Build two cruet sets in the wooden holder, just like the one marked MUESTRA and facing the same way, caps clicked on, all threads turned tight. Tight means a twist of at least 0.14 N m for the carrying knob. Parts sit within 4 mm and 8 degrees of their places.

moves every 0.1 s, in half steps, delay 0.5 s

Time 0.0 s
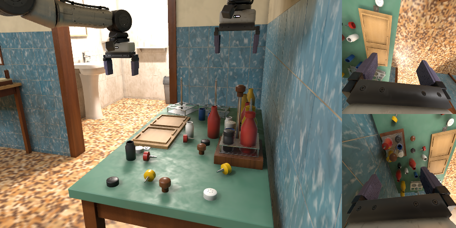C518 R546512435500600500405500531094e535465354 L454532479500600500405500531094e397472422

hold
R493500491500504500500 L493496495500496500500
R478500479500512500500 L483492489500488500500
R462502460500520500500 L468486482500478500500
R448500446500528500500 L459480478500472500500
R439500436500534500500 L452478475500468500500
R434502432500536500500 L450478473500466500500
R434502432500536500500 L450478473500464500500
R437500435499534502500 L454478474499466502500
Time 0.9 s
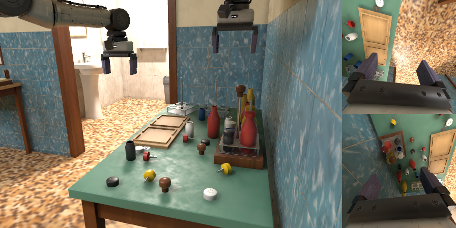C518 R543512432500600500407500536094e534466352 L452531477500600500403500525094e396473420

R447500448499528502500 L459482478499472502500
R463500462500520500500 L470484484500478500500
R479500477500512500500 L483490489500486500500
L493496495
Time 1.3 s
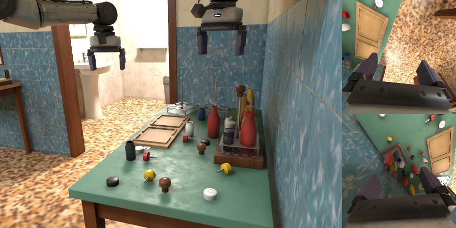C518 R529512417500600500420500560094e521469336 L441526471501600500400501498094e389477408

hold
hold
hold
B500500498
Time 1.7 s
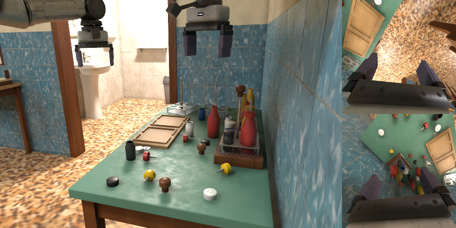C518 R521512409500600500430500572094e513469328 L434522468500600500402500482094e386478402

B501500494
B502500488
B503500482
B505500476
B506500469
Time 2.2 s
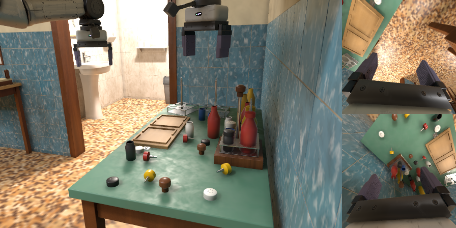C518 R520512408499600500431500572094e511469327 L434522468500600500402500481094e386478401

B507500463
B508501458
B509501453
B511501448
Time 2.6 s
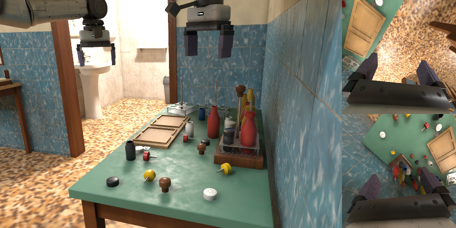C518 R522512406499600500434500575094e510469324 L438522468500600500401500485094e388478405

B512502443
B513503438
B514504433
B516505429
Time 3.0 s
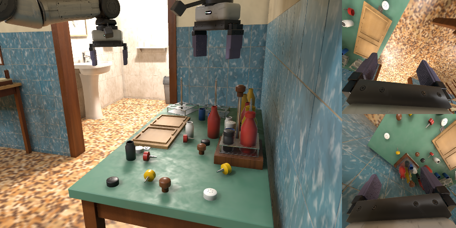C518 R526512399499600500441500581094e506469320 L448522469500600500400500494094e392478410

B517506426
B518508423
B518509420
B519510418
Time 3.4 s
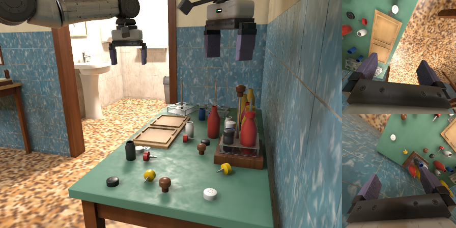C518 R531512386499600500458499591094e495469311 L468522470500600500401500513094e403478424

B519512416
B519515413
B518516412
B518516412
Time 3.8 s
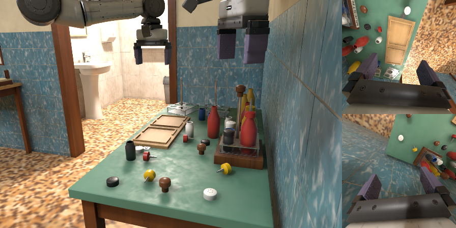C518 R532512373499600500476499597094e485469307 L487522467500600500405500532094e412478434

B517517412
B515519411
B513520412
B512520413
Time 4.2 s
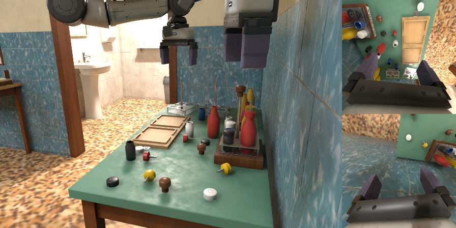C518 R529512357499600501503499600094e462469307 L511522460500600500418500557094e432478449

B511520415
B509520416
B507520419
B506519421
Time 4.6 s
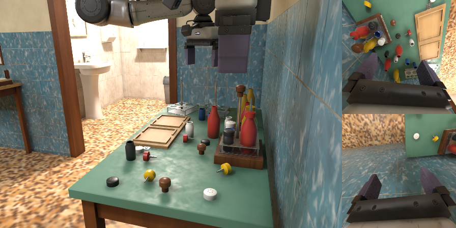C518 R521512346500600501526499597094e447469311 L526522450500600500433500574094e445478457

B504518425
B503516428
B502515432
B501514436
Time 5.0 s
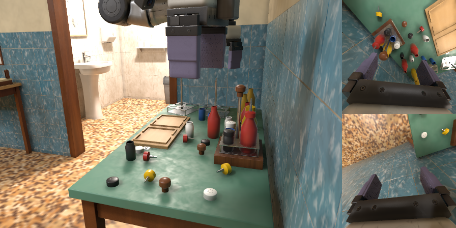C518 R507512337500600501549499587094e426469321 L538522436500600500453500588094e461478463

B500513441
B500511446
B499510451
B499508456
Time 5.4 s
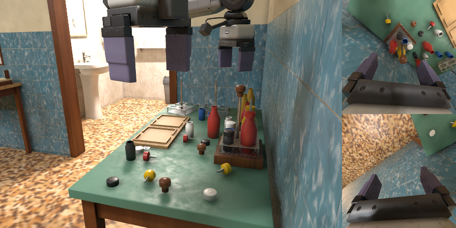C518 R488512332500600501569499572094e405469338 L544523420500600500477500597094e477478465

B499507461
B499506467
B499505473
B499503479
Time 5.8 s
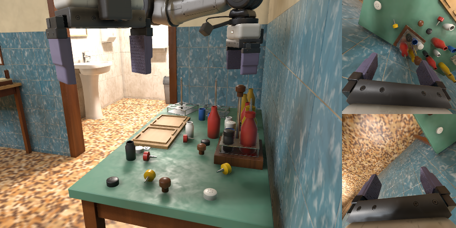C518 R476512331500600501579499561094e396469348 L544522410500600500492500600094e483478464

B500502485
B500501492
hold
hold
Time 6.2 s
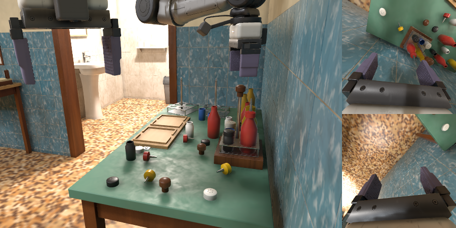C518 R465512331500600501586499551094e388469357 L542522402500600500503500600094e488478463

hold
hold
hold
R500502500 L500502500
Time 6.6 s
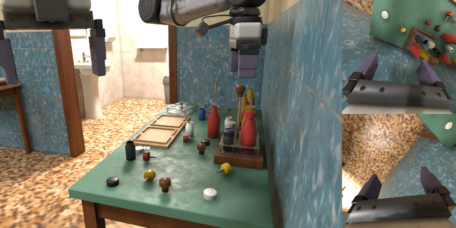C518 R461512331500600501588499547094e385469361 L542522398500600500508500600094e490478462

R500512500e500512500 L500512500e500512500
R500528500e500528500 L500528500e500528500
R500542500e500540500 L500542500e500540500
R500552500e500544502 L500552500e500542500
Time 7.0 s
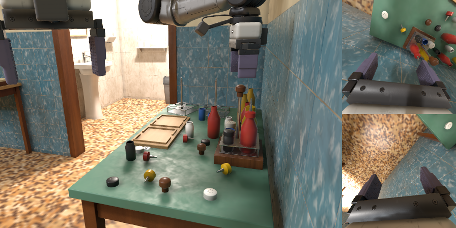C518 R461512331500600501588500547094e385469361 L541522398500600500508500600094e490478462

R500550500e500544502 L500552500e500544500
R500546502e500544500 L500548500e500544500
R500544500e500544500 L500544500e500544500
R500544500e500544500 L500542500e500544500
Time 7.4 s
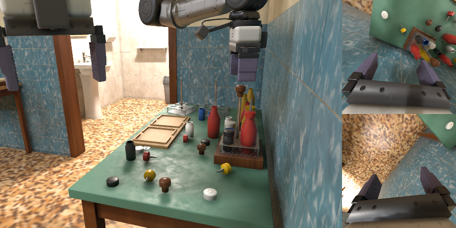C518 R461515331500600501588500547094e385471361 L541525398500600500508500600094e490480462

R500544500e500544500 L500542500e500544500
R500542500e500542500 L500542500e500544500
R500536500e500542498 L500538500e500542500
R500526500e500540498 L500526500e500540500
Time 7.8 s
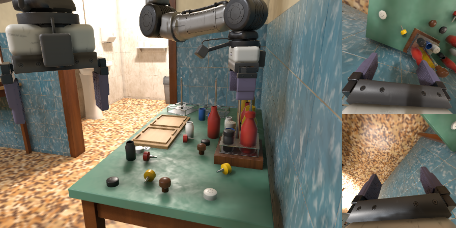C518 R461526331500600501588500547094e385480361 L541536398500600500508500600094e490489462

hold
hold
hold
hold
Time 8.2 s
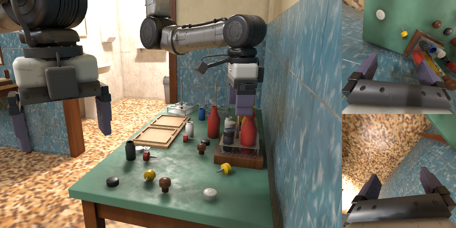C518 R461535331500600501588500547094e385490361 L541545398500600500508500600094e490499462

hold
E502515
E512515
E532513
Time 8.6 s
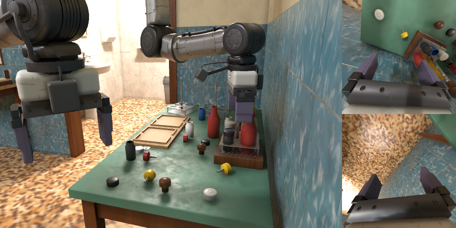C518 R461538331500600501588500547094e385495361 L541548398500600500508500600094e490504462

E558511
E586509
E612506
E634502
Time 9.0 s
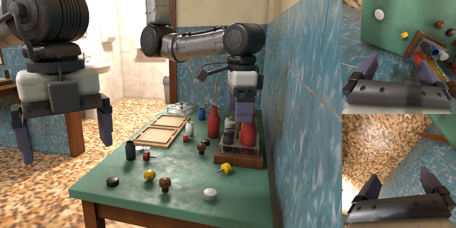C518 R461538331500600501588500547094e385495361 L541548398500600500508500600094e490504462

E653499
E667495
E676491
E680489
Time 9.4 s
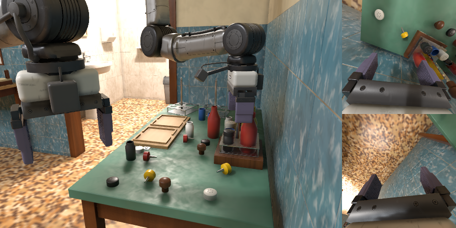C518 R461538331500600501588500547094e385495361 L541548398500600500508500600094e490504462

E678488
E670488
E658489
E641490
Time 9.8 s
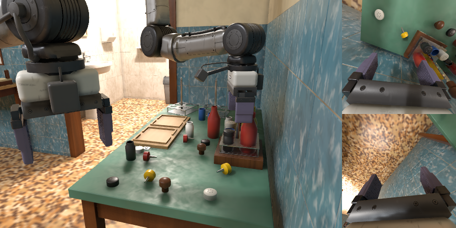C518 R461538331500600501588500547094e385495361 L541548398500600500508500600094e490504462

E620492
E594493
E566495
E538497
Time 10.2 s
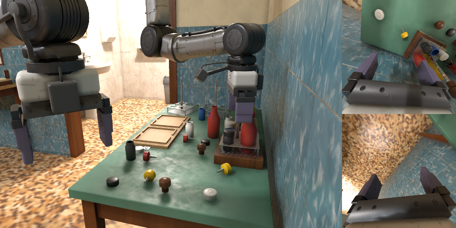C518 R461538331500600501588500547094e385495361 L541548398500600500508500600094e490504462

hold
hold
hold
hold
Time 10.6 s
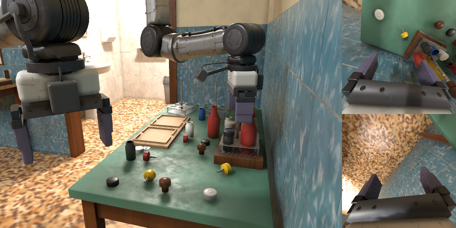C518 R461538331500600501588500547094e385495361 L541548398500600500508500600094e490504462

hold
hold
L493494524
L487488554500500500460
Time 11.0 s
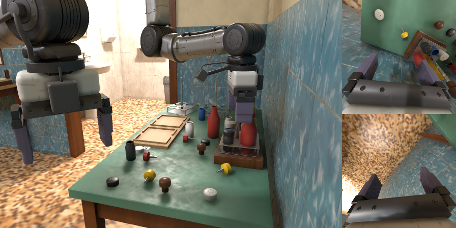C518 R461538331500600501588500547094e385495361 L541548398500600500508500600094e490504462

L483486592500494500460
L484486615500488500460
R500500500 L485486630500484500500
L487486635501482501460
L490486635501480501461
L490486635501478499500
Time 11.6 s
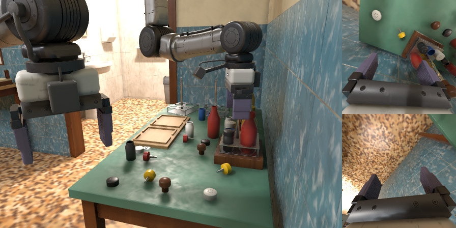C518 R461538331500600501588500547094e385495361 L540547403500600500508500600094e488504467

L487488635501476499500
L486490636500476500500
L487492635500476500500
L484494635501476501500
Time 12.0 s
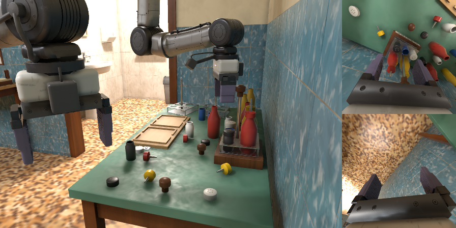C518 R461538331500600501588500547094e385495361 L537544429500600500497500600066e478503486

L483494633501476501500
L480496633501476499500
L478500635501480499500
L477502633500482500500
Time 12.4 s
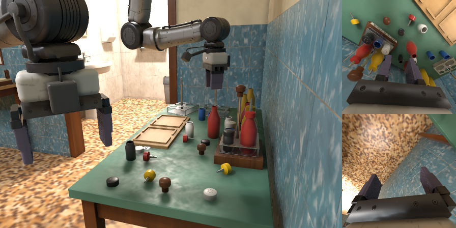C518 R461538331500600501588500547094e385495361 L534541457500600499481501598036e466496504

L476502632500486500500
L473504632
L471508633501498501500
L471508633
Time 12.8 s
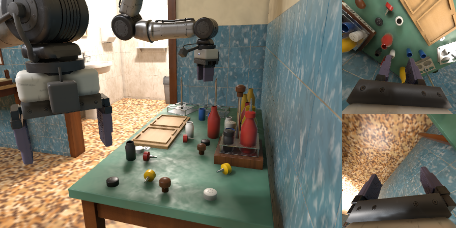C518 R461538331500600501588499547094e385495361 L531540486500600500464500593036e455486517

L471508631501498499500e481466520
L468508631e481492493
L464512624e487504488
L467512615e498514484
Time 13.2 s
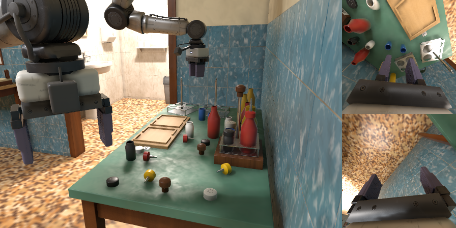C518 R461538331500600501588500547094e385495361 L525540514500600499455501589036e447475527

L471516591e504514490
L478518557e507506498
L491514527
hold
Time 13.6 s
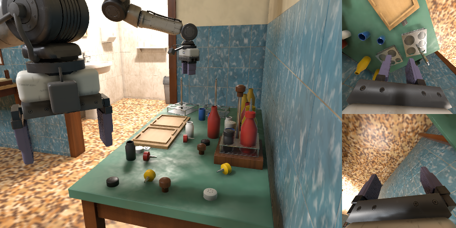C518 R461538331500600501588500547094e385495361 L519542542500600500454500589036e443468532

L500502500
hold
hold
hold
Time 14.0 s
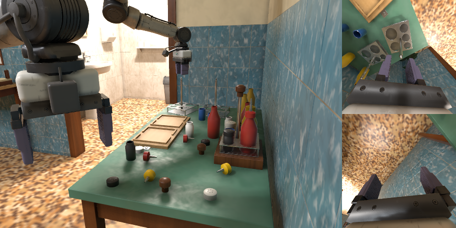C518 R461538331500600501588500547094e385495361 L513545561500600500454501589036e443469530

Le500486514
Le504460540
L501498501e508440558
Le515434562
Le524434562
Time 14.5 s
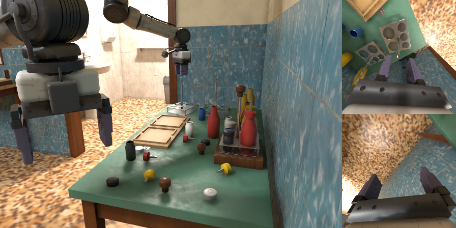C518 R461538331500600501588500547094e385495361 L513546563500600500454500589036e444469531

Le526436556
Le522454538
hold
L499500499
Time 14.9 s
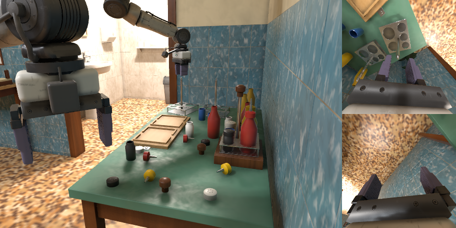C518 R461538331500600501588500547094e385495361 L513546562500600500454500589036e444462537

hold
hold
L500518497e498524487
L501538496e498550470
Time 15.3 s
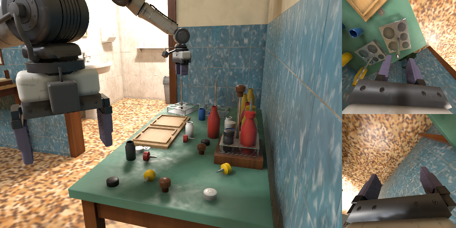C518 R461538331500600501588500547094e385495361 L513546563500600500454500589036e449450548

L501552493e499570458
L501554499e502574449
L500550500e505564455
L500538500e508540472
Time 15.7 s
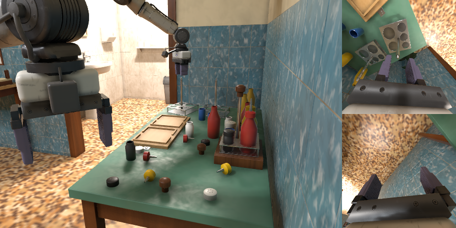C518 R461538331500600501588500547094e385494361 L513546562500600500454500589036e449450549

L500522500e507520487
L500510500500502500464
L500504500
L500502500
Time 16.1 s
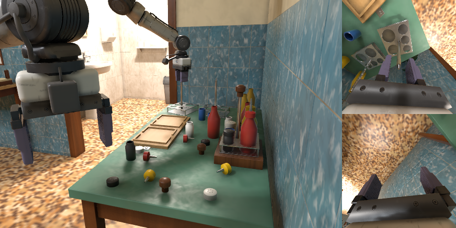C518 R461538331500600501588500547094e385495361 L513555562500600500454500589036e449462541

hold
hold
hold
hold
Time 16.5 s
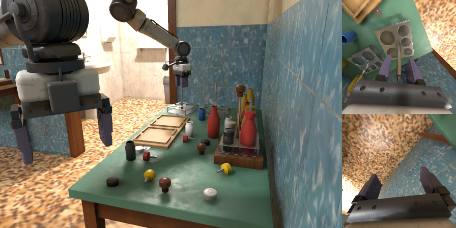C518 R461538331500600501588500547094e385495361 L513561562500600500454500589036e451468537

hold
L499498499
L500484492
L500470477500498500500
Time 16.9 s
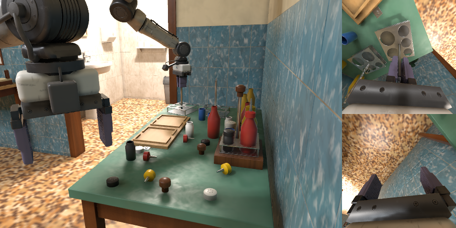C518 R461538331500600501588500547094e385495361 L513561562500600500455500589010e451468537

L495460451500492500500
L486458422500486500500
L471468397499478499500
L458478388499474499500
L451486383497472500500
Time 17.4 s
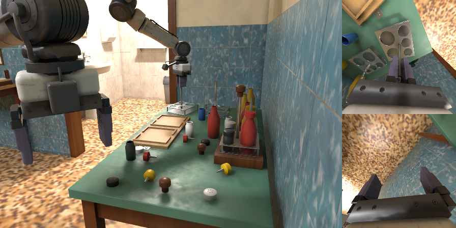C518 R461538331500600501588500547094e385495361 L513560560500600500455500589010e450468537

L451488386497472500500
L456494393499476499500
L460500406499482499500
L472510431
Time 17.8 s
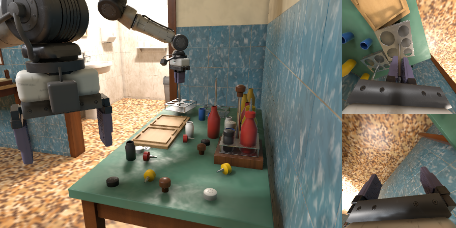C518 R461538331500600501588500547094e385495361 L509552543500600501444499583010e440466531

L482516461
L493510485
hold
hold
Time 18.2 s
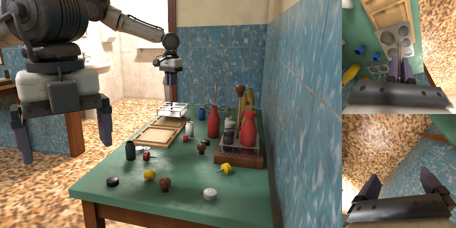C518 R461538331500600501588500547094e385495361 L498551520500600501429499571010e427469513

hold
hold
L503498497506500503500
L504500493509500506500
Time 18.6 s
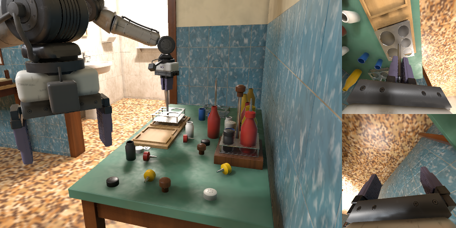C518 R461538331500600501588500547094e385495361 L495554512500600500428500569010e423470504

L507504490507500504500
L504506493506500503500
L504504493
L507502490
L503502497496500499500
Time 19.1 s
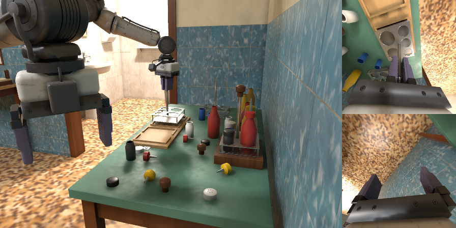C518 R461538331500600501588500547094e385495361 L495554511498600504428496569010e424471503

L497504506493500496500
L493508510490500493500
L493508510491500494500
L496502507
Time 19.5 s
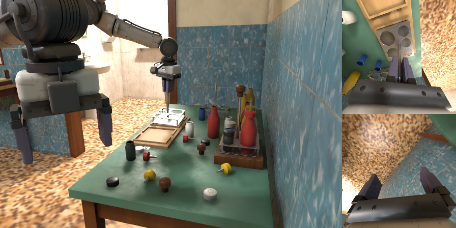C518 R461538331500600501588500547094e385495361 L496556510497600506428493569010e425473501

L499498504
hold
hold
L501502501500500500518
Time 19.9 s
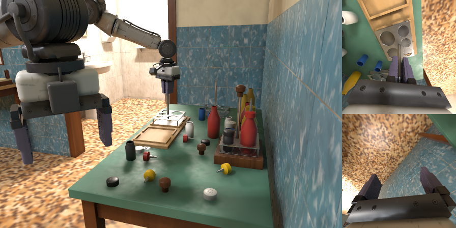C518 R461538331500600501588500547094e385495361 L495558511500600502428499569010e425472503

hold
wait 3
L500500500
hold
hold
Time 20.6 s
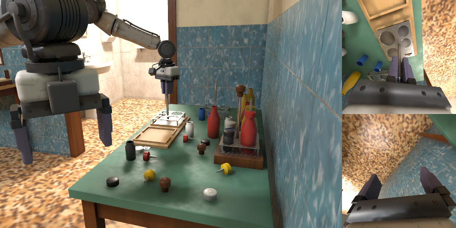C518 R461538331500600501588500547094e385495361 L495558512500600500428500569010e424472504

L500496500
L500476500
L501454501500502500500
L509442508500508500500
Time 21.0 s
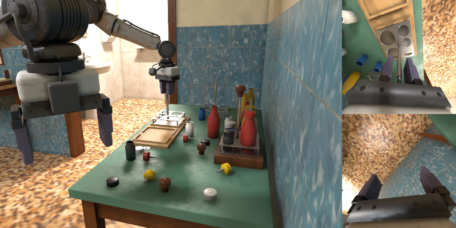C518 R461538331500600501588500547094e385495361 L495558512500600500428500569028e425472504

L524440515500518500500
L550448529500536500500
L573462537500552500508
L587476542500566500500
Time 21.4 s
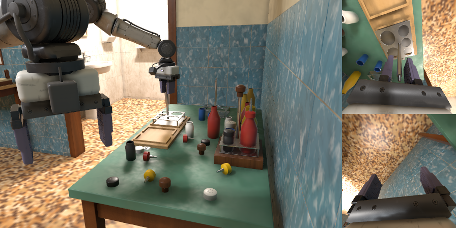C518 R461538331500600501588500547094e385495361 L495556512500600500428500569028e424471504

L593488542500574500500
L593494542500578500500
L590496542500578500500e603486583
L588500544500578500500e592498555
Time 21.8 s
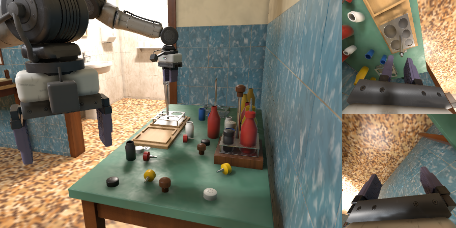C518 R461538331500600501588500547094e385495361 L502543516500600500442500582028e429466519

L587502545500578500500e593494548
L589504552500576500500e601478553
L589504561500574500500e606466555
L582508565500566500500e597470541
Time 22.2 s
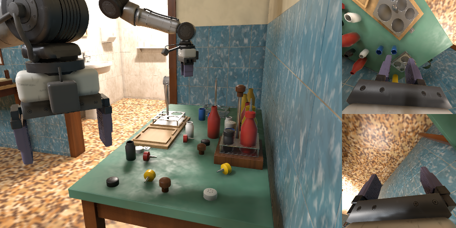C518 R461538331500600501588500547094e385495361 L519541524500600500486500599036e444464536

L569512561500554500500
L549516550500534500500
L530518538501516499500
L513512521
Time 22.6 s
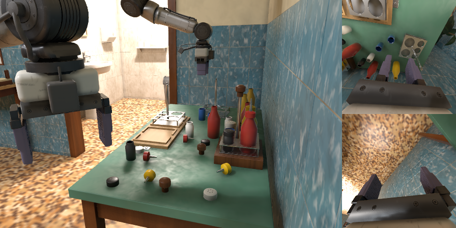C518 R461538331500600501588500547094e385495361 L540542535500600500547500588036e471460551

hold
L500500500500500500500
hold
hold
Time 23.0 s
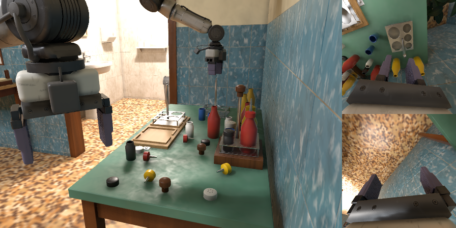C518 R461538331500600501588500547094e385495361 L553544547499600500574501568036e484457554

L500518497
L499538496
L499552496
L499556499
L500548500
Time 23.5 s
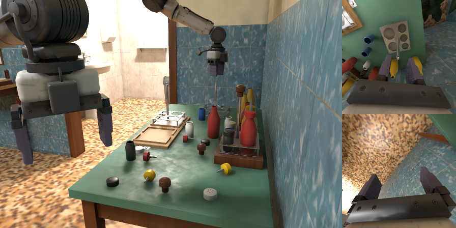C518 R461538331500600501588500547094e385495361 L554546549500600500574500567036e485457554

L500536500
L500522500
L500512500500500500464
hold
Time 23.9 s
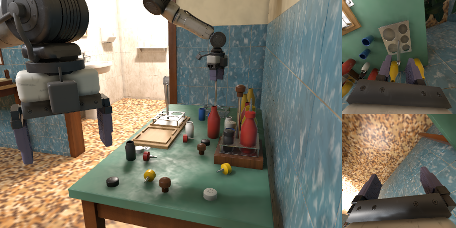C518 R461538331500600501588500547094e385495361 L554552548500600500574500567036e486461552

hold
hold
hold
hold
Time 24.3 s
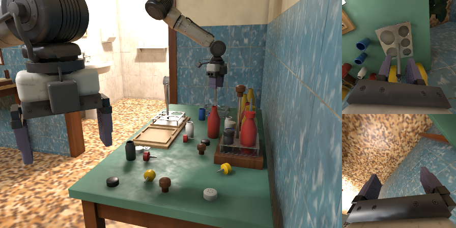C518 R461538331500600501588500547094e385495361 L554560548500600500574500567036e488466548

hold
hold
L501496499
L497474494500498500500
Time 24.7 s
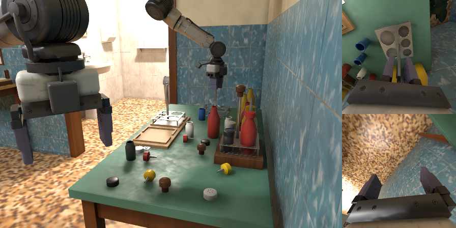C518 R461538331500600501588500547094e385495361 L554561548500600500574500567020e488466548

L494446489500492500500
L487414482500480500500
L481390471500466500500
L475378459500454500500e425486500
L475378451499444499500e413528469
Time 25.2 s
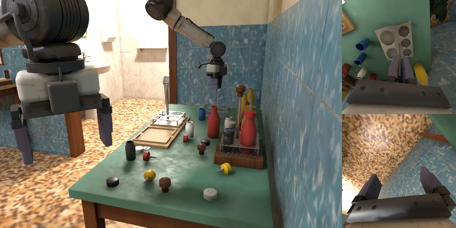C518 R461538331500600501588500547094e385495361 L554561548500600500574500567010e488465549

L471388438499438499500e421546452
L469404428499436499500e441542454
L470436410499436499500
L468468394499434499500
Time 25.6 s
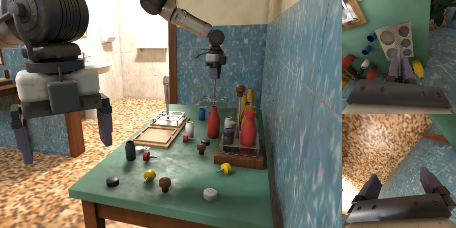C518 R461538331500600501588500547094e385495361 L551545544499600500564500577010e481459553

L464496379499432499500e473562433
L457516375497430500500e467566416
L445530381497430500500e450564396
L434536387497432500500
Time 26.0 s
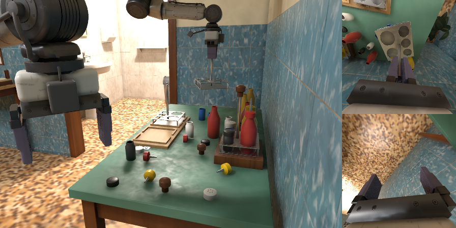C518 R461538331500600501588500547094e385495361 L545522531500600500527500596010e465465546

L420540398497438500500
L409540410494444500500
L400540423496454501500
L394542431499466501500e400456425
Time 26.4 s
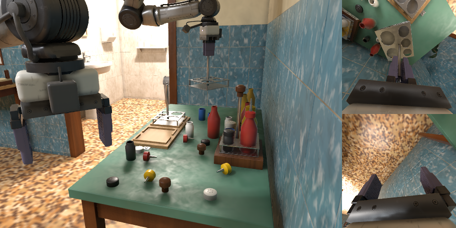C518 R461538331500600501588500547094e385495361 L537520508500600501477499597010e459478532

L391548443499482501500e416438477
L390554455e437430520
L391560472e452434529
L399564483e461448512
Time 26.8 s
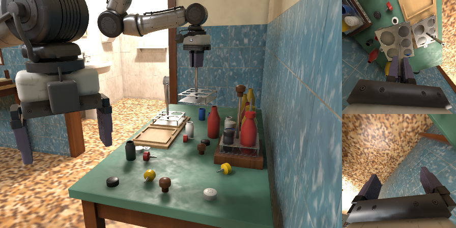C518 R461538331500600501588500547094e385495361 L521529486501600500436500577010e441484506

L425560494500500503500e474470498
L456546499e491490494
L483522500e499498499
L496504501
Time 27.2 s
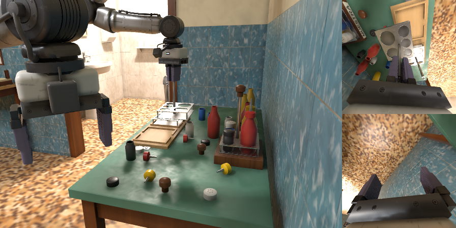C518 R461538331500600501588500547094e385495361 L499540474501600500424501566010e423473498

hold
hold
hold
hold
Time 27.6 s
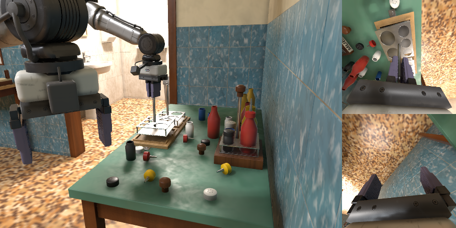C518 R461538331500600501588500547094e385495361 L483553471500600500424500565010e417466499

L504498501499502504500
L507500501497506509500
L509504503497506509500
L507506504497502506500
L509506505
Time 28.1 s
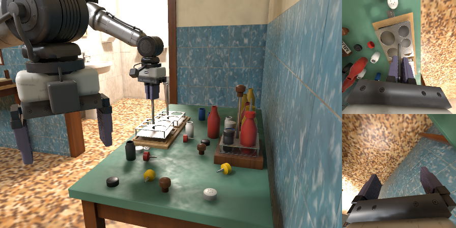C518 R461538331500600501588500547094e385495361 L482554471500600500425500566010e417466499

L511502505
L504502501503500494500
L494504497503500491500
L489506495504500490500
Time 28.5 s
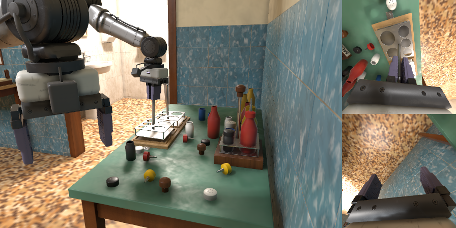C518 R461538331500600501588500547094e385495361 L483555472494600498427497568010e421469501

L489506495504500493500
L491502494503500494500
L496500499500500500500
L500498500
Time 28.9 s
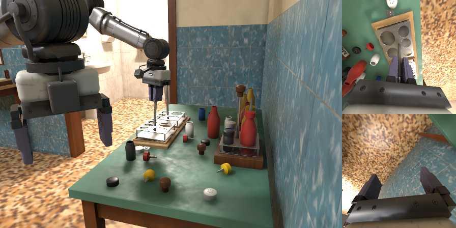C518 R461538331500600501588500547094e385495361 L484556472494600498426497568010e422470502

hold
L500502500500500500518
hold
hold
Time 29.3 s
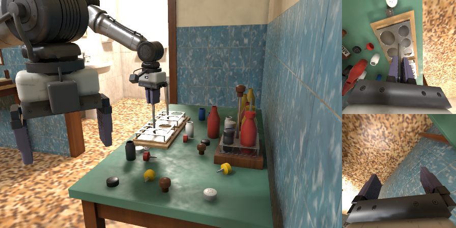C518 R461538331500600501588500547094e385495361 L482558471501600501426500568010e418468498

hold
hold
hold
hold
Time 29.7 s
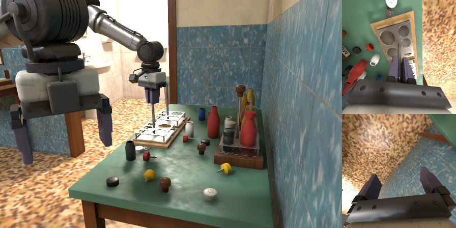C518 R461538331500600501588500547094e385495361 L482558471501600501426500568010e419468498

hold
L500496500
L500476500
L501456501
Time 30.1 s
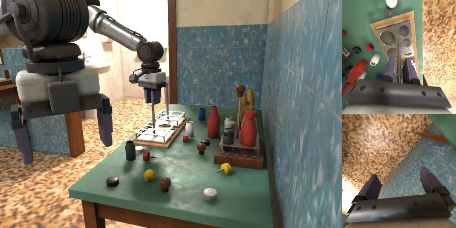C518 R461538331500600501588500547094e385495361 L482558471500600501426500568026e419468498

L506452508501504499500
L517462517503510497500
L541480526504522496500e528508549
L563496533507536490520e552524567
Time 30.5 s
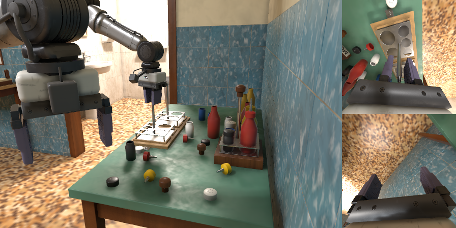C518 R461538331500600501588500547094e385495361 L482556471500600500426500568028e418467498

L583506538510554487500
L590512539511566483500
L594512538508570480500
L588512535505570477500
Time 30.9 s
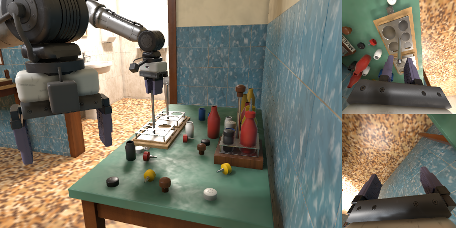C518 R461538331500600501588500547094e385495361 L485549474502600502430500571028e417464501

L584512534502572477500
L583512532501572476500
L581512531497572477500e615466594
L578514531494572477500e628456590
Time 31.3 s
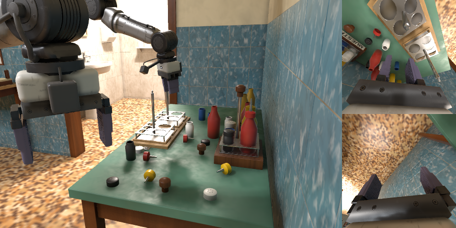C518 R461538331500600501588500547094e385495361 L502550481514599505464500593039e431470517

L578516534490572479500
L576518534488572480500
L571528535487568482500
L561540534486564486500
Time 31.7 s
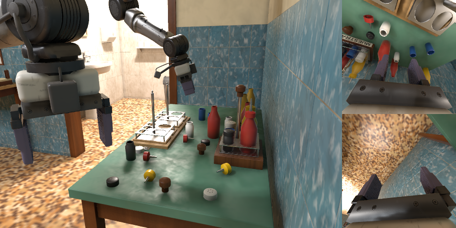C518 R461538331500600501588500547094e385495361 L520553488531595495516500599048e451468536

L540556533486556489500
L522564532489546492500
L505564521493528496500
L500550511496512499500
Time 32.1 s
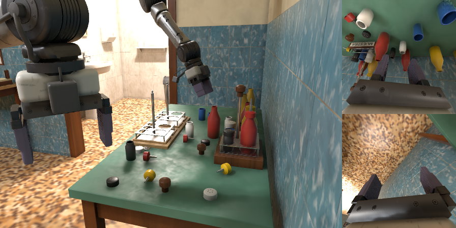C518 R461538331500600501588500547094e385495361 L536557495536589471564500577048e480459553

L499530504
hold
hold
hold
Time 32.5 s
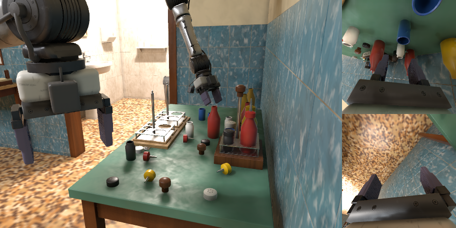C518 R461538331500600501588500547094e385495361 L544569502528582451588500548048e506456553

L499514499
L499528496
L499534496
L500532497
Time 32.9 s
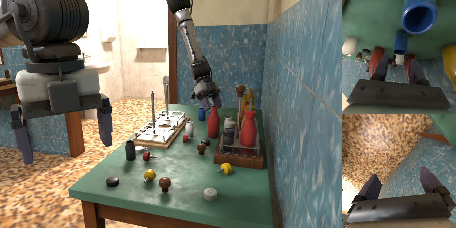C518 R461538331500600501588500547094e385495361 L544574503526582449589500546048e509461549

L500522500
L501512501500500500460
L499504501500500500460
L500502500500500500460
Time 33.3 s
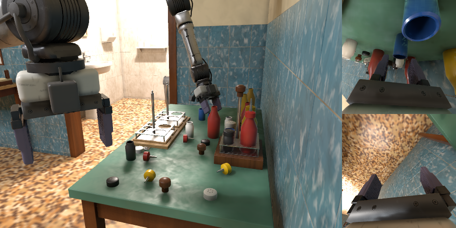C518 R461538331500600501588500547094e385495361 L544579503527582449589500546048e509465547

hold
hold
L500498500500500500461
hold
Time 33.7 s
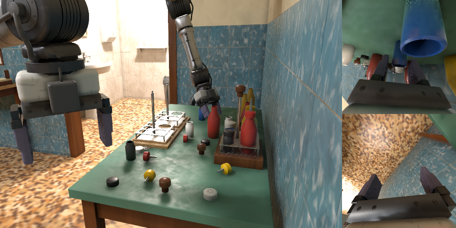C518 R461538331500600501588500547094e385495361 L544582503526582449589500546048e509467545

L500500500
L499496499
L490476496
L479452493
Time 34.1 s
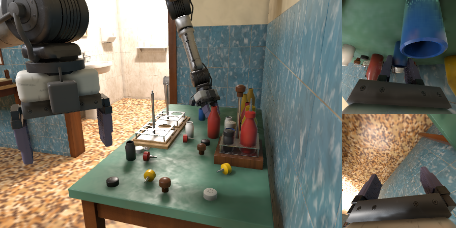C518 R461538331500600501588500547094e385495361 L544582503526582449589500546031e509468544

L457424489
L439406480
L427396472
L423394465
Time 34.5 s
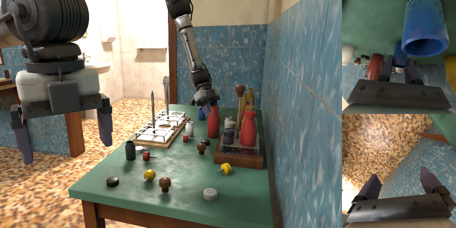C518 R461538331500600501588500547094e385495361 L543581502527582449589500546031e509467545

L420400456499494499500
L423410450500486500500
L441438457500484500500e415480502
L464466468500486500500e472490501
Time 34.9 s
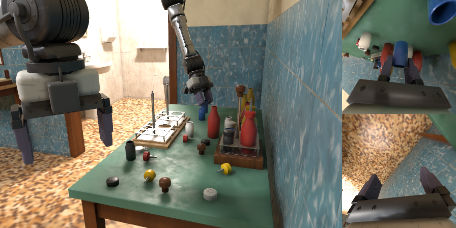C518 R461538331500600501588500547094e385495361 L531562498526582449589500546031e497453556

L477482472499488499500e509496503
L470482462499482499500e489508495
L455480440497472500500
L436486419499460501500
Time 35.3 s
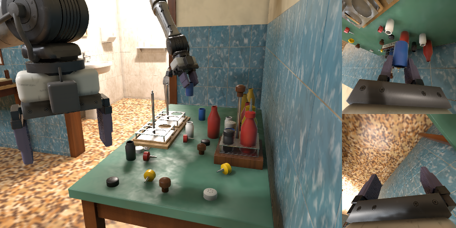C518 R461538331500600501588500547094e385495361 L517544490529582451586500551031e481445560

L423498404500452500500e347568417
L413510405500448500500e355564399
L405522417500446500500e372550393
L401530441500448500500e384524396
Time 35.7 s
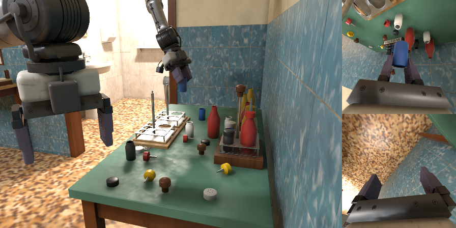C518 R461538331500600501588500547094e385495361 L511540483535582455579500561031e477444560

L406532465500456500500e396500406
L411538492499462501500e432494435
L415546510500466500500e477506469
L437550525500470500500e513520496
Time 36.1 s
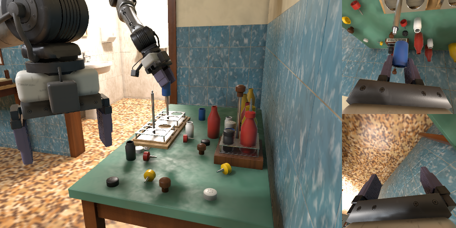C518 R461538331500600501588500547094e385495361 L492541462550582472548500587031e442459538

L470554535500476500500e523524502
L509558548501482501500e527526504
L542564557501488501500e536530509
L555564553499492501500
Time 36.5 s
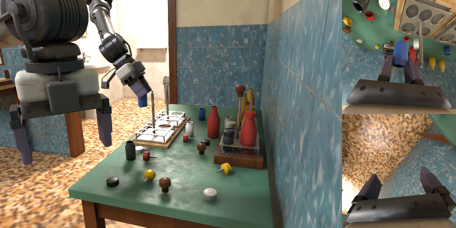C518 R461538331500600501588500547094e385495361 L475548458556582486523500597031e427459525

L545554540
L526536522
L509518508
L501504501
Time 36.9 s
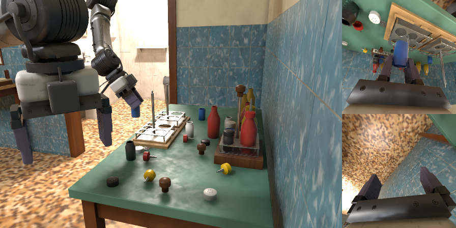C518 R461538331500600501588500547094e385495361 L472561468557582496507500600031e433465525

hold
hold
L501504499501500499500
L500508497
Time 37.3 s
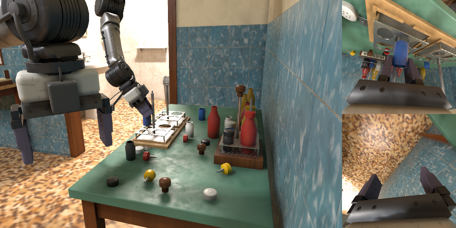C518 R461538331500600501588500547094e385495361 L479570473557582497505501600031e438469526

L500514497500500497500
L501518499
L500514500
hold
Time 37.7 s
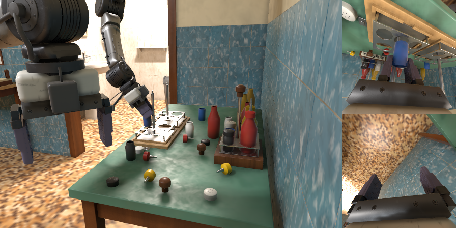C518 R461538331500600501588500547094e385495361 L479570473557582497505500600031e438469526

hold
hold
L500508500
L500518500
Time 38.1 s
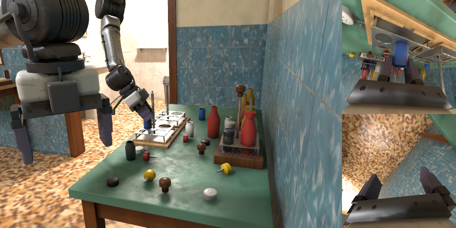C518 R461538331500600501588500547094e385495361 L479573473558581497505500600031e439472524

L501522499
L500520500
L500514500
L500510500500500500510
hold
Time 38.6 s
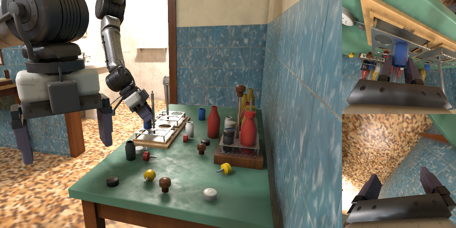C518 R461538331500600501588500547094e385495361 L479574473558581497505500600031e439472523

hold
hold
hold
hold
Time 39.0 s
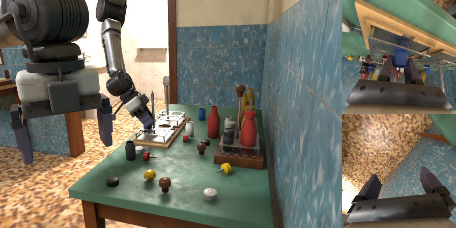C518 R461538331500600501588500547094e385495361 L479578473558581497505500600031e440475521

L499496501
L497474500
L499446499
L496412496e478450537
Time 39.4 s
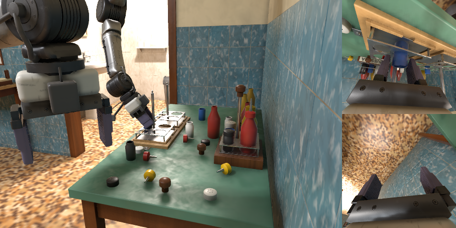C518 R461538331500600501588500547094e385495361 L479578473558581497505500600041e440475521

L496388496500500500507e475436543
L500378500e481430548
L510382513e518438568
L528400535e571454591
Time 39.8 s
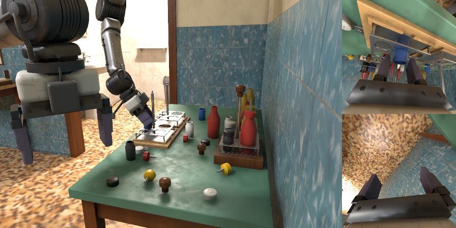C518 R461538331500600501588500547094e385495361 L479573473558581497505500600041e438471523

L548420560e616460604
L564444581e656462603
L574464596e688456593
L580488605e705456570
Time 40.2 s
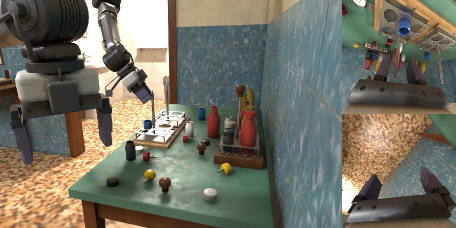C518 R461538331500600501588500547094e385495361 L478552472558582497505500600041e435461531

L581510606e700458540
L577532605501500501500e678466514
L575546600e650476494
L577558593e604488487
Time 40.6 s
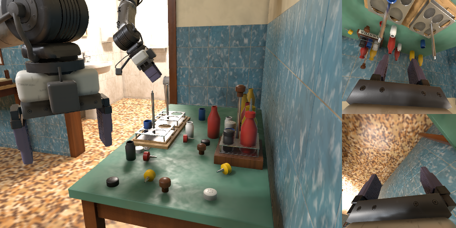C518 R461538331500600501588500547094e385495361 L488536486558581497505500600048e456451551

L578568583e556500488
L579580562
L584588539
L587588514
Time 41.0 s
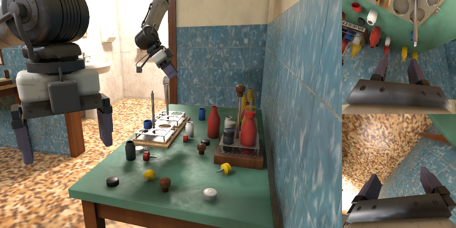C518 R461538331500600501588500547094e385495361 L505540508558582496506500600048e497443561

L576586499
L555572492
L534552494
L516528498
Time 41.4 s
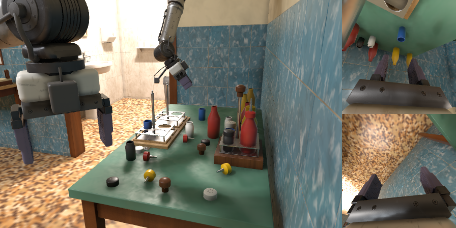C518 R461538331500600501588500547094e385495361 L522555523558582497506500600048e511443558

hold
hold
hold
L501512499
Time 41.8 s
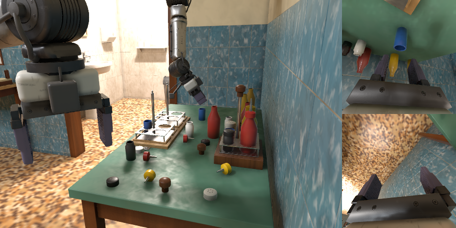C518 R461538331500600501588500547094e385495361 L536572523558582497505500600048e508456553

L501528499
L500534497
L499532499500498500500
L500522500
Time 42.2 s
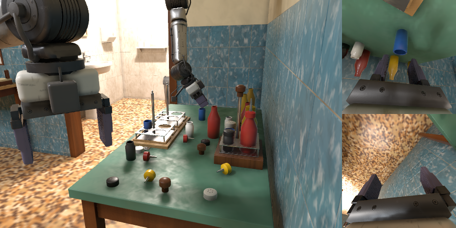C518 R461538331500600501588500547094e385495361 L537574523558582497505500600048e508459551

L500512500500500500460
L500504500500500500460
L500502500500500500460
L500500500
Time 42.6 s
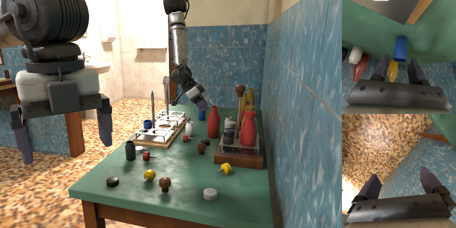C518 R461538331500600501588500547094e385495361 L537579523558582497505500600048e506463549

hold
L499500501500500500460
hold
L500500500
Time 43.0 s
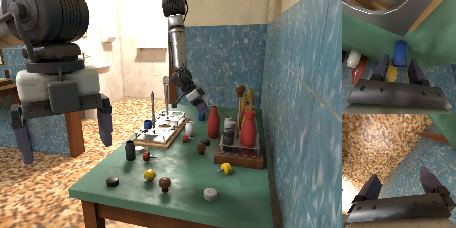C518 R461538331500600501588500547094e385495361 L537582523558582497505500600048e504466547

L499498501
L493486507
L483472514500504500500
L461462526500514500500
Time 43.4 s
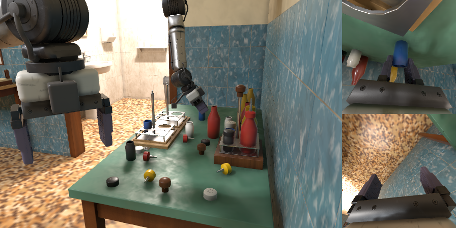C518 R461538331500600501588500547094e385495361 L537582523558582497505500600031e504466547

L437454531500526500500
L410446527500538500500
L396442516500546500500e502444530
L385454501500548500500
L382472487500544500500
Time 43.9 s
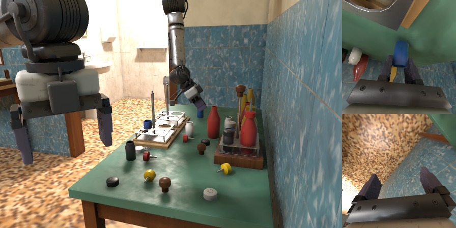C518 R461538331500600501588500547094e385495361 L533577526557582495509500600031e504461551

L385494472499534501500
L402508461499522501500
L435514449
L466514440
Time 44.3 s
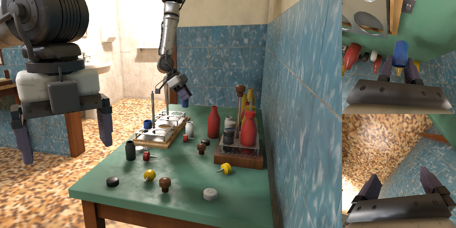C518 R461538331500600501588500547094e385495361 L516567530554582481535499594031e504451556

L490516441
L499518452
L502512474
L501504490
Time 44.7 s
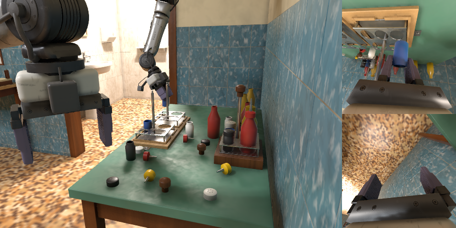C518 R461538331500600501588500547094e385495361 L492566522548582469554500584031e495453556

hold
hold
L501504499499500499500
L501510499
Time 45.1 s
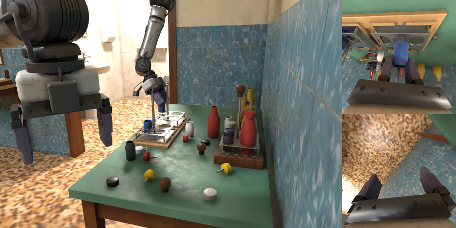C518 R461538331500600501588500547094e385495361 L491570512548582469554500584031e491458554

L501516499
L501518499
L500514500
hold
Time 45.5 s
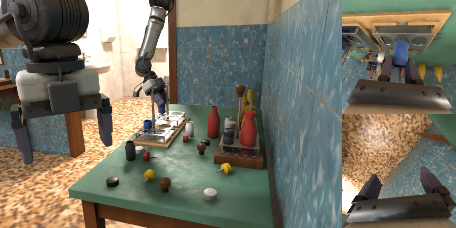C518 R461538331500600501588500547094e385495361 L491570512548582469554500584031e491458554

hold
hold
L500508500
L500518500
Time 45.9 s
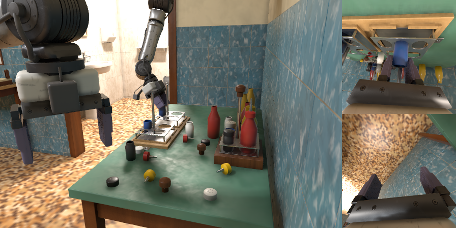C518 R461538331500600501588500547094e385495361 L492573512549582469554500584031e490460553

L500522500
L501520499
L500514500
L500510500501500499510
hold
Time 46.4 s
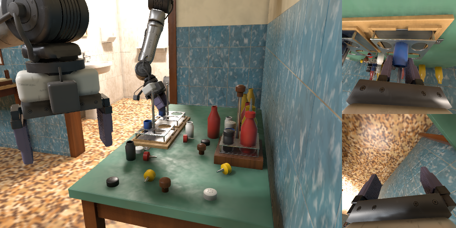C518 R461538331500600501588500547094e385495361 L492574512549582469554500584031e489462551

L500502500500500500500
hold
hold
hold
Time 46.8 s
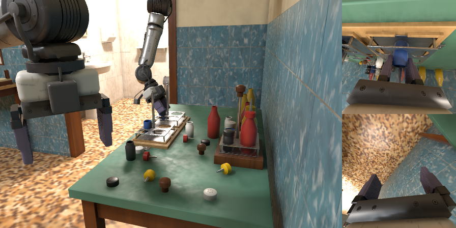C518 R461538331500600501588500547094e385495361 L492578512549582469554500584031e488465550

hold
hold
L500496500
L497480500
L490464499
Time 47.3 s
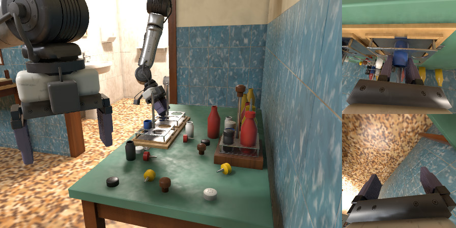C518 R461538331500600501588500547094e385495361 L492578512549581469554500584031e488465550

L466460498
L445466488499500499507
L433472463
L437474436500500500500
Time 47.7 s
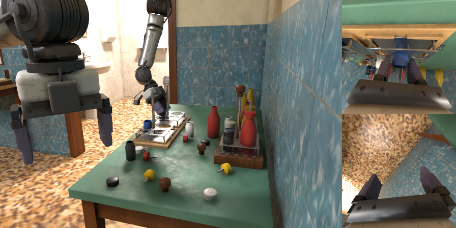C518 R461538331500600501588500547094e385495361 L492578512549581469554500584041e488464550

L449476406e460518484
L457480383501504501500
L465486369500512503500
L468490369503520506500
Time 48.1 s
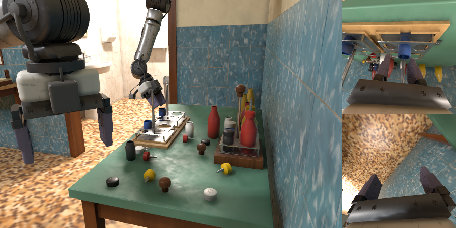C518 R461538331500600501588500547094e385495361 L485571511549581469554500584041e486460553

L471494369504526507500e481550457
L469500368507530507500e489558448
L471506366507534507500e493564438
L471510366507534507500e494566428
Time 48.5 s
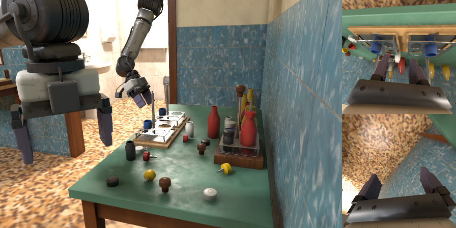C518 R461538331500600501588500547094e385495361 L473565489548582468556500583048e475465548

L472516368507532507500e498568418
L472522370507532507500e501568407
L474528372506528506500e500564400
L475530373504522504500e495558390
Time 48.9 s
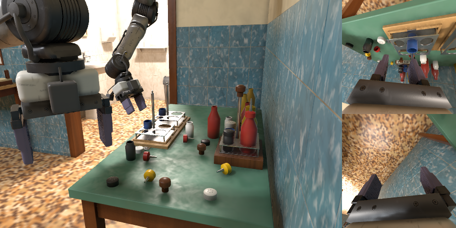C518 R461538331500600501588500547094e385495361 L467565465539585464568500573048e472474540

L479532372503514503500e488550383
L486534373e484540379
L501536378e489532379
L514536388e499524385
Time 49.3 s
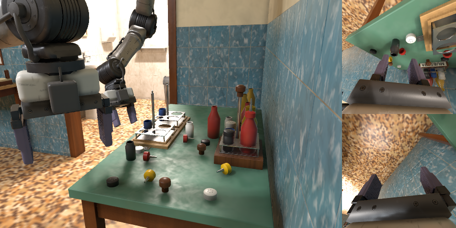C518 R461538331500600501588500547094e385495361 L461568437526588461584500555048e472488523

L520534416
L517530450
L510520481
hold
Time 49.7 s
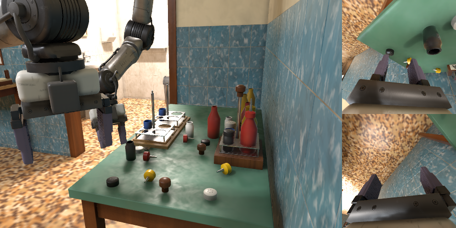C518 R461538331500600501588500547094e385495361 L457575410520590461589500546048e469499499

hold
hold
L500512500
L501526499
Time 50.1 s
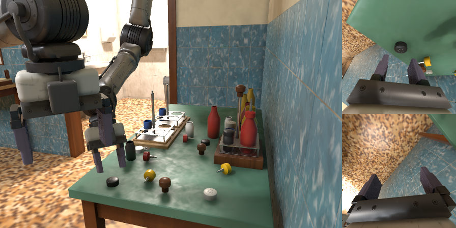C518 R461538331500600501588500547094e385495361 L460582392520590461589500546048e470502480

L501532499
L500528497
L499520501
L499510501500500500460
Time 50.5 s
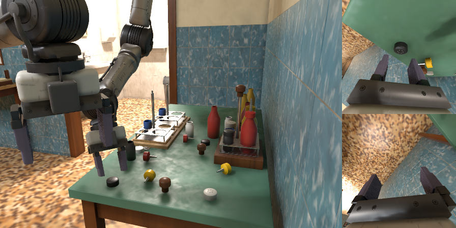C518 R461538331500600501588500547094e385495361 L460584391520590461589500546048e470502478

L500504500500500500460
L500500500500500500460
L500500500500500500460
L499500501501500501467
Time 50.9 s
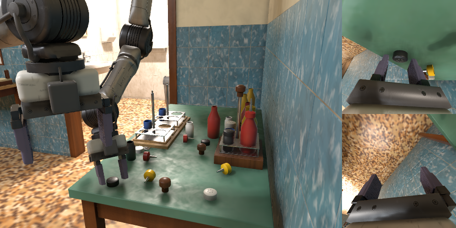C518 R461538331500600501588500547094e385495361 L460590391520590461589500546048e470502475

hold
L500498500500500500500
L503482508
L506464520499498499500
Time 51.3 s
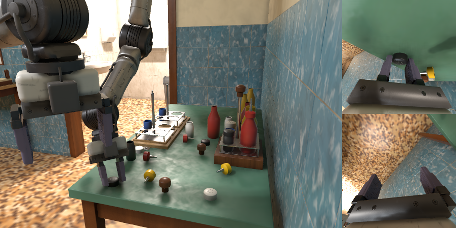C518 R461538331500600501588500547094e385495361 L460590391520590461589500546032e470502474

L514452546497486497500
L521444570494470494500e485486591
L523440597491454492500e469474607
L525440610488444489500e455462607
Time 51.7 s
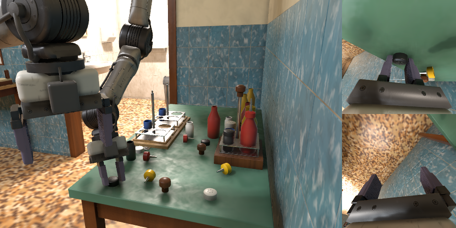C518 R461538331500600501588500547094e385495361 L460590391520590461589500546032e470502474

L518456611490448490500
L513474599493458490500
L510498573496472493500
L508512549497484494500
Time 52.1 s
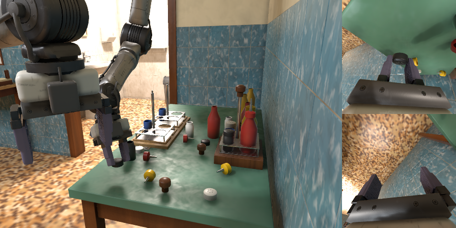C518 R461538331500600501588500547094e385495361 L463579402527588462582500558032e468501487

L505512524
L502504510
hold
hold
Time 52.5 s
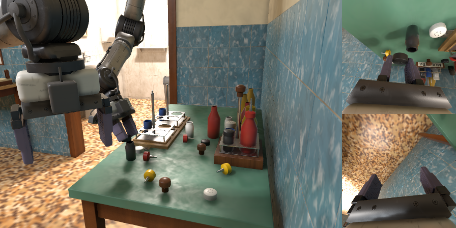C518 R461538331500600501588500547094e385495361 L467571424544584468558500582032e460493507

L499506499
L499512499
L504514496
L508512494
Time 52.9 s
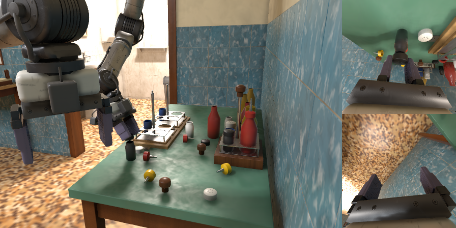C518 R461538331500600501588500547094e385495361 L468573428547583470554500584032e459491510

L506508494
L501506499
hold
hold
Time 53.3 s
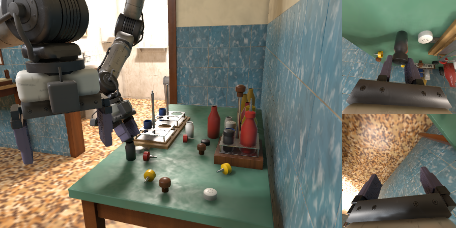C518 R461538331500600501588500547094e385495361 L467575428547583470554500584032e459492510

L500500500
hold
L500500500501500501500
L500504500507500513500
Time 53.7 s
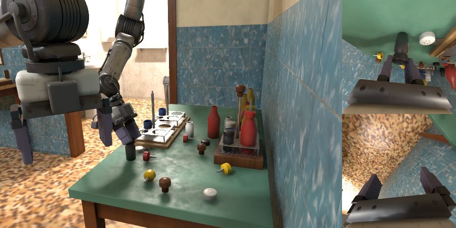C518 R461538331500600501588500547094e385495361 L468576427547583470554500584032e460492508

L500508500513500521500
L500512500512500517500
L500514500
L499512501
L499506501
L500488503e504498510
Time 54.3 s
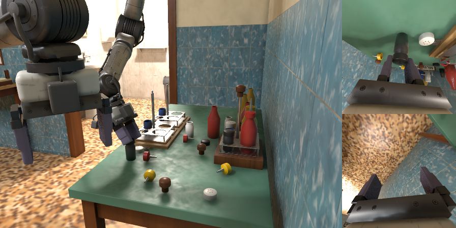C518 R461538331500600501588500547094e385495361 L468577427542586473554500584032e460493508

L500466506500496500500e500492520
L505454518500480500500
L509458534500462500500
L517468552500444500500
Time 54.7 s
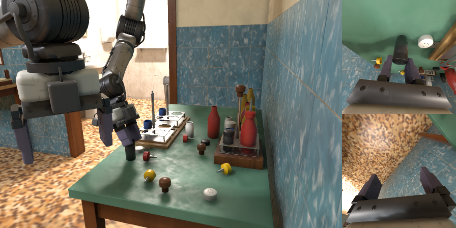C518 R461538331500600501588500547094e385495361 L468578427538589476554500584032e460493507

L522474566500430500500
L521478570500424500500e448468511
L517480572501422499500e449470504
L513482570501420499500e448470500
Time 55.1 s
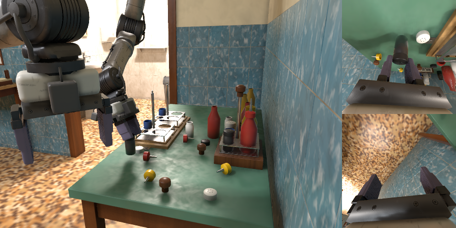C518 R461538331500600501588500547094e385495361 L469572429539590478549500587032e459491510

L507482573500420500500e448468497
L504490573500428500500e456470499
L504498571500438500500e467476499
L505508555500456500500
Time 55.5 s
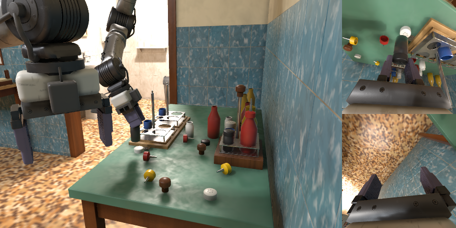C518 R461538331500600501588500547094e385495361 L473566442544590498505500600032e449485514

L504514540500476500500
L503512520500490500500
hold
hold
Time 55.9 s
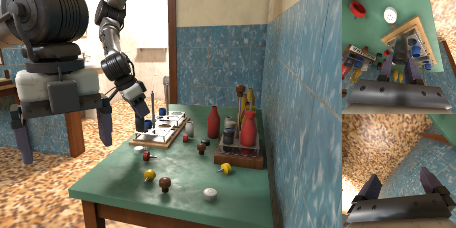C518 R461538331500600501588500547094e385495361 L475563457538590521451500587032e439478514

hold
L499504499501500499500
L499510499504500499500
L499516499
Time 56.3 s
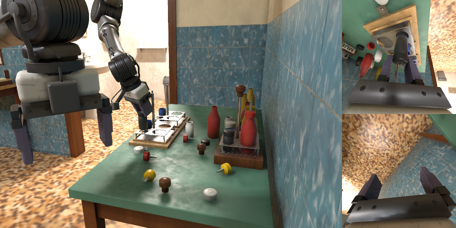C518 R461538331500600501588500547094e385495361 L475565466532590529433500574032e436476515

L500518497501500499500
L500512500
L500504500
hold
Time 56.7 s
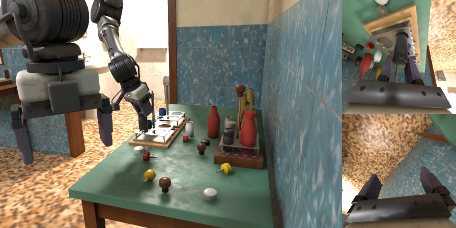C518 R461538331500600501588500547094e385495361 L475566466533590530433500574032e436476514

hold
hold
L500508500
L500518500
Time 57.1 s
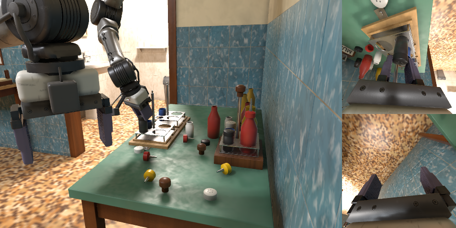C518 R461538331500600501588500547094e385495361 L475569466533589531433500574032e437478512

L500522500
L500520500
L500514500
L501510499500500500510
L499504499500500500509
hold
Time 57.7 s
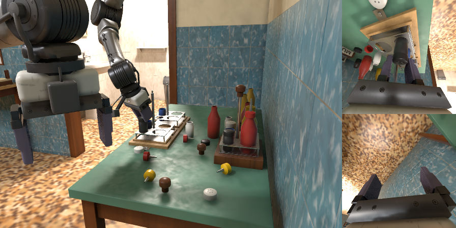C518 R461538331500600501588500547094e385495361 L475571466533589531433499574032e437479512

hold
L500496500
L501482499
L504466493e496490513
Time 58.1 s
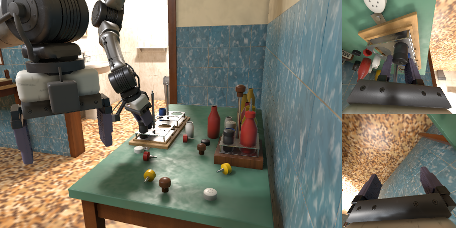C518 R461538331500600501588500547094e385495361 L475574466534589531433499574032e438480510

L514466471499508501500
L527476446499520501507
L541488414499538501500
L548498393497552503500e552548469
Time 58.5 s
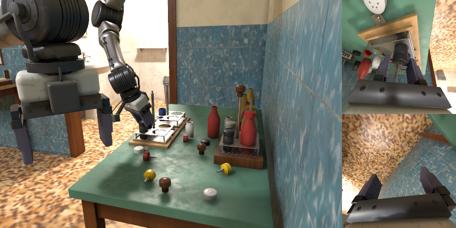C518 R461538331500600501588500547094e385495361 L475574466534589531433500574041e438480510

L553506382497564503500e570556468
L552510380497572506500e580556466
L550512382499576507500e587552464
L550516387499576507500e595546461
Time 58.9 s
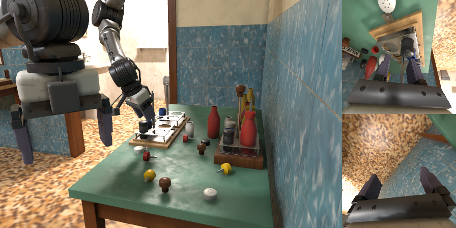C518 R461538331500600501588500547094e385495361 L479567458536589527440499580041e440483509

L552520392500576506500e601542459
L553522396500576506500e607538453
L556524396502576507500e614532446
L560526394502576507500e619524437
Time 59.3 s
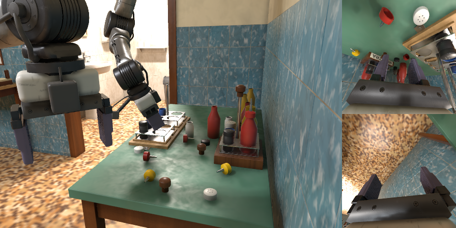C518 R461538331500600501588500547094e385495361 L488568436541591510477500597048e452491503

L565528393503576506500e622514423
L566530394503572506500
L563528400503560506500
L556526413501546504500
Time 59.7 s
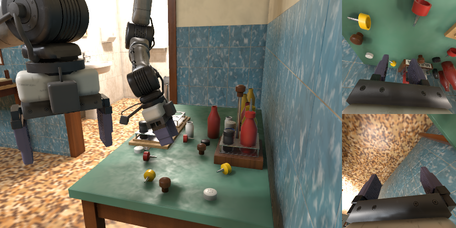C518 R461538331500600501588500547094e385495361 L499572413537592488532499595048e472500494

L541524434500528503500
L529522456
L514514477
hold
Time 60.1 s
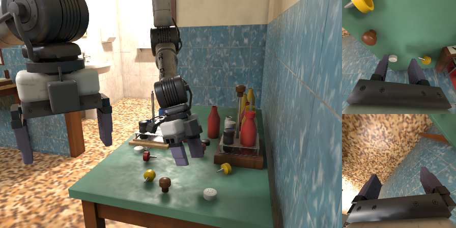C518 R461538331500600501588500547094e385495361 L514579388521594473580499560048e502503473

hold
hold
L500512500
L501526499
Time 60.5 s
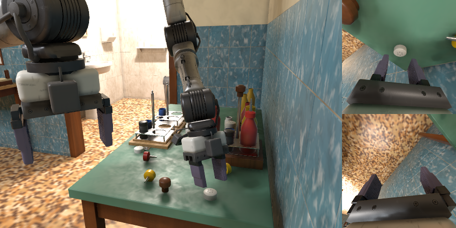C518 R461538331500600501588500547094e385495361 L522583376515594471589500546048e508502462

L501530499
L500528500
L500520500
L500510500500500500460
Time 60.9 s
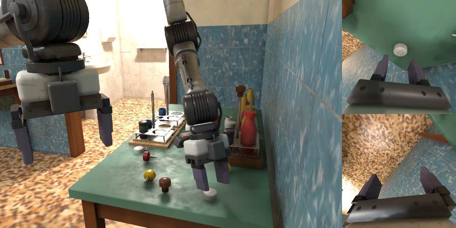C518 R461538331500600501588500547094e385495361 L522584375515594471589500546048e508501460

L500504500500500500460
L500502500500500500460
L500500500
hold
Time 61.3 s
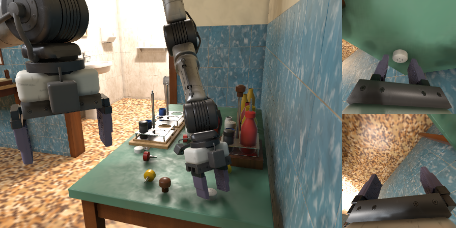C518 R461538331500600501588500547094e385495361 L522589375515594471589500546048e507501456

L500500503500500500460
L499500501
hold
L500498500
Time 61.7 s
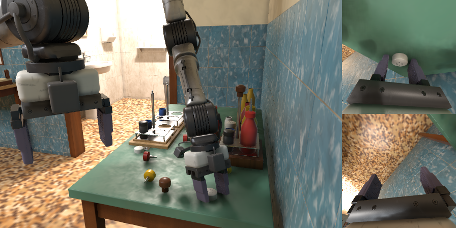C518 R461538331500600501588500547094e385495361 L522591375515594471589500546048e507501455

L502486513
L501472534
L500464569
L500458600500498500500e515502623
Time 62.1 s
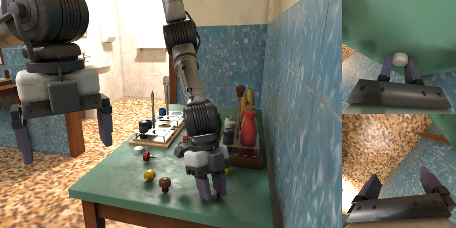C518 R461538331500600501588500547094e385495361 L522591375515594471589500546031e507501456

L505454622499488499500e507496640
L512448626497474497500
L521440623494458497500
L533432618493448493500
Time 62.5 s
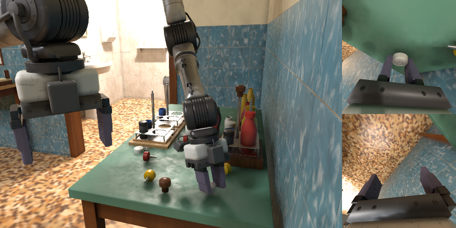C518 R461538331500600501588500547094e385495361 L522587380515594471589500546031e507502461

L549432617494442492500
L560438616494440492500e468468594
L567458618494442492500e476464582
L570480623496448490500e482462574
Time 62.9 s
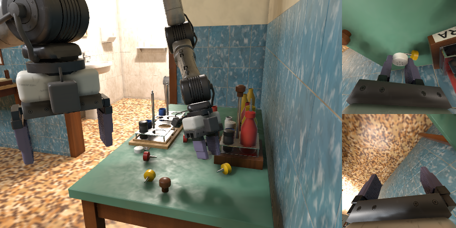C518 R461538331500600501588499547094e385495361 L524576404520594472582500557031e508501489

L569500627497462492500e494458572
L563512628499478496500e510454571
L560520628500490497500e522448569
L555526628e528444563
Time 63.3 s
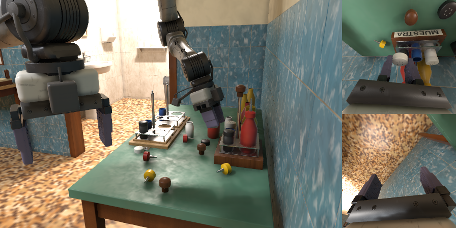C518 R461538331500600501588499547094e385495361 L536562432536591480548500587031e499493516

L546532625
L536534618
L524536590
L514534558
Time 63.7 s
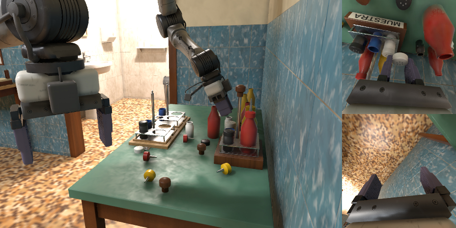C518 R461538331500600501588500547094e385495361 L550564458543589486531500595031e501484531

L505522524
hold
L500500500
hold
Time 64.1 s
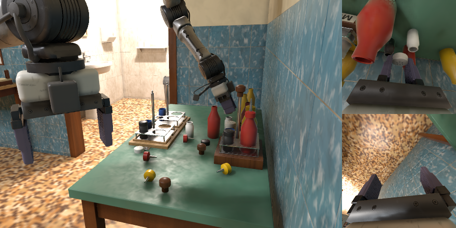C518 R461538331500600501588499547094e385495361 L557570480543589486531500595031e504476538

hold
L500506500
L500510497
L504514496
L510512496
L507508498
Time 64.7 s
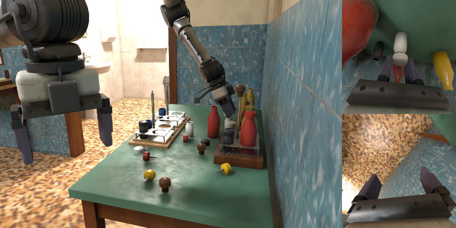C518 R461538331500600501588500547094e385495361 L558574485544589486531500595031e504475539

L503506500
hold
hold
hold
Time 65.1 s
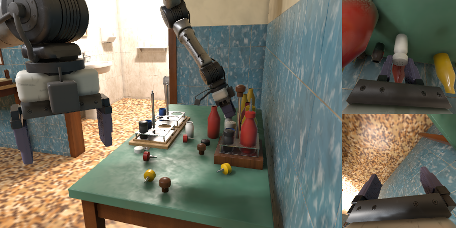C518 R461538331500600501588500547094e385495361 L559576485544589486531500595031e504476538

hold
L500504500504500513500
L499508501508500524500
L501510501506500520500
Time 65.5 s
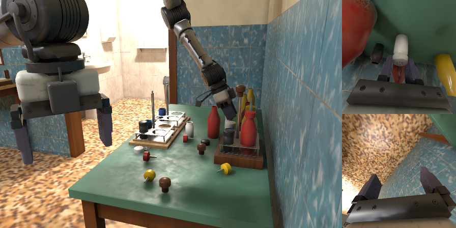C518 R461538331500600501588500547094e385495361 L560577485544589486531500595031e505477537

L499514501
L496514501
L497508500
L496492501
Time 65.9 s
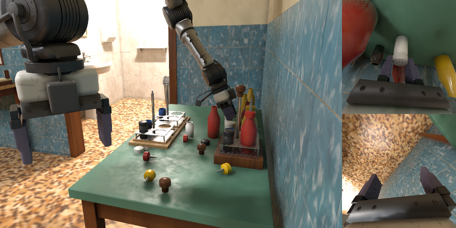C518 R461538331500600501588500547094e385495361 L560578485536592489531500595031e510476536

L492472503
L478456509
L457450519500502500500e489454543
L433450541500514500500
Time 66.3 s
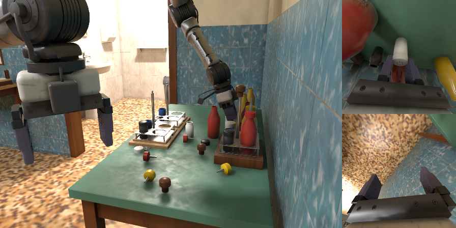C518 R461538331500600501588500547094e385495361 L560578485533594489531500595031e513475536

L421452562500528500500
L414456578500542500500
L410460582500552503500
L408468587500560503500
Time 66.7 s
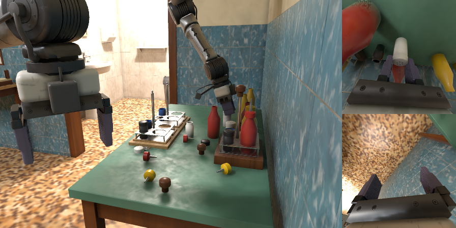C518 R461538331500600501588500547094e385495361 L555571487533594490531500595031e511469542

L405478589500562500500
L400492590500562500500
L400502584501560501500
L406508565501552501500
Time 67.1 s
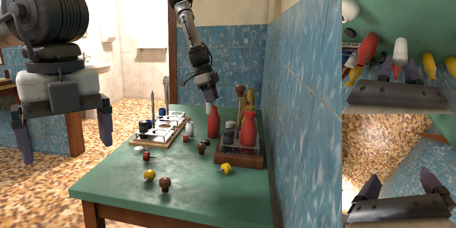C518 R461538331500600501588499547094e385495361 L539562499529594483552500586031e509456552

L412514543501542501500
L414520509500534500500
L419524480500528500500
L437526470501518499500
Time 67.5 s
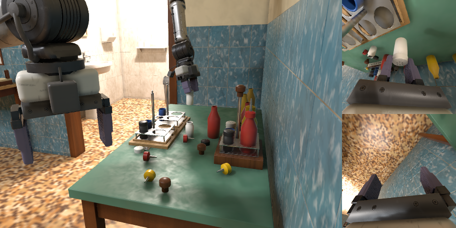C518 R461538331500600501588500547094e385495361 L516558520517594471587500550031e502438561

L459526474501508499500
L479516485
hold
L501500501
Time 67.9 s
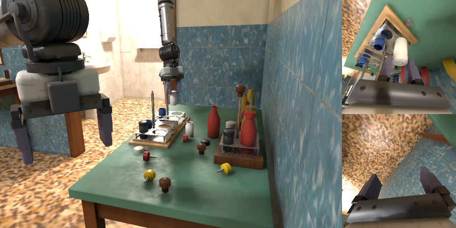C518 R461538331500600501588500547094e385494361 L500561524509594468596500527031e493439562

hold
hold
hold
L500504500499500501500
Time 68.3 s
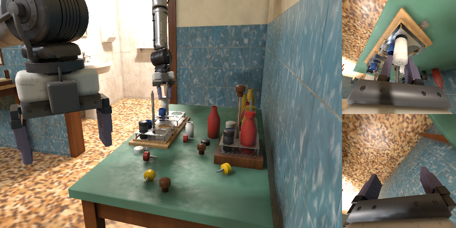C518 R461538331500600501588500547094e385495361 L492566520508595468598499521031e488444560

L500508500
L500514500
L500518500
L499514499
hold
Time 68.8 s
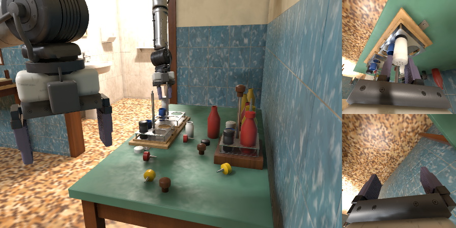C518 R461538331500600501588500547094e385494361 L493566520508595468598499521031e488445560

hold
hold
hold
L500508500
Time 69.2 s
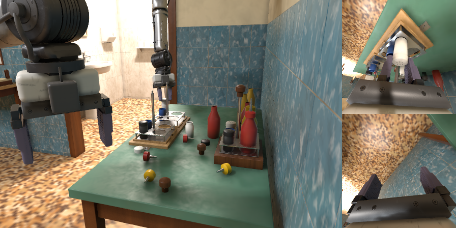C518 R461538331500600501588500547094e385494361 L493569520507594468598500521031e488447559

L501518501
L501522499
L500520500
L499514501
L500508500500500500510
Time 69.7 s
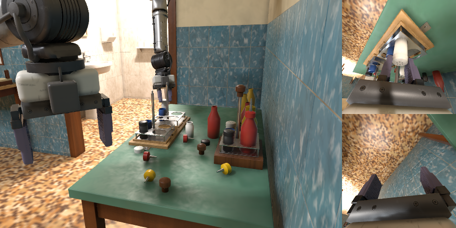C518 R461538331500600501588500547094e385494361 L493569520507594468598500521031e488448559

L500504500
hold
hold
L501496501
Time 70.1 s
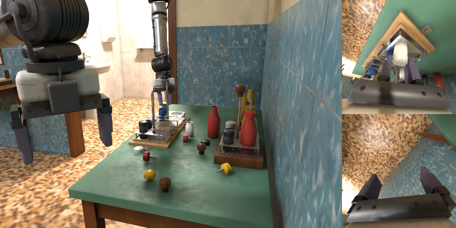C518 R461538331500600501588500547094e385494361 L493573520507594468598500521031e487451557

L504480501
L513462504
L541456509
L568456510500500500507
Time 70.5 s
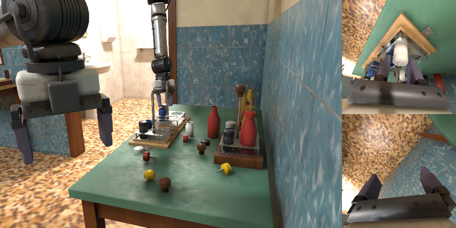C518 R461538331500600501588500547094e385494361 L493575520507594468598500521041e486452557

L583458494
L581460470499498499500e599468498
L574464432499488499500e600486485
L567466401500474500500e586502477
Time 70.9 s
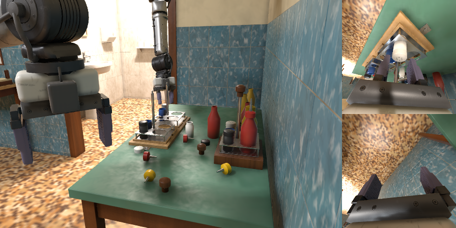C518 R461538331500600501588500547094e385494361 L494571520507594468598500521041e488449559

L556470382499454501500e550522476
L550476376499436501500e510546479
L544486373500424500500
L543494375500420500500
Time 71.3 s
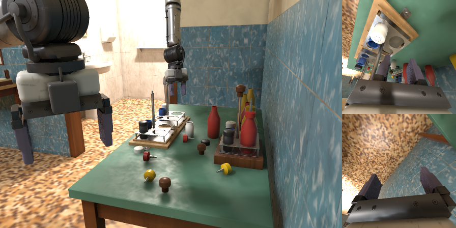C518 R461538331500600501588500547094e385495361 L511561517508594468597499523044e511440559

L539504379500418500500
L536512385500418500500
L533524388500422500500e429634401
L531536393500426500500e438626382
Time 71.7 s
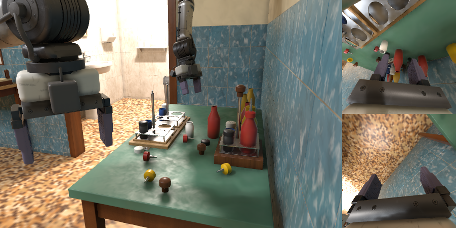C518 R461538331500600501588500547094e385495361 L522555496517594471586500551048e517445556

L520550416500438500500e446600386
L507562446500450500500e452570403
L494578486500456500500e456546427
L486588512500462500500e459530447
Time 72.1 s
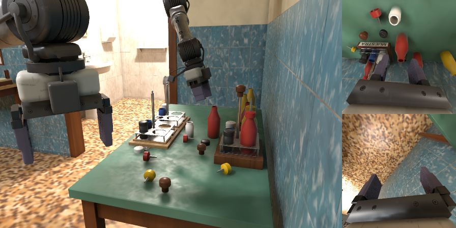C518 R461538331500600501588500547094e385495361 L530556470530594486542500591048e503469545

L482582522500476500500e472518465
L486564517
L494534509
hold
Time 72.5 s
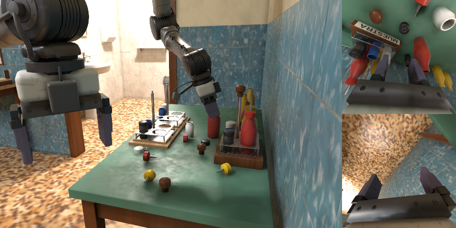C518 R461538331500600501588500547094e385495361 L535568452532595502493500600048e489492519

L500500500
hold
L500502500
L500512500
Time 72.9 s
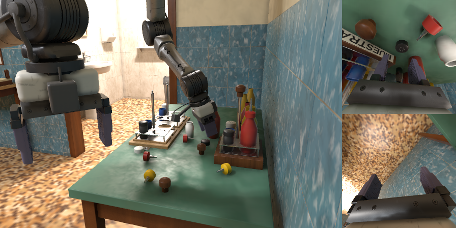C518 R461538331500600501588500547094e385495361 L532582455532595507478500598048e486495513

L500524500
L499530499
L499528499
L500518500
L501510501500500500460
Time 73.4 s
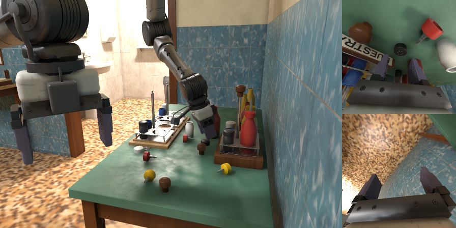C518 R461538331500600501588500547094e385495361 L532584455532595507479500598048e486495512

L500504500500500500460
L500502500500500500460
hold
L500500500500500500460
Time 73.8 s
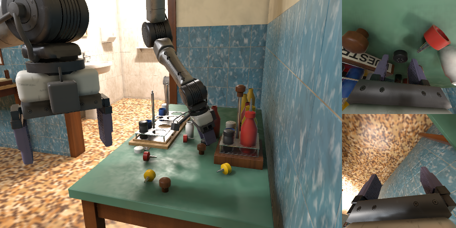C518 R461538331500600501588500547094e385495361 L532589455532595507479500598048e486497510

L500500500500500500465
hold
hold
L500496500
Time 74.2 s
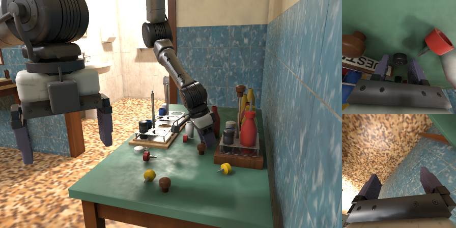C518 R461538331500600501588500547094e385495361 L532591455532595507479500598044e486497509

L501476499500504500500
L504454499501510499500
L511432500501524496500e521476551
L520418500500540494500
L537416499501554493500
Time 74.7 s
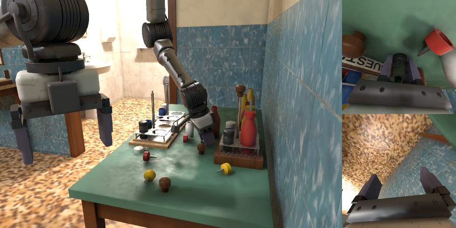C518 R461538331500600501588500547094e385495361 L532591455532595507479500598032e486497509

L551426502500562492500
L569446509497566492500
L582470518497566492500
L587496531496566493500
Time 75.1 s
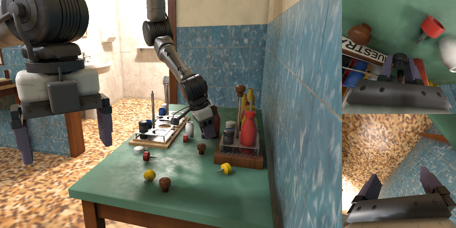C518 R461538331500600501588500547094e385495361 L533580455534594503491500600032e490492519

L580514541496562493500
L567524543496550496500
L554526536497536497500
L537528522497522497500
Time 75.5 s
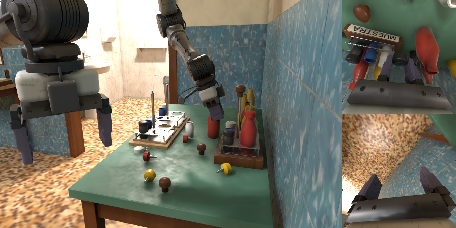C518 R461538331500600501588500547094e385495361 L542567455537592489529500596032e502485528

L523526511
L509518503
hold
hold
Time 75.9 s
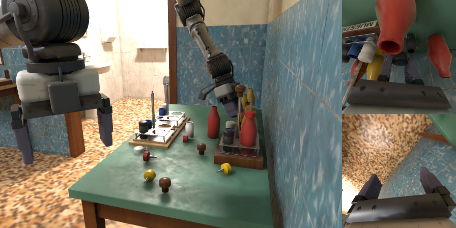C518 R461538331500600501588500547094e385495361 L559569463533590470567500574032e521474534

hold
L500506500
L500512500
L503514497
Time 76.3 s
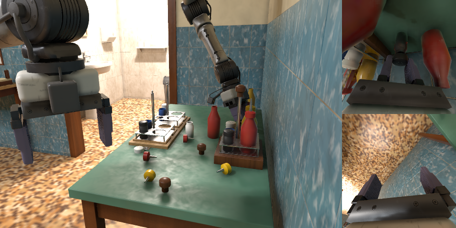C518 R461538331500600501588500547094e385495361 L565574466531589466574500567032e526473532

L507512493
L506508494
L500506497
hold
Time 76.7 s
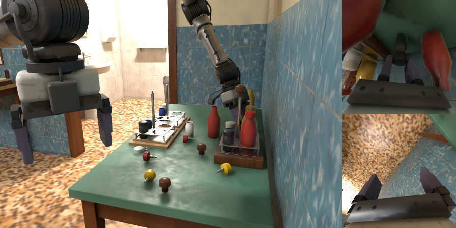C518 R461538331500600501588500547094e385495361 L565575466531589466574500567032e526474531

hold
hold
L500504500510500510500
L499508501517500517500
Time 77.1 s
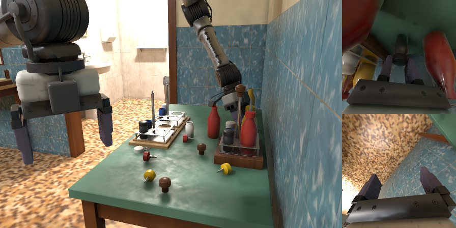C518 R461538331500600501588500547094e385495361 L565577465531589466574500567032e526475529

L503510500513500512500e538492481
L499514501
L497512503
L499508501
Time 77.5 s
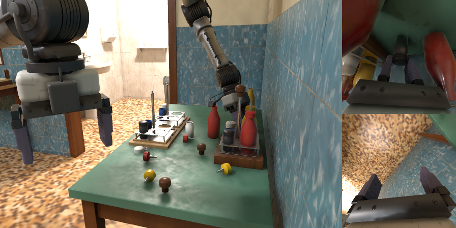C518 R461538331500600501588500547094e385495361 L565577465529591469574500567032e528475529

L499488501
L494462503
L485434507501490499500
L472420517500476500500
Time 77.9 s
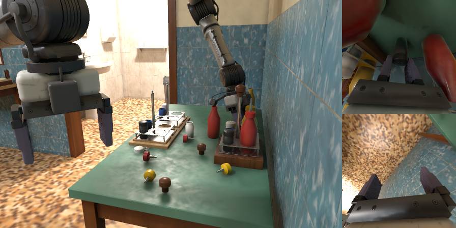C518 R461538331500600501588500547094e385495361 L565578465523594474574501568032e533474526

L455422538500464500500
L445430560500456500500
L435442582500446500500e457442567
L427454596501436501500
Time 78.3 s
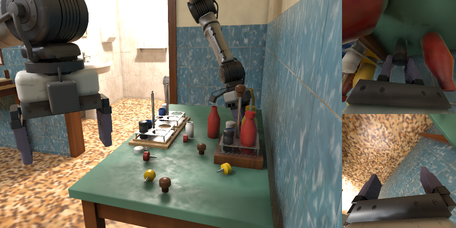C518 R461538331500600501588499547094e385495361 L564571466524594475572500569032e532470531

L415468596501432501500
L401480588500428500500
L387492566500428500500
L375504543499428501500e389514518
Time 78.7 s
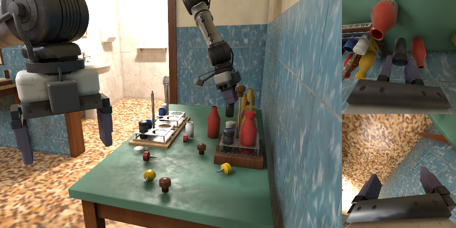C518 R461538331500600501588500547094e385495361 L553556477530594484547500588032e525459545

L370514522500430500500e373532502
L369522509500432500500e364540488
L370528502501438501500e365538478
L381532505500448503500e378526474
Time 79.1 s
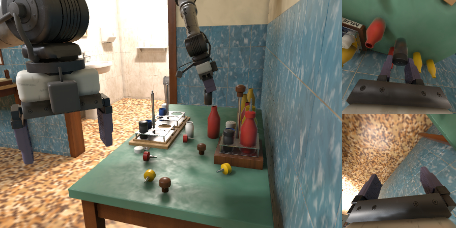C518 R461538331500600501588499547094e385495361 L536551494534594498505500600032e515452553

L403534520499460501500e406510479
L427534535500470500500e436498488
L455536540500484500500
L475536532
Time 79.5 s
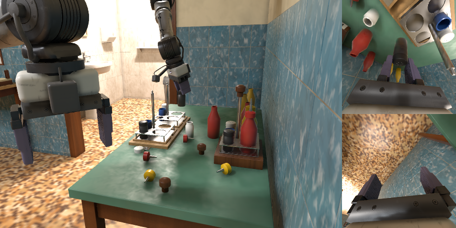C518 R461538331500600501588500547094e385495361 L506555498529594516452500587032e482459553

L489522517
hold
L500500500
hold
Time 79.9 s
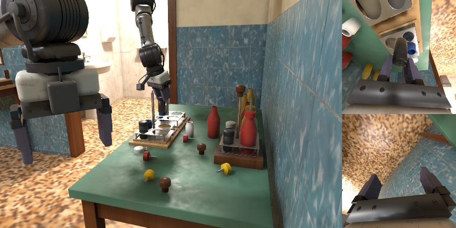C518 R461538331500600501588500547094e385495361 L490563504524595522433500574032e467460550

hold
L500504500501500499500
L500508497503500497500
L499516496
L500518497
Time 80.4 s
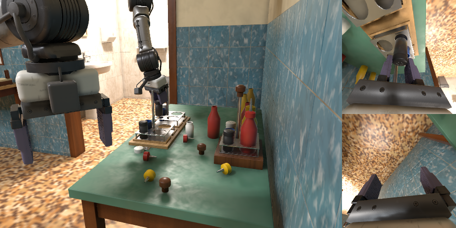C518 R461538331500600501588500547094e385495361 L488566506524595522433500574032e467461549

L500514500
hold
hold
hold
L500508500
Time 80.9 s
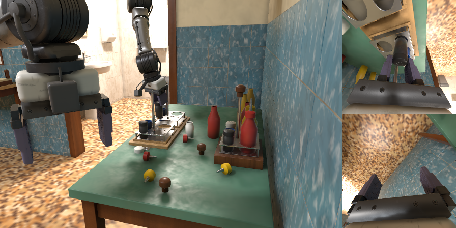C518 R461538331500600501588500547094e385495361 L488568506525594523433500574032e465462548

L500518500
L500522500
L500518500
L500514500
L500510500500500500510
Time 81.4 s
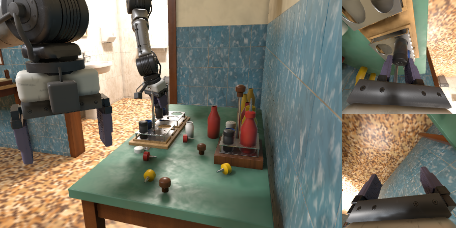C518 R461538331500600501588500547094e385495361 L488570506525594523433500574032e465464546

hold
hold
hold
hold
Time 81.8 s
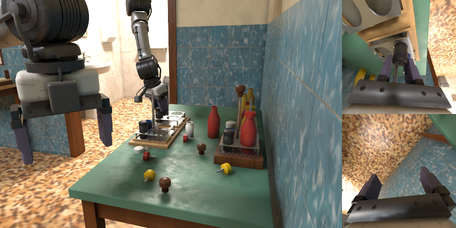C518 R461538331500600501588500547094e385495361 L488574506525594523433500574032e465466544

hold
L500496500
L499480499e504490510
L494466494e502482513
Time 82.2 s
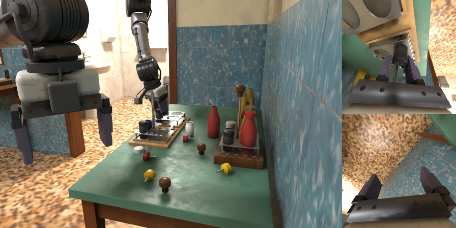C518 R461538331500600501588500547094e385495361 L488575506525594523433500574039e465467544

L475466474500496500500e482490499
L454476447500490500506e456506480
L429478424500482500500e431516459
L416476411500476500500e417518445
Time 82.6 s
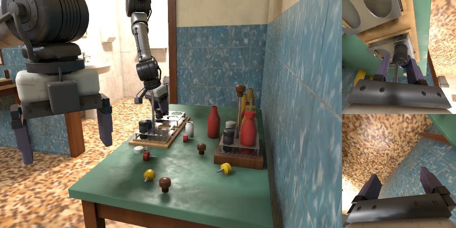C518 R461538331500600501588500547094e385495361 L488573506525594523433500574042e465466545

L415478401500472500500e410522430
L423488392499470501500e415528415
L440500389499470501500e429534407
L460512389500472500500e447540399
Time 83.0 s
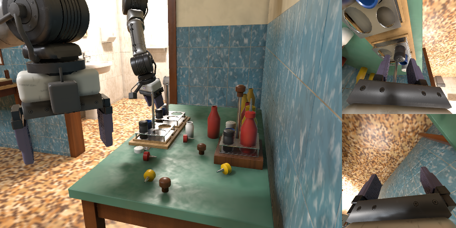C518 R461538331500600501588500547094e385495361 L482568498524594524430500571042e461465544

L490532396500472500500e474552397
L518548403499474501500
L541562414499478501500
L548568424499482501500
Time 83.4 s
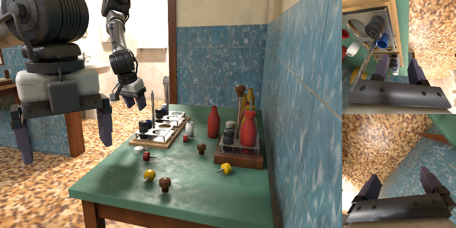C518 R461538331500600501588500547094e385495361 L465564477518594528416500555048e443470530

L540562444499488499500
L528548466499494499500
L512526487e522518483
hold
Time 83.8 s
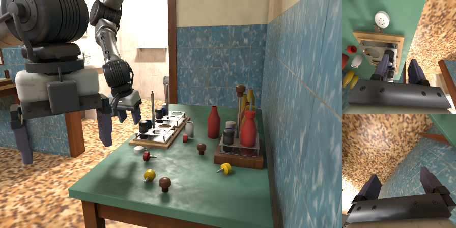C518 R461538331500600501588500547094e385495361 L465573454512594531407500536048e438483503

hold
L499500501
L499502501
L500514503
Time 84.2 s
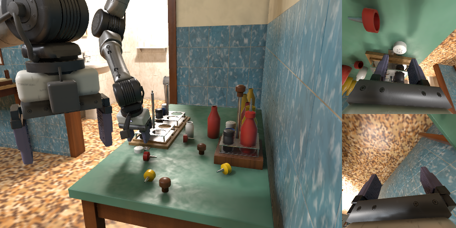C518 R461538331500600501588500547094e385495361 L471583446510594531405500531048e442490492

L500524503
L501530499
L501528499
L500520500
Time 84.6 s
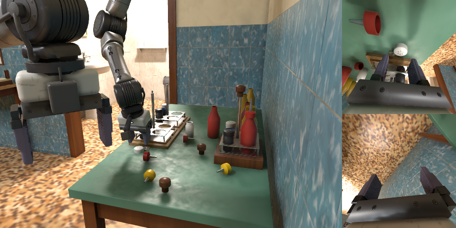C518 R461538331500600501588500547094e385495361 L471584445510595531405500531048e444491492

L500510500500500500460
L499504499500500500460
L499500499500500500460
hold
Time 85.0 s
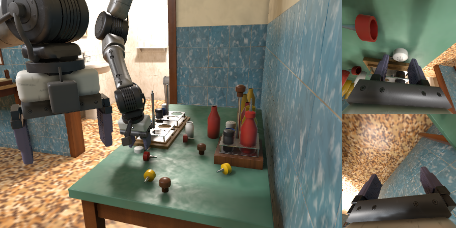C518 R461538331500600501588500547094e385495361 L472589446510595531405500531048e446492491

L500500500500500500460
L500500500500500500463
hold
hold
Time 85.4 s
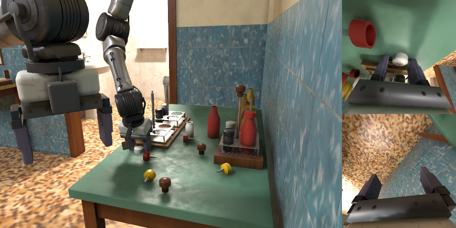C518 R461538331500600501588500547094e385495361 L471591446510595531405500531046e447493489

L500496500
L503476503500504500500
L506454506500512500500
L510430510503528500500e492482551
L517416514504546499500
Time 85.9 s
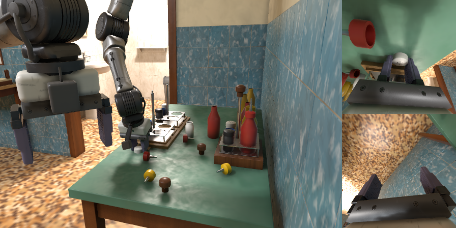C518 R461538331500600501588500547094e385495361 L471591446510595531405500531032e447493489

L527408521504562499500
L536410526504572496500
L546420530504576496500e554484597
L554432533504578496500e575484598
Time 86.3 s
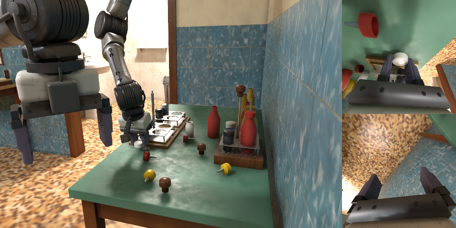C518 R461538331500600501588500547094e385495361 L472584446512595530407500536032e445491492

L562446537503578494500e591480596
L564456540503576494500e601472591
L567468543503576494500e612466588
L570478545500576494500e623456583
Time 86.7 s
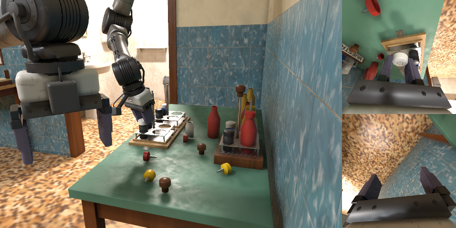C518 R461538331500600501588500547094e385495361 L478565450526594524432500574032e447487508

L569494547500576494500e629448574
L570510548499576496500e630442558
L569534544499574496500e620448540
L566552538499572496500e604460519
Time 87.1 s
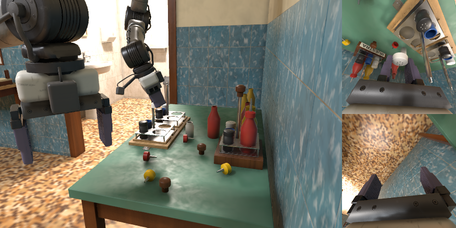C518 R461538331500600501588500547094e385495361 L491554458539592507482500598032e465482528

L556566523497564497500
L543570511499552499500
L527566501499532499500
L516552498500514500500
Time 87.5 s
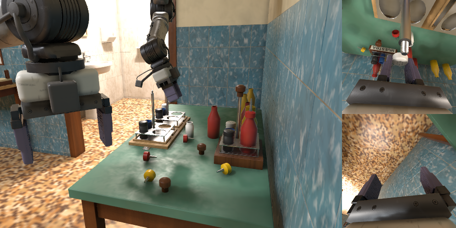C518 R461538331500600501588500547094e385495361 L505554468540590485536500593032e491472544

L506530500
L501510501500500500500
L500500500
hold
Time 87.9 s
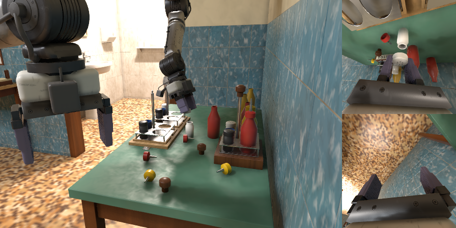C518 R461538331500600501588500547094e385495361 L516568472532589468572499569032e508468544

hold
L501506499
L500510497
L503512494
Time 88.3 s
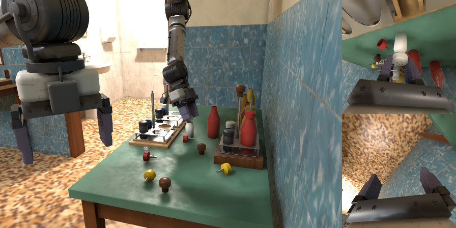C518 R461538331500600501588500547094e385495361 L517574472531589467574500567032e508471542

L507512493
L506510494
L501506499
hold
hold
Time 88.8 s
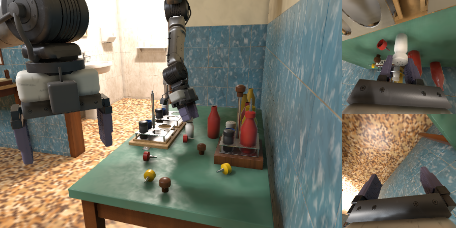C518 R461538331500600501588500547094e385495361 L518575471531589467574500567032e507473541

L500500500
hold
L500502500501500501500
L500504500509500508500
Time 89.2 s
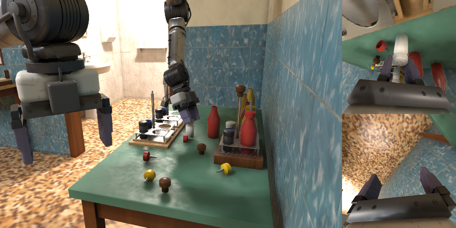C518 R461538331500600501588500547094e385495361 L518577471531589467574500567032e507474540

L500508500516500515500
L500512500514500514500
L499514501
L499512501
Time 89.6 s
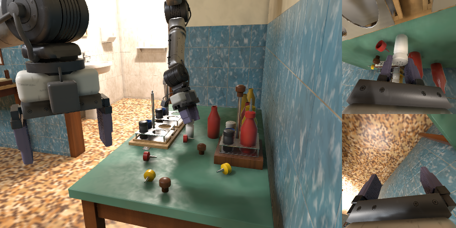C518 R461538331500600501588500547094e385495361 L518577471531589467574500567032e507474540

L499508501
L499490501
L496470504e513480515
L485450513
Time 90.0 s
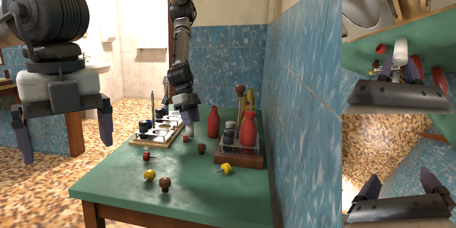C518 R461538331500600501588500547094e385495361 L518578471523594475574500567032e513474537

L471440522500506500500
L447442529500518500500
L431452531500532500500
L409468531501548501500
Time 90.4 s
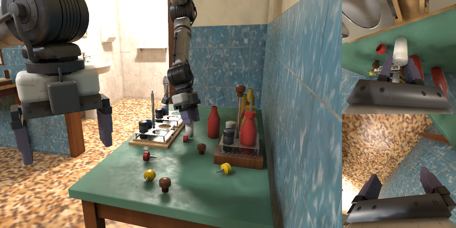C518 R461538331500600501588500547094e385495361 L518577471523594475574500567032e513474538

L394484532501556501500
L394502517501552501500
L404512502501540501500e479522490
L426518490500524500500
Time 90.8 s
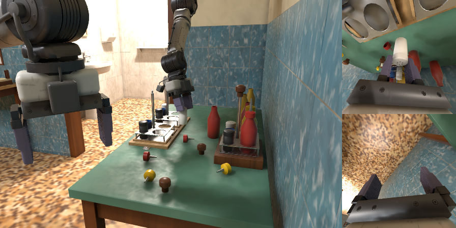C518 R461538331500600501588500547094e385495361 L510565476521594473580500561032e515466544

L449518490
L473512496
hold
hold
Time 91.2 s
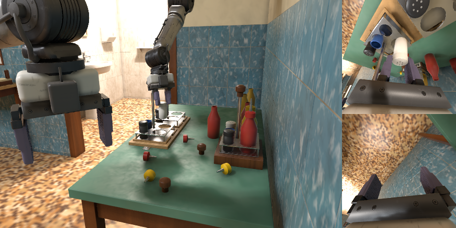C518 R461538331500600501588500547094e385495361 L487563481508595468597500525032e511463547

hold
hold
L500504500
L500510500
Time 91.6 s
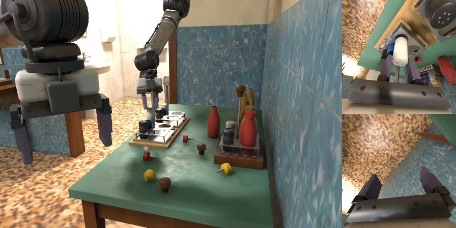C518 R461538331500600501588500547094e385495361 L480566479507594468598500521032e507467546

L500516500
L500520500
hold
L500504500
hold
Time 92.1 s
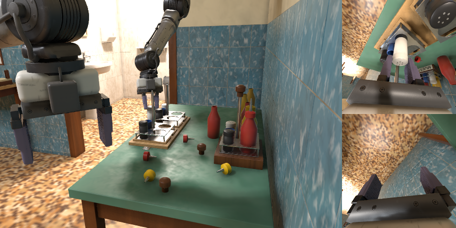C518 R461538331500600501588500547094e385495361 L480566479507594468598500521032e507467545

hold
hold
L500510500
L500518500
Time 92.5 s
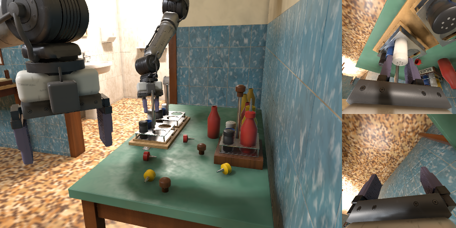C518 R461538331500600501588500547094e385495361 L480569479507594468598500521032e506468544

L500522500
L499520501
L499514501
L500508500500500500510
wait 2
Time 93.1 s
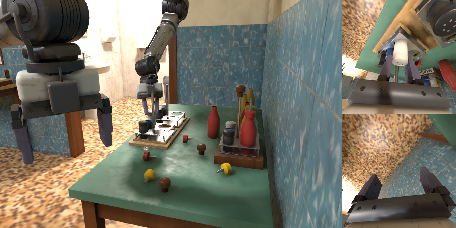C518 R461538331500600501588500547094e385495361 L480571479507594468598500521032e506469544

hold
hold
hold
L500498500
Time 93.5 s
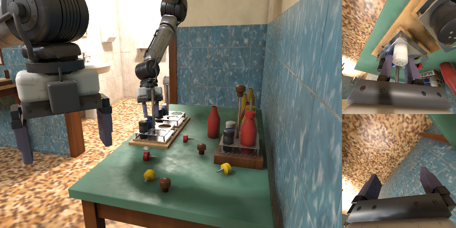C518 R461538331500600501588500547094e385495361 L480574479507594468598500521032e504471543

L497480500
L494462500501498501500
L480456503509494503500
L463460498516486504504
L442468480524474507500e467524488
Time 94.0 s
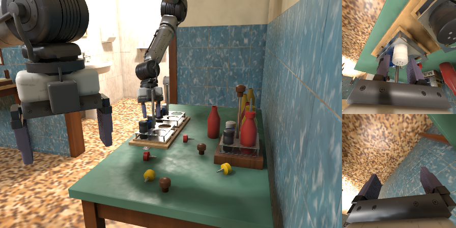C518 R461538331500600501588500547094e385495361 L480575479507594468598500521042e504471543

L430476457533464512500
L435486438539456518500
L449492429543454522500
L479500421543452528500
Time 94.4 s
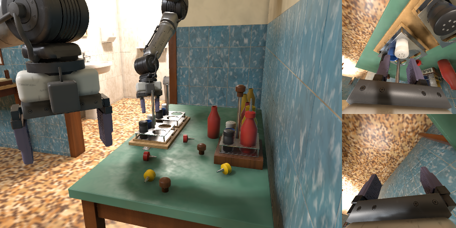C518 R461538331500600501588500547094e385495361 L478568480507595470597500523042e505468545

L506506416540450533500
L530514415539448537500
L538520414538446542500
L539530410532446545500
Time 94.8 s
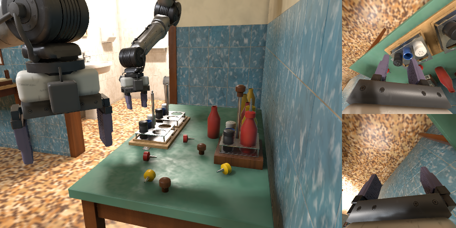C518 R461538331500600501588500547094e385495361 L464563471501600497587500550046e492480536

L535536406526448548500
L531540407519454543500
L527542415512464534500
L520542436506478520500
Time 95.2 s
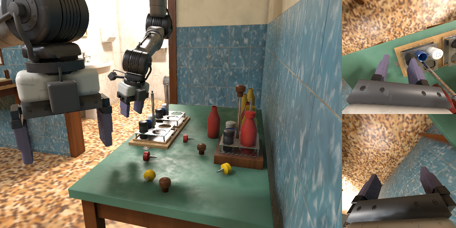C518 R461538331500600501588500547094e385495361 L465564456478595520567500574046e488491522

L515538459
L507524481500498500500
L501510496
hold
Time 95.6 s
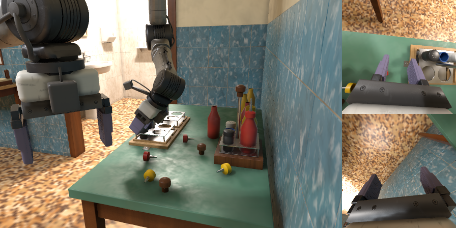C518 R461538331500600501588500547094e385495361 L472571436440577522535500594046e488501499

hold
L500518500
L500536500
L500542500
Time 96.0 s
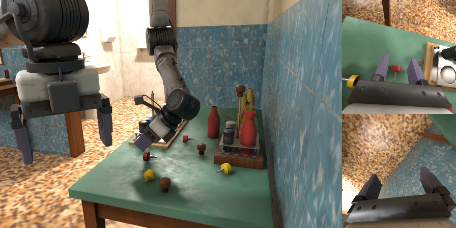C518 R461538331500600501588500547094e385495361 L475579426431570518525500597046e490503486

L500538500
L500528500
L501516501500500500460
L501506501500500500460
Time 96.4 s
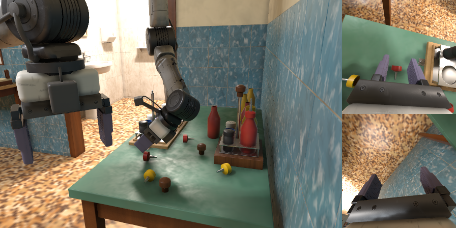C518 R461538331500600501588500547094e385495361 L475580427432571518525500597046e490504485

L500502500500500500460
hold
hold
L500500500500500500463
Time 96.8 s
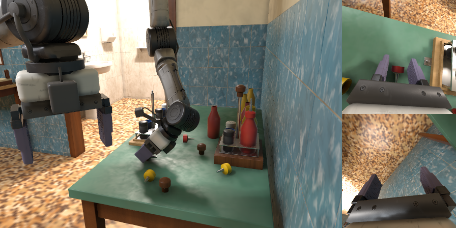C518 R461538331500600501588500547094e385495361 L475588427432571518525500597046e491504480

hold
hold
L501496501
L507484504500500497500
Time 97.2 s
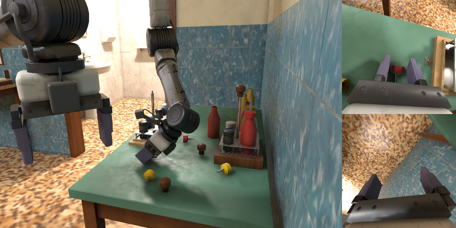C518 R461538331500600501588500547094e385495361 L475589427431571518525500597037e491504479

L519472510498498493500
L539468523495498479500
L559468534492496465500e516484585
L574464544488494449500e513476602
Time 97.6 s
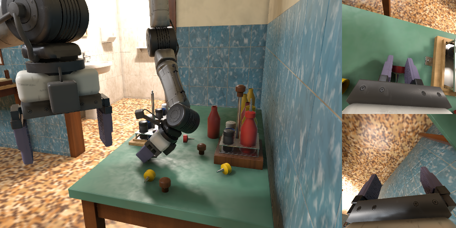C518 R461538331500600501588500547094e385495361 L475589427432571518525500597029e491504480

L587462548486492437500
L587462551485490430500
L584464551485490427500
L582464551486492425500
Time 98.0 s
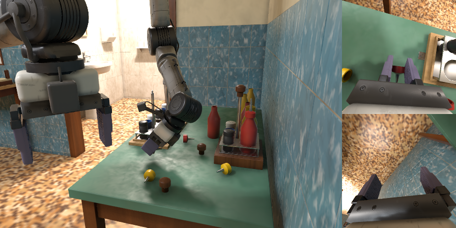C518 R461538331500600501588500547094e385495361 L481583430439578515524500597029e491503487

L582464551489492425500
L582464554490490424500
L582464559492490425500e464466552
L582464565493492424500e465468544
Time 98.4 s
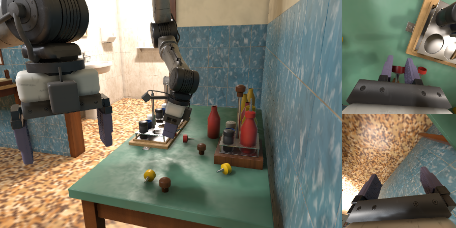C518 R461538331500600501588500547094e385495361 L499575440480598504518500598029e493497508

L583464569494492425500e468472536
L575472569495492436500
L568484565496494449500
L552500553499496469500
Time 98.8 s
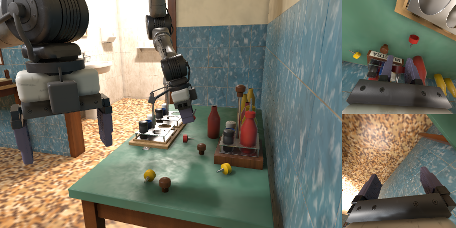C518 R461538331500600501588500547094e385495361 L518566453539592496511500599029e485488526

L533512538500498486500
L516512521
L504506507501500499500
L500502500
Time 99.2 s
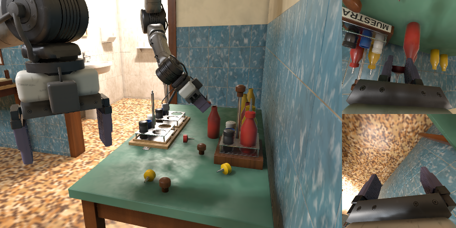C518 R461538331500600501588500547094e385495361 L532561465573568495506501600029e481483532

hold
L500502500
L500506500
L501510499
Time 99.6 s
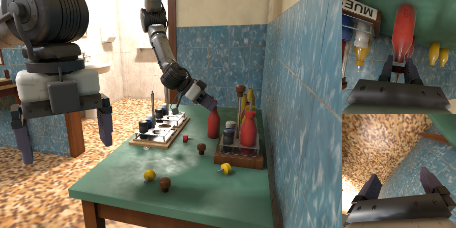C518 R461538331500600501588500547094e385495361 L538562471580560496505500600029e481482533

L504514499
L510512498
L508510500
L503506500
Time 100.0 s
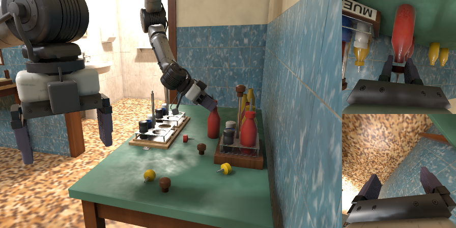C518 R461538331500600501588500547094e385495361 L538562471580560496505500600029e481482533

hold
hold
hold
L497504500500500517500e519492510
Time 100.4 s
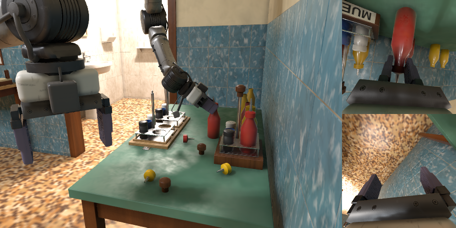C518 R461538331500600501588500547094e385495361 L540565471580560496505500600029e482484531

L494510500502500530500
L499512501500500523500
L497514500
L497514500
L500508500
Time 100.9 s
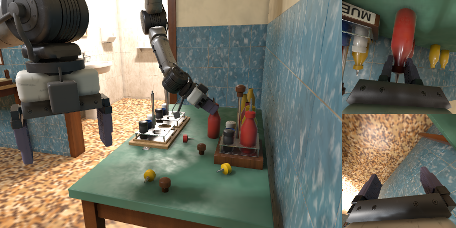C518 R461538331500600501588500547094e385495361 L539566471579561496505500600029e483483532

L497492500
L494472497
L476460491500490500500
L449464481500480500500e453506488
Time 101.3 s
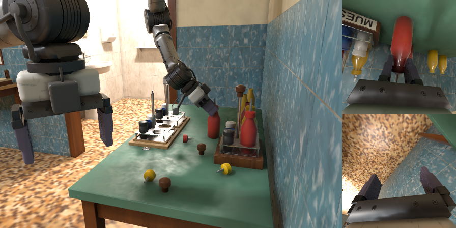C518 R461538331500600501588500547094e385494361 L539567471571570496505500600029e485483533

L410470472500462500500e416518463
L389466471501446499500e384522441
L375464474501434499500e366518423
L368466476501430499500e365508412
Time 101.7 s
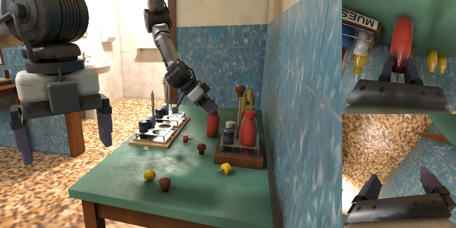C518 R461538331500600501588500547094e385495361 L538563471570571497504500600029e484481534

L372478480500436500500e381496416
L384492485500448500500e405488428
L411506492501466499500
L439514494501484499500
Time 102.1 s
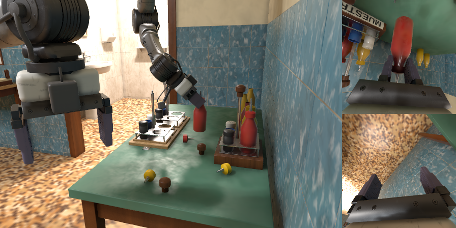C518 R461538331500600501588500547094e385495361 L522557466569571515479500598029e469484528

L467512496500494500500
hold
hold
hold
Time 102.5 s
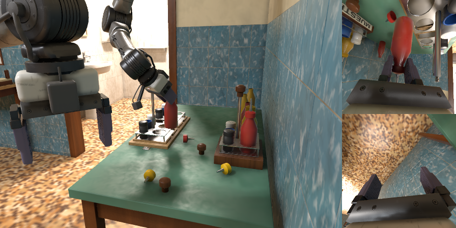C518 R461538331500600501588500547094e385495361 L493553462554571545436500577029e442483509

hold
L500504500
L501508501500500497500
L501514501
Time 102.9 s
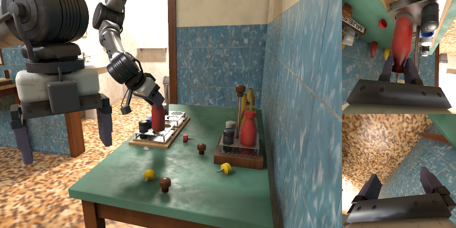C518 R461538331500600501588500547094e385495361 L487555461552571548433500574029e439483507

L500518500
L499514499
hold
hold
hold
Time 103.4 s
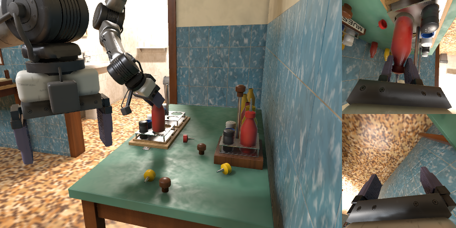C518 R461538331500600501588500547094e385495361 L487555461553570548433500574029e440483507

L500508500
L500518500
L500522500
L500520500
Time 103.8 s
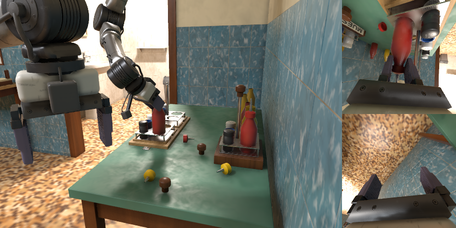C518 R461538331500600501588500547094e385495361 L487558461553570548433501574029e440484506

L500514500
L500508500500500500510
L500504500
hold
hold
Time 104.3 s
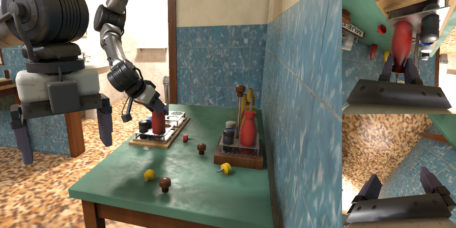C518 R461538331500600501588500547094e385495361 L487561461553570548433501574029e441485505

hold
hold
L501496501
L501476501
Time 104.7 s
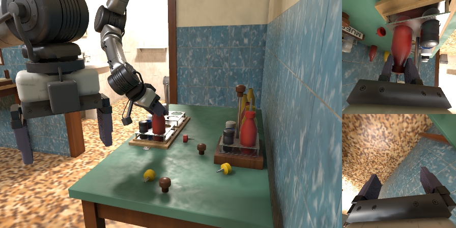C518 R461538331500600501588500547094e385495361 L487563461553570548433501574029e442485504

L504456501499502504500e495486526
L511448503488510516500
L521450504478520529507
L528454505471526539500
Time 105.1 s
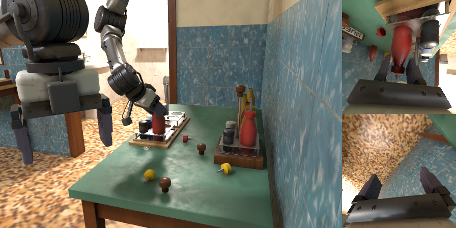C518 R461538331500600501588500547094e385495361 L487563461553570548433501574039e442486504

L534462502468530547500e560480585
L538486498468532553500e589494578
L538514498471534553500e606506563
L532534498474532556500e615512547
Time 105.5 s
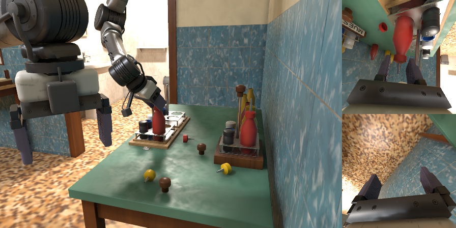C518 R461538331500600501588500547094e385495361 L488556461551574544435500576039e441483509

L525544500478532560500
L523550500481534563500
L521554498483534567500
L521556498489536570500
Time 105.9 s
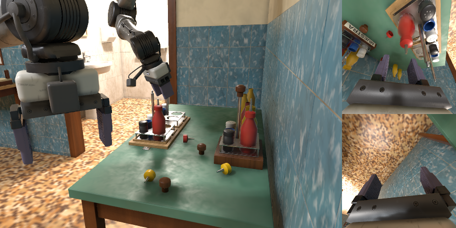C518 R461538331500600501588500547094e385495361 L495549462529594516452499588046e453479526

L523558497493536571500
L523560494497534567500
L523562494500528558500
L520558494502518538500
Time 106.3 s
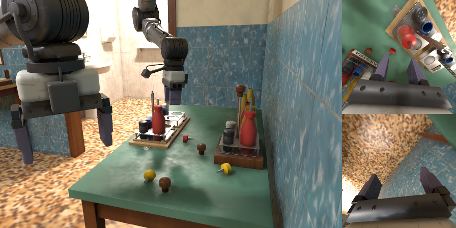C518 R461538331500600501588500547094e385495361 L500557462489599498476499597046e477482533

L514548494503508517500
L507530498
hold
hold
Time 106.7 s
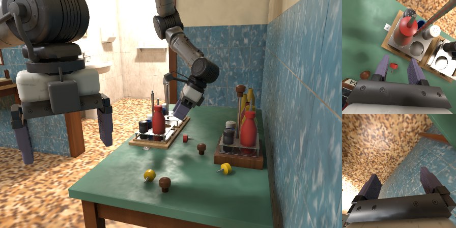C518 R461538331500600501588500547094e385495361 L504569461443582501501500600046e499489523

L499500501500500500500
hold
L500502500
L500518500
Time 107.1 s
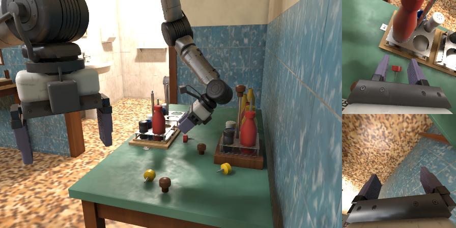C518 R461538331500600501588500547094e385495361 L508579460429570507510500600046e506495510

L500534500500502500500
L499542499
L500540497
L500528500
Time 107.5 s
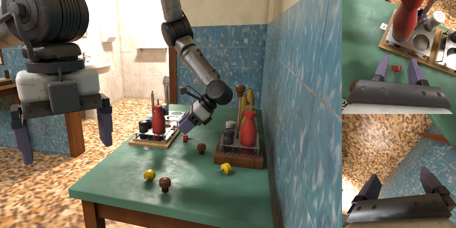C518 R461538331500600501588500547094e385495361 L508579460429571507510500600046e506495510

L500514500500500497460
L501506501500500497460
L500502500500500500460
L500500500
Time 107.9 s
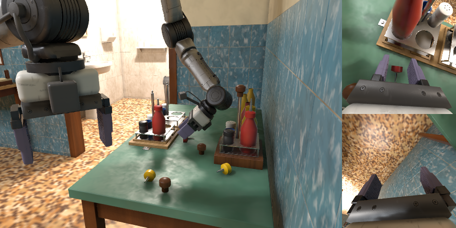C518 R461538331500600501588500547094e385495361 L507585460429570508511500599046e506497506

L500500500500500500460
hold
L501496501
L506478500500496494500
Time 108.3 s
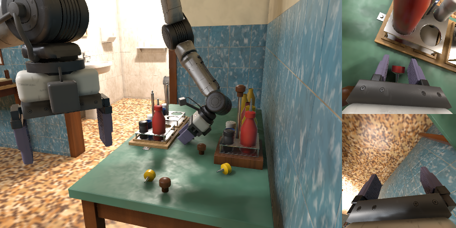C518 R461538331500600501588500547094e385495361 L507589460430571508511500599046e506498503

L513456501498492487500
L531444508499482472500
L553440515499470455500
L571448521503462442500
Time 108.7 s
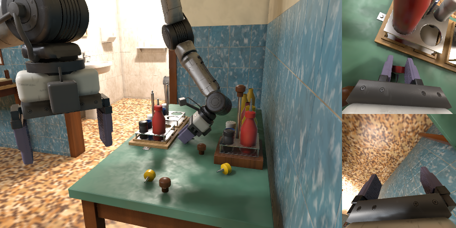C518 R461538331500600501588500547094e385495361 L507589460430571507511500599029e506498503

L581458528507458435500
L584466531513456432500e454472548
L583470532519454432500
L583472532523454433500
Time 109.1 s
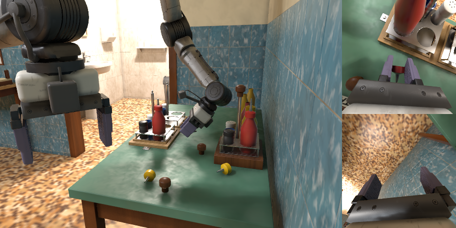C518 R461538331500600501588500547094e385495361 L511581460438578503504499600029e504494512

L584472534529456436500
L586472535536456437500
L586472535541456440500
L588472532546456444500
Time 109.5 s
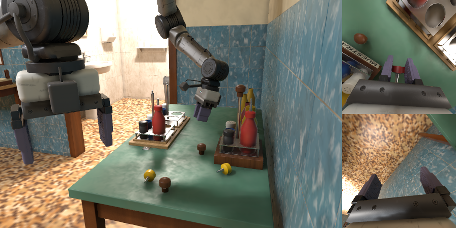C518 R461538331500600501588499547094e385495361 L527572466478597495475499597029e497486527

L593474531549456450500e524544420
L592482528546460458500e547538420
L585490524540466467500e557530427
L565504519528478480500
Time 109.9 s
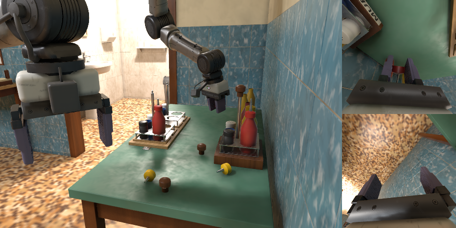C518 R461538331500600501588500547094e385495361 L544566473523596515445500584029e488488525

L547514512515490490500
L523512505
L507504501
hold
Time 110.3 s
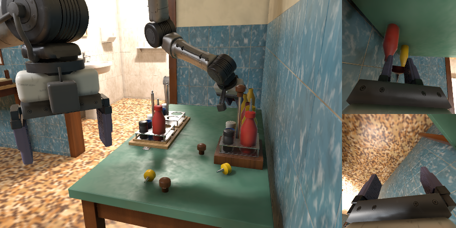C518 R461538331500600501588500547094e385495361 L563561480543573554422500563029e491497510

hold
L500506500
L500512500
L503514503
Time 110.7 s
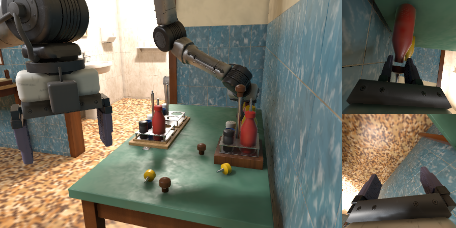C518 R461538331500600501588500547094e385495361 L573562483543560567416500554029e499499502

L504512507
L504508507
L501506504
hold
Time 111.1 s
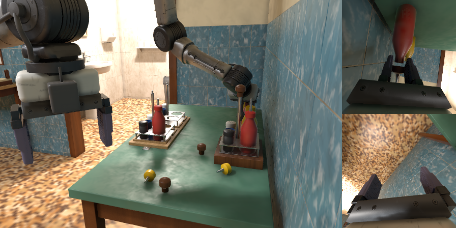C518 R461538331500600501588500547094e385495361 L573563483543560567416500554029e499499502

hold
hold
L499504496486500509500
L497510494475500515500
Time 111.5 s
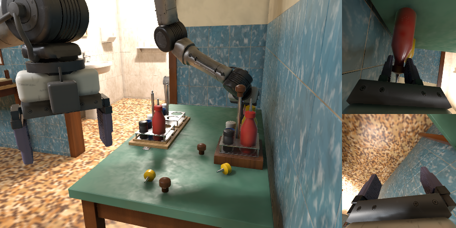C518 R461538331500600501588500547094e385495361 L574565484543560567416500554029e500500501

L497512497480500512500
L499514499
L499514499
L497510500499500501500
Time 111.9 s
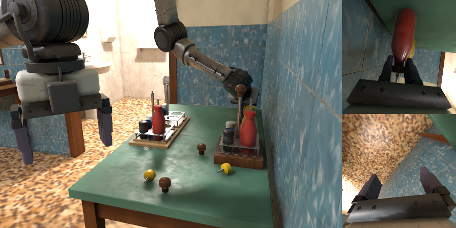C518 R461538331500600501588500547094e385495361 L574566484543561566416500555029e500500501

L497492500
L492472503
L465466513e471488536
L430474524500498500500e448484545
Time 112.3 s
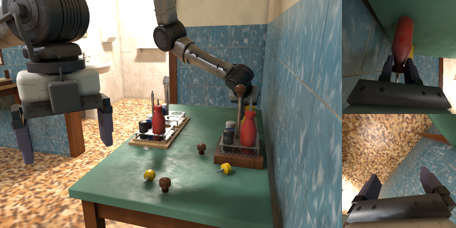C518 R461538331500600501588500547094e385495361 L574567483539570560416500554029e499499502

L393480533501488501500e422484544
L372478538503478500500e406482534
L363476538501468499500e397480526
L359474539500460500500e394476515
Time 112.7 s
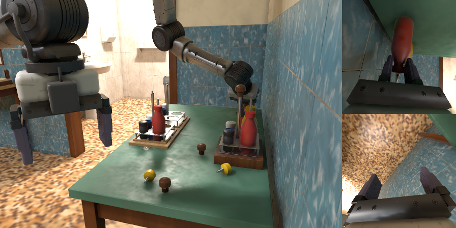C518 R461538331500600501588500547094e385495361 L571563484538571559416500554029e496498506

L359472537501458501500e394474506
L359472534503458500500e394468501
L362482531503462500500e397464498
L372492526503468500500e407460496
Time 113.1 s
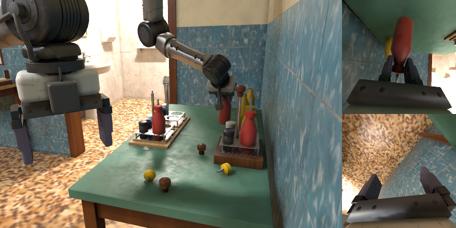C518 R461538331500600501588500547094e385495361 L546558491530571563409500542029e477494514

L401506519500480500500e432466496
L434514511500492500500e458476498
L468512505
L489504500
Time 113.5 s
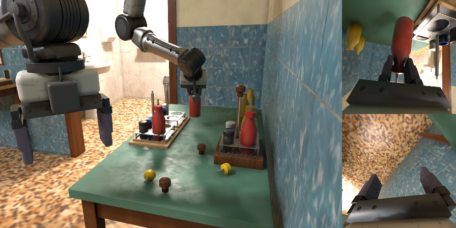C518 R461538331500600501588500547094e385495361 L520553498512571569401500517029e460489515

hold
hold
L501504501
L500508503
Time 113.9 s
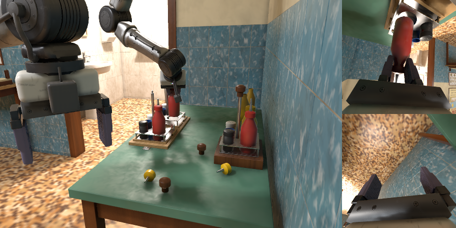C518 R461538331500600501588500547094e385495361 L501554501504571571400500505029e445482515

L500514503
L500518500
L501514499
hold
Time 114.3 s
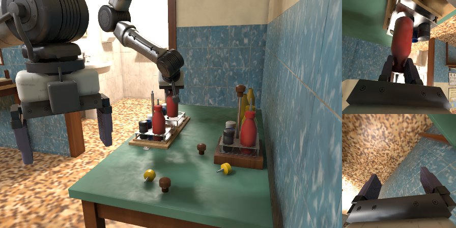C518 R461538331500600501588500547094e385495361 L500555501504571571400500505029e444482515

hold
hold
L500508500
L500516500
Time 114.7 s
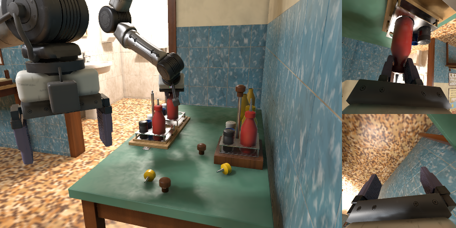C518 R461538331500600501588500547094e385495361 L500558502504571571400500505029e445483514

L500522500
L500520500
L500514500
L500508500500500500510
hold
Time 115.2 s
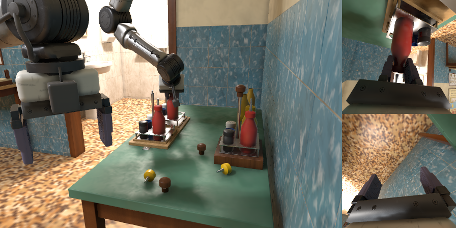C518 R461538331500600501588500547094e385495361 L500559502504571571400500505029e445483513

hold
hold
L500498500
L500482497e500496508
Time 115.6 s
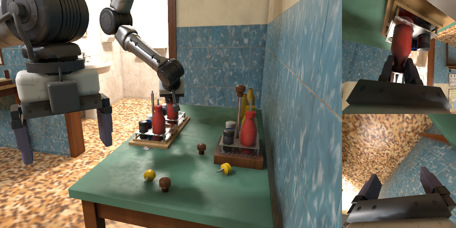C518 R461538331500600501588500547094e385495361 L500563502504571571400500505029e446484512

L503466489
L509472462
L517492428499500501507
L531512393493510502500e530542446
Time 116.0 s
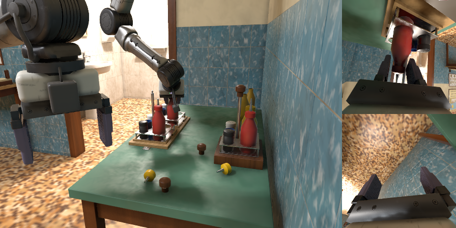C518 R461538331500600501588500547094e385495361 L501563502504571571400500505039e446485512

L543524375487524502500e543544444
L549530369480536503500e549540450
L548534363475544506500e552536455
L548534363472548509500e557532461
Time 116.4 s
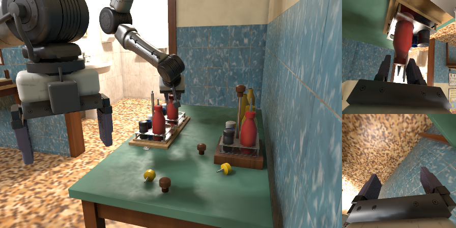C518 R461538331500600501588500547094e385495361 L502558496504571571400500505039e447487509

L547534362469552512500e560530461
L546532361471554516500e564528459
L544532359472556517500e568526452
L544530359475554520500e572524442
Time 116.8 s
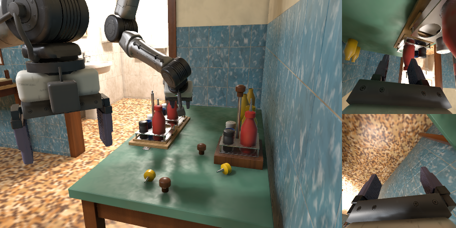C518 R461538331500600501588500547094e385495361 L509562474513577563402499520046e454493500

L541530362476550522500e577520432
L544530370481544520500e579514424
L549530386486534517500e576506421
L545530416492520511500
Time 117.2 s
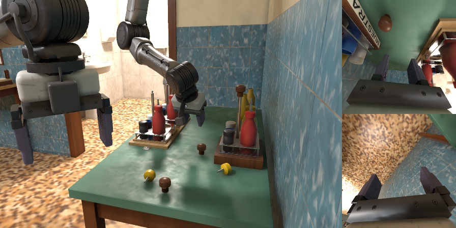C518 R461538331500600501588500547094e385495361 L519569445524589539416499554046e466500491

L533528446494510506500
L515518479
hold
L500500500
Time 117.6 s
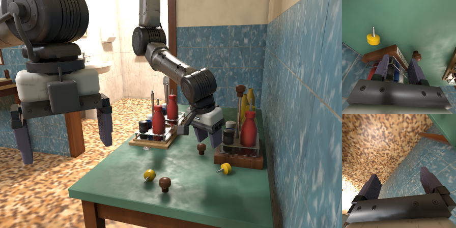C518 R461538331500600501588500547094e385495361 L530577413521597515444499583046e486504472

L500500500
L500502500
L500518500
L500534500500498500500
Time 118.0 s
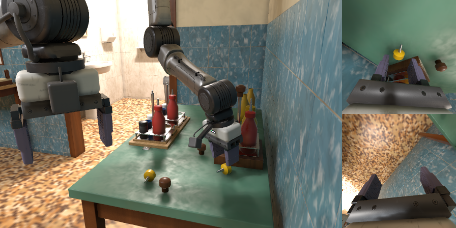C518 R461538331500600501588500547094e385495361 L535581403518598511449500586046e492504465

L500542500
L500540500
L500528500
L500514500500500500460
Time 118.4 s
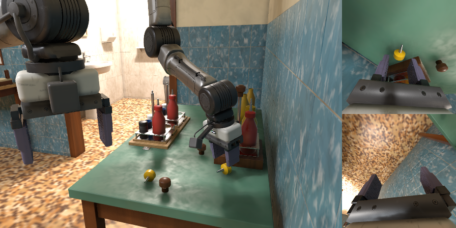C518 R461538331500600501588500547094e385495361 L535582403518598510449500586046e492504465

L500504500500500500460
L500502500500500500460
L500500500
hold
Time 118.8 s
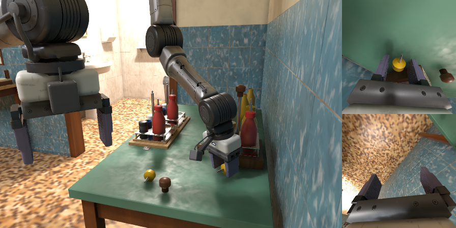C518 R461538331500600501588500547094e385495361 L535591403518598511449500586046e494503460

L501500501500500500464
hold
hold
L499498501
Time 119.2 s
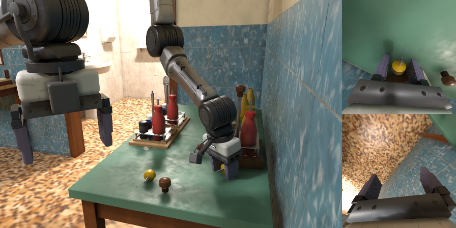C518 R461538331500600501588500547094e385495361 L535591403518598511449500586036e494503460

L493480507500502500500
L486460514500506503500
L472444529497518509500e477506570
L463432542495534514500e482502597
L456426563492552523500
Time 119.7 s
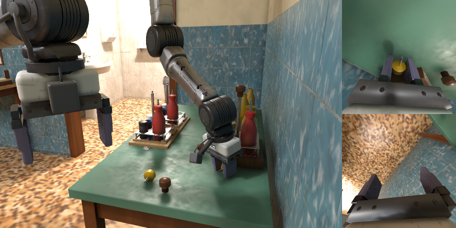C518 R461538331500600501588500547094e385495361 L536591403518598511449500586029e494503460

L458430581492564528500
L471446597495570531500
L485466605499572533500
L498482606503574534500
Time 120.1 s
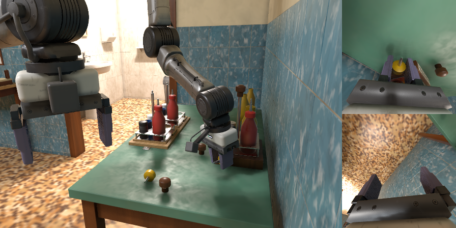C518 R461538331500600501588500547094e385495361 L533584406516598509454500589029e491504468

L506492606509574534500
L513496604513574532500
L515498603516572529500
L517498603520572528500
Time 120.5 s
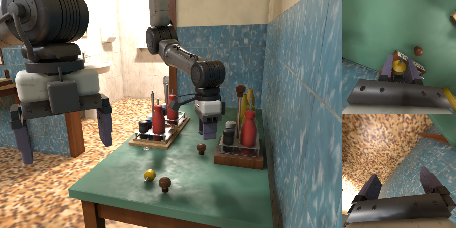C518 R461538331500600501588500547094e385495361 L525570422500600500495500600029e492502494

L522496601523572525500
L527492599527572521500
L530490598529572516500
L534486597530572512500
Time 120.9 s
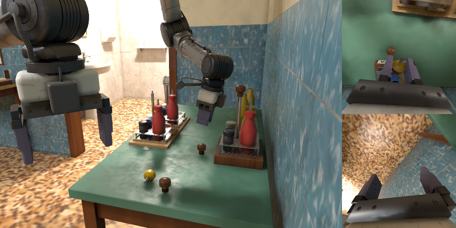C518 R461538331500600501588500547094e385495361 L526567447478596514552499585029e510493512

L537482597533572509500
L541476593534572505500
L547472590533572501500
L553468590532572495500
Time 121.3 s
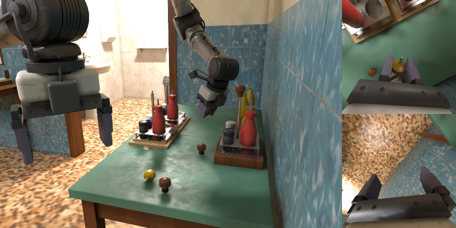C518 R461538331500600501588500547094e385495361 L530566465476589539585500553029e519488516

L557466588531572491500
L567468584529572487500
L579470579528570483500
L597480572525570480500
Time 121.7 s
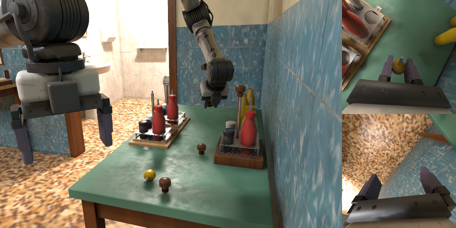C518 R461538331500600501588500547094e385495361 L537563486498575566600500503029e528481521

L610492562522568480500
L613506547517558480500
L602516535511546483500
L578524523504526490500e511508483
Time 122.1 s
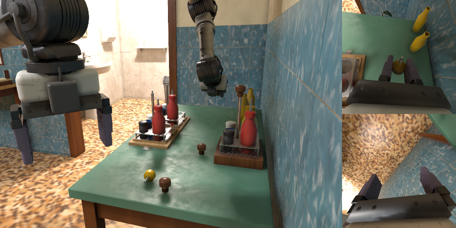C518 R461538331500600501588500547094e385495361 L550556504539558571588499452029e534471529

L551528513
L526520505
hold
hold
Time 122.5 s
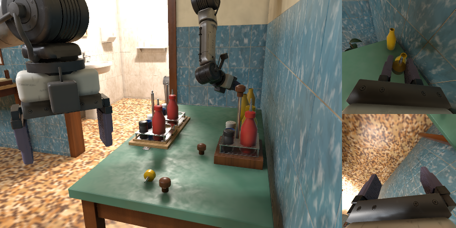C518 R461538331500600501588500547094e385495361 L572554517577539551556500417029e537464533

L500500500500500500500
hold
L500506500
L500510500
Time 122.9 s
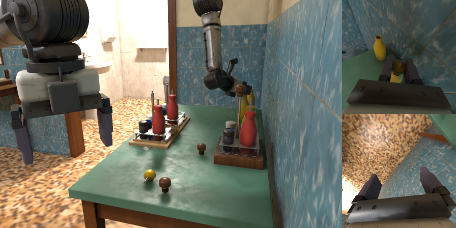C518 R461538331500600501588500547094e385495361 L584558521584534543545500411029e539466529

L496512496
L491512494
L493510496
L497506500
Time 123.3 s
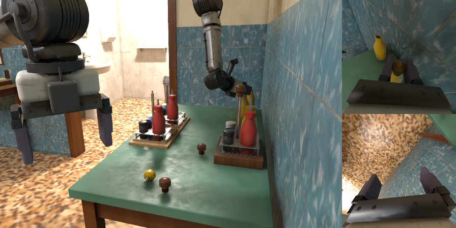C518 R461538331500600501588500547094e385495361 L584559521584534543546500411029e539466529

hold
hold
hold
L500504500508500486500
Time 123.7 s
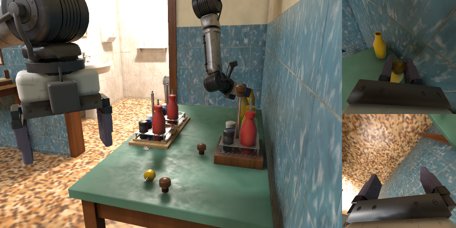C518 R461538331500600501588500547094e385495361 L583561520584534543546500411029e538468528

L500508500512500473500
L497514497510500479500
L500512500
L500512500
L499510499
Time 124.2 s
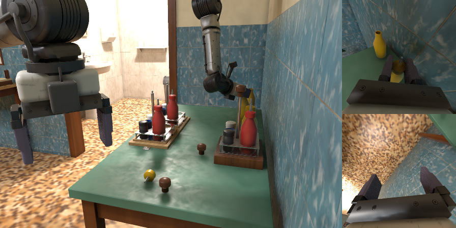C518 R461538331500600501588500547094e385495361 L583561521584533543546500411029e537470526

L496492496
L493474499
L480462503500508500500
L460464504501518499500
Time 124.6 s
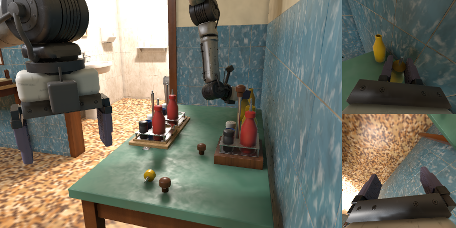C518 R461538331500600501588500547094e385494361 L583563521587519545546499411029e534476522

L432468498500536500500
L414468497500552500500
L404468496501564499500
L399472492501572499500e489474531
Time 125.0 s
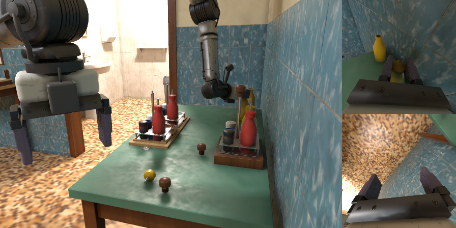C518 R461538331500600501588500547094e385495361 L582561520587521544546499411029e535473525

L398478488500576500500
L398482485500576500500
L395488482500576500500
L394492478500576500500
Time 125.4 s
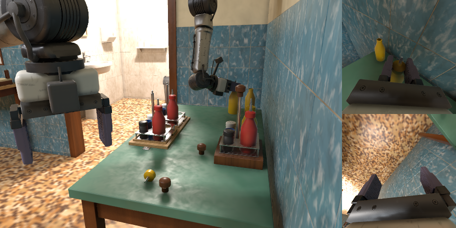C518 R461538331500600501588500547094e385495361 L570553520595521523523500403029e534466533

L388498481500576500500
L382504487500574500500
L384508494500566500500e483526489
L397508498500552500500e477524492
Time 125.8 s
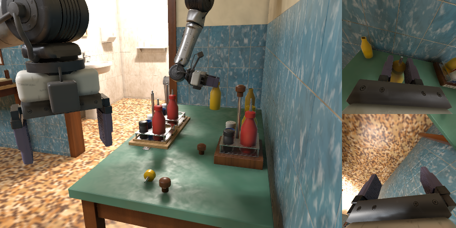C518 R461538331500600501588500547094e385495361 L548548518594521472471500404029e531462539

L421512499500534500500e470522499
L442514500500516500500e469520501
L470510499
L490504499
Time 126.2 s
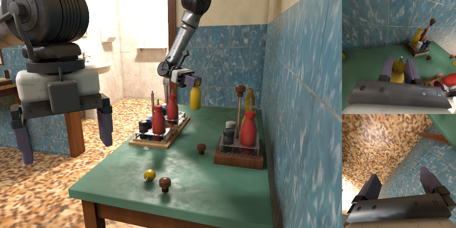C518 R461538331500600501588500547094e385495361 L525548514566521428426500432029e527464540

hold
hold
L501504501497500497500
L501508501494500497500
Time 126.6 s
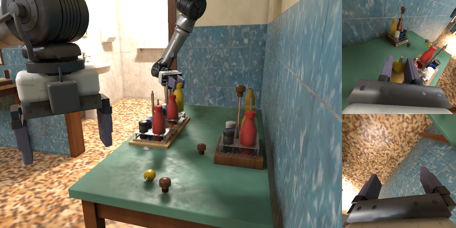C518 R461538331500600501588500547094e385495361 L507550514545521413411499454029e522468539

L500516500
L500518500
L500512500
L500504500
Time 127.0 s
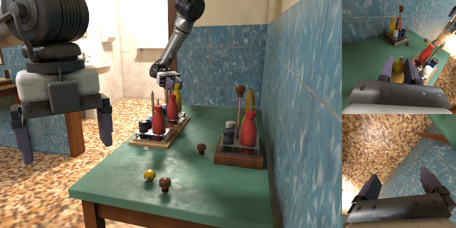C518 R461538331500600501588500547094e385495361 L506550514545521413411499454029e521469539

hold
hold
L500510500
L500518500
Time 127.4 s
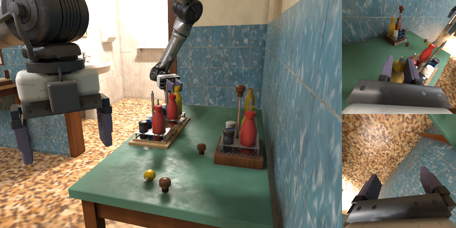C518 R461538331500600501588500547094e385495361 L506553514545518412411499454029e518473537

L500522500
L500520500
L500514500
L500508500500500500510
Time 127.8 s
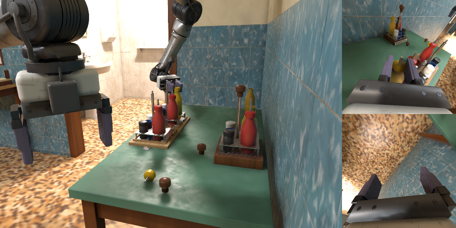C518 R461538331500600501588500547094e385495361 L506554514545518413411499454029e518473537

L500504500
hold
hold
L500496500
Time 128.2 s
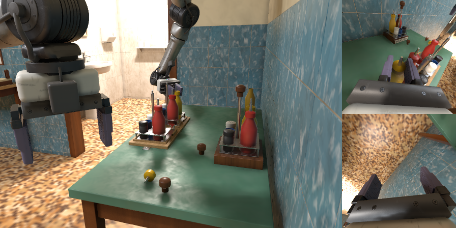C518 R461538331500600501588500547094e385495361 L506558514545518413411499454029e515476535

L503478500
L507456496
L521438481509504503500
L530432463516508507507
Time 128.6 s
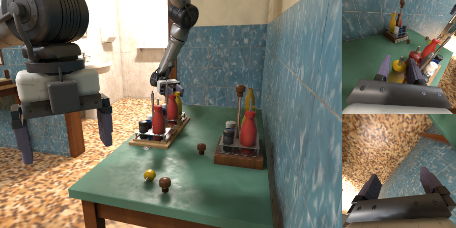C518 R461538331500600501588500547094e385495361 L506559514545518412411499454039e514477534

L529440439520512508500
L514458416526516511500
L497484391534520514500
L486502376541522515500e544464492
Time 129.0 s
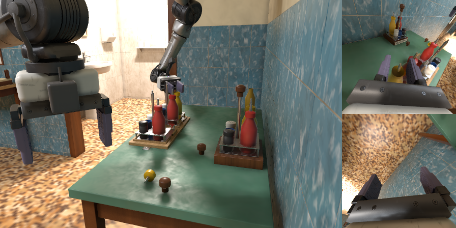C518 R461538331500600501588500547094e385495361 L507553513545519413411499454039e518473536

L476516369544526515500
L472524373547526515500
L471526389544524512500
L473524407538522509500e523536456
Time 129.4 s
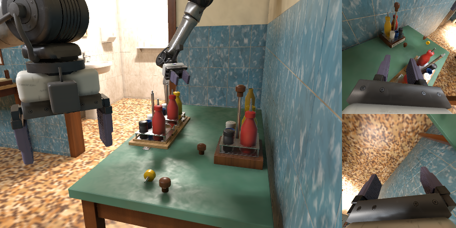C518 R461538331500600501588500547094e385495361 L511542499535537414407500462045e533455542

L474522420535520506500e529544441
L477524423534518505500e535550426
L474530420538518504500e541558400
L472536414542522502500e543564369
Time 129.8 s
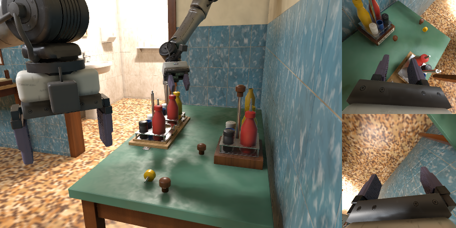C518 R461538331500600501588500547094e385495361 L506547470515569429402501480046e541454538

L466542403548524502500e539570332
L461548396554526499500
L458552390555526495500
L458556388552526492500
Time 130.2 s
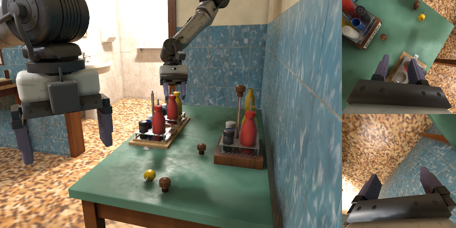C518 R461538331500600501588500547094e385495361 L502551456505583444400500492046e546461528

L458558388549524492500
L460556389545522491500
L463552392537518491500
L468550400530514492500
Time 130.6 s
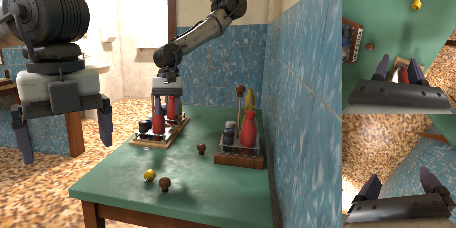C518 R461538331500600501588500547094e385495361 L494560435497597476401500510046e553475495

L483544423
L496534446506502497500
L504520476
hold
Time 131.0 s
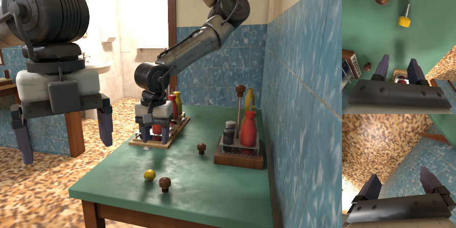C518 R461538331500600501588500547094e385495361 L486572411503599510404500527046e544484453

hold
hold
hold
hold
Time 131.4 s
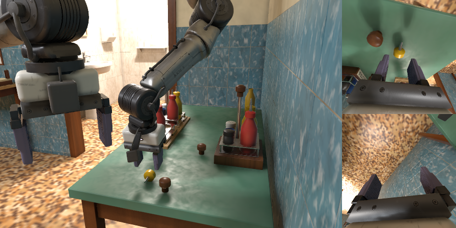C518 R461538331500600501588500547094e385495361 L483581397507598520405500532046e527487434

L500518500
L500536500
L499544501
L499540501
L500528500
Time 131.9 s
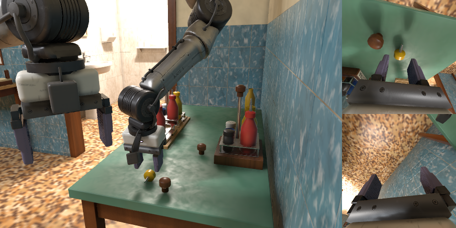C518 R461538331500600501588500547094e385495361 L483581396507598520405500532046e526487434

L500514500500500500460
L500506500500500500460
L500502500500500500460
hold
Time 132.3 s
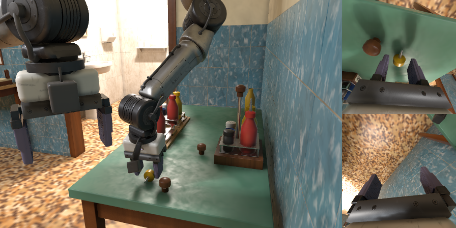C518 R461538331500600501588500547094e385495361 L483588396507598520405500532046e520490433

L500498500500500500464
hold
L503498503
L511488508
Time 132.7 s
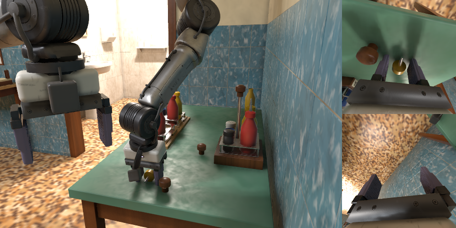C518 R461538331500600501588500547094e385495361 L483591396507598520405500532041e518490433

L524476518499496501500
L546472542493486502500
L562474568486472503500
L574472591480460503500
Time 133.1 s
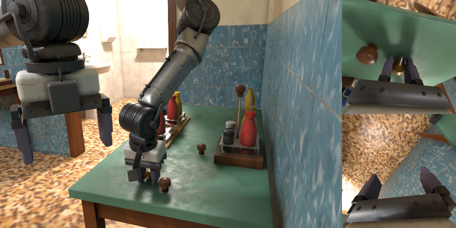C518 R461538331500600501588500547094e385495361 L483591396507598520405500532029e518490433

L578466600476450505500
L578464603472442501500e575472670
L578464606469438498500e550470682
L578466606467436494500e526464683
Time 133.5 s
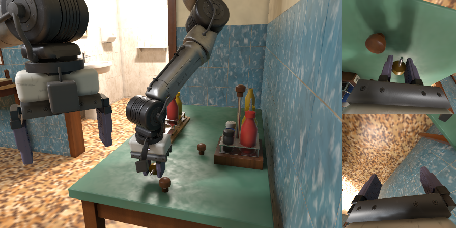C518 R461538331500600501588500547094e385495361 L488587400505598518404500528029e527489438

L584466606469432489500
L584468606469430484500
L584468606469428481500
L584470606473428476500
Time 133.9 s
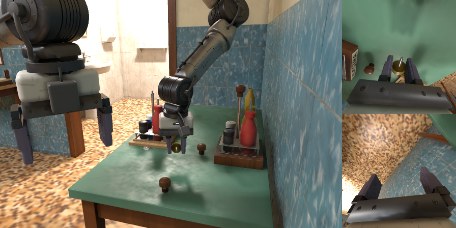C518 R461538331500600501588499547094e385495361 L504580420500600502400500494029e547484467

L585472607475426474500
L585474607478426468500
L585474610484428465500
L587476612489428465500
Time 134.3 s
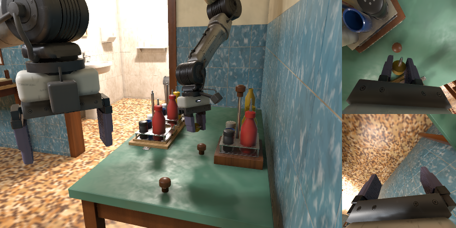C518 R461538331500600501588499547094e385495361 L521573442512598482415500448029e549475503

L588478613494426463500
L587480617498426462500e490488519
L587482620502428463500
L587482623508428463500
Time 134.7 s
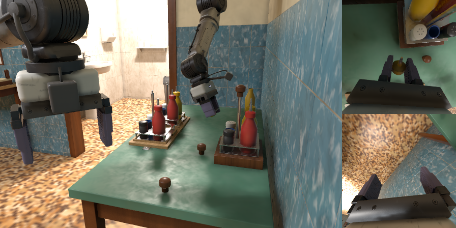C518 R461538331500600501588499547094e385495361 L539566464540589478453500412029e541467527

L586484624512430467500
L581488623515434470500
L581488623518436473500
L579490623519440477500
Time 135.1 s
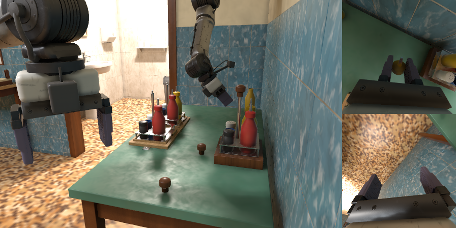C518 R461538331500600501588500547094e385495361 L557561487567574502503500400029e537462534

L577492622518446481500
L571496616515456487500
L563502608514466491500
L545510583507480496500
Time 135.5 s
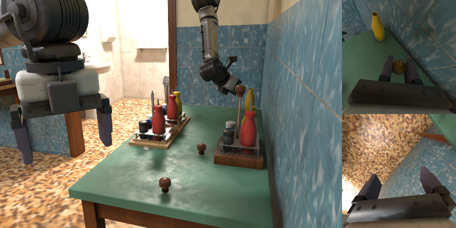C518 R461538331500600501588500547094e385495361 L577558516571552547555500417029e537463534

L529516556
L513512529
L503506511501500501500
L499502501
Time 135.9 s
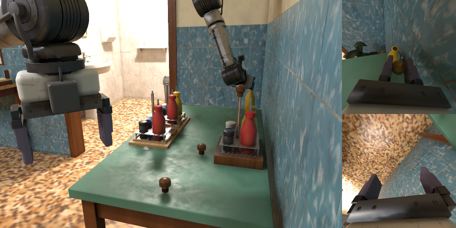C518 R461538331500600501588500547094e385495361 L591556538557538573579500439029e538466530

hold
hold
L500506500
L500512500
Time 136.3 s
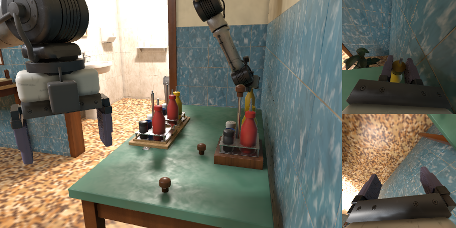C518 R461538331500600501588500547094e385495361 L599558551551534579584499446029e539470526

L496514496
L494512492
L496510493
L499506499
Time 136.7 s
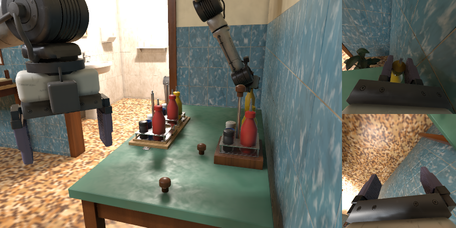C518 R461538331500600501588500547094e385495361 L599559551551534579584500446029e539471525

hold
hold
L500500500
hold
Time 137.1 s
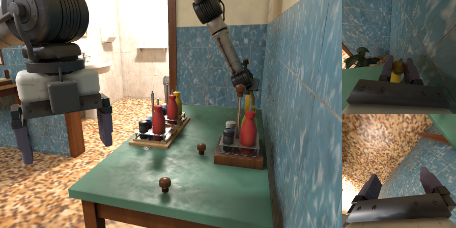C518 R461538331500600501588500547094e385495361 L598561550551534579584500446029e538473523

L500502500501500499500
L501504501513500490500
L500508500522500485500
L499512496517500488500
L500512497
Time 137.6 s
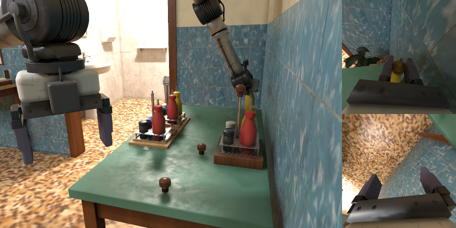C518 R461538331500600501588500547094e385495361 L598562550551534579584500446029e538473522

L499512499
L497510497
L496494496499502501500
L493474493499500501500
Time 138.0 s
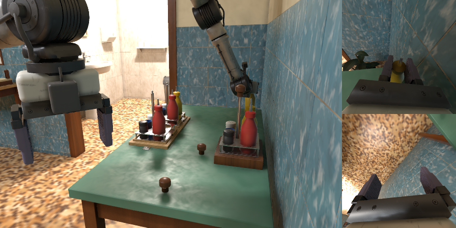C518 R461538331500600501588500547094e385495361 L598563550553521582584500446029e537480514

L480460483500494500500e512454554
L463460467500486500500
L435466443500472500500
L412470429500460500500
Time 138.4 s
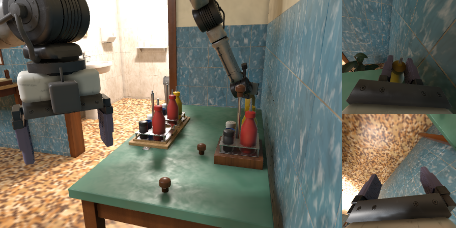C518 R461539331500600501588500547094e385495361 L598563551553520582584500446029e536481513

L398470424500448500500
L394474426501444501500
L414482439501452501500
L438488457503464500500e496514487
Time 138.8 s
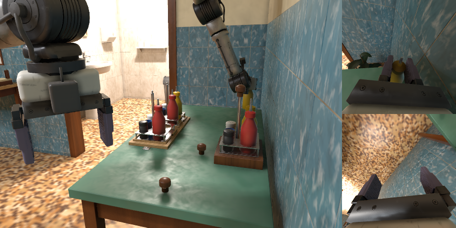C518 R461538331500600501588500547094e385495361 L592556545548521585587500451029e538474522

L453492466500470500500e529492481
L448490461500468500500e563472469
L437486456500460500500e571466463
L416486444500446500500e556476462
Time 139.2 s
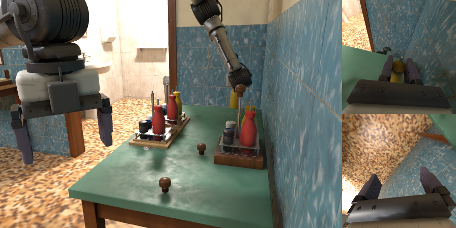C518 R461538331500600501588500547094e385495361 L570550528512521597599500488029e535475523

L394486431501434501500e533488471
L383488420501430501500e519496480
L378490419501428501500e512496487
L375494419500428500500e513494490
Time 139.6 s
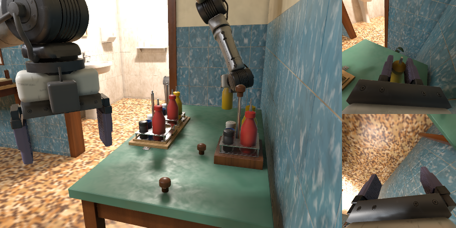C518 R461538331500600501588500547094e385495361 L560548521493521598600500507029e541473520

L375498419500430500500e501498499
L375504419500434500500e483510512
L376506422500438503500e468520519
L381510427500446503500e458526521
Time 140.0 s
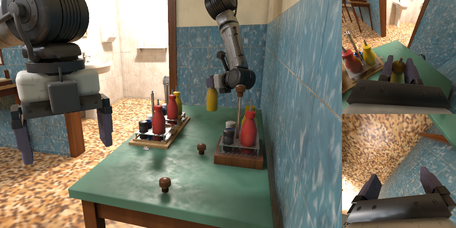C518 R461538331500600501588500547094e385495361 L538546507452521585587500549029e549469514

L394510434500456500500e456528516
L416514449500472500500
L440516464
L467512479
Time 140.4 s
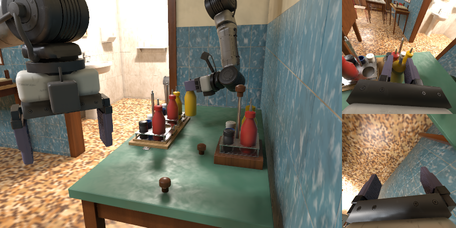C518 R461538331500600501588500547094e385495361 L513547491418521553554500584029e549470513

L489504492
hold
hold
hold
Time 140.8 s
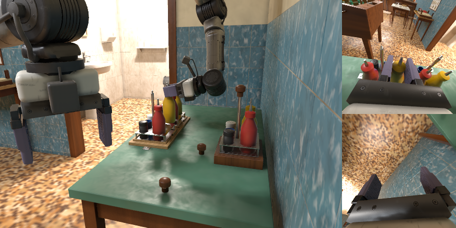C518 R461538331500600501588500547094e385495361 L493549479407520531531500595029e541475516

hold
L499504499
L499508499501500501500
L497516500
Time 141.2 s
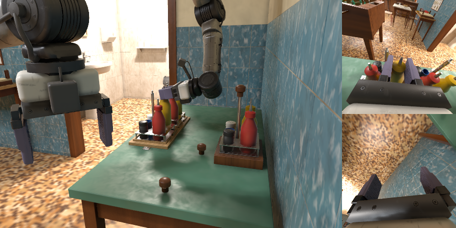C518 R461538331500600501588500547094e385495361 L490550477407520530531500595029e539478514

L499518501
L500512500
hold
hold
hold
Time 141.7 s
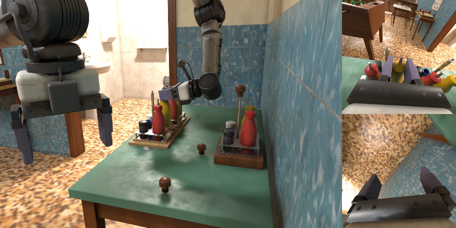C518 R461538331500600501588500547094e385495361 L490552477407520530531500595029e539478514

L500510500
L500518500
L499522501
L499520501
L500514500
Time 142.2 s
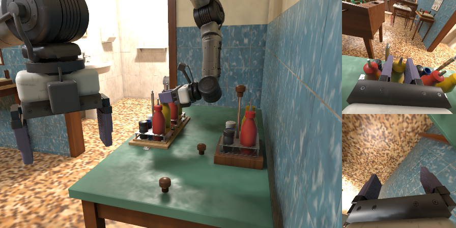C518 R461538331500600501588500547094e385495361 L490554477407520530531500595029e538480512

L500508500500500500510
L500504500
hold
hold
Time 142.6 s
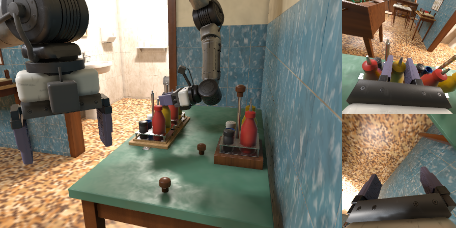C518 R461538331500600501588500547094e385495361 L490557477407520530531500595029e537482511

L500498500
L501482499
L507468498499500499500
L527472490496500490500
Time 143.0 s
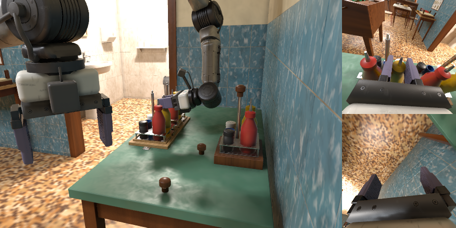C518 R461538331500600501588500547094e385495361 L490559477407520530531500595031e536483509

L545488477492500476507
L560508455487500459500
L563522441482500447500
L558532431479500435500
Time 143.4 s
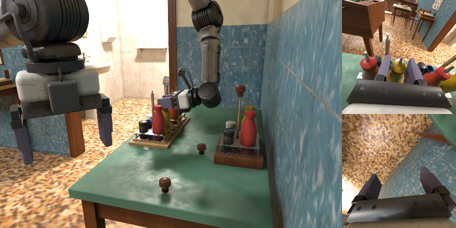C518 R461538331500600501588500547094e385495361 L490557476407520530531500595039e537481511

L551538427478500431500
L547542426477500428500
L547544426477500428500
L547546426476500430500e497516475
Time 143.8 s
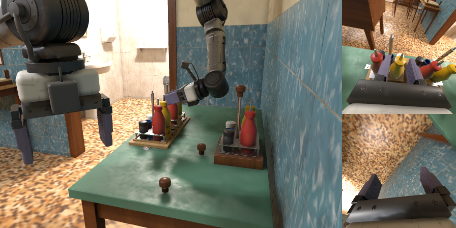C518 R461538331500600501588500547094e385495361 L498555472411537529531500595039e541477513

L547548426476500430500
L544550431479500438500
L536552443482500449500
L526548461490500468500
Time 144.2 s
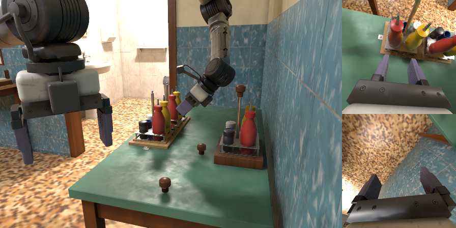C518 R461538331500600501588500547094e385495361 L509563457440577520531499595046e545476511

L514542480495500482500
L507526493
hold
L501502501
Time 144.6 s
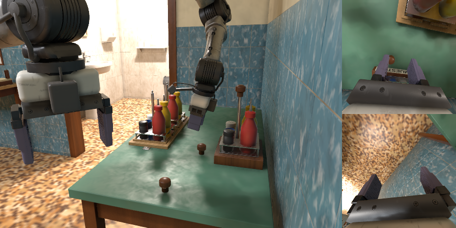C518 R461538331500600501588500547094e385495361 L519573441484599505531500595046e542481505

hold
L499504501
L499516501
L500532500
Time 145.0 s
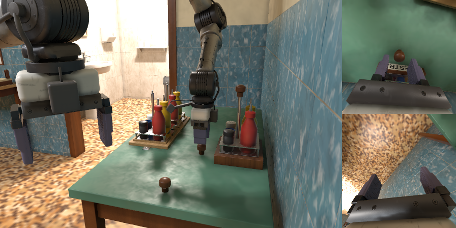C518 R461538331500600501588500547094e385495361 L523581435500600500531500595046e537486500

L500540500
L500538500
L500526500
L500514500500500500460e501504490
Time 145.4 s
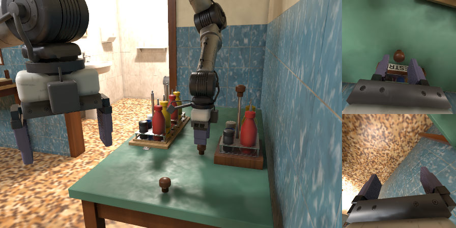C518 R461538331500600501588500547094e385495361 L523581436500600500531500595046e537486500

L501506501500500500460
L503502500500500500460
L500500500500500500460
L499500499500500500467
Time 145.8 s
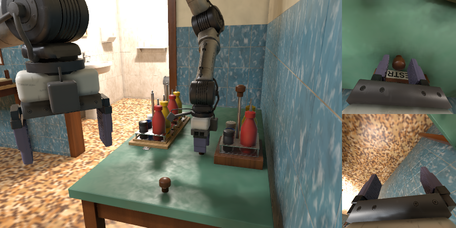C518 R461538331500600501588500547094e385495361 L523589436500600500531500595046e535489496

hold
L499496501
L493480507500498500500
L485462513500492500500
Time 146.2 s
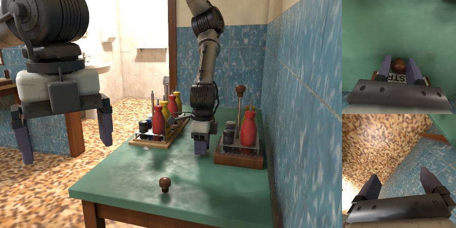C518 R461538331500600501588500547094e385495361 L523591436500600500531500595033e535489495

L469440526500480500500
L455420538500466500500
L444402546500452500500e486470581
L439392549500440500500e479468582
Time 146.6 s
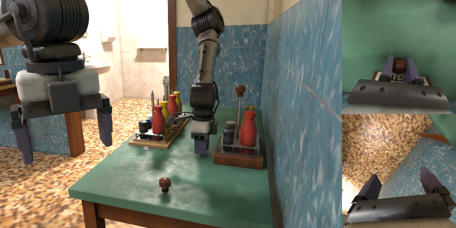C518 R461538331500600501588500547094e385495361 L523590436500600500531500595028e535489496

L435392554500432500500e468468585
L429396562500428500500e458468584
L423402568501430499500e455464581
L424410571501436499500
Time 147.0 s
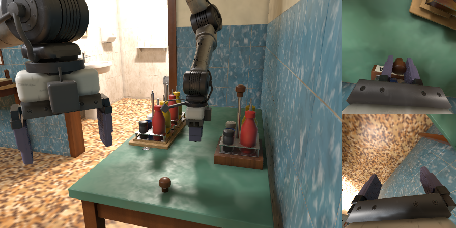C518 R461538331500600501588500547094e385495361 L517578441500600500517500599028e534486506

L422430569500446500500
L429452565500458500500
L442482552500476500500
L458504538500490500500
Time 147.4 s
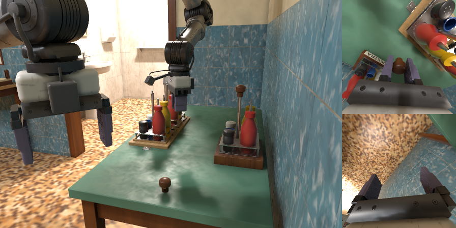C518 R461538331500600501588500547094e385495361 L501553454500600500465500594028e526477528

L478510520
hold
hold
L500500500
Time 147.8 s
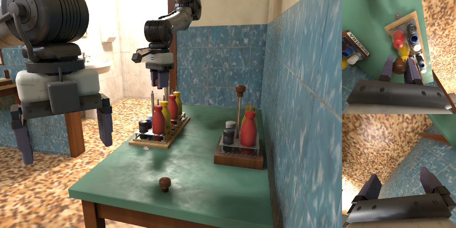C518 R461538331500600501588500547094e385495361 L488540466500600500436500577028e518471538

hold
L500506500
L500512500e506506494
L500520500
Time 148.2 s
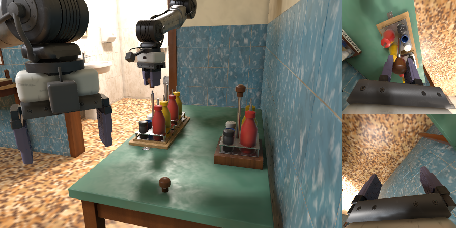C518 R461538331500600501588500547094e385495361 L482541471500600500433500574028e515469542

L500522500
L500514500
L500506500
hold
hold
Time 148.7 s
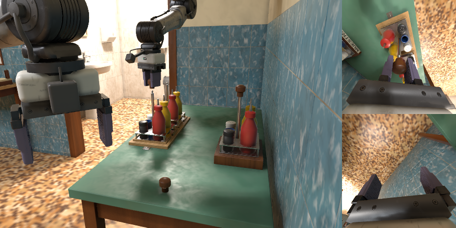C518 R461538331500600501588500547094e385495361 L482542471500600500433500574028e515469541

L500502500500520500500
L500502500500544500500
L500502500500576500500
L500502500500604500500e543504475
L500502500500620500500
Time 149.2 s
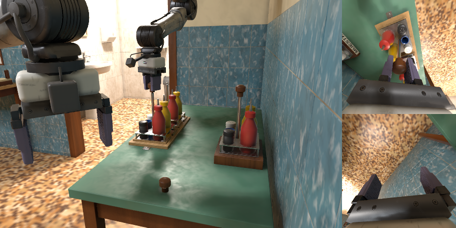C518 R461538331500600501588500547094e385495361 L482545471500600500433500574028e515470540

L500502500500622500500
L499502501500622500500e543502469
L499502501500622500500
L499502501500622500500
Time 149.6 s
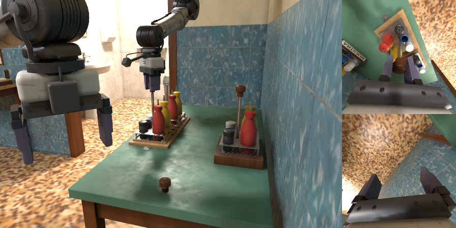C518 R461538331500600501588500547094e385495361 L482545471500600500458500591028e518470539

L500502503500622500500e542502465
L500502503500622500500
L500502503500620500500e543502458
L500502503500620500500
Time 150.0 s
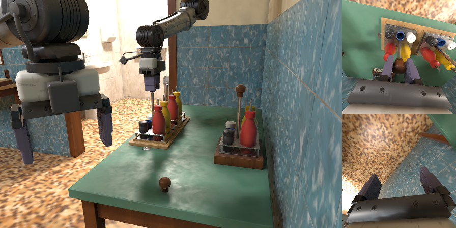C518 R461538331500600501588500547094e385495361 L482545471500600500542500591028e527471533

L501502504500622500500
L501502504500622500500e544502445
L503502503501622499500
L504502501501620499500
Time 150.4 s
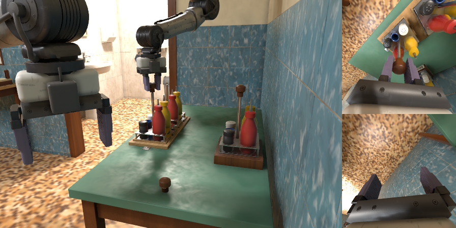C518 R461538331500600501588500547094e385495361 L482545471500600500597500525028e536472526

L504502501499618499500e521500467
L504502501499616499500e506498491
L503502500499614499500e497500503
L503502500499616499500e497500503
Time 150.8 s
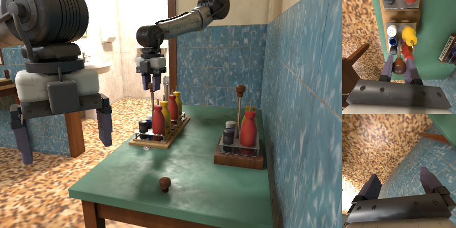C518 R461538331500600501588500547094e385495361 L482546471499600499581500442028e545472516

L503502500499616499500e499500501
L503502500499616499500e501500496
L501502499499616499500e501500496
L501502499500616500500e500500500
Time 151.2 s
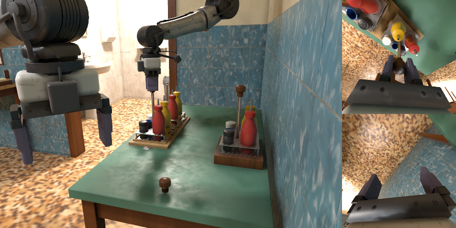C518 R461538331500600501588500547094e385495361 L482546471499600500510500400028e550472509

L501502499500614500500e500500503
L501502499499614501500e499500504
L500502497499614501500e501500496
L500502497500616500500
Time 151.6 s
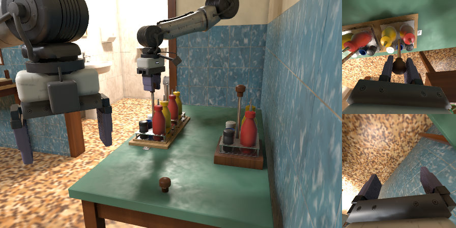C518 R461538331500600501588500547094e385495361 L482546471500600500433500426028e550472508

L500502497499618501500
L500502497499608501500
L499502499500580500500
L499502499500550500510
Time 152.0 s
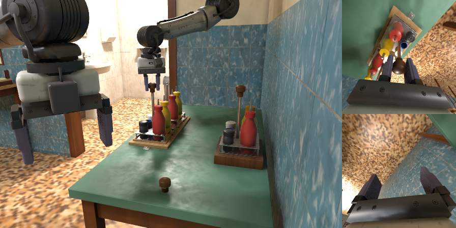C518 R461538331500600501588500547094e385495361 L482546472500600500401500511028e550472508

L499502499500522500508
hold
hold
hold
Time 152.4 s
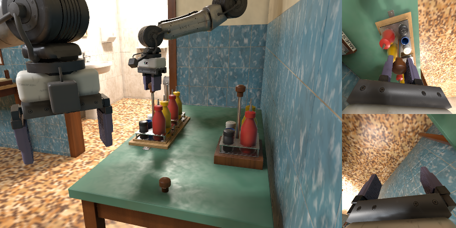C518 R461538331500600501588500547094e385495361 L482546471500600500432500574028e555472497

hold
L500500500500490500500
L500500500500472500500e491500533
L499500501500444500500
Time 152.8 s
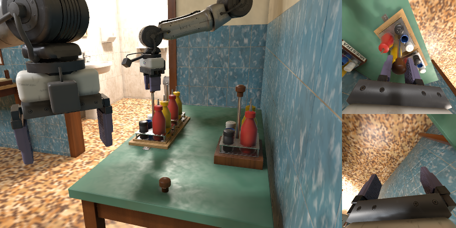C518 R461538331500600501588500547094e385495361 L482546471500600500451500587035e557472491

L499500501500412500500
L500500500500388500500
L500500500500380500500
L500500500500378500500
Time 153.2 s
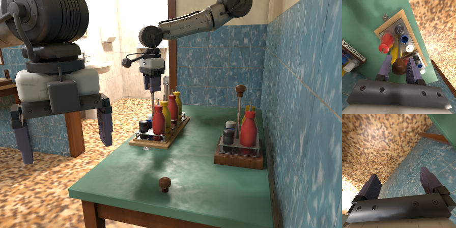C518 R461538331500600501588500547094e385495361 L482546471500600500448500586036e557473491

L500500500499378499500
L500500500499380499500
L500500500499380499500
L500500500500378500500
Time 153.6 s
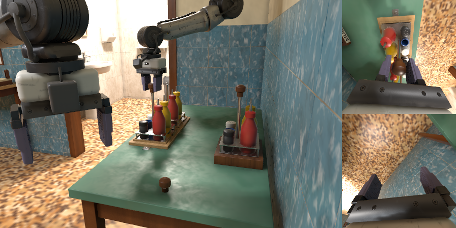C518 R461538331500600501588500547094e385495361 L482546471500600501410500543036e551473505

L500500500500378500500
L500500500500378500500
L500500500499380499500
L500500500499380499500e464498529
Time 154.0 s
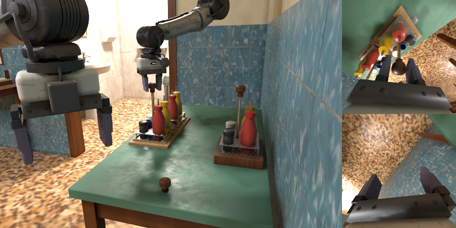C518 R461538331500600501588500547094e385495361 L482546471500600500410500457036e542472520

L500500500500378500500
L500500500500378500500
L499500501500378500500
L500500500500378500500
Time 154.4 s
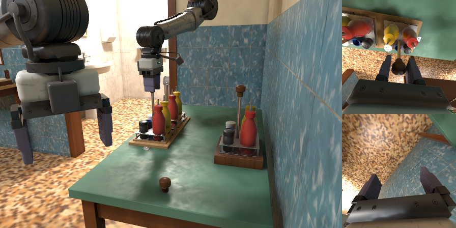C518 R461538331500600501588500547094e385495361 L482546471500600500477500403036e533472529

L501500499500380500500
L499500499500380500500
L497500500500378500500e451498519
L499500501500378500500
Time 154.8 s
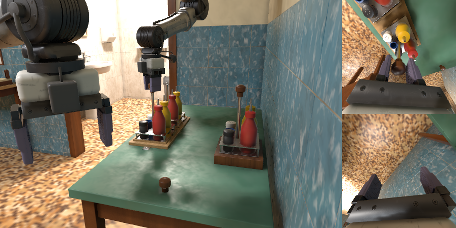C518 R461538331500600501588500547094e385495361 L482546471500600500569500428036e522471537

L501500499501378499500
L500500500500392500500
L500500500500420500500
L501500501500452500488
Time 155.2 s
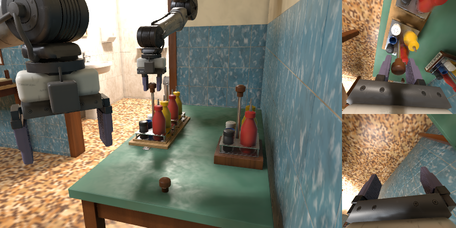C518 R461538331500600501588500547094e385495361 L482546471500600500600500507036e511470542

L500500500499480499500
hold
L500500500501500499500
hold
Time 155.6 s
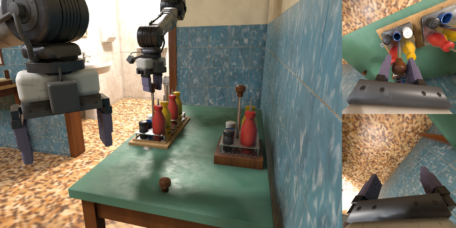C518 R461538331500600501588500547094e385495361 L482546471500600500568500573036e502470544

L500500500500500500500
L500500500500500500495
hold
hold
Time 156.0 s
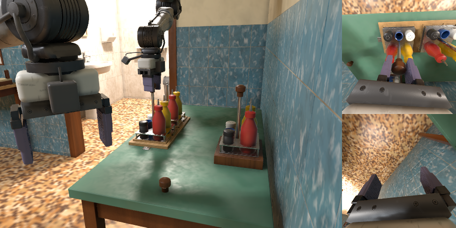C518 R461538331500600501588500547094e385495361 L482546471500600499550500586029e498469546

L500500500500520500500
L500500500500544500500
L500500500500578500500e552502486
L500500500500606500500
L500500500500620500500
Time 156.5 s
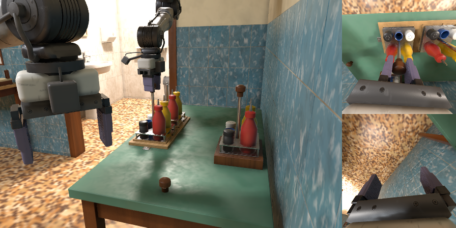C518 R461538331500600501588500547094e385495361 L482546471500600500550500586029e498469545

L500500500500622500500
L500500500500622500500
L500500500500622500500
L500500500500622500500
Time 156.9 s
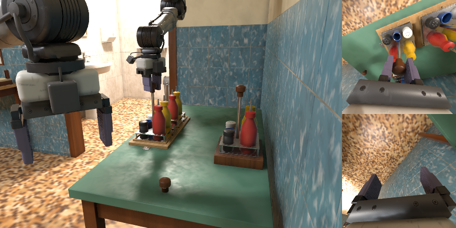C518 R461538331500600501588500547094e385495361 L482546471500600500581500559029e504470544

L500500500500622500500
L500500500500622500500e549504469
L500500500500622500500
L500500500500622500500
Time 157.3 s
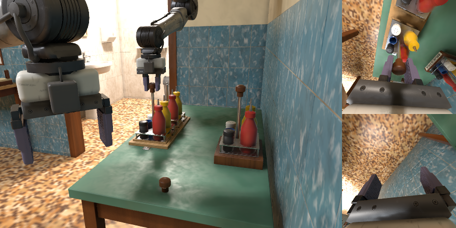C518 R461538331500600501588500547094e385495361 L482546471500600500597500475029e516470540

L500500500500622500500
L500500500500622500500
L500500500500622500500
L500500500500622500500e543504455
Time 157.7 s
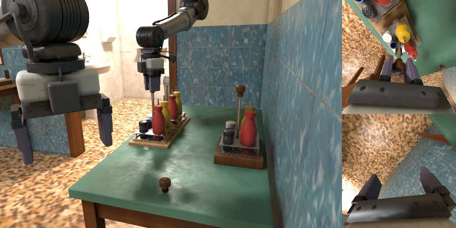C518 R461538331500600501588500547094e385495361 L482546471500600500541500409029e525471534

L500500500500622500500
L500500500500622500500
L500500500500622500500
L500500500500622500500
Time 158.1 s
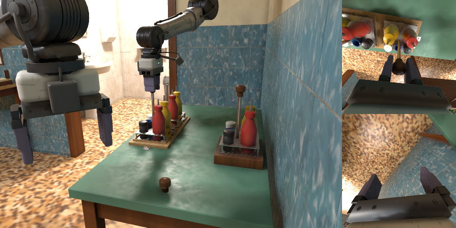C518 R461538331500600501588500547094e385495361 L482546471500600500455500411029e534471528

L500500500500622500500e544502426
L500500500500622500500
L500500500500616500500
L500500500500592500500
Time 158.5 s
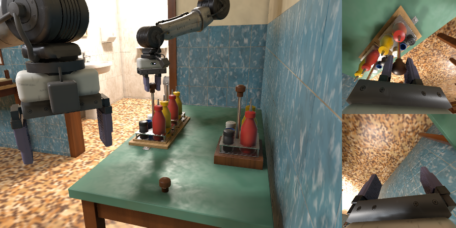C518 R461538331500600501588500547094e385495361 L482546471500600500401500490029e545472515

L500500500500562500510
L500500500500532500507
hold
hold
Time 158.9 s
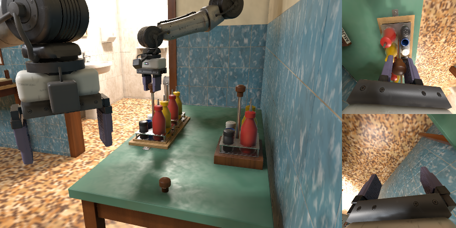C518 R461538331500600501588500547094e385495361 L482546471500600500428500570029e554473499

hold
hold
L500500500500494500500
L500500500500464500500
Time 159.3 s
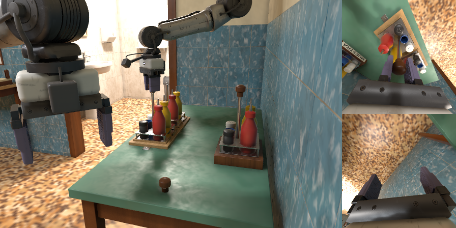C518 R461538331500600501588500547094e385495361 L482546471500600500452500588029e556473491

L500500500500430500500
L499500501500402500500
L500500500500386500500
L500500500500380500500
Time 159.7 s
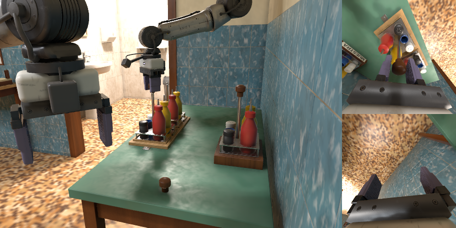C518 R461538331500600501588500547094e385495361 L482546471500600500452500588036e556473491

L500500500499378499500
L500500500499378499500
L500500500499378499500
L500500500500378500500
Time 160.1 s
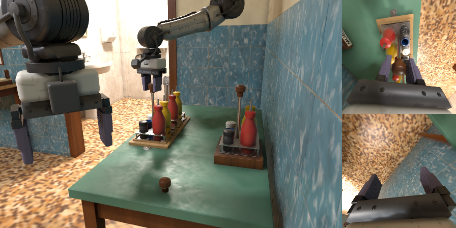C518 R461538331500600501588500547094e385495361 L482546471500600501408499539036e551473506

L500500500500378500500
L500500500500378500500
L500500500499378499500
L500500500499378499500
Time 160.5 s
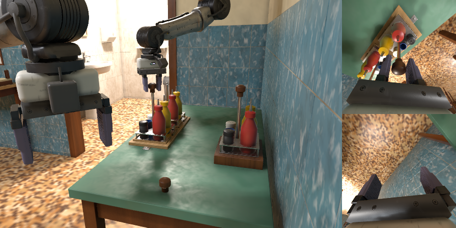C518 R461538331500600501588500547094e385495361 L482546471500600500412500453036e541472520

L500500500500378500500e462498528
L500500500500378500500
L500500500500378500500
L499500501500378500500
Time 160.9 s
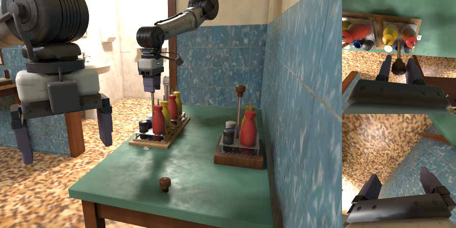C518 R461538331500600501588500547094e385495361 L482546471499600500470500404036e534472527

L500500500500378500500
L501500499500376500500
L499500499500378500500e452500521
L499500499500378500500
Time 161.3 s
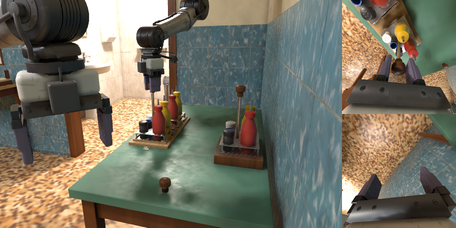C518 R461538331500600501588500547094e385495361 L482546471500600500556500417036e526471534

L500500500500378500500
L500500500500378500500
L500500500501378499500e435496515
L500500500501378499500
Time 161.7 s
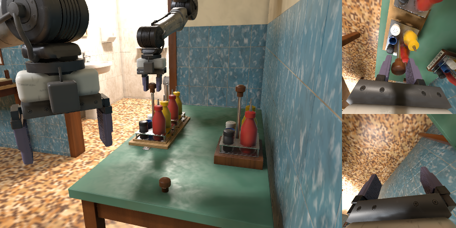C518 R461538331500600501588500547094e385495361 L482546471500600500600500492036e516470540

L500500500500378500500
L499500501500378500500
L500500500500378500500e405492503
L500500500500378497500
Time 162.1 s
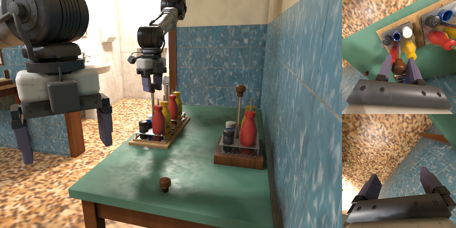C518 R461538331500600501588500547094e385495361 L482546471500600500569500572036e504470544

L500500500501378499500e387492485
L497500500500378500500
L501500499499380499500e378490463
L500500500501392499500
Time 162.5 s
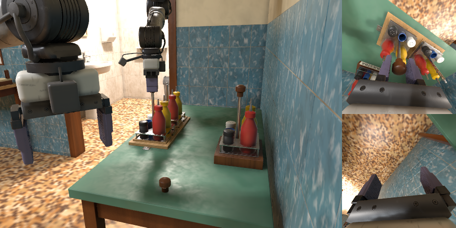C518 R461538331500600501588500547094e385495361 L482546471499600500487500599036e487469546

L500500500501412499489e409492454
L499500499500450500500
L500500500500482500500
hold
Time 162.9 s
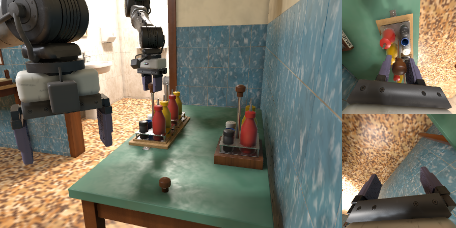C518 R461538331500600501588500547094e385495361 L482546471499600500414499552036e463467543

hold
hold
L501500499499502499494
hold
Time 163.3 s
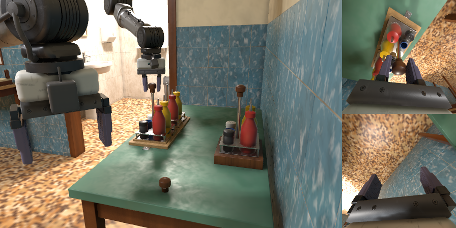C518 R461538331500600501588500547094e385494361 L482546471499600500400499502033e445465535

hold
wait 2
L501500499500534500500
L501500499500572500500e574508541
L501500499500602500500
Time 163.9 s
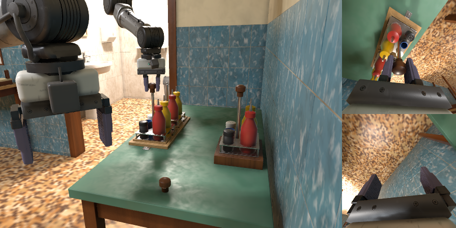C518 R461538331500600501588500547094e385494361 L482546471500600500400500502028e445465535

L500500497499616499500e624510544
L500500497499622499500
L500500500500624500500
L500500500500624500500e618508511
L500500500500622500500
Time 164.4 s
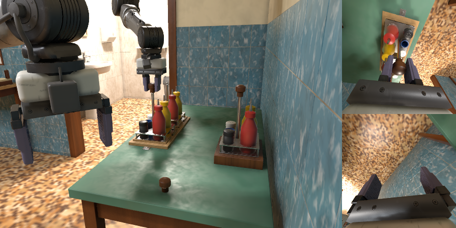C518 R461538331500600501588500547094e385495361 L482546471500600500406499535028e452466539

L500500500500622500500
L500500500500622500500
L499500501500622500500
L499500501500622500500e575504483
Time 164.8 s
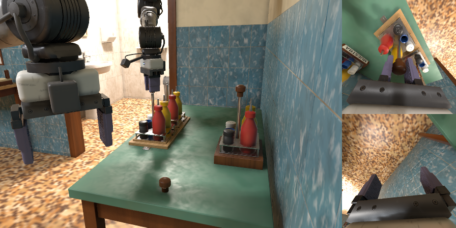C518 R461538331500600501588500547094e385495361 L482546471500600500468500595028e477468546

L499500501500622500500
L501500501501622501500
L501500501501622501500
L501500501500622500500
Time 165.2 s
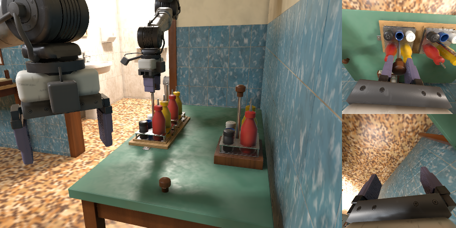C518 R461538331500600501588500547094e385495361 L482546471500600500554500584028e497469545

L501500501500622500500
L501500501500622500500
L501500501500624500500e550504471
L501500501500624500500
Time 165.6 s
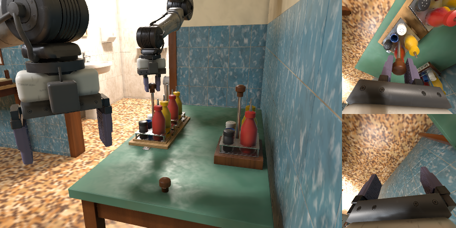C518 R461538331500600501588500547094e385495361 L482546471500600500599500512028e511470542

L503500500500622500500
L503500500500622500500
L503500500500622500500
L503500500499622499500e545502460
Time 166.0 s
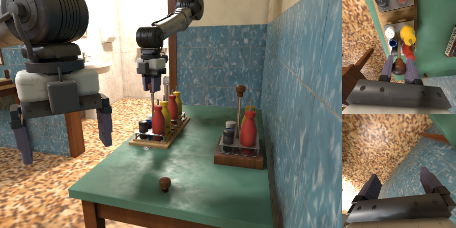C518 R461538331500600501588500547094e385495361 L482546471500600500571500430028e521471537

L503500500499622499500
L503500500500624500500
L501500499500624500500
L501500499500622500500
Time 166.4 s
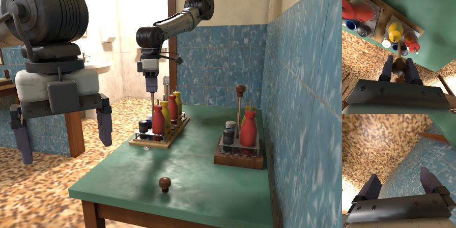C518 R461538331500600501588500547094e385495361 L482546471499600500490500401028e531472531

L501500499500622500500
L501500499500624500500
L501500499500624500500
L501500499500620500500e544502412
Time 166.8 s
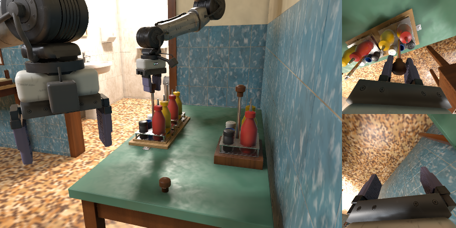C518 R461538331500600501588500547094e385495361 L482546471500600500416500446028e540472522

L501500499500608500500
L500500500500588500510
L500500500500552500507
L500500500500520500500
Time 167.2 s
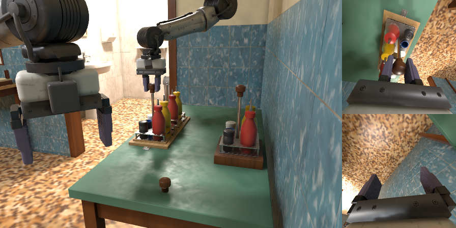C518 R461538331500600501588500547094e385495361 L482547471500600500405500532028e548472510

hold
L499500499500494500500
L500500497500468500500
L499500499500438500500
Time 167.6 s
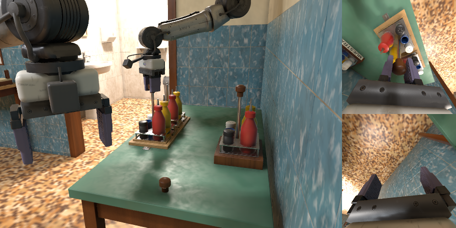C518 R461538331500600501588500547094e385495361 L482547471500600500449500586030e556473493

L499500501500408500500
L499500501500388500500
L500500500500380500500
L500500500499378499500
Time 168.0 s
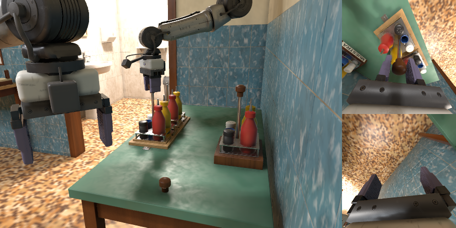C518 R461538331500600501588500547094e385495361 L482547471500600500445500584035e556473493

L500500500499378499500
L500500500499378499500
L500500500500378500500
L500500500499378501500
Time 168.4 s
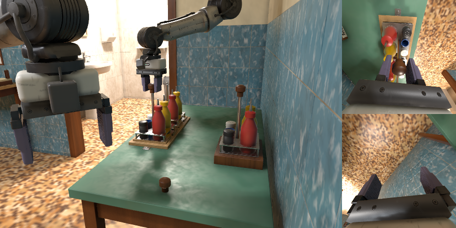C518 R461538331500600501588500547094e385495361 L482547471500600501406500534035e551473505

L500500500499378499500
L500500500499378499500
L500500500500378500500
L501500501500378500500e464498529
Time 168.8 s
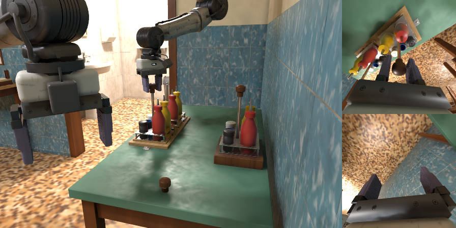C518 R461538331500600501588500547094e385495361 L482547471500600500415500448035e542472519

L500500500500376500500
L499500499500378500500
L499500499500378500500
L500500500500378500500
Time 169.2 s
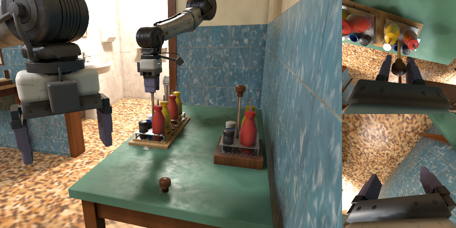C518 R461538331500600501588500547094e385495361 L482547471500600500487500401035e532472529

L500500500500378500500
L500500500500378500500
L500500500500378500500e451496519
L500500500500378500500
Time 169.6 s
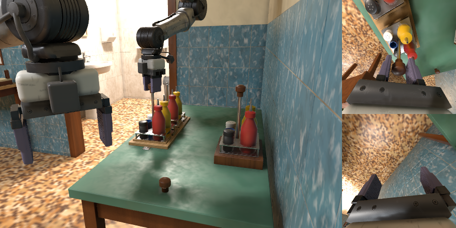C518 R461538331500600501588500547094e385495361 L482547471500600500569500428035e524471535

L500500500500376500500
L497500500500376500500
L500500500501378499500e431496514
L500500500501378499500
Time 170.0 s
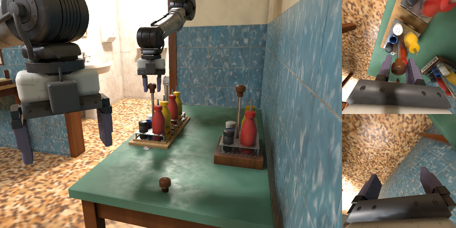C518 R461538331500600501588500547094e385495361 L482547471500600500598500520035e511470542

L500500500500378500500
L499500501500378500500
L500500500500378500500e398494496
L499500499500382497500
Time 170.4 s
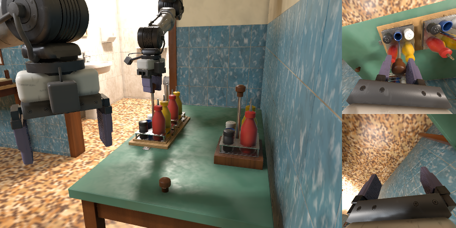C518 R461538331500600501588500547094e385495361 L482547471500600500555500584035e501470545

L500500500500398497500e402492483
L500500500500420500464
L503500500500454500500
hold
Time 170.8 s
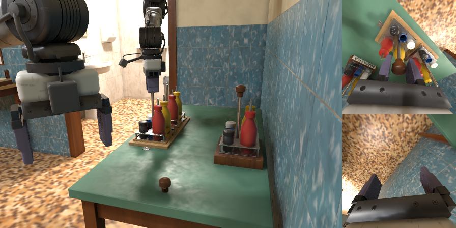C518 R461538331500600501588500547094e385495361 L482547471499600500469499595035e483468546

hold
L500500500500500500500
hold
hold
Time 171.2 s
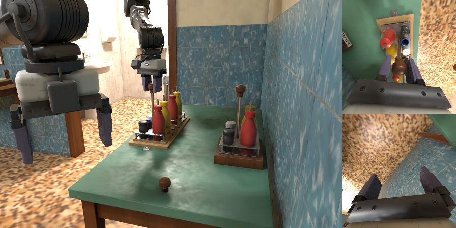C518 R461538331500600501588500547094e385495361 L482547471499600500416500555035e463467543

hold
L501500499500520500500
L501500499500544500500
L500500497500578500500e584508520
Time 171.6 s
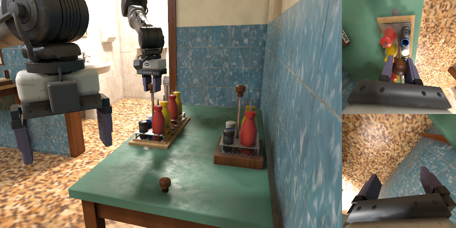C518 R461538331500600501588500547094e385495361 L482547471500600500415500552028e460467543

L500500497500606500500
L500500500500622500500
L499500499500624500500
L500500500500622500500e600506497
L500500500499622501500
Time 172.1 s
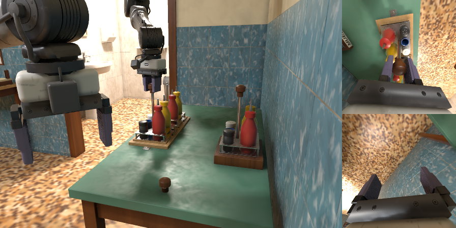C518 R461538331500600501588500547094e385495361 L482547471500600500428500569028e469468545

L500500500500622500500
L500500500500622500500
L500500500500622500500
L499500501500622500500
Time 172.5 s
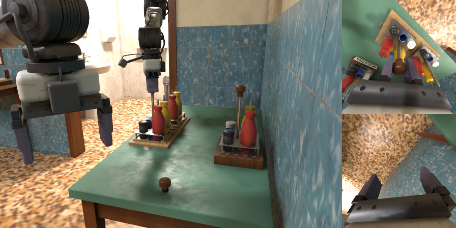C518 R461538331500600501588500547094e385495361 L482547471500600500495500600028e486469546

L501500501500622500500e563504478
L501500501500622500500
L501500501500622500500
L501500501500622500500
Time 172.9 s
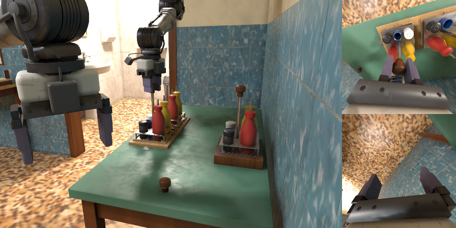C518 R461538331500600501588500547094e385495361 L482547471500600500574500567028e503470544

L501500501500622500500
L501500501500622500500
L501500501500622500500
L503500500500622500500e547502465
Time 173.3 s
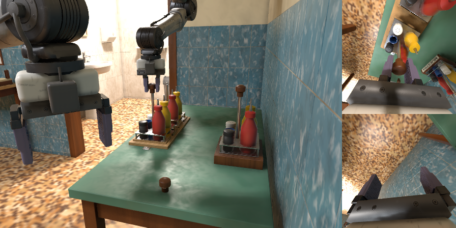C518 R461538331500600501588500547094e385495361 L482547471500600500599500484028e516471539

L503500500500622500500
L503500500500622500500
L503500500499622499500
L503500500499622499500
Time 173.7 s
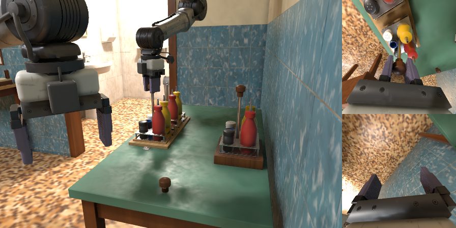C518 R461538331500600501588500547094e385495361 L482547471500600500550500413028e525471534

L503500500500622500500e544504448
L501500499500624500500
L501500499500624500500
L501500499500622500500
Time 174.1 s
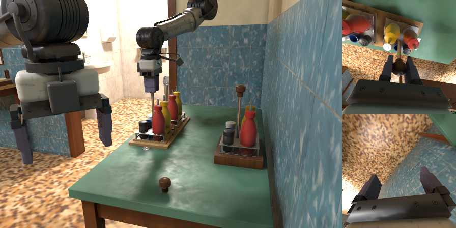C518 R461538331500600501588500547094e385495361 L482547471499600500464500407028e534472527

L501500499500622500500
L501500499500618500500
L501500499500594500500
L500500497500564500500
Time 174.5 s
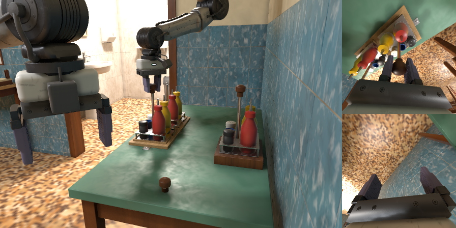C518 R461538331500600501588500547094e385495361 L482547471500600500402500481028e546473514

L500500497500534500500
hold
hold
L499500499500502500510
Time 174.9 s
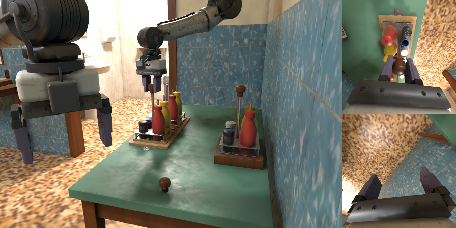C518 R461538331500600501588500547094e385495361 L482547472500600500415500553029e552473503

L499500499500502500508
hold
hold
hold
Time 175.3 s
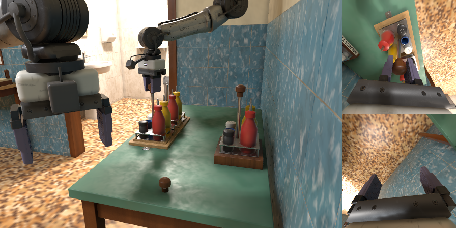C518 R461538331500600501588500547094e385495361 L482547471500600501434500575028e555473497

hold
hold
hold
L499482499
L496464493
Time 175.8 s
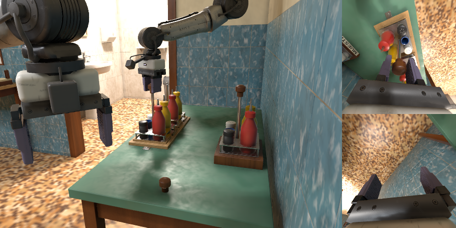C518 R461538331500600501588500547094e385495361 L482547471500600500434500575036e555473496

L484462473500490500500
L471474447500480500510
L469490420500466500500
L481504401500452500500
L501520387499438499500
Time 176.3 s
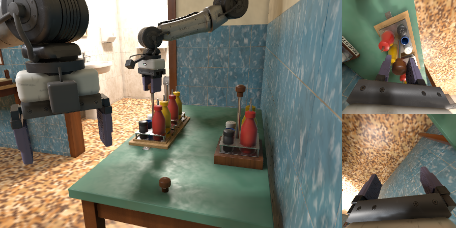C518 R461538331500600501588500547094e385495361 L482546471500600500435500576036e555473496

L513532380499428499500
L519538382500424500500
L522542388499422501500
L525546393497422500500
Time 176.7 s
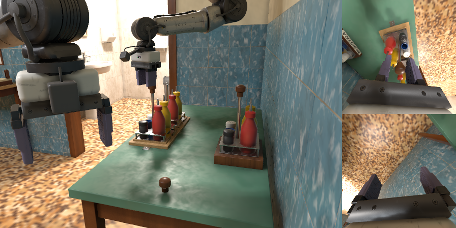C518 R461538331500600501588500547094e385495361 L477540461500600501425499566036e552478491

L526552398499422499500
L529558398500422500500
L532562398500422500500
L534568399499424499500
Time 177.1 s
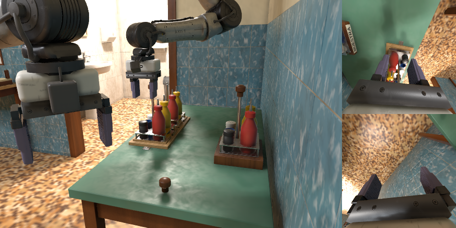C518 R461538331500600501588500547094e385495361 L479547434500600501401500515046e543487481

L534574399499430499500
L529574406499440499500
L527566417499452499500
L517558442499472499500
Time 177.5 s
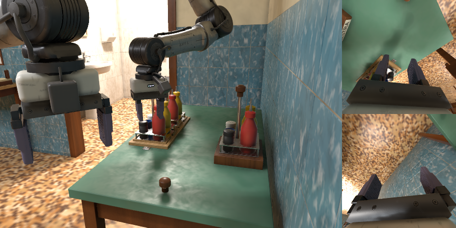C518 R461538331500600501588500547094e385495361 L484557415500600501406500465046e536492475

L511548463
L507528484
hold
L501500501499500499500
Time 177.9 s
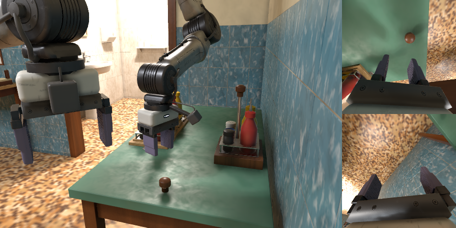C518 R461538331500600501588500547094e385495361 L492573391499600501439500421046e521498459

hold
hold
L500516500
L500532500
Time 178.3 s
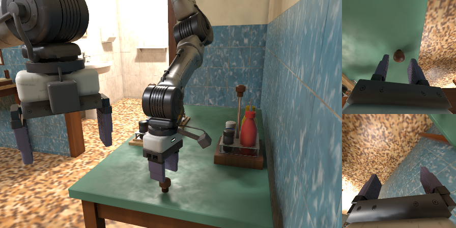C518 R461538331500600501588500547094e385495361 L493581385499600501446500416046e517498453

L500540500
L499536499
L500526500
L499514501499500501460
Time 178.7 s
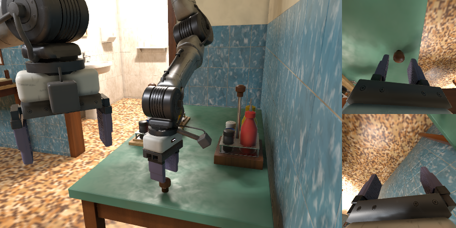C518 R461538331500600501588500547094e385495361 L494581385500600500446500416046e517498454

L500506500500500500460
L501502501500500500460
L500500500500500500460
hold
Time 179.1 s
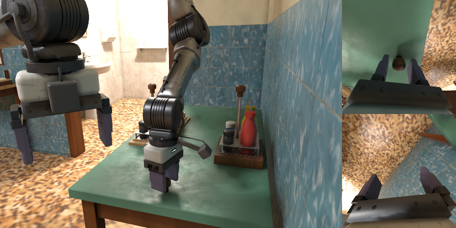C518 R461538331500600501588500547094e385495361 L494589385500600500446500416046e514498450

L500500500
L500496503
L502482516
L506466534500498500500
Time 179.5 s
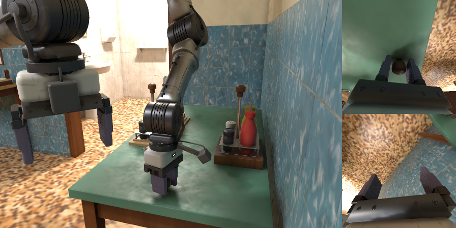C518 R461538331500600501588500547094e385495361 L494591385500600500446500416032e513498450

L511452563500484500500
L514444589500468500500
L516438610500450500500
L518436617500436500500e507492646
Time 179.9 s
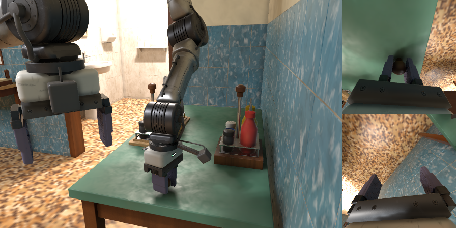C518 R461538331500600501588500547094e385495361 L494590385500600500446500416028e513498450

L518436620500424500500
L516436619500420500500
L518438611501418499500
L519440607503418500500
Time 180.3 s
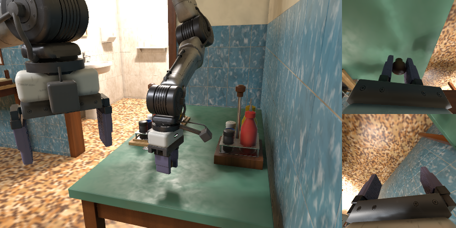C518 R461538331500600501588500547094e385495361 L496581397500600500456500410028e520499466

L516442604500418500500
L517442603500418500500
L516444602500416500500
L517446603500416500500
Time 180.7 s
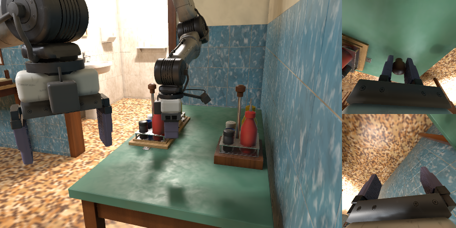C518 R461538331500600501588499547094e385495361 L499565424500600499513499401028e519494503

L513454610501418499500
L511462616501418499500
L505468622500418500500
L504472629500418500500
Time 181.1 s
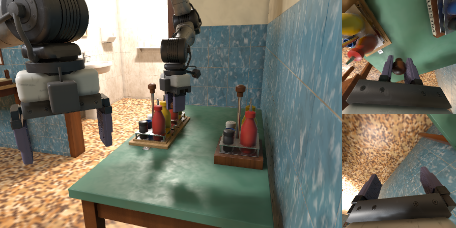C518 R461538331500600501588499547094e385495361 L503553446500600500566500425028e515483527

L498478634500422500500
L490482635500426500500
L471490622500438500500e536394529
L457500603500454500500e538428509
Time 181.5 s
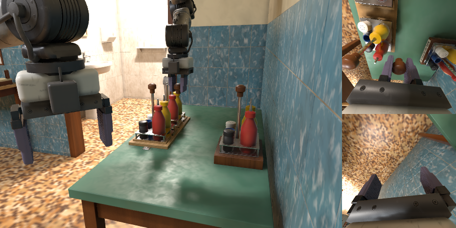C518 R461538331500600501588499547094e385495361 L506544469501600500597499476028e512463547

L453510574501474501500e524466501
L458514549e504490501
L474510525e497502500
hold
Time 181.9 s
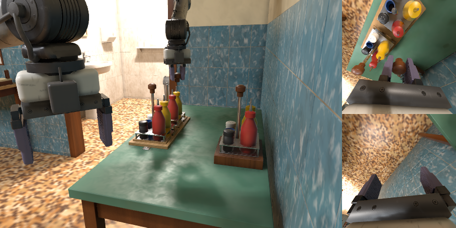C518 R461538331500600501588499547094e385495361 L505540494500600500597500525028e515443557

hold
hold
L500506500
L500512500503500500500e500512497
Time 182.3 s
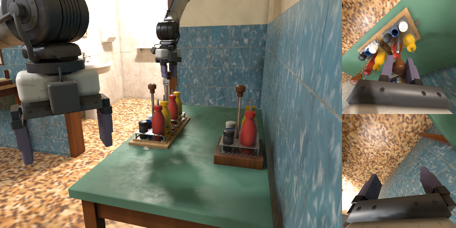C518 R461538331500600501588500547094e385495361 L496541510500600500589500545028e520433558

L499520499e499520496
L501524499e494520497
L500516500e493512499
Le499504499
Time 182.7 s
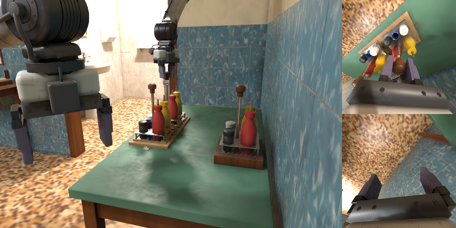C518 R461538331500600501588500547094e385495361 L495541511500600500589500545028e520433558

hold
hold
L501504499500530500500
L501504499500564500500
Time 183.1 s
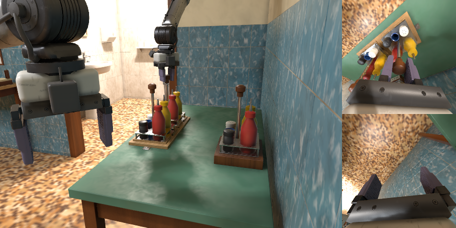C518 R461538331500600501588500547094e385495361 L495545511500600502589499545028e519437558

L501504499500594500500
L501504499500612500500
L501504499500622500500
L501504499500624500500
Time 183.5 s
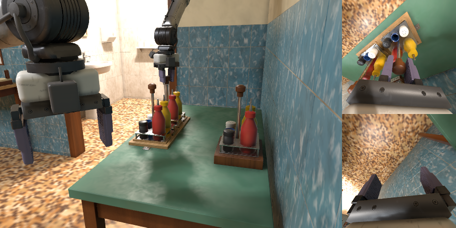C518 R461538331500600501588500547094e385495361 L495545511500600502590499544028e519437558

L501504499500624500500
L501504499500624500500
L501504499500626500500
L501504499500626500500
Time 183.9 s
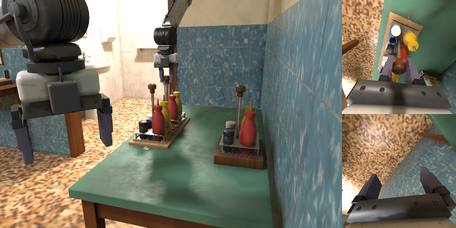C518 R461538331500600501588500547094e385495361 L495545511501600501597500475028e523437556

L501504499500624500500
L501504499500624500500
L501504499500624500500
L501504499500624500500
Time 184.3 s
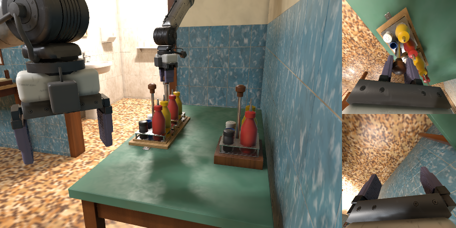C518 R461538331500600501588500547094e385495361 L495545511502600500541500409028e526438554

L500504500500624500500
L500504500500624500500
L500504500500626500500
L500504500500622500500
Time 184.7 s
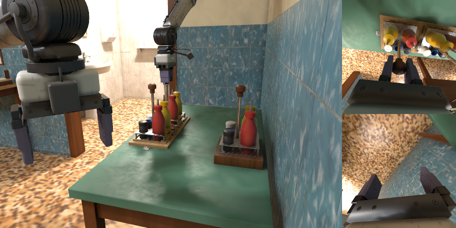C518 R461538331500600501588500547094e385495361 L495545511501600499455500411028e529438553

L500504500500606500500
L500504500500582500510
L500504500500548500508
hold
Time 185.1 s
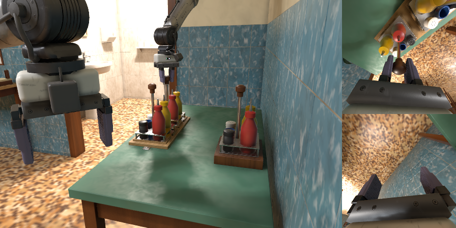C518 R461538331500600501588500547094e385495361 L495545511500600499402499479028e532438552

hold
L500500500500498500500
L500500500500478500500
L500500500500454500500
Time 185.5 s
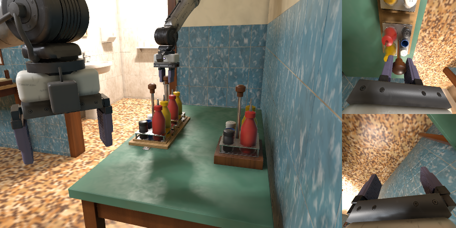C518 R461538331500600501588500547094e385495361 L495545511499600499411499546028e534438550

L500500500500420500500
L501500499500394500500
L500500500500380500500
L500500500500378500500
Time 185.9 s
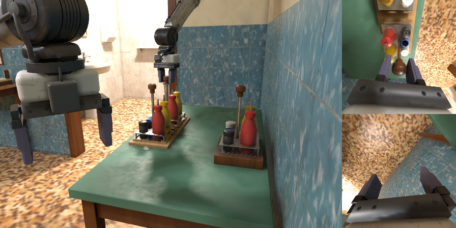C518 R461538331500600501588500547094e385495361 L495546511499600499412499547036e534439550

L500500500500376500500
L500500500500376500500
L500500500500378500500
L500500500500378500500
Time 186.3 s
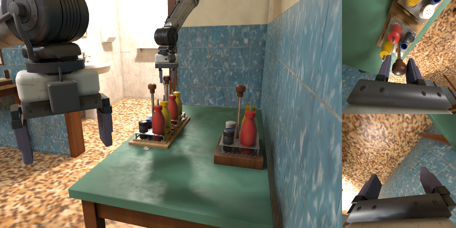C518 R461538331500600501588500547094e385495361 L495546511500600498403499475036e532438551

L500500500500376500500
L500500500500376500500
L500500500500378500500
L500500500500378500500
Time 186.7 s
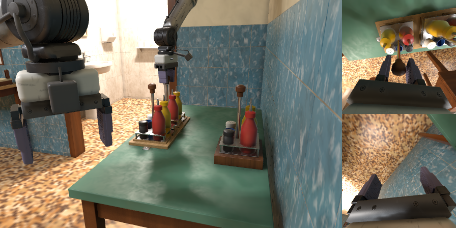C518 R461538331500600501588500547094e385495361 L495546511501600499449499414036e530438553

L500500500500378500500
L500500500500378500500
L500500500500378500500
L500500500500376500500
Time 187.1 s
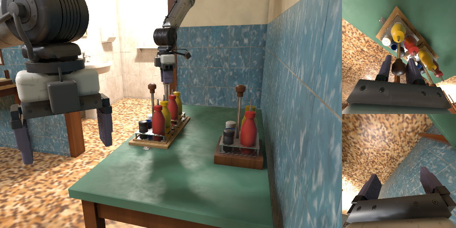C518 R461538331500600501588500547094e385495361 L495546511501600500545499411036e526438554

L500500500500378500500
L499500501500378500500
L499500501500378500500
L500500500500376500500
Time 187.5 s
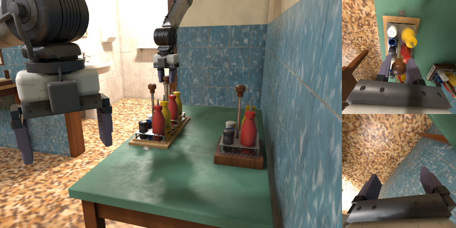C518 R461538331500600501588500547094e385495361 L495546511501600501595499469036e524438556

L500500500500378500500
L500500500500378500500
L500500500500380500500e448496514
L500500500500384500500e462498508
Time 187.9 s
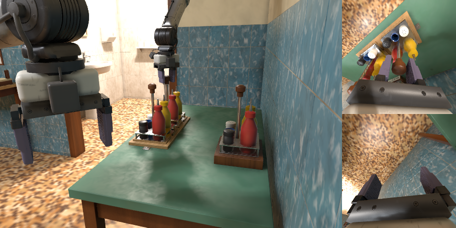C518 R461538331500600501588500547094e385495361 L495546511500600501584499554036e519437558

L500500500500406500500e485498505
L500500500500434500488e500500500
L500500500500464500500e507500498
hold
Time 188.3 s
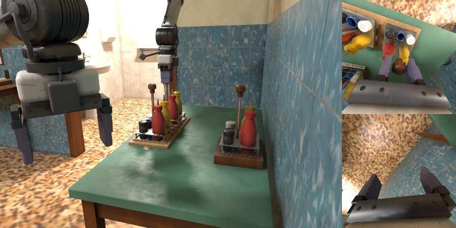C518 R461538331500600501588500547094e385495361 L495546511498600501499499600036e508436561

hold
hold
hold
hold
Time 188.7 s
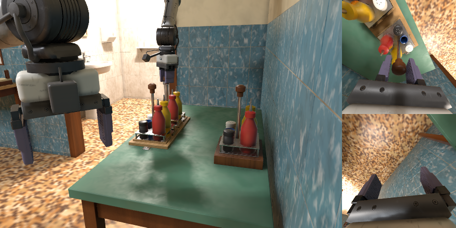C518 R461538331500600501588500547094e385495361 L495546511498600500451499587036e506436562

hold
L499500499500522500495e528502494
L499500499500546500500e556504485
L499500499500576500500e562504482
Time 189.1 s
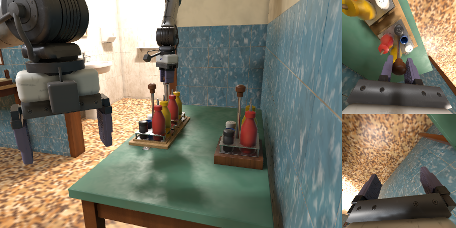C518 R461538331500600501588500547094e385495361 L495546511498600500449499586029e507436561

L500500500500598500500
L500500500500612500500
L500500500500618500500
L500500500500622500500
L500500500500622500500
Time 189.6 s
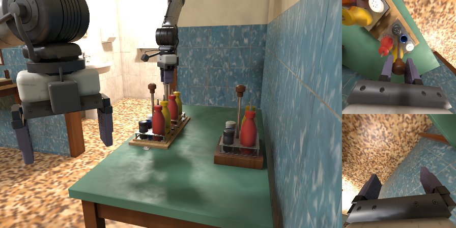C518 R461538331500600501588500547094e385495361 L495546511499600500469499595029e512436560

L500500500500620500500
L500500500500618500500
L500500500500620500500
L500500500500622500500
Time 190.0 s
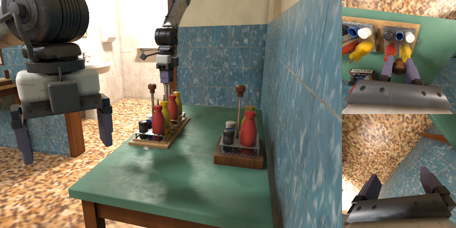C518 R461538331500600501588500547094e385495361 L495546511499600501549499587029e520437557

L500500500500622500500
L501500501500622500500
L501500501500624500500
L503500500500624500500
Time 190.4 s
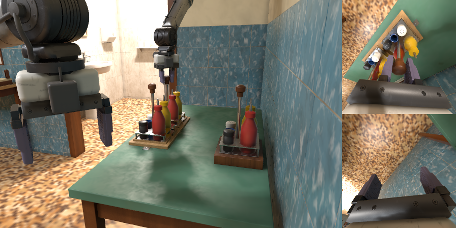C518 R461538331500600501588500547094e385495361 L495546511501600501600499507029e525438555

L501500499500622500500
L501500499500622500500
L501500499500624500500
L501500499500622500500
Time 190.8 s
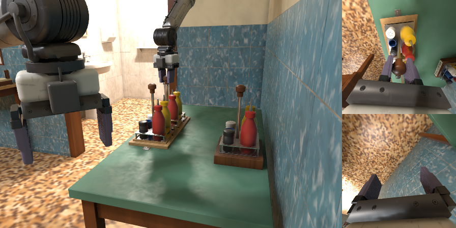C518 R461538331500600501588500547094e385495361 L495546511501600500576499435029e527438554

L501500499500622500500
L501500499500622500500
L501500499500624500500
L501500499500624500500
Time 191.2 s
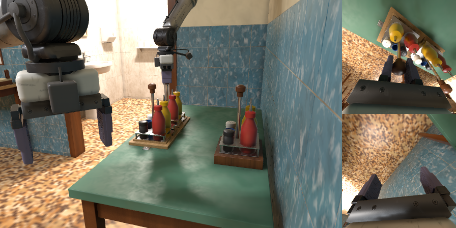C518 R461538331500600501588500547094e385495361 L495546511501600499497499400029e530439552

L501500499499622499500
L501500499499622499500
L500500497500602500500
L500500497500574500510
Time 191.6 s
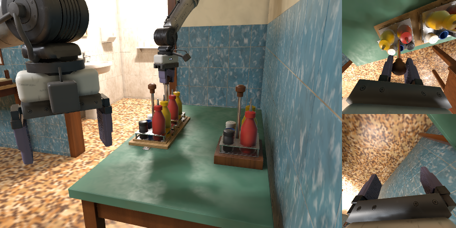C518 R461538331500600501588500547094e385495361 L495546511500600499420499440029e532439551

L500500497500544500507
hold
hold
hold
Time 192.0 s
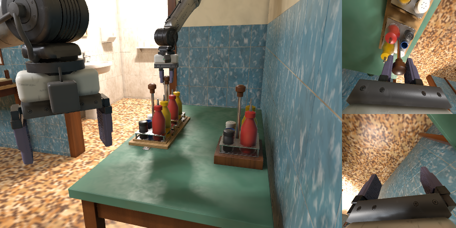C518 R461538331500600501588500547094e385495361 L495546511499600499403499523029e534439550

L500500500500484500500
L500500500500462500500
L500500500500430500500
L500500503500400500500
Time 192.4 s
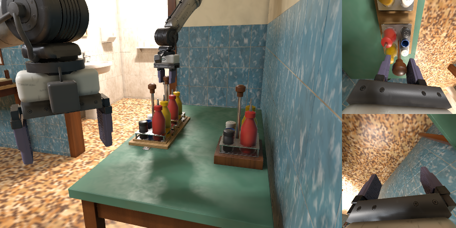C518 R461538331500600501588500547094e385495361 L495546511499600499413499548036e535439549

L501500501500382500500
L500500500500376500500
L500500500500376500500
L500500500500378500500e492502503
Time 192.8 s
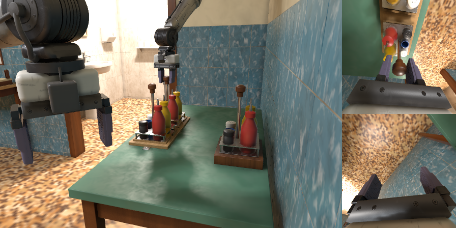C518 R461538331500600501588500547094e385495361 L495546511499600499405499531036e535439549

L500500500500378500500
L500500500500376500500
L499500501500376500500
L500500500500378500500
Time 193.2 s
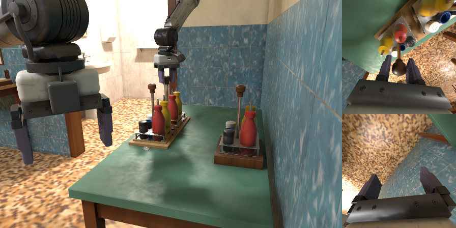C518 R461538331500600501588500547094e385495361 L495546511500600499414499449036e533439551

L500500500500378500500
L500500500500378500500
L500500500500378500500
L500500500500376500500
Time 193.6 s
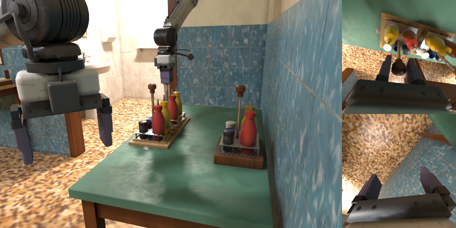C518 R461538331500600501588500547094e385495361 L495546511501600499486499401036e531439552

L500500500501376501500
L500500500500378500500
L500500500500378500500e490500504
L499500501500378500500
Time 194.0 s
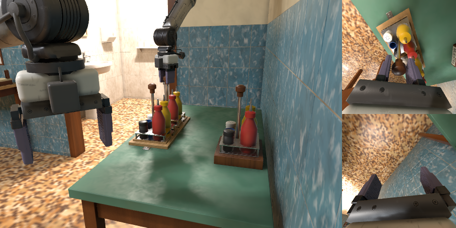C518 R461538331500600501588500547094e385495361 L495546511501600500575499434036e528438554

L500500500500378500500
L500500500500378500500
L500500500500376500500
L500500500500376500500
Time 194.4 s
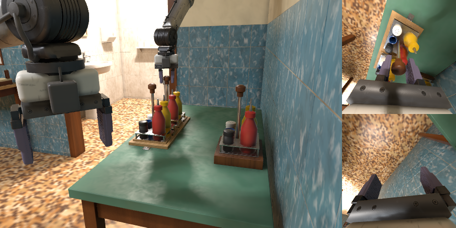C518 R461538331500600501588500547094e385495361 L495546511501600501600499507036e525438555

L499500499500378500500
L500500500500380500500
L500500500500398500500e485498505
L500500500500424500489
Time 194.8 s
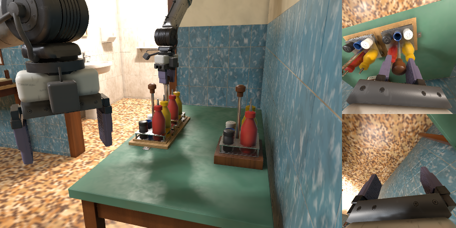C518 R461538331500600501588500547094e385495361 L495546511499600501547500588036e521437557

L501500499500456500500e500500500
L499500501500482500500
hold
hold
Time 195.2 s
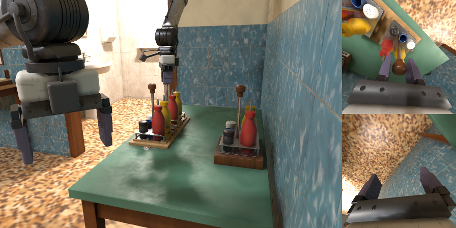C518 R461538331500600501588500547094e385495361 L495546511498600500473499596036e516437559

hold
hold
L500500500500500500495
hold
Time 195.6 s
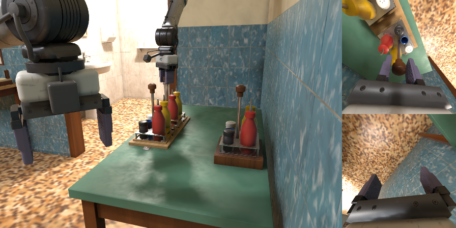C518 R461538331500600501588500547094e385495361 L495546511499600500448499585030e516437559

hold
L500500500500526500500
L500500500500554500500
L500500500500586500500
L500500500500608500500
L500500500500620500500
L500500500500624500500
L500500500500624500500
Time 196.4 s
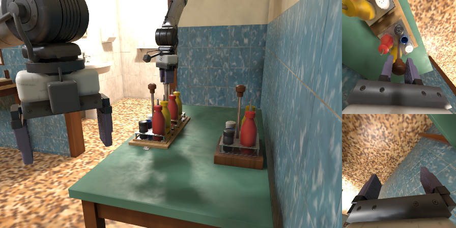C518 R461538331500600501588500547094e385495361 L495546511499600500454499589029e516437559

L500500500500622500500
L500500500500622500500
L500500500500622500500
L500500500500624500500
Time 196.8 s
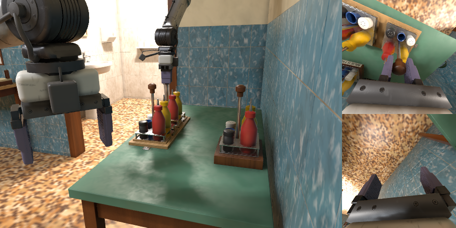C518 R461538331500600501588500547094e385495361 L495546511499600501524500597029e521437557

L500500500500624500500
L501500499500624500500
L501500499500622500500
L501500499500622500500
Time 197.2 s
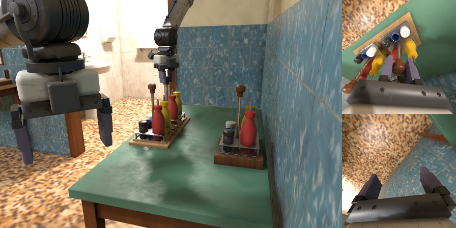C518 R461538331500600501588500547094e385495361 L495546511500600501591500542029e525438555

L501500499500622500500
L501500499500622500500
L501500499500624500500
L501500499500624500500
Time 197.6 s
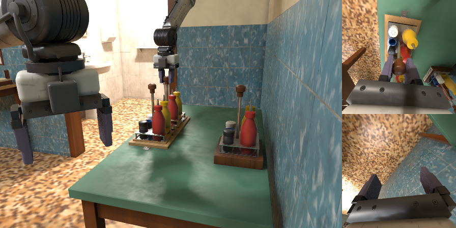C518 R461538331500600501588500547094e385495361 L495546511501600501589500455029e528439553

L501502499500622500500
L501502499500622500500
L501502499500622500500
L501502499500624500500
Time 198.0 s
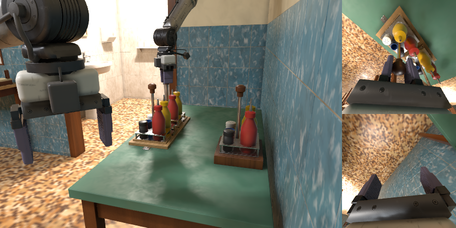C518 R461538331500600501588500547094e385495361 L495546511501600500510500401029e531439552

L501502499500624500500
L501502499500622500500
L501502499500618500500
L501502499500598500500
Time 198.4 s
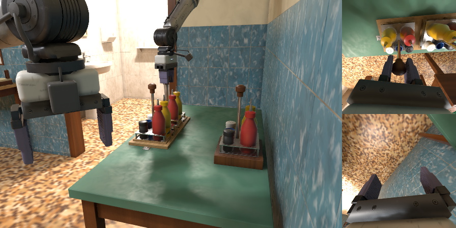C518 R461538331500600501588500547094e385495361 L495546511501600499429500430029e533439550

L500502500500572500510e514502491
L500500500500540500507
hold
hold
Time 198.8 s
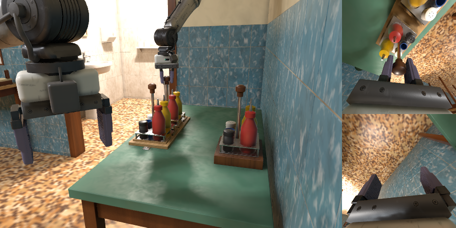C518 R461538331500600501588500547094e385495361 L495546511500600499400500500029e535439549

hold
hold
L499500499500496500500
L500500500500480500500
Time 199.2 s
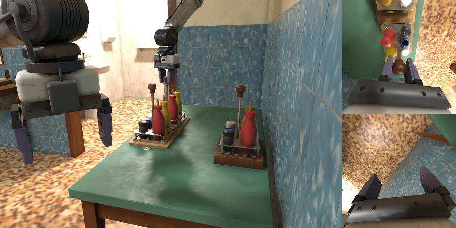C518 R461538331500600501588500547094e385495361 L495546511499600499415500552029e537440548

L500500500500458500500
L500500500500424500500
L500500500500396500500
L500500500500382500500
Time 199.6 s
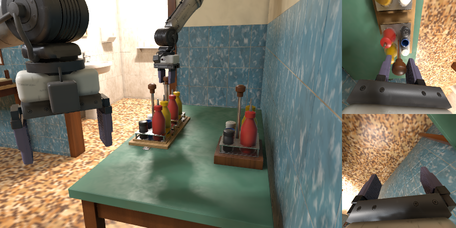C518 R461538331500600501588500547094e385495361 L495546511499600499415500553036e537440548

L500500500500378500500
L500500500500378500500
L500500500500378500500
L500500500500378500500
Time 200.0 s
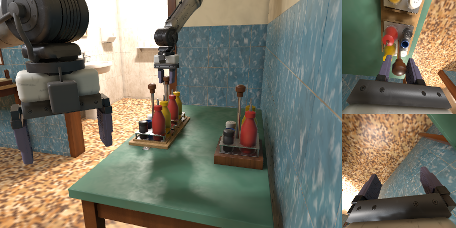C518 R461538331500600501588500547094e385495361 L495546511500600499403500524036e536440548

L500500500500378500500
L500500500500378500500
L500500500500378500500
L500500500500378500500
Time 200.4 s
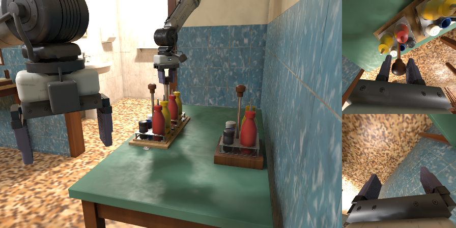C518 R461538331500600501588500547094e385495361 L495546511500600499419500441036e534439550

L500500500500378500500
L500500500500378500500
L500500500500378500500
L500500500500378500500
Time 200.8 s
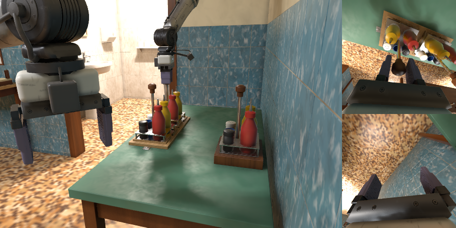C518 R461538331500600501588500547094e385495361 L495546511501600500494500400036e531439551

L500500500500378500500
L500500500500378500500
L499500501500380500500
L500500500500380500500
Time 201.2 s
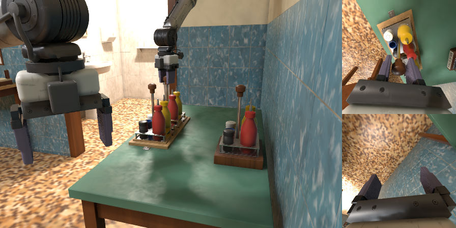C518 R461538331500600501588500547094e385495361 L495546511501600500574500433036e529439553

L500500500501378501500e489498506
L500500500501378501500
L500500500500384500500
L497500500500408500500
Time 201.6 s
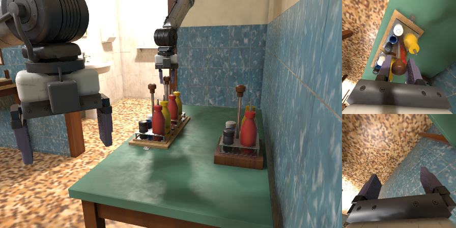C518 R461538331500600501588500547094e385495361 L495546511500600501599500515036e526438555

L500500500500438500489
L501500499500468500500
hold
hold
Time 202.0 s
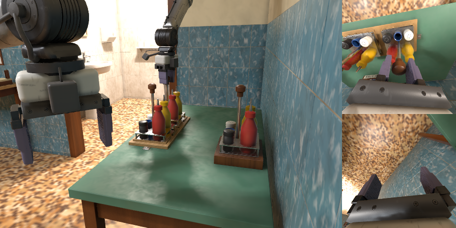C518 R461538331500600501588500547094e385495361 L495546511499600501551500586036e523438556

hold
hold
L500500500
L500500500500500500494
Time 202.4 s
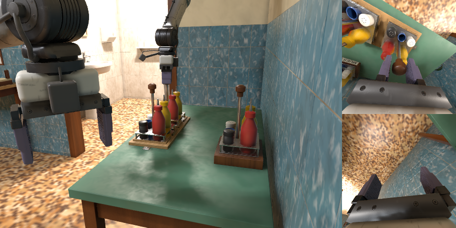C518 R461538331500600501588500547094e385495361 L495546511498600501504500600036e520437557

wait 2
L500500500500520500500
L500500500500544500500
L500500500500578500500
L500500500500606500500
L500500500500618500500
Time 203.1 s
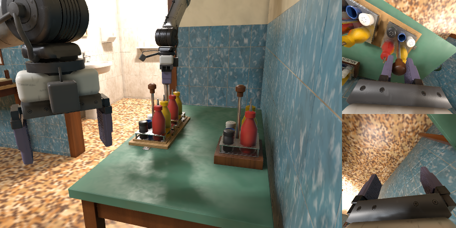C518 R461538331500600501588500547094e385495361 L495546511498600501503499600029e520437557

L500500500500622500500
L500500500500622500500
L500500500500622500500
L500500500500622500500
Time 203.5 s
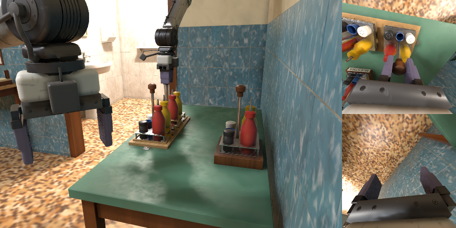C518 R461538331500600501588500547094e385495361 L495547511499600501553499585029e522438556

L500500500500622500500
L500500500500622500500
L501500499500622500500
L501500499500622500500
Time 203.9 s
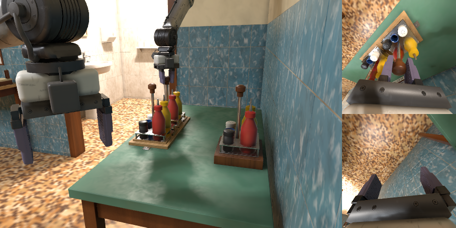C518 R461538331500600501588500547094e385495361 L495547511500600502597499524029e525438555

L501500499499622501500
L501500499499622501500
L501500499500622500500
L501500499500622500500
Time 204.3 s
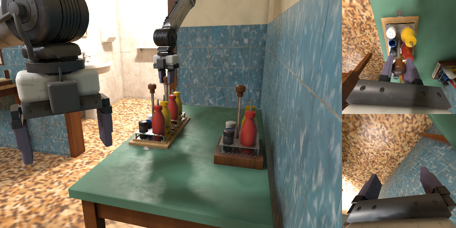C518 R461538331500600501588500547094e385495361 L495547511501600501580500439029e528439553

L501500499500622500500
L501502499500624500500
L501502499500624500500
L501502499500622500500
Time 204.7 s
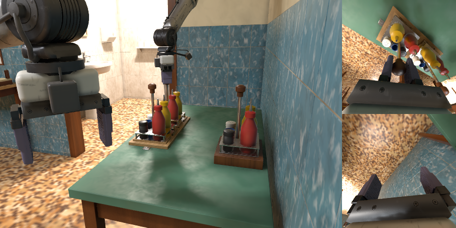C518 R461538331500600501588500547094e385495361 L495547511501600500503500400029e530439552

L501502499500622500500
L501502499500622500500e517504488
L501502499500616500500
L501502499499592501500
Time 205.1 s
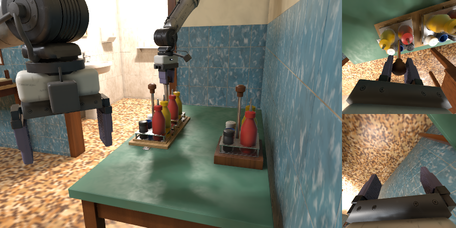C518 R461538331500600501588500547094e385495361 L495547511500600499424500435029e533439551

L501502499499564501510
L500500497500532500507
L501500499500510500500
hold
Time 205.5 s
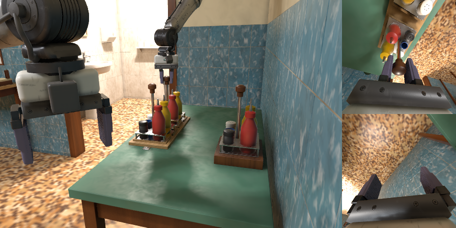C518 R461538331500600501588500547094e385495361 L495547511499600499402499517029e535440549

L499500501500496500500
L497500500500480500500
L499500499500458500500
L500500500500424500500
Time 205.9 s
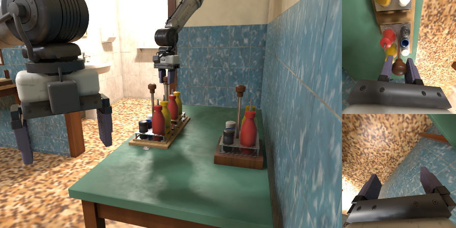C518 R461538331500600501588500547094e385495361 L495547511499600499416499554035e537440548

L501500501500394500500
L501500501500380500500
L500500500500378500500
L500500500500378500500
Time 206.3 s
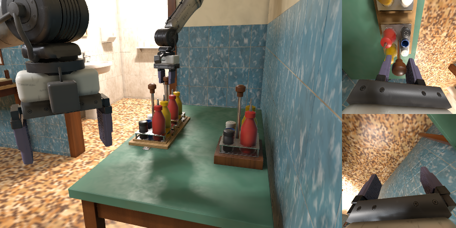C518 R461538331500600501588500547094e385495361 L495547511499600499411499546036e537440548

L500500500500378500500
L500500500500380500500
L500500500500380500500
L500500500500378500500
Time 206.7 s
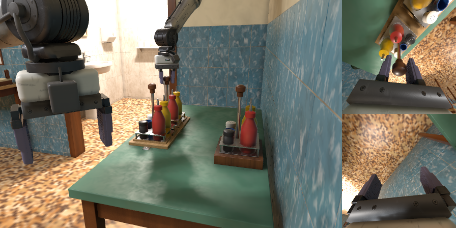C518 R461538331500600501588500547094e385495361 L495547511500600499404499472036e535440549

L500500500500376500500
L500500500500378500500
L500500500500378500500
L500500500500378500500
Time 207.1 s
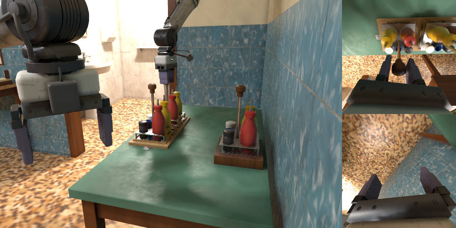C518 R461538331500600501588500547094e385495361 L495547511501600499460499408036e532439551

L500500500500378500500
L499500501500380500500
L499500501500378500500
L499500499500378500500e492500503
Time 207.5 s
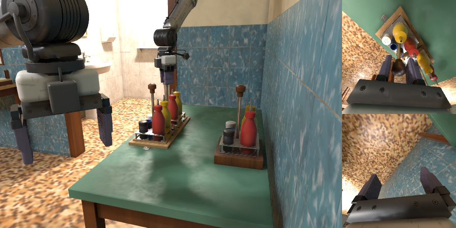C518 R461538331500600501588500547094e385495361 L495547511501600500547499412036e530439552

L500500500500378500500
L500500500500378500500
L499500501500378500500
L500500500500378500500
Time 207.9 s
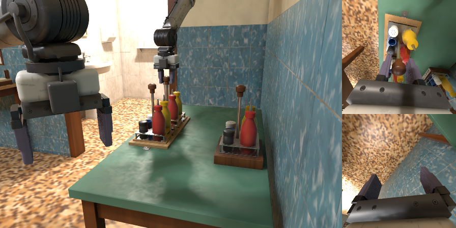C518 R461538331500600501588500547094e385495361 L495547511501600501598499480036e527439554

L501500499500384500500
L500500500500408500500
L500500500500438500464
L500500500500470500500
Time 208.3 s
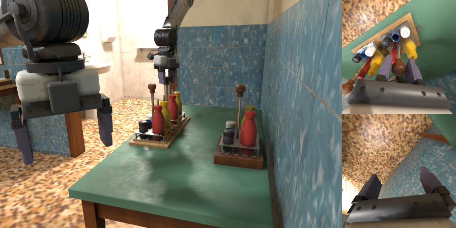C518 R461538331500600501588500547094e385494361 L495547511500600501577499564036e524438555

L500500500500490500500
hold
hold
hold
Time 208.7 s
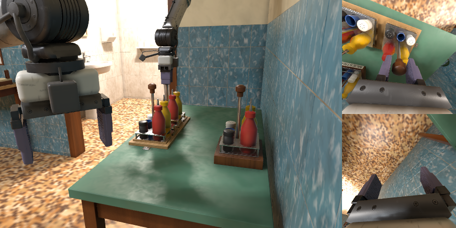C518 R461538331500600501588500547094e385494361 L495547511499600501513499599036e520438557

hold
hold
L500500500500520500500
L500500500500544500500
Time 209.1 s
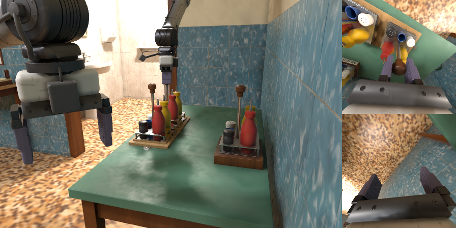C518 R461538331500600501588500547094e385494361 L495547511499600501505499600028e520438557

L500500500500576500500
L500500500500604500500
L500500500500618500500
L500500500500620500500
L500500500500620500500
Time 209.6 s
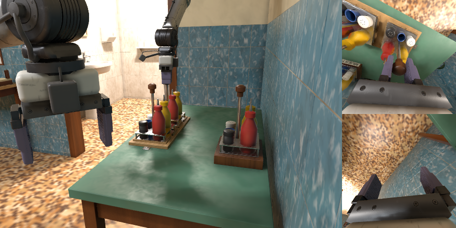C518 R461538331500600501588500547094e385494361 L495547511499600501514499599028e520438557

L500500500500620500500
L500500500500622500500
L500500500500622500500
L500500500500620500500
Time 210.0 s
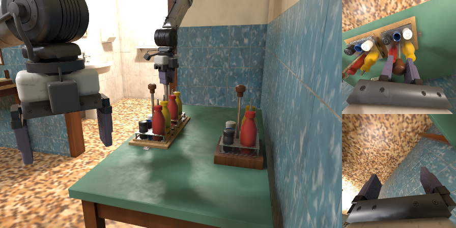C518 R461538331500600501588500547094e385494361 L495547511500600502578499563028e523438555

L500500500500620500500
L501500499501620501500
L501500499500620500500
L501502499500620500500
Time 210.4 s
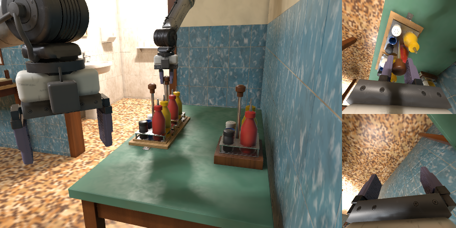C518 R461538331500600501588500547094e385494361 L495547511501600501598499480028e526439554

L501502499500622500500
L501502499500622500500
L501502499500620500500
L501502499500620500500
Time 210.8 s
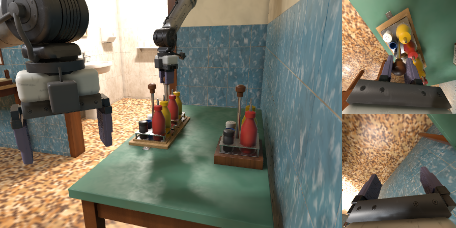C518 R461538331500600501588500547094e385494361 L495547511501600500548499412028e529439553

L501502499500620500500
L501502499500620500500
L501502499500618500500
L501502499500594500500
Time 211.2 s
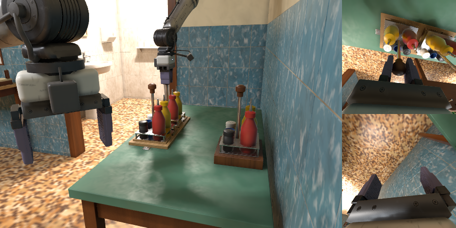C518 R461538331500600501588500547094e385494361 L495547511501600499462499407028e531439551

L499502499500564500500
L500500500500534500500
hold
hold
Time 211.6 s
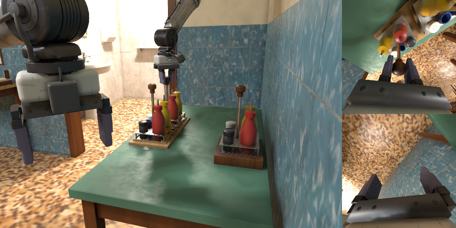C518 R461538331500600501588500547094e385494361 L495547511500600499405499468029e534439550

hold
L501502501500502500510
L501502501500502500508
hold
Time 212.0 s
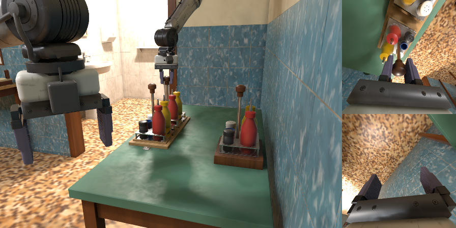C518 R461538331500600501588500547094e385495361 L495547511499600499400499507028e535440549

hold
hold
hold
hold
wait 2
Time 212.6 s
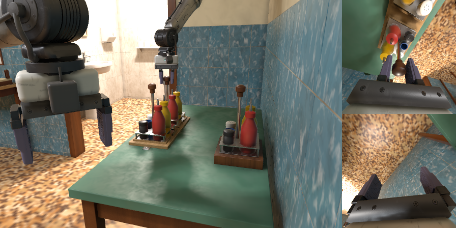C518 R461538331500600501588500547094e385494361 L495547511499600499400499507037e535440549

hold
hold
L500470500
L497444500
L486438506
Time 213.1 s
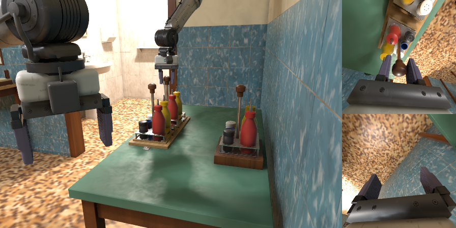C518 R461538331500600501588500547094e385494361 L495547511499600499400499508036e535440549

L468450510
L437468520
L414486528
L402496530499500499500
L402496530e468548502
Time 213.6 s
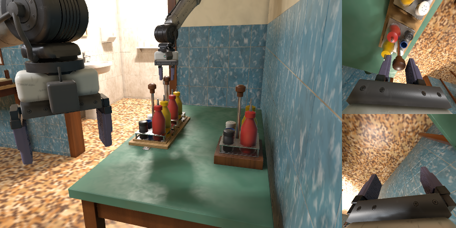C518 R461538331500600501588500547094e385494361 L495541511499600499400499508036e536435550

L416496527e469542501
L435498521
L462498513
hold
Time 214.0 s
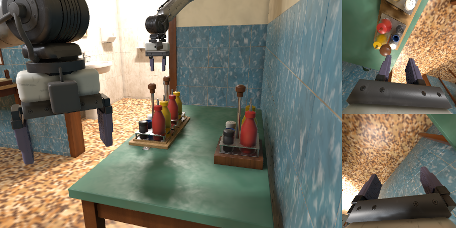C518 R461538331500600501588500547094e385495361 L481534516499600499400499508036e532436552

hold
hold
hold
hold
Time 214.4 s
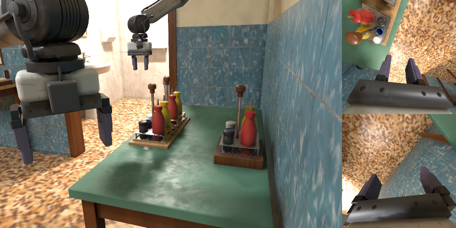C518 R461538331500600501588500547094e385494361 L466533521500600498400500508036e527442552

hold
hold
hold
hold
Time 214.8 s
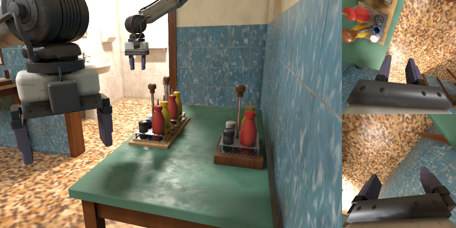C518 R461538331500600501588500547094e385494361 L464533521500600498400500508036e526443552

hold
hold
hold
hold
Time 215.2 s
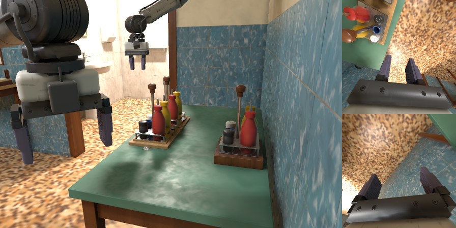C518 R461538331500600501588500547094e385494361 L464533521500600498400500508036e526443552

hold
hold
hold
hold
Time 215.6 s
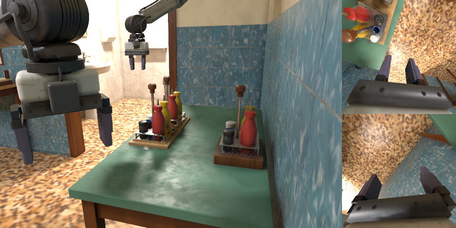C518 R461538331500600501588500547094e385494361 L464533521500600498400500508036e526443552

done
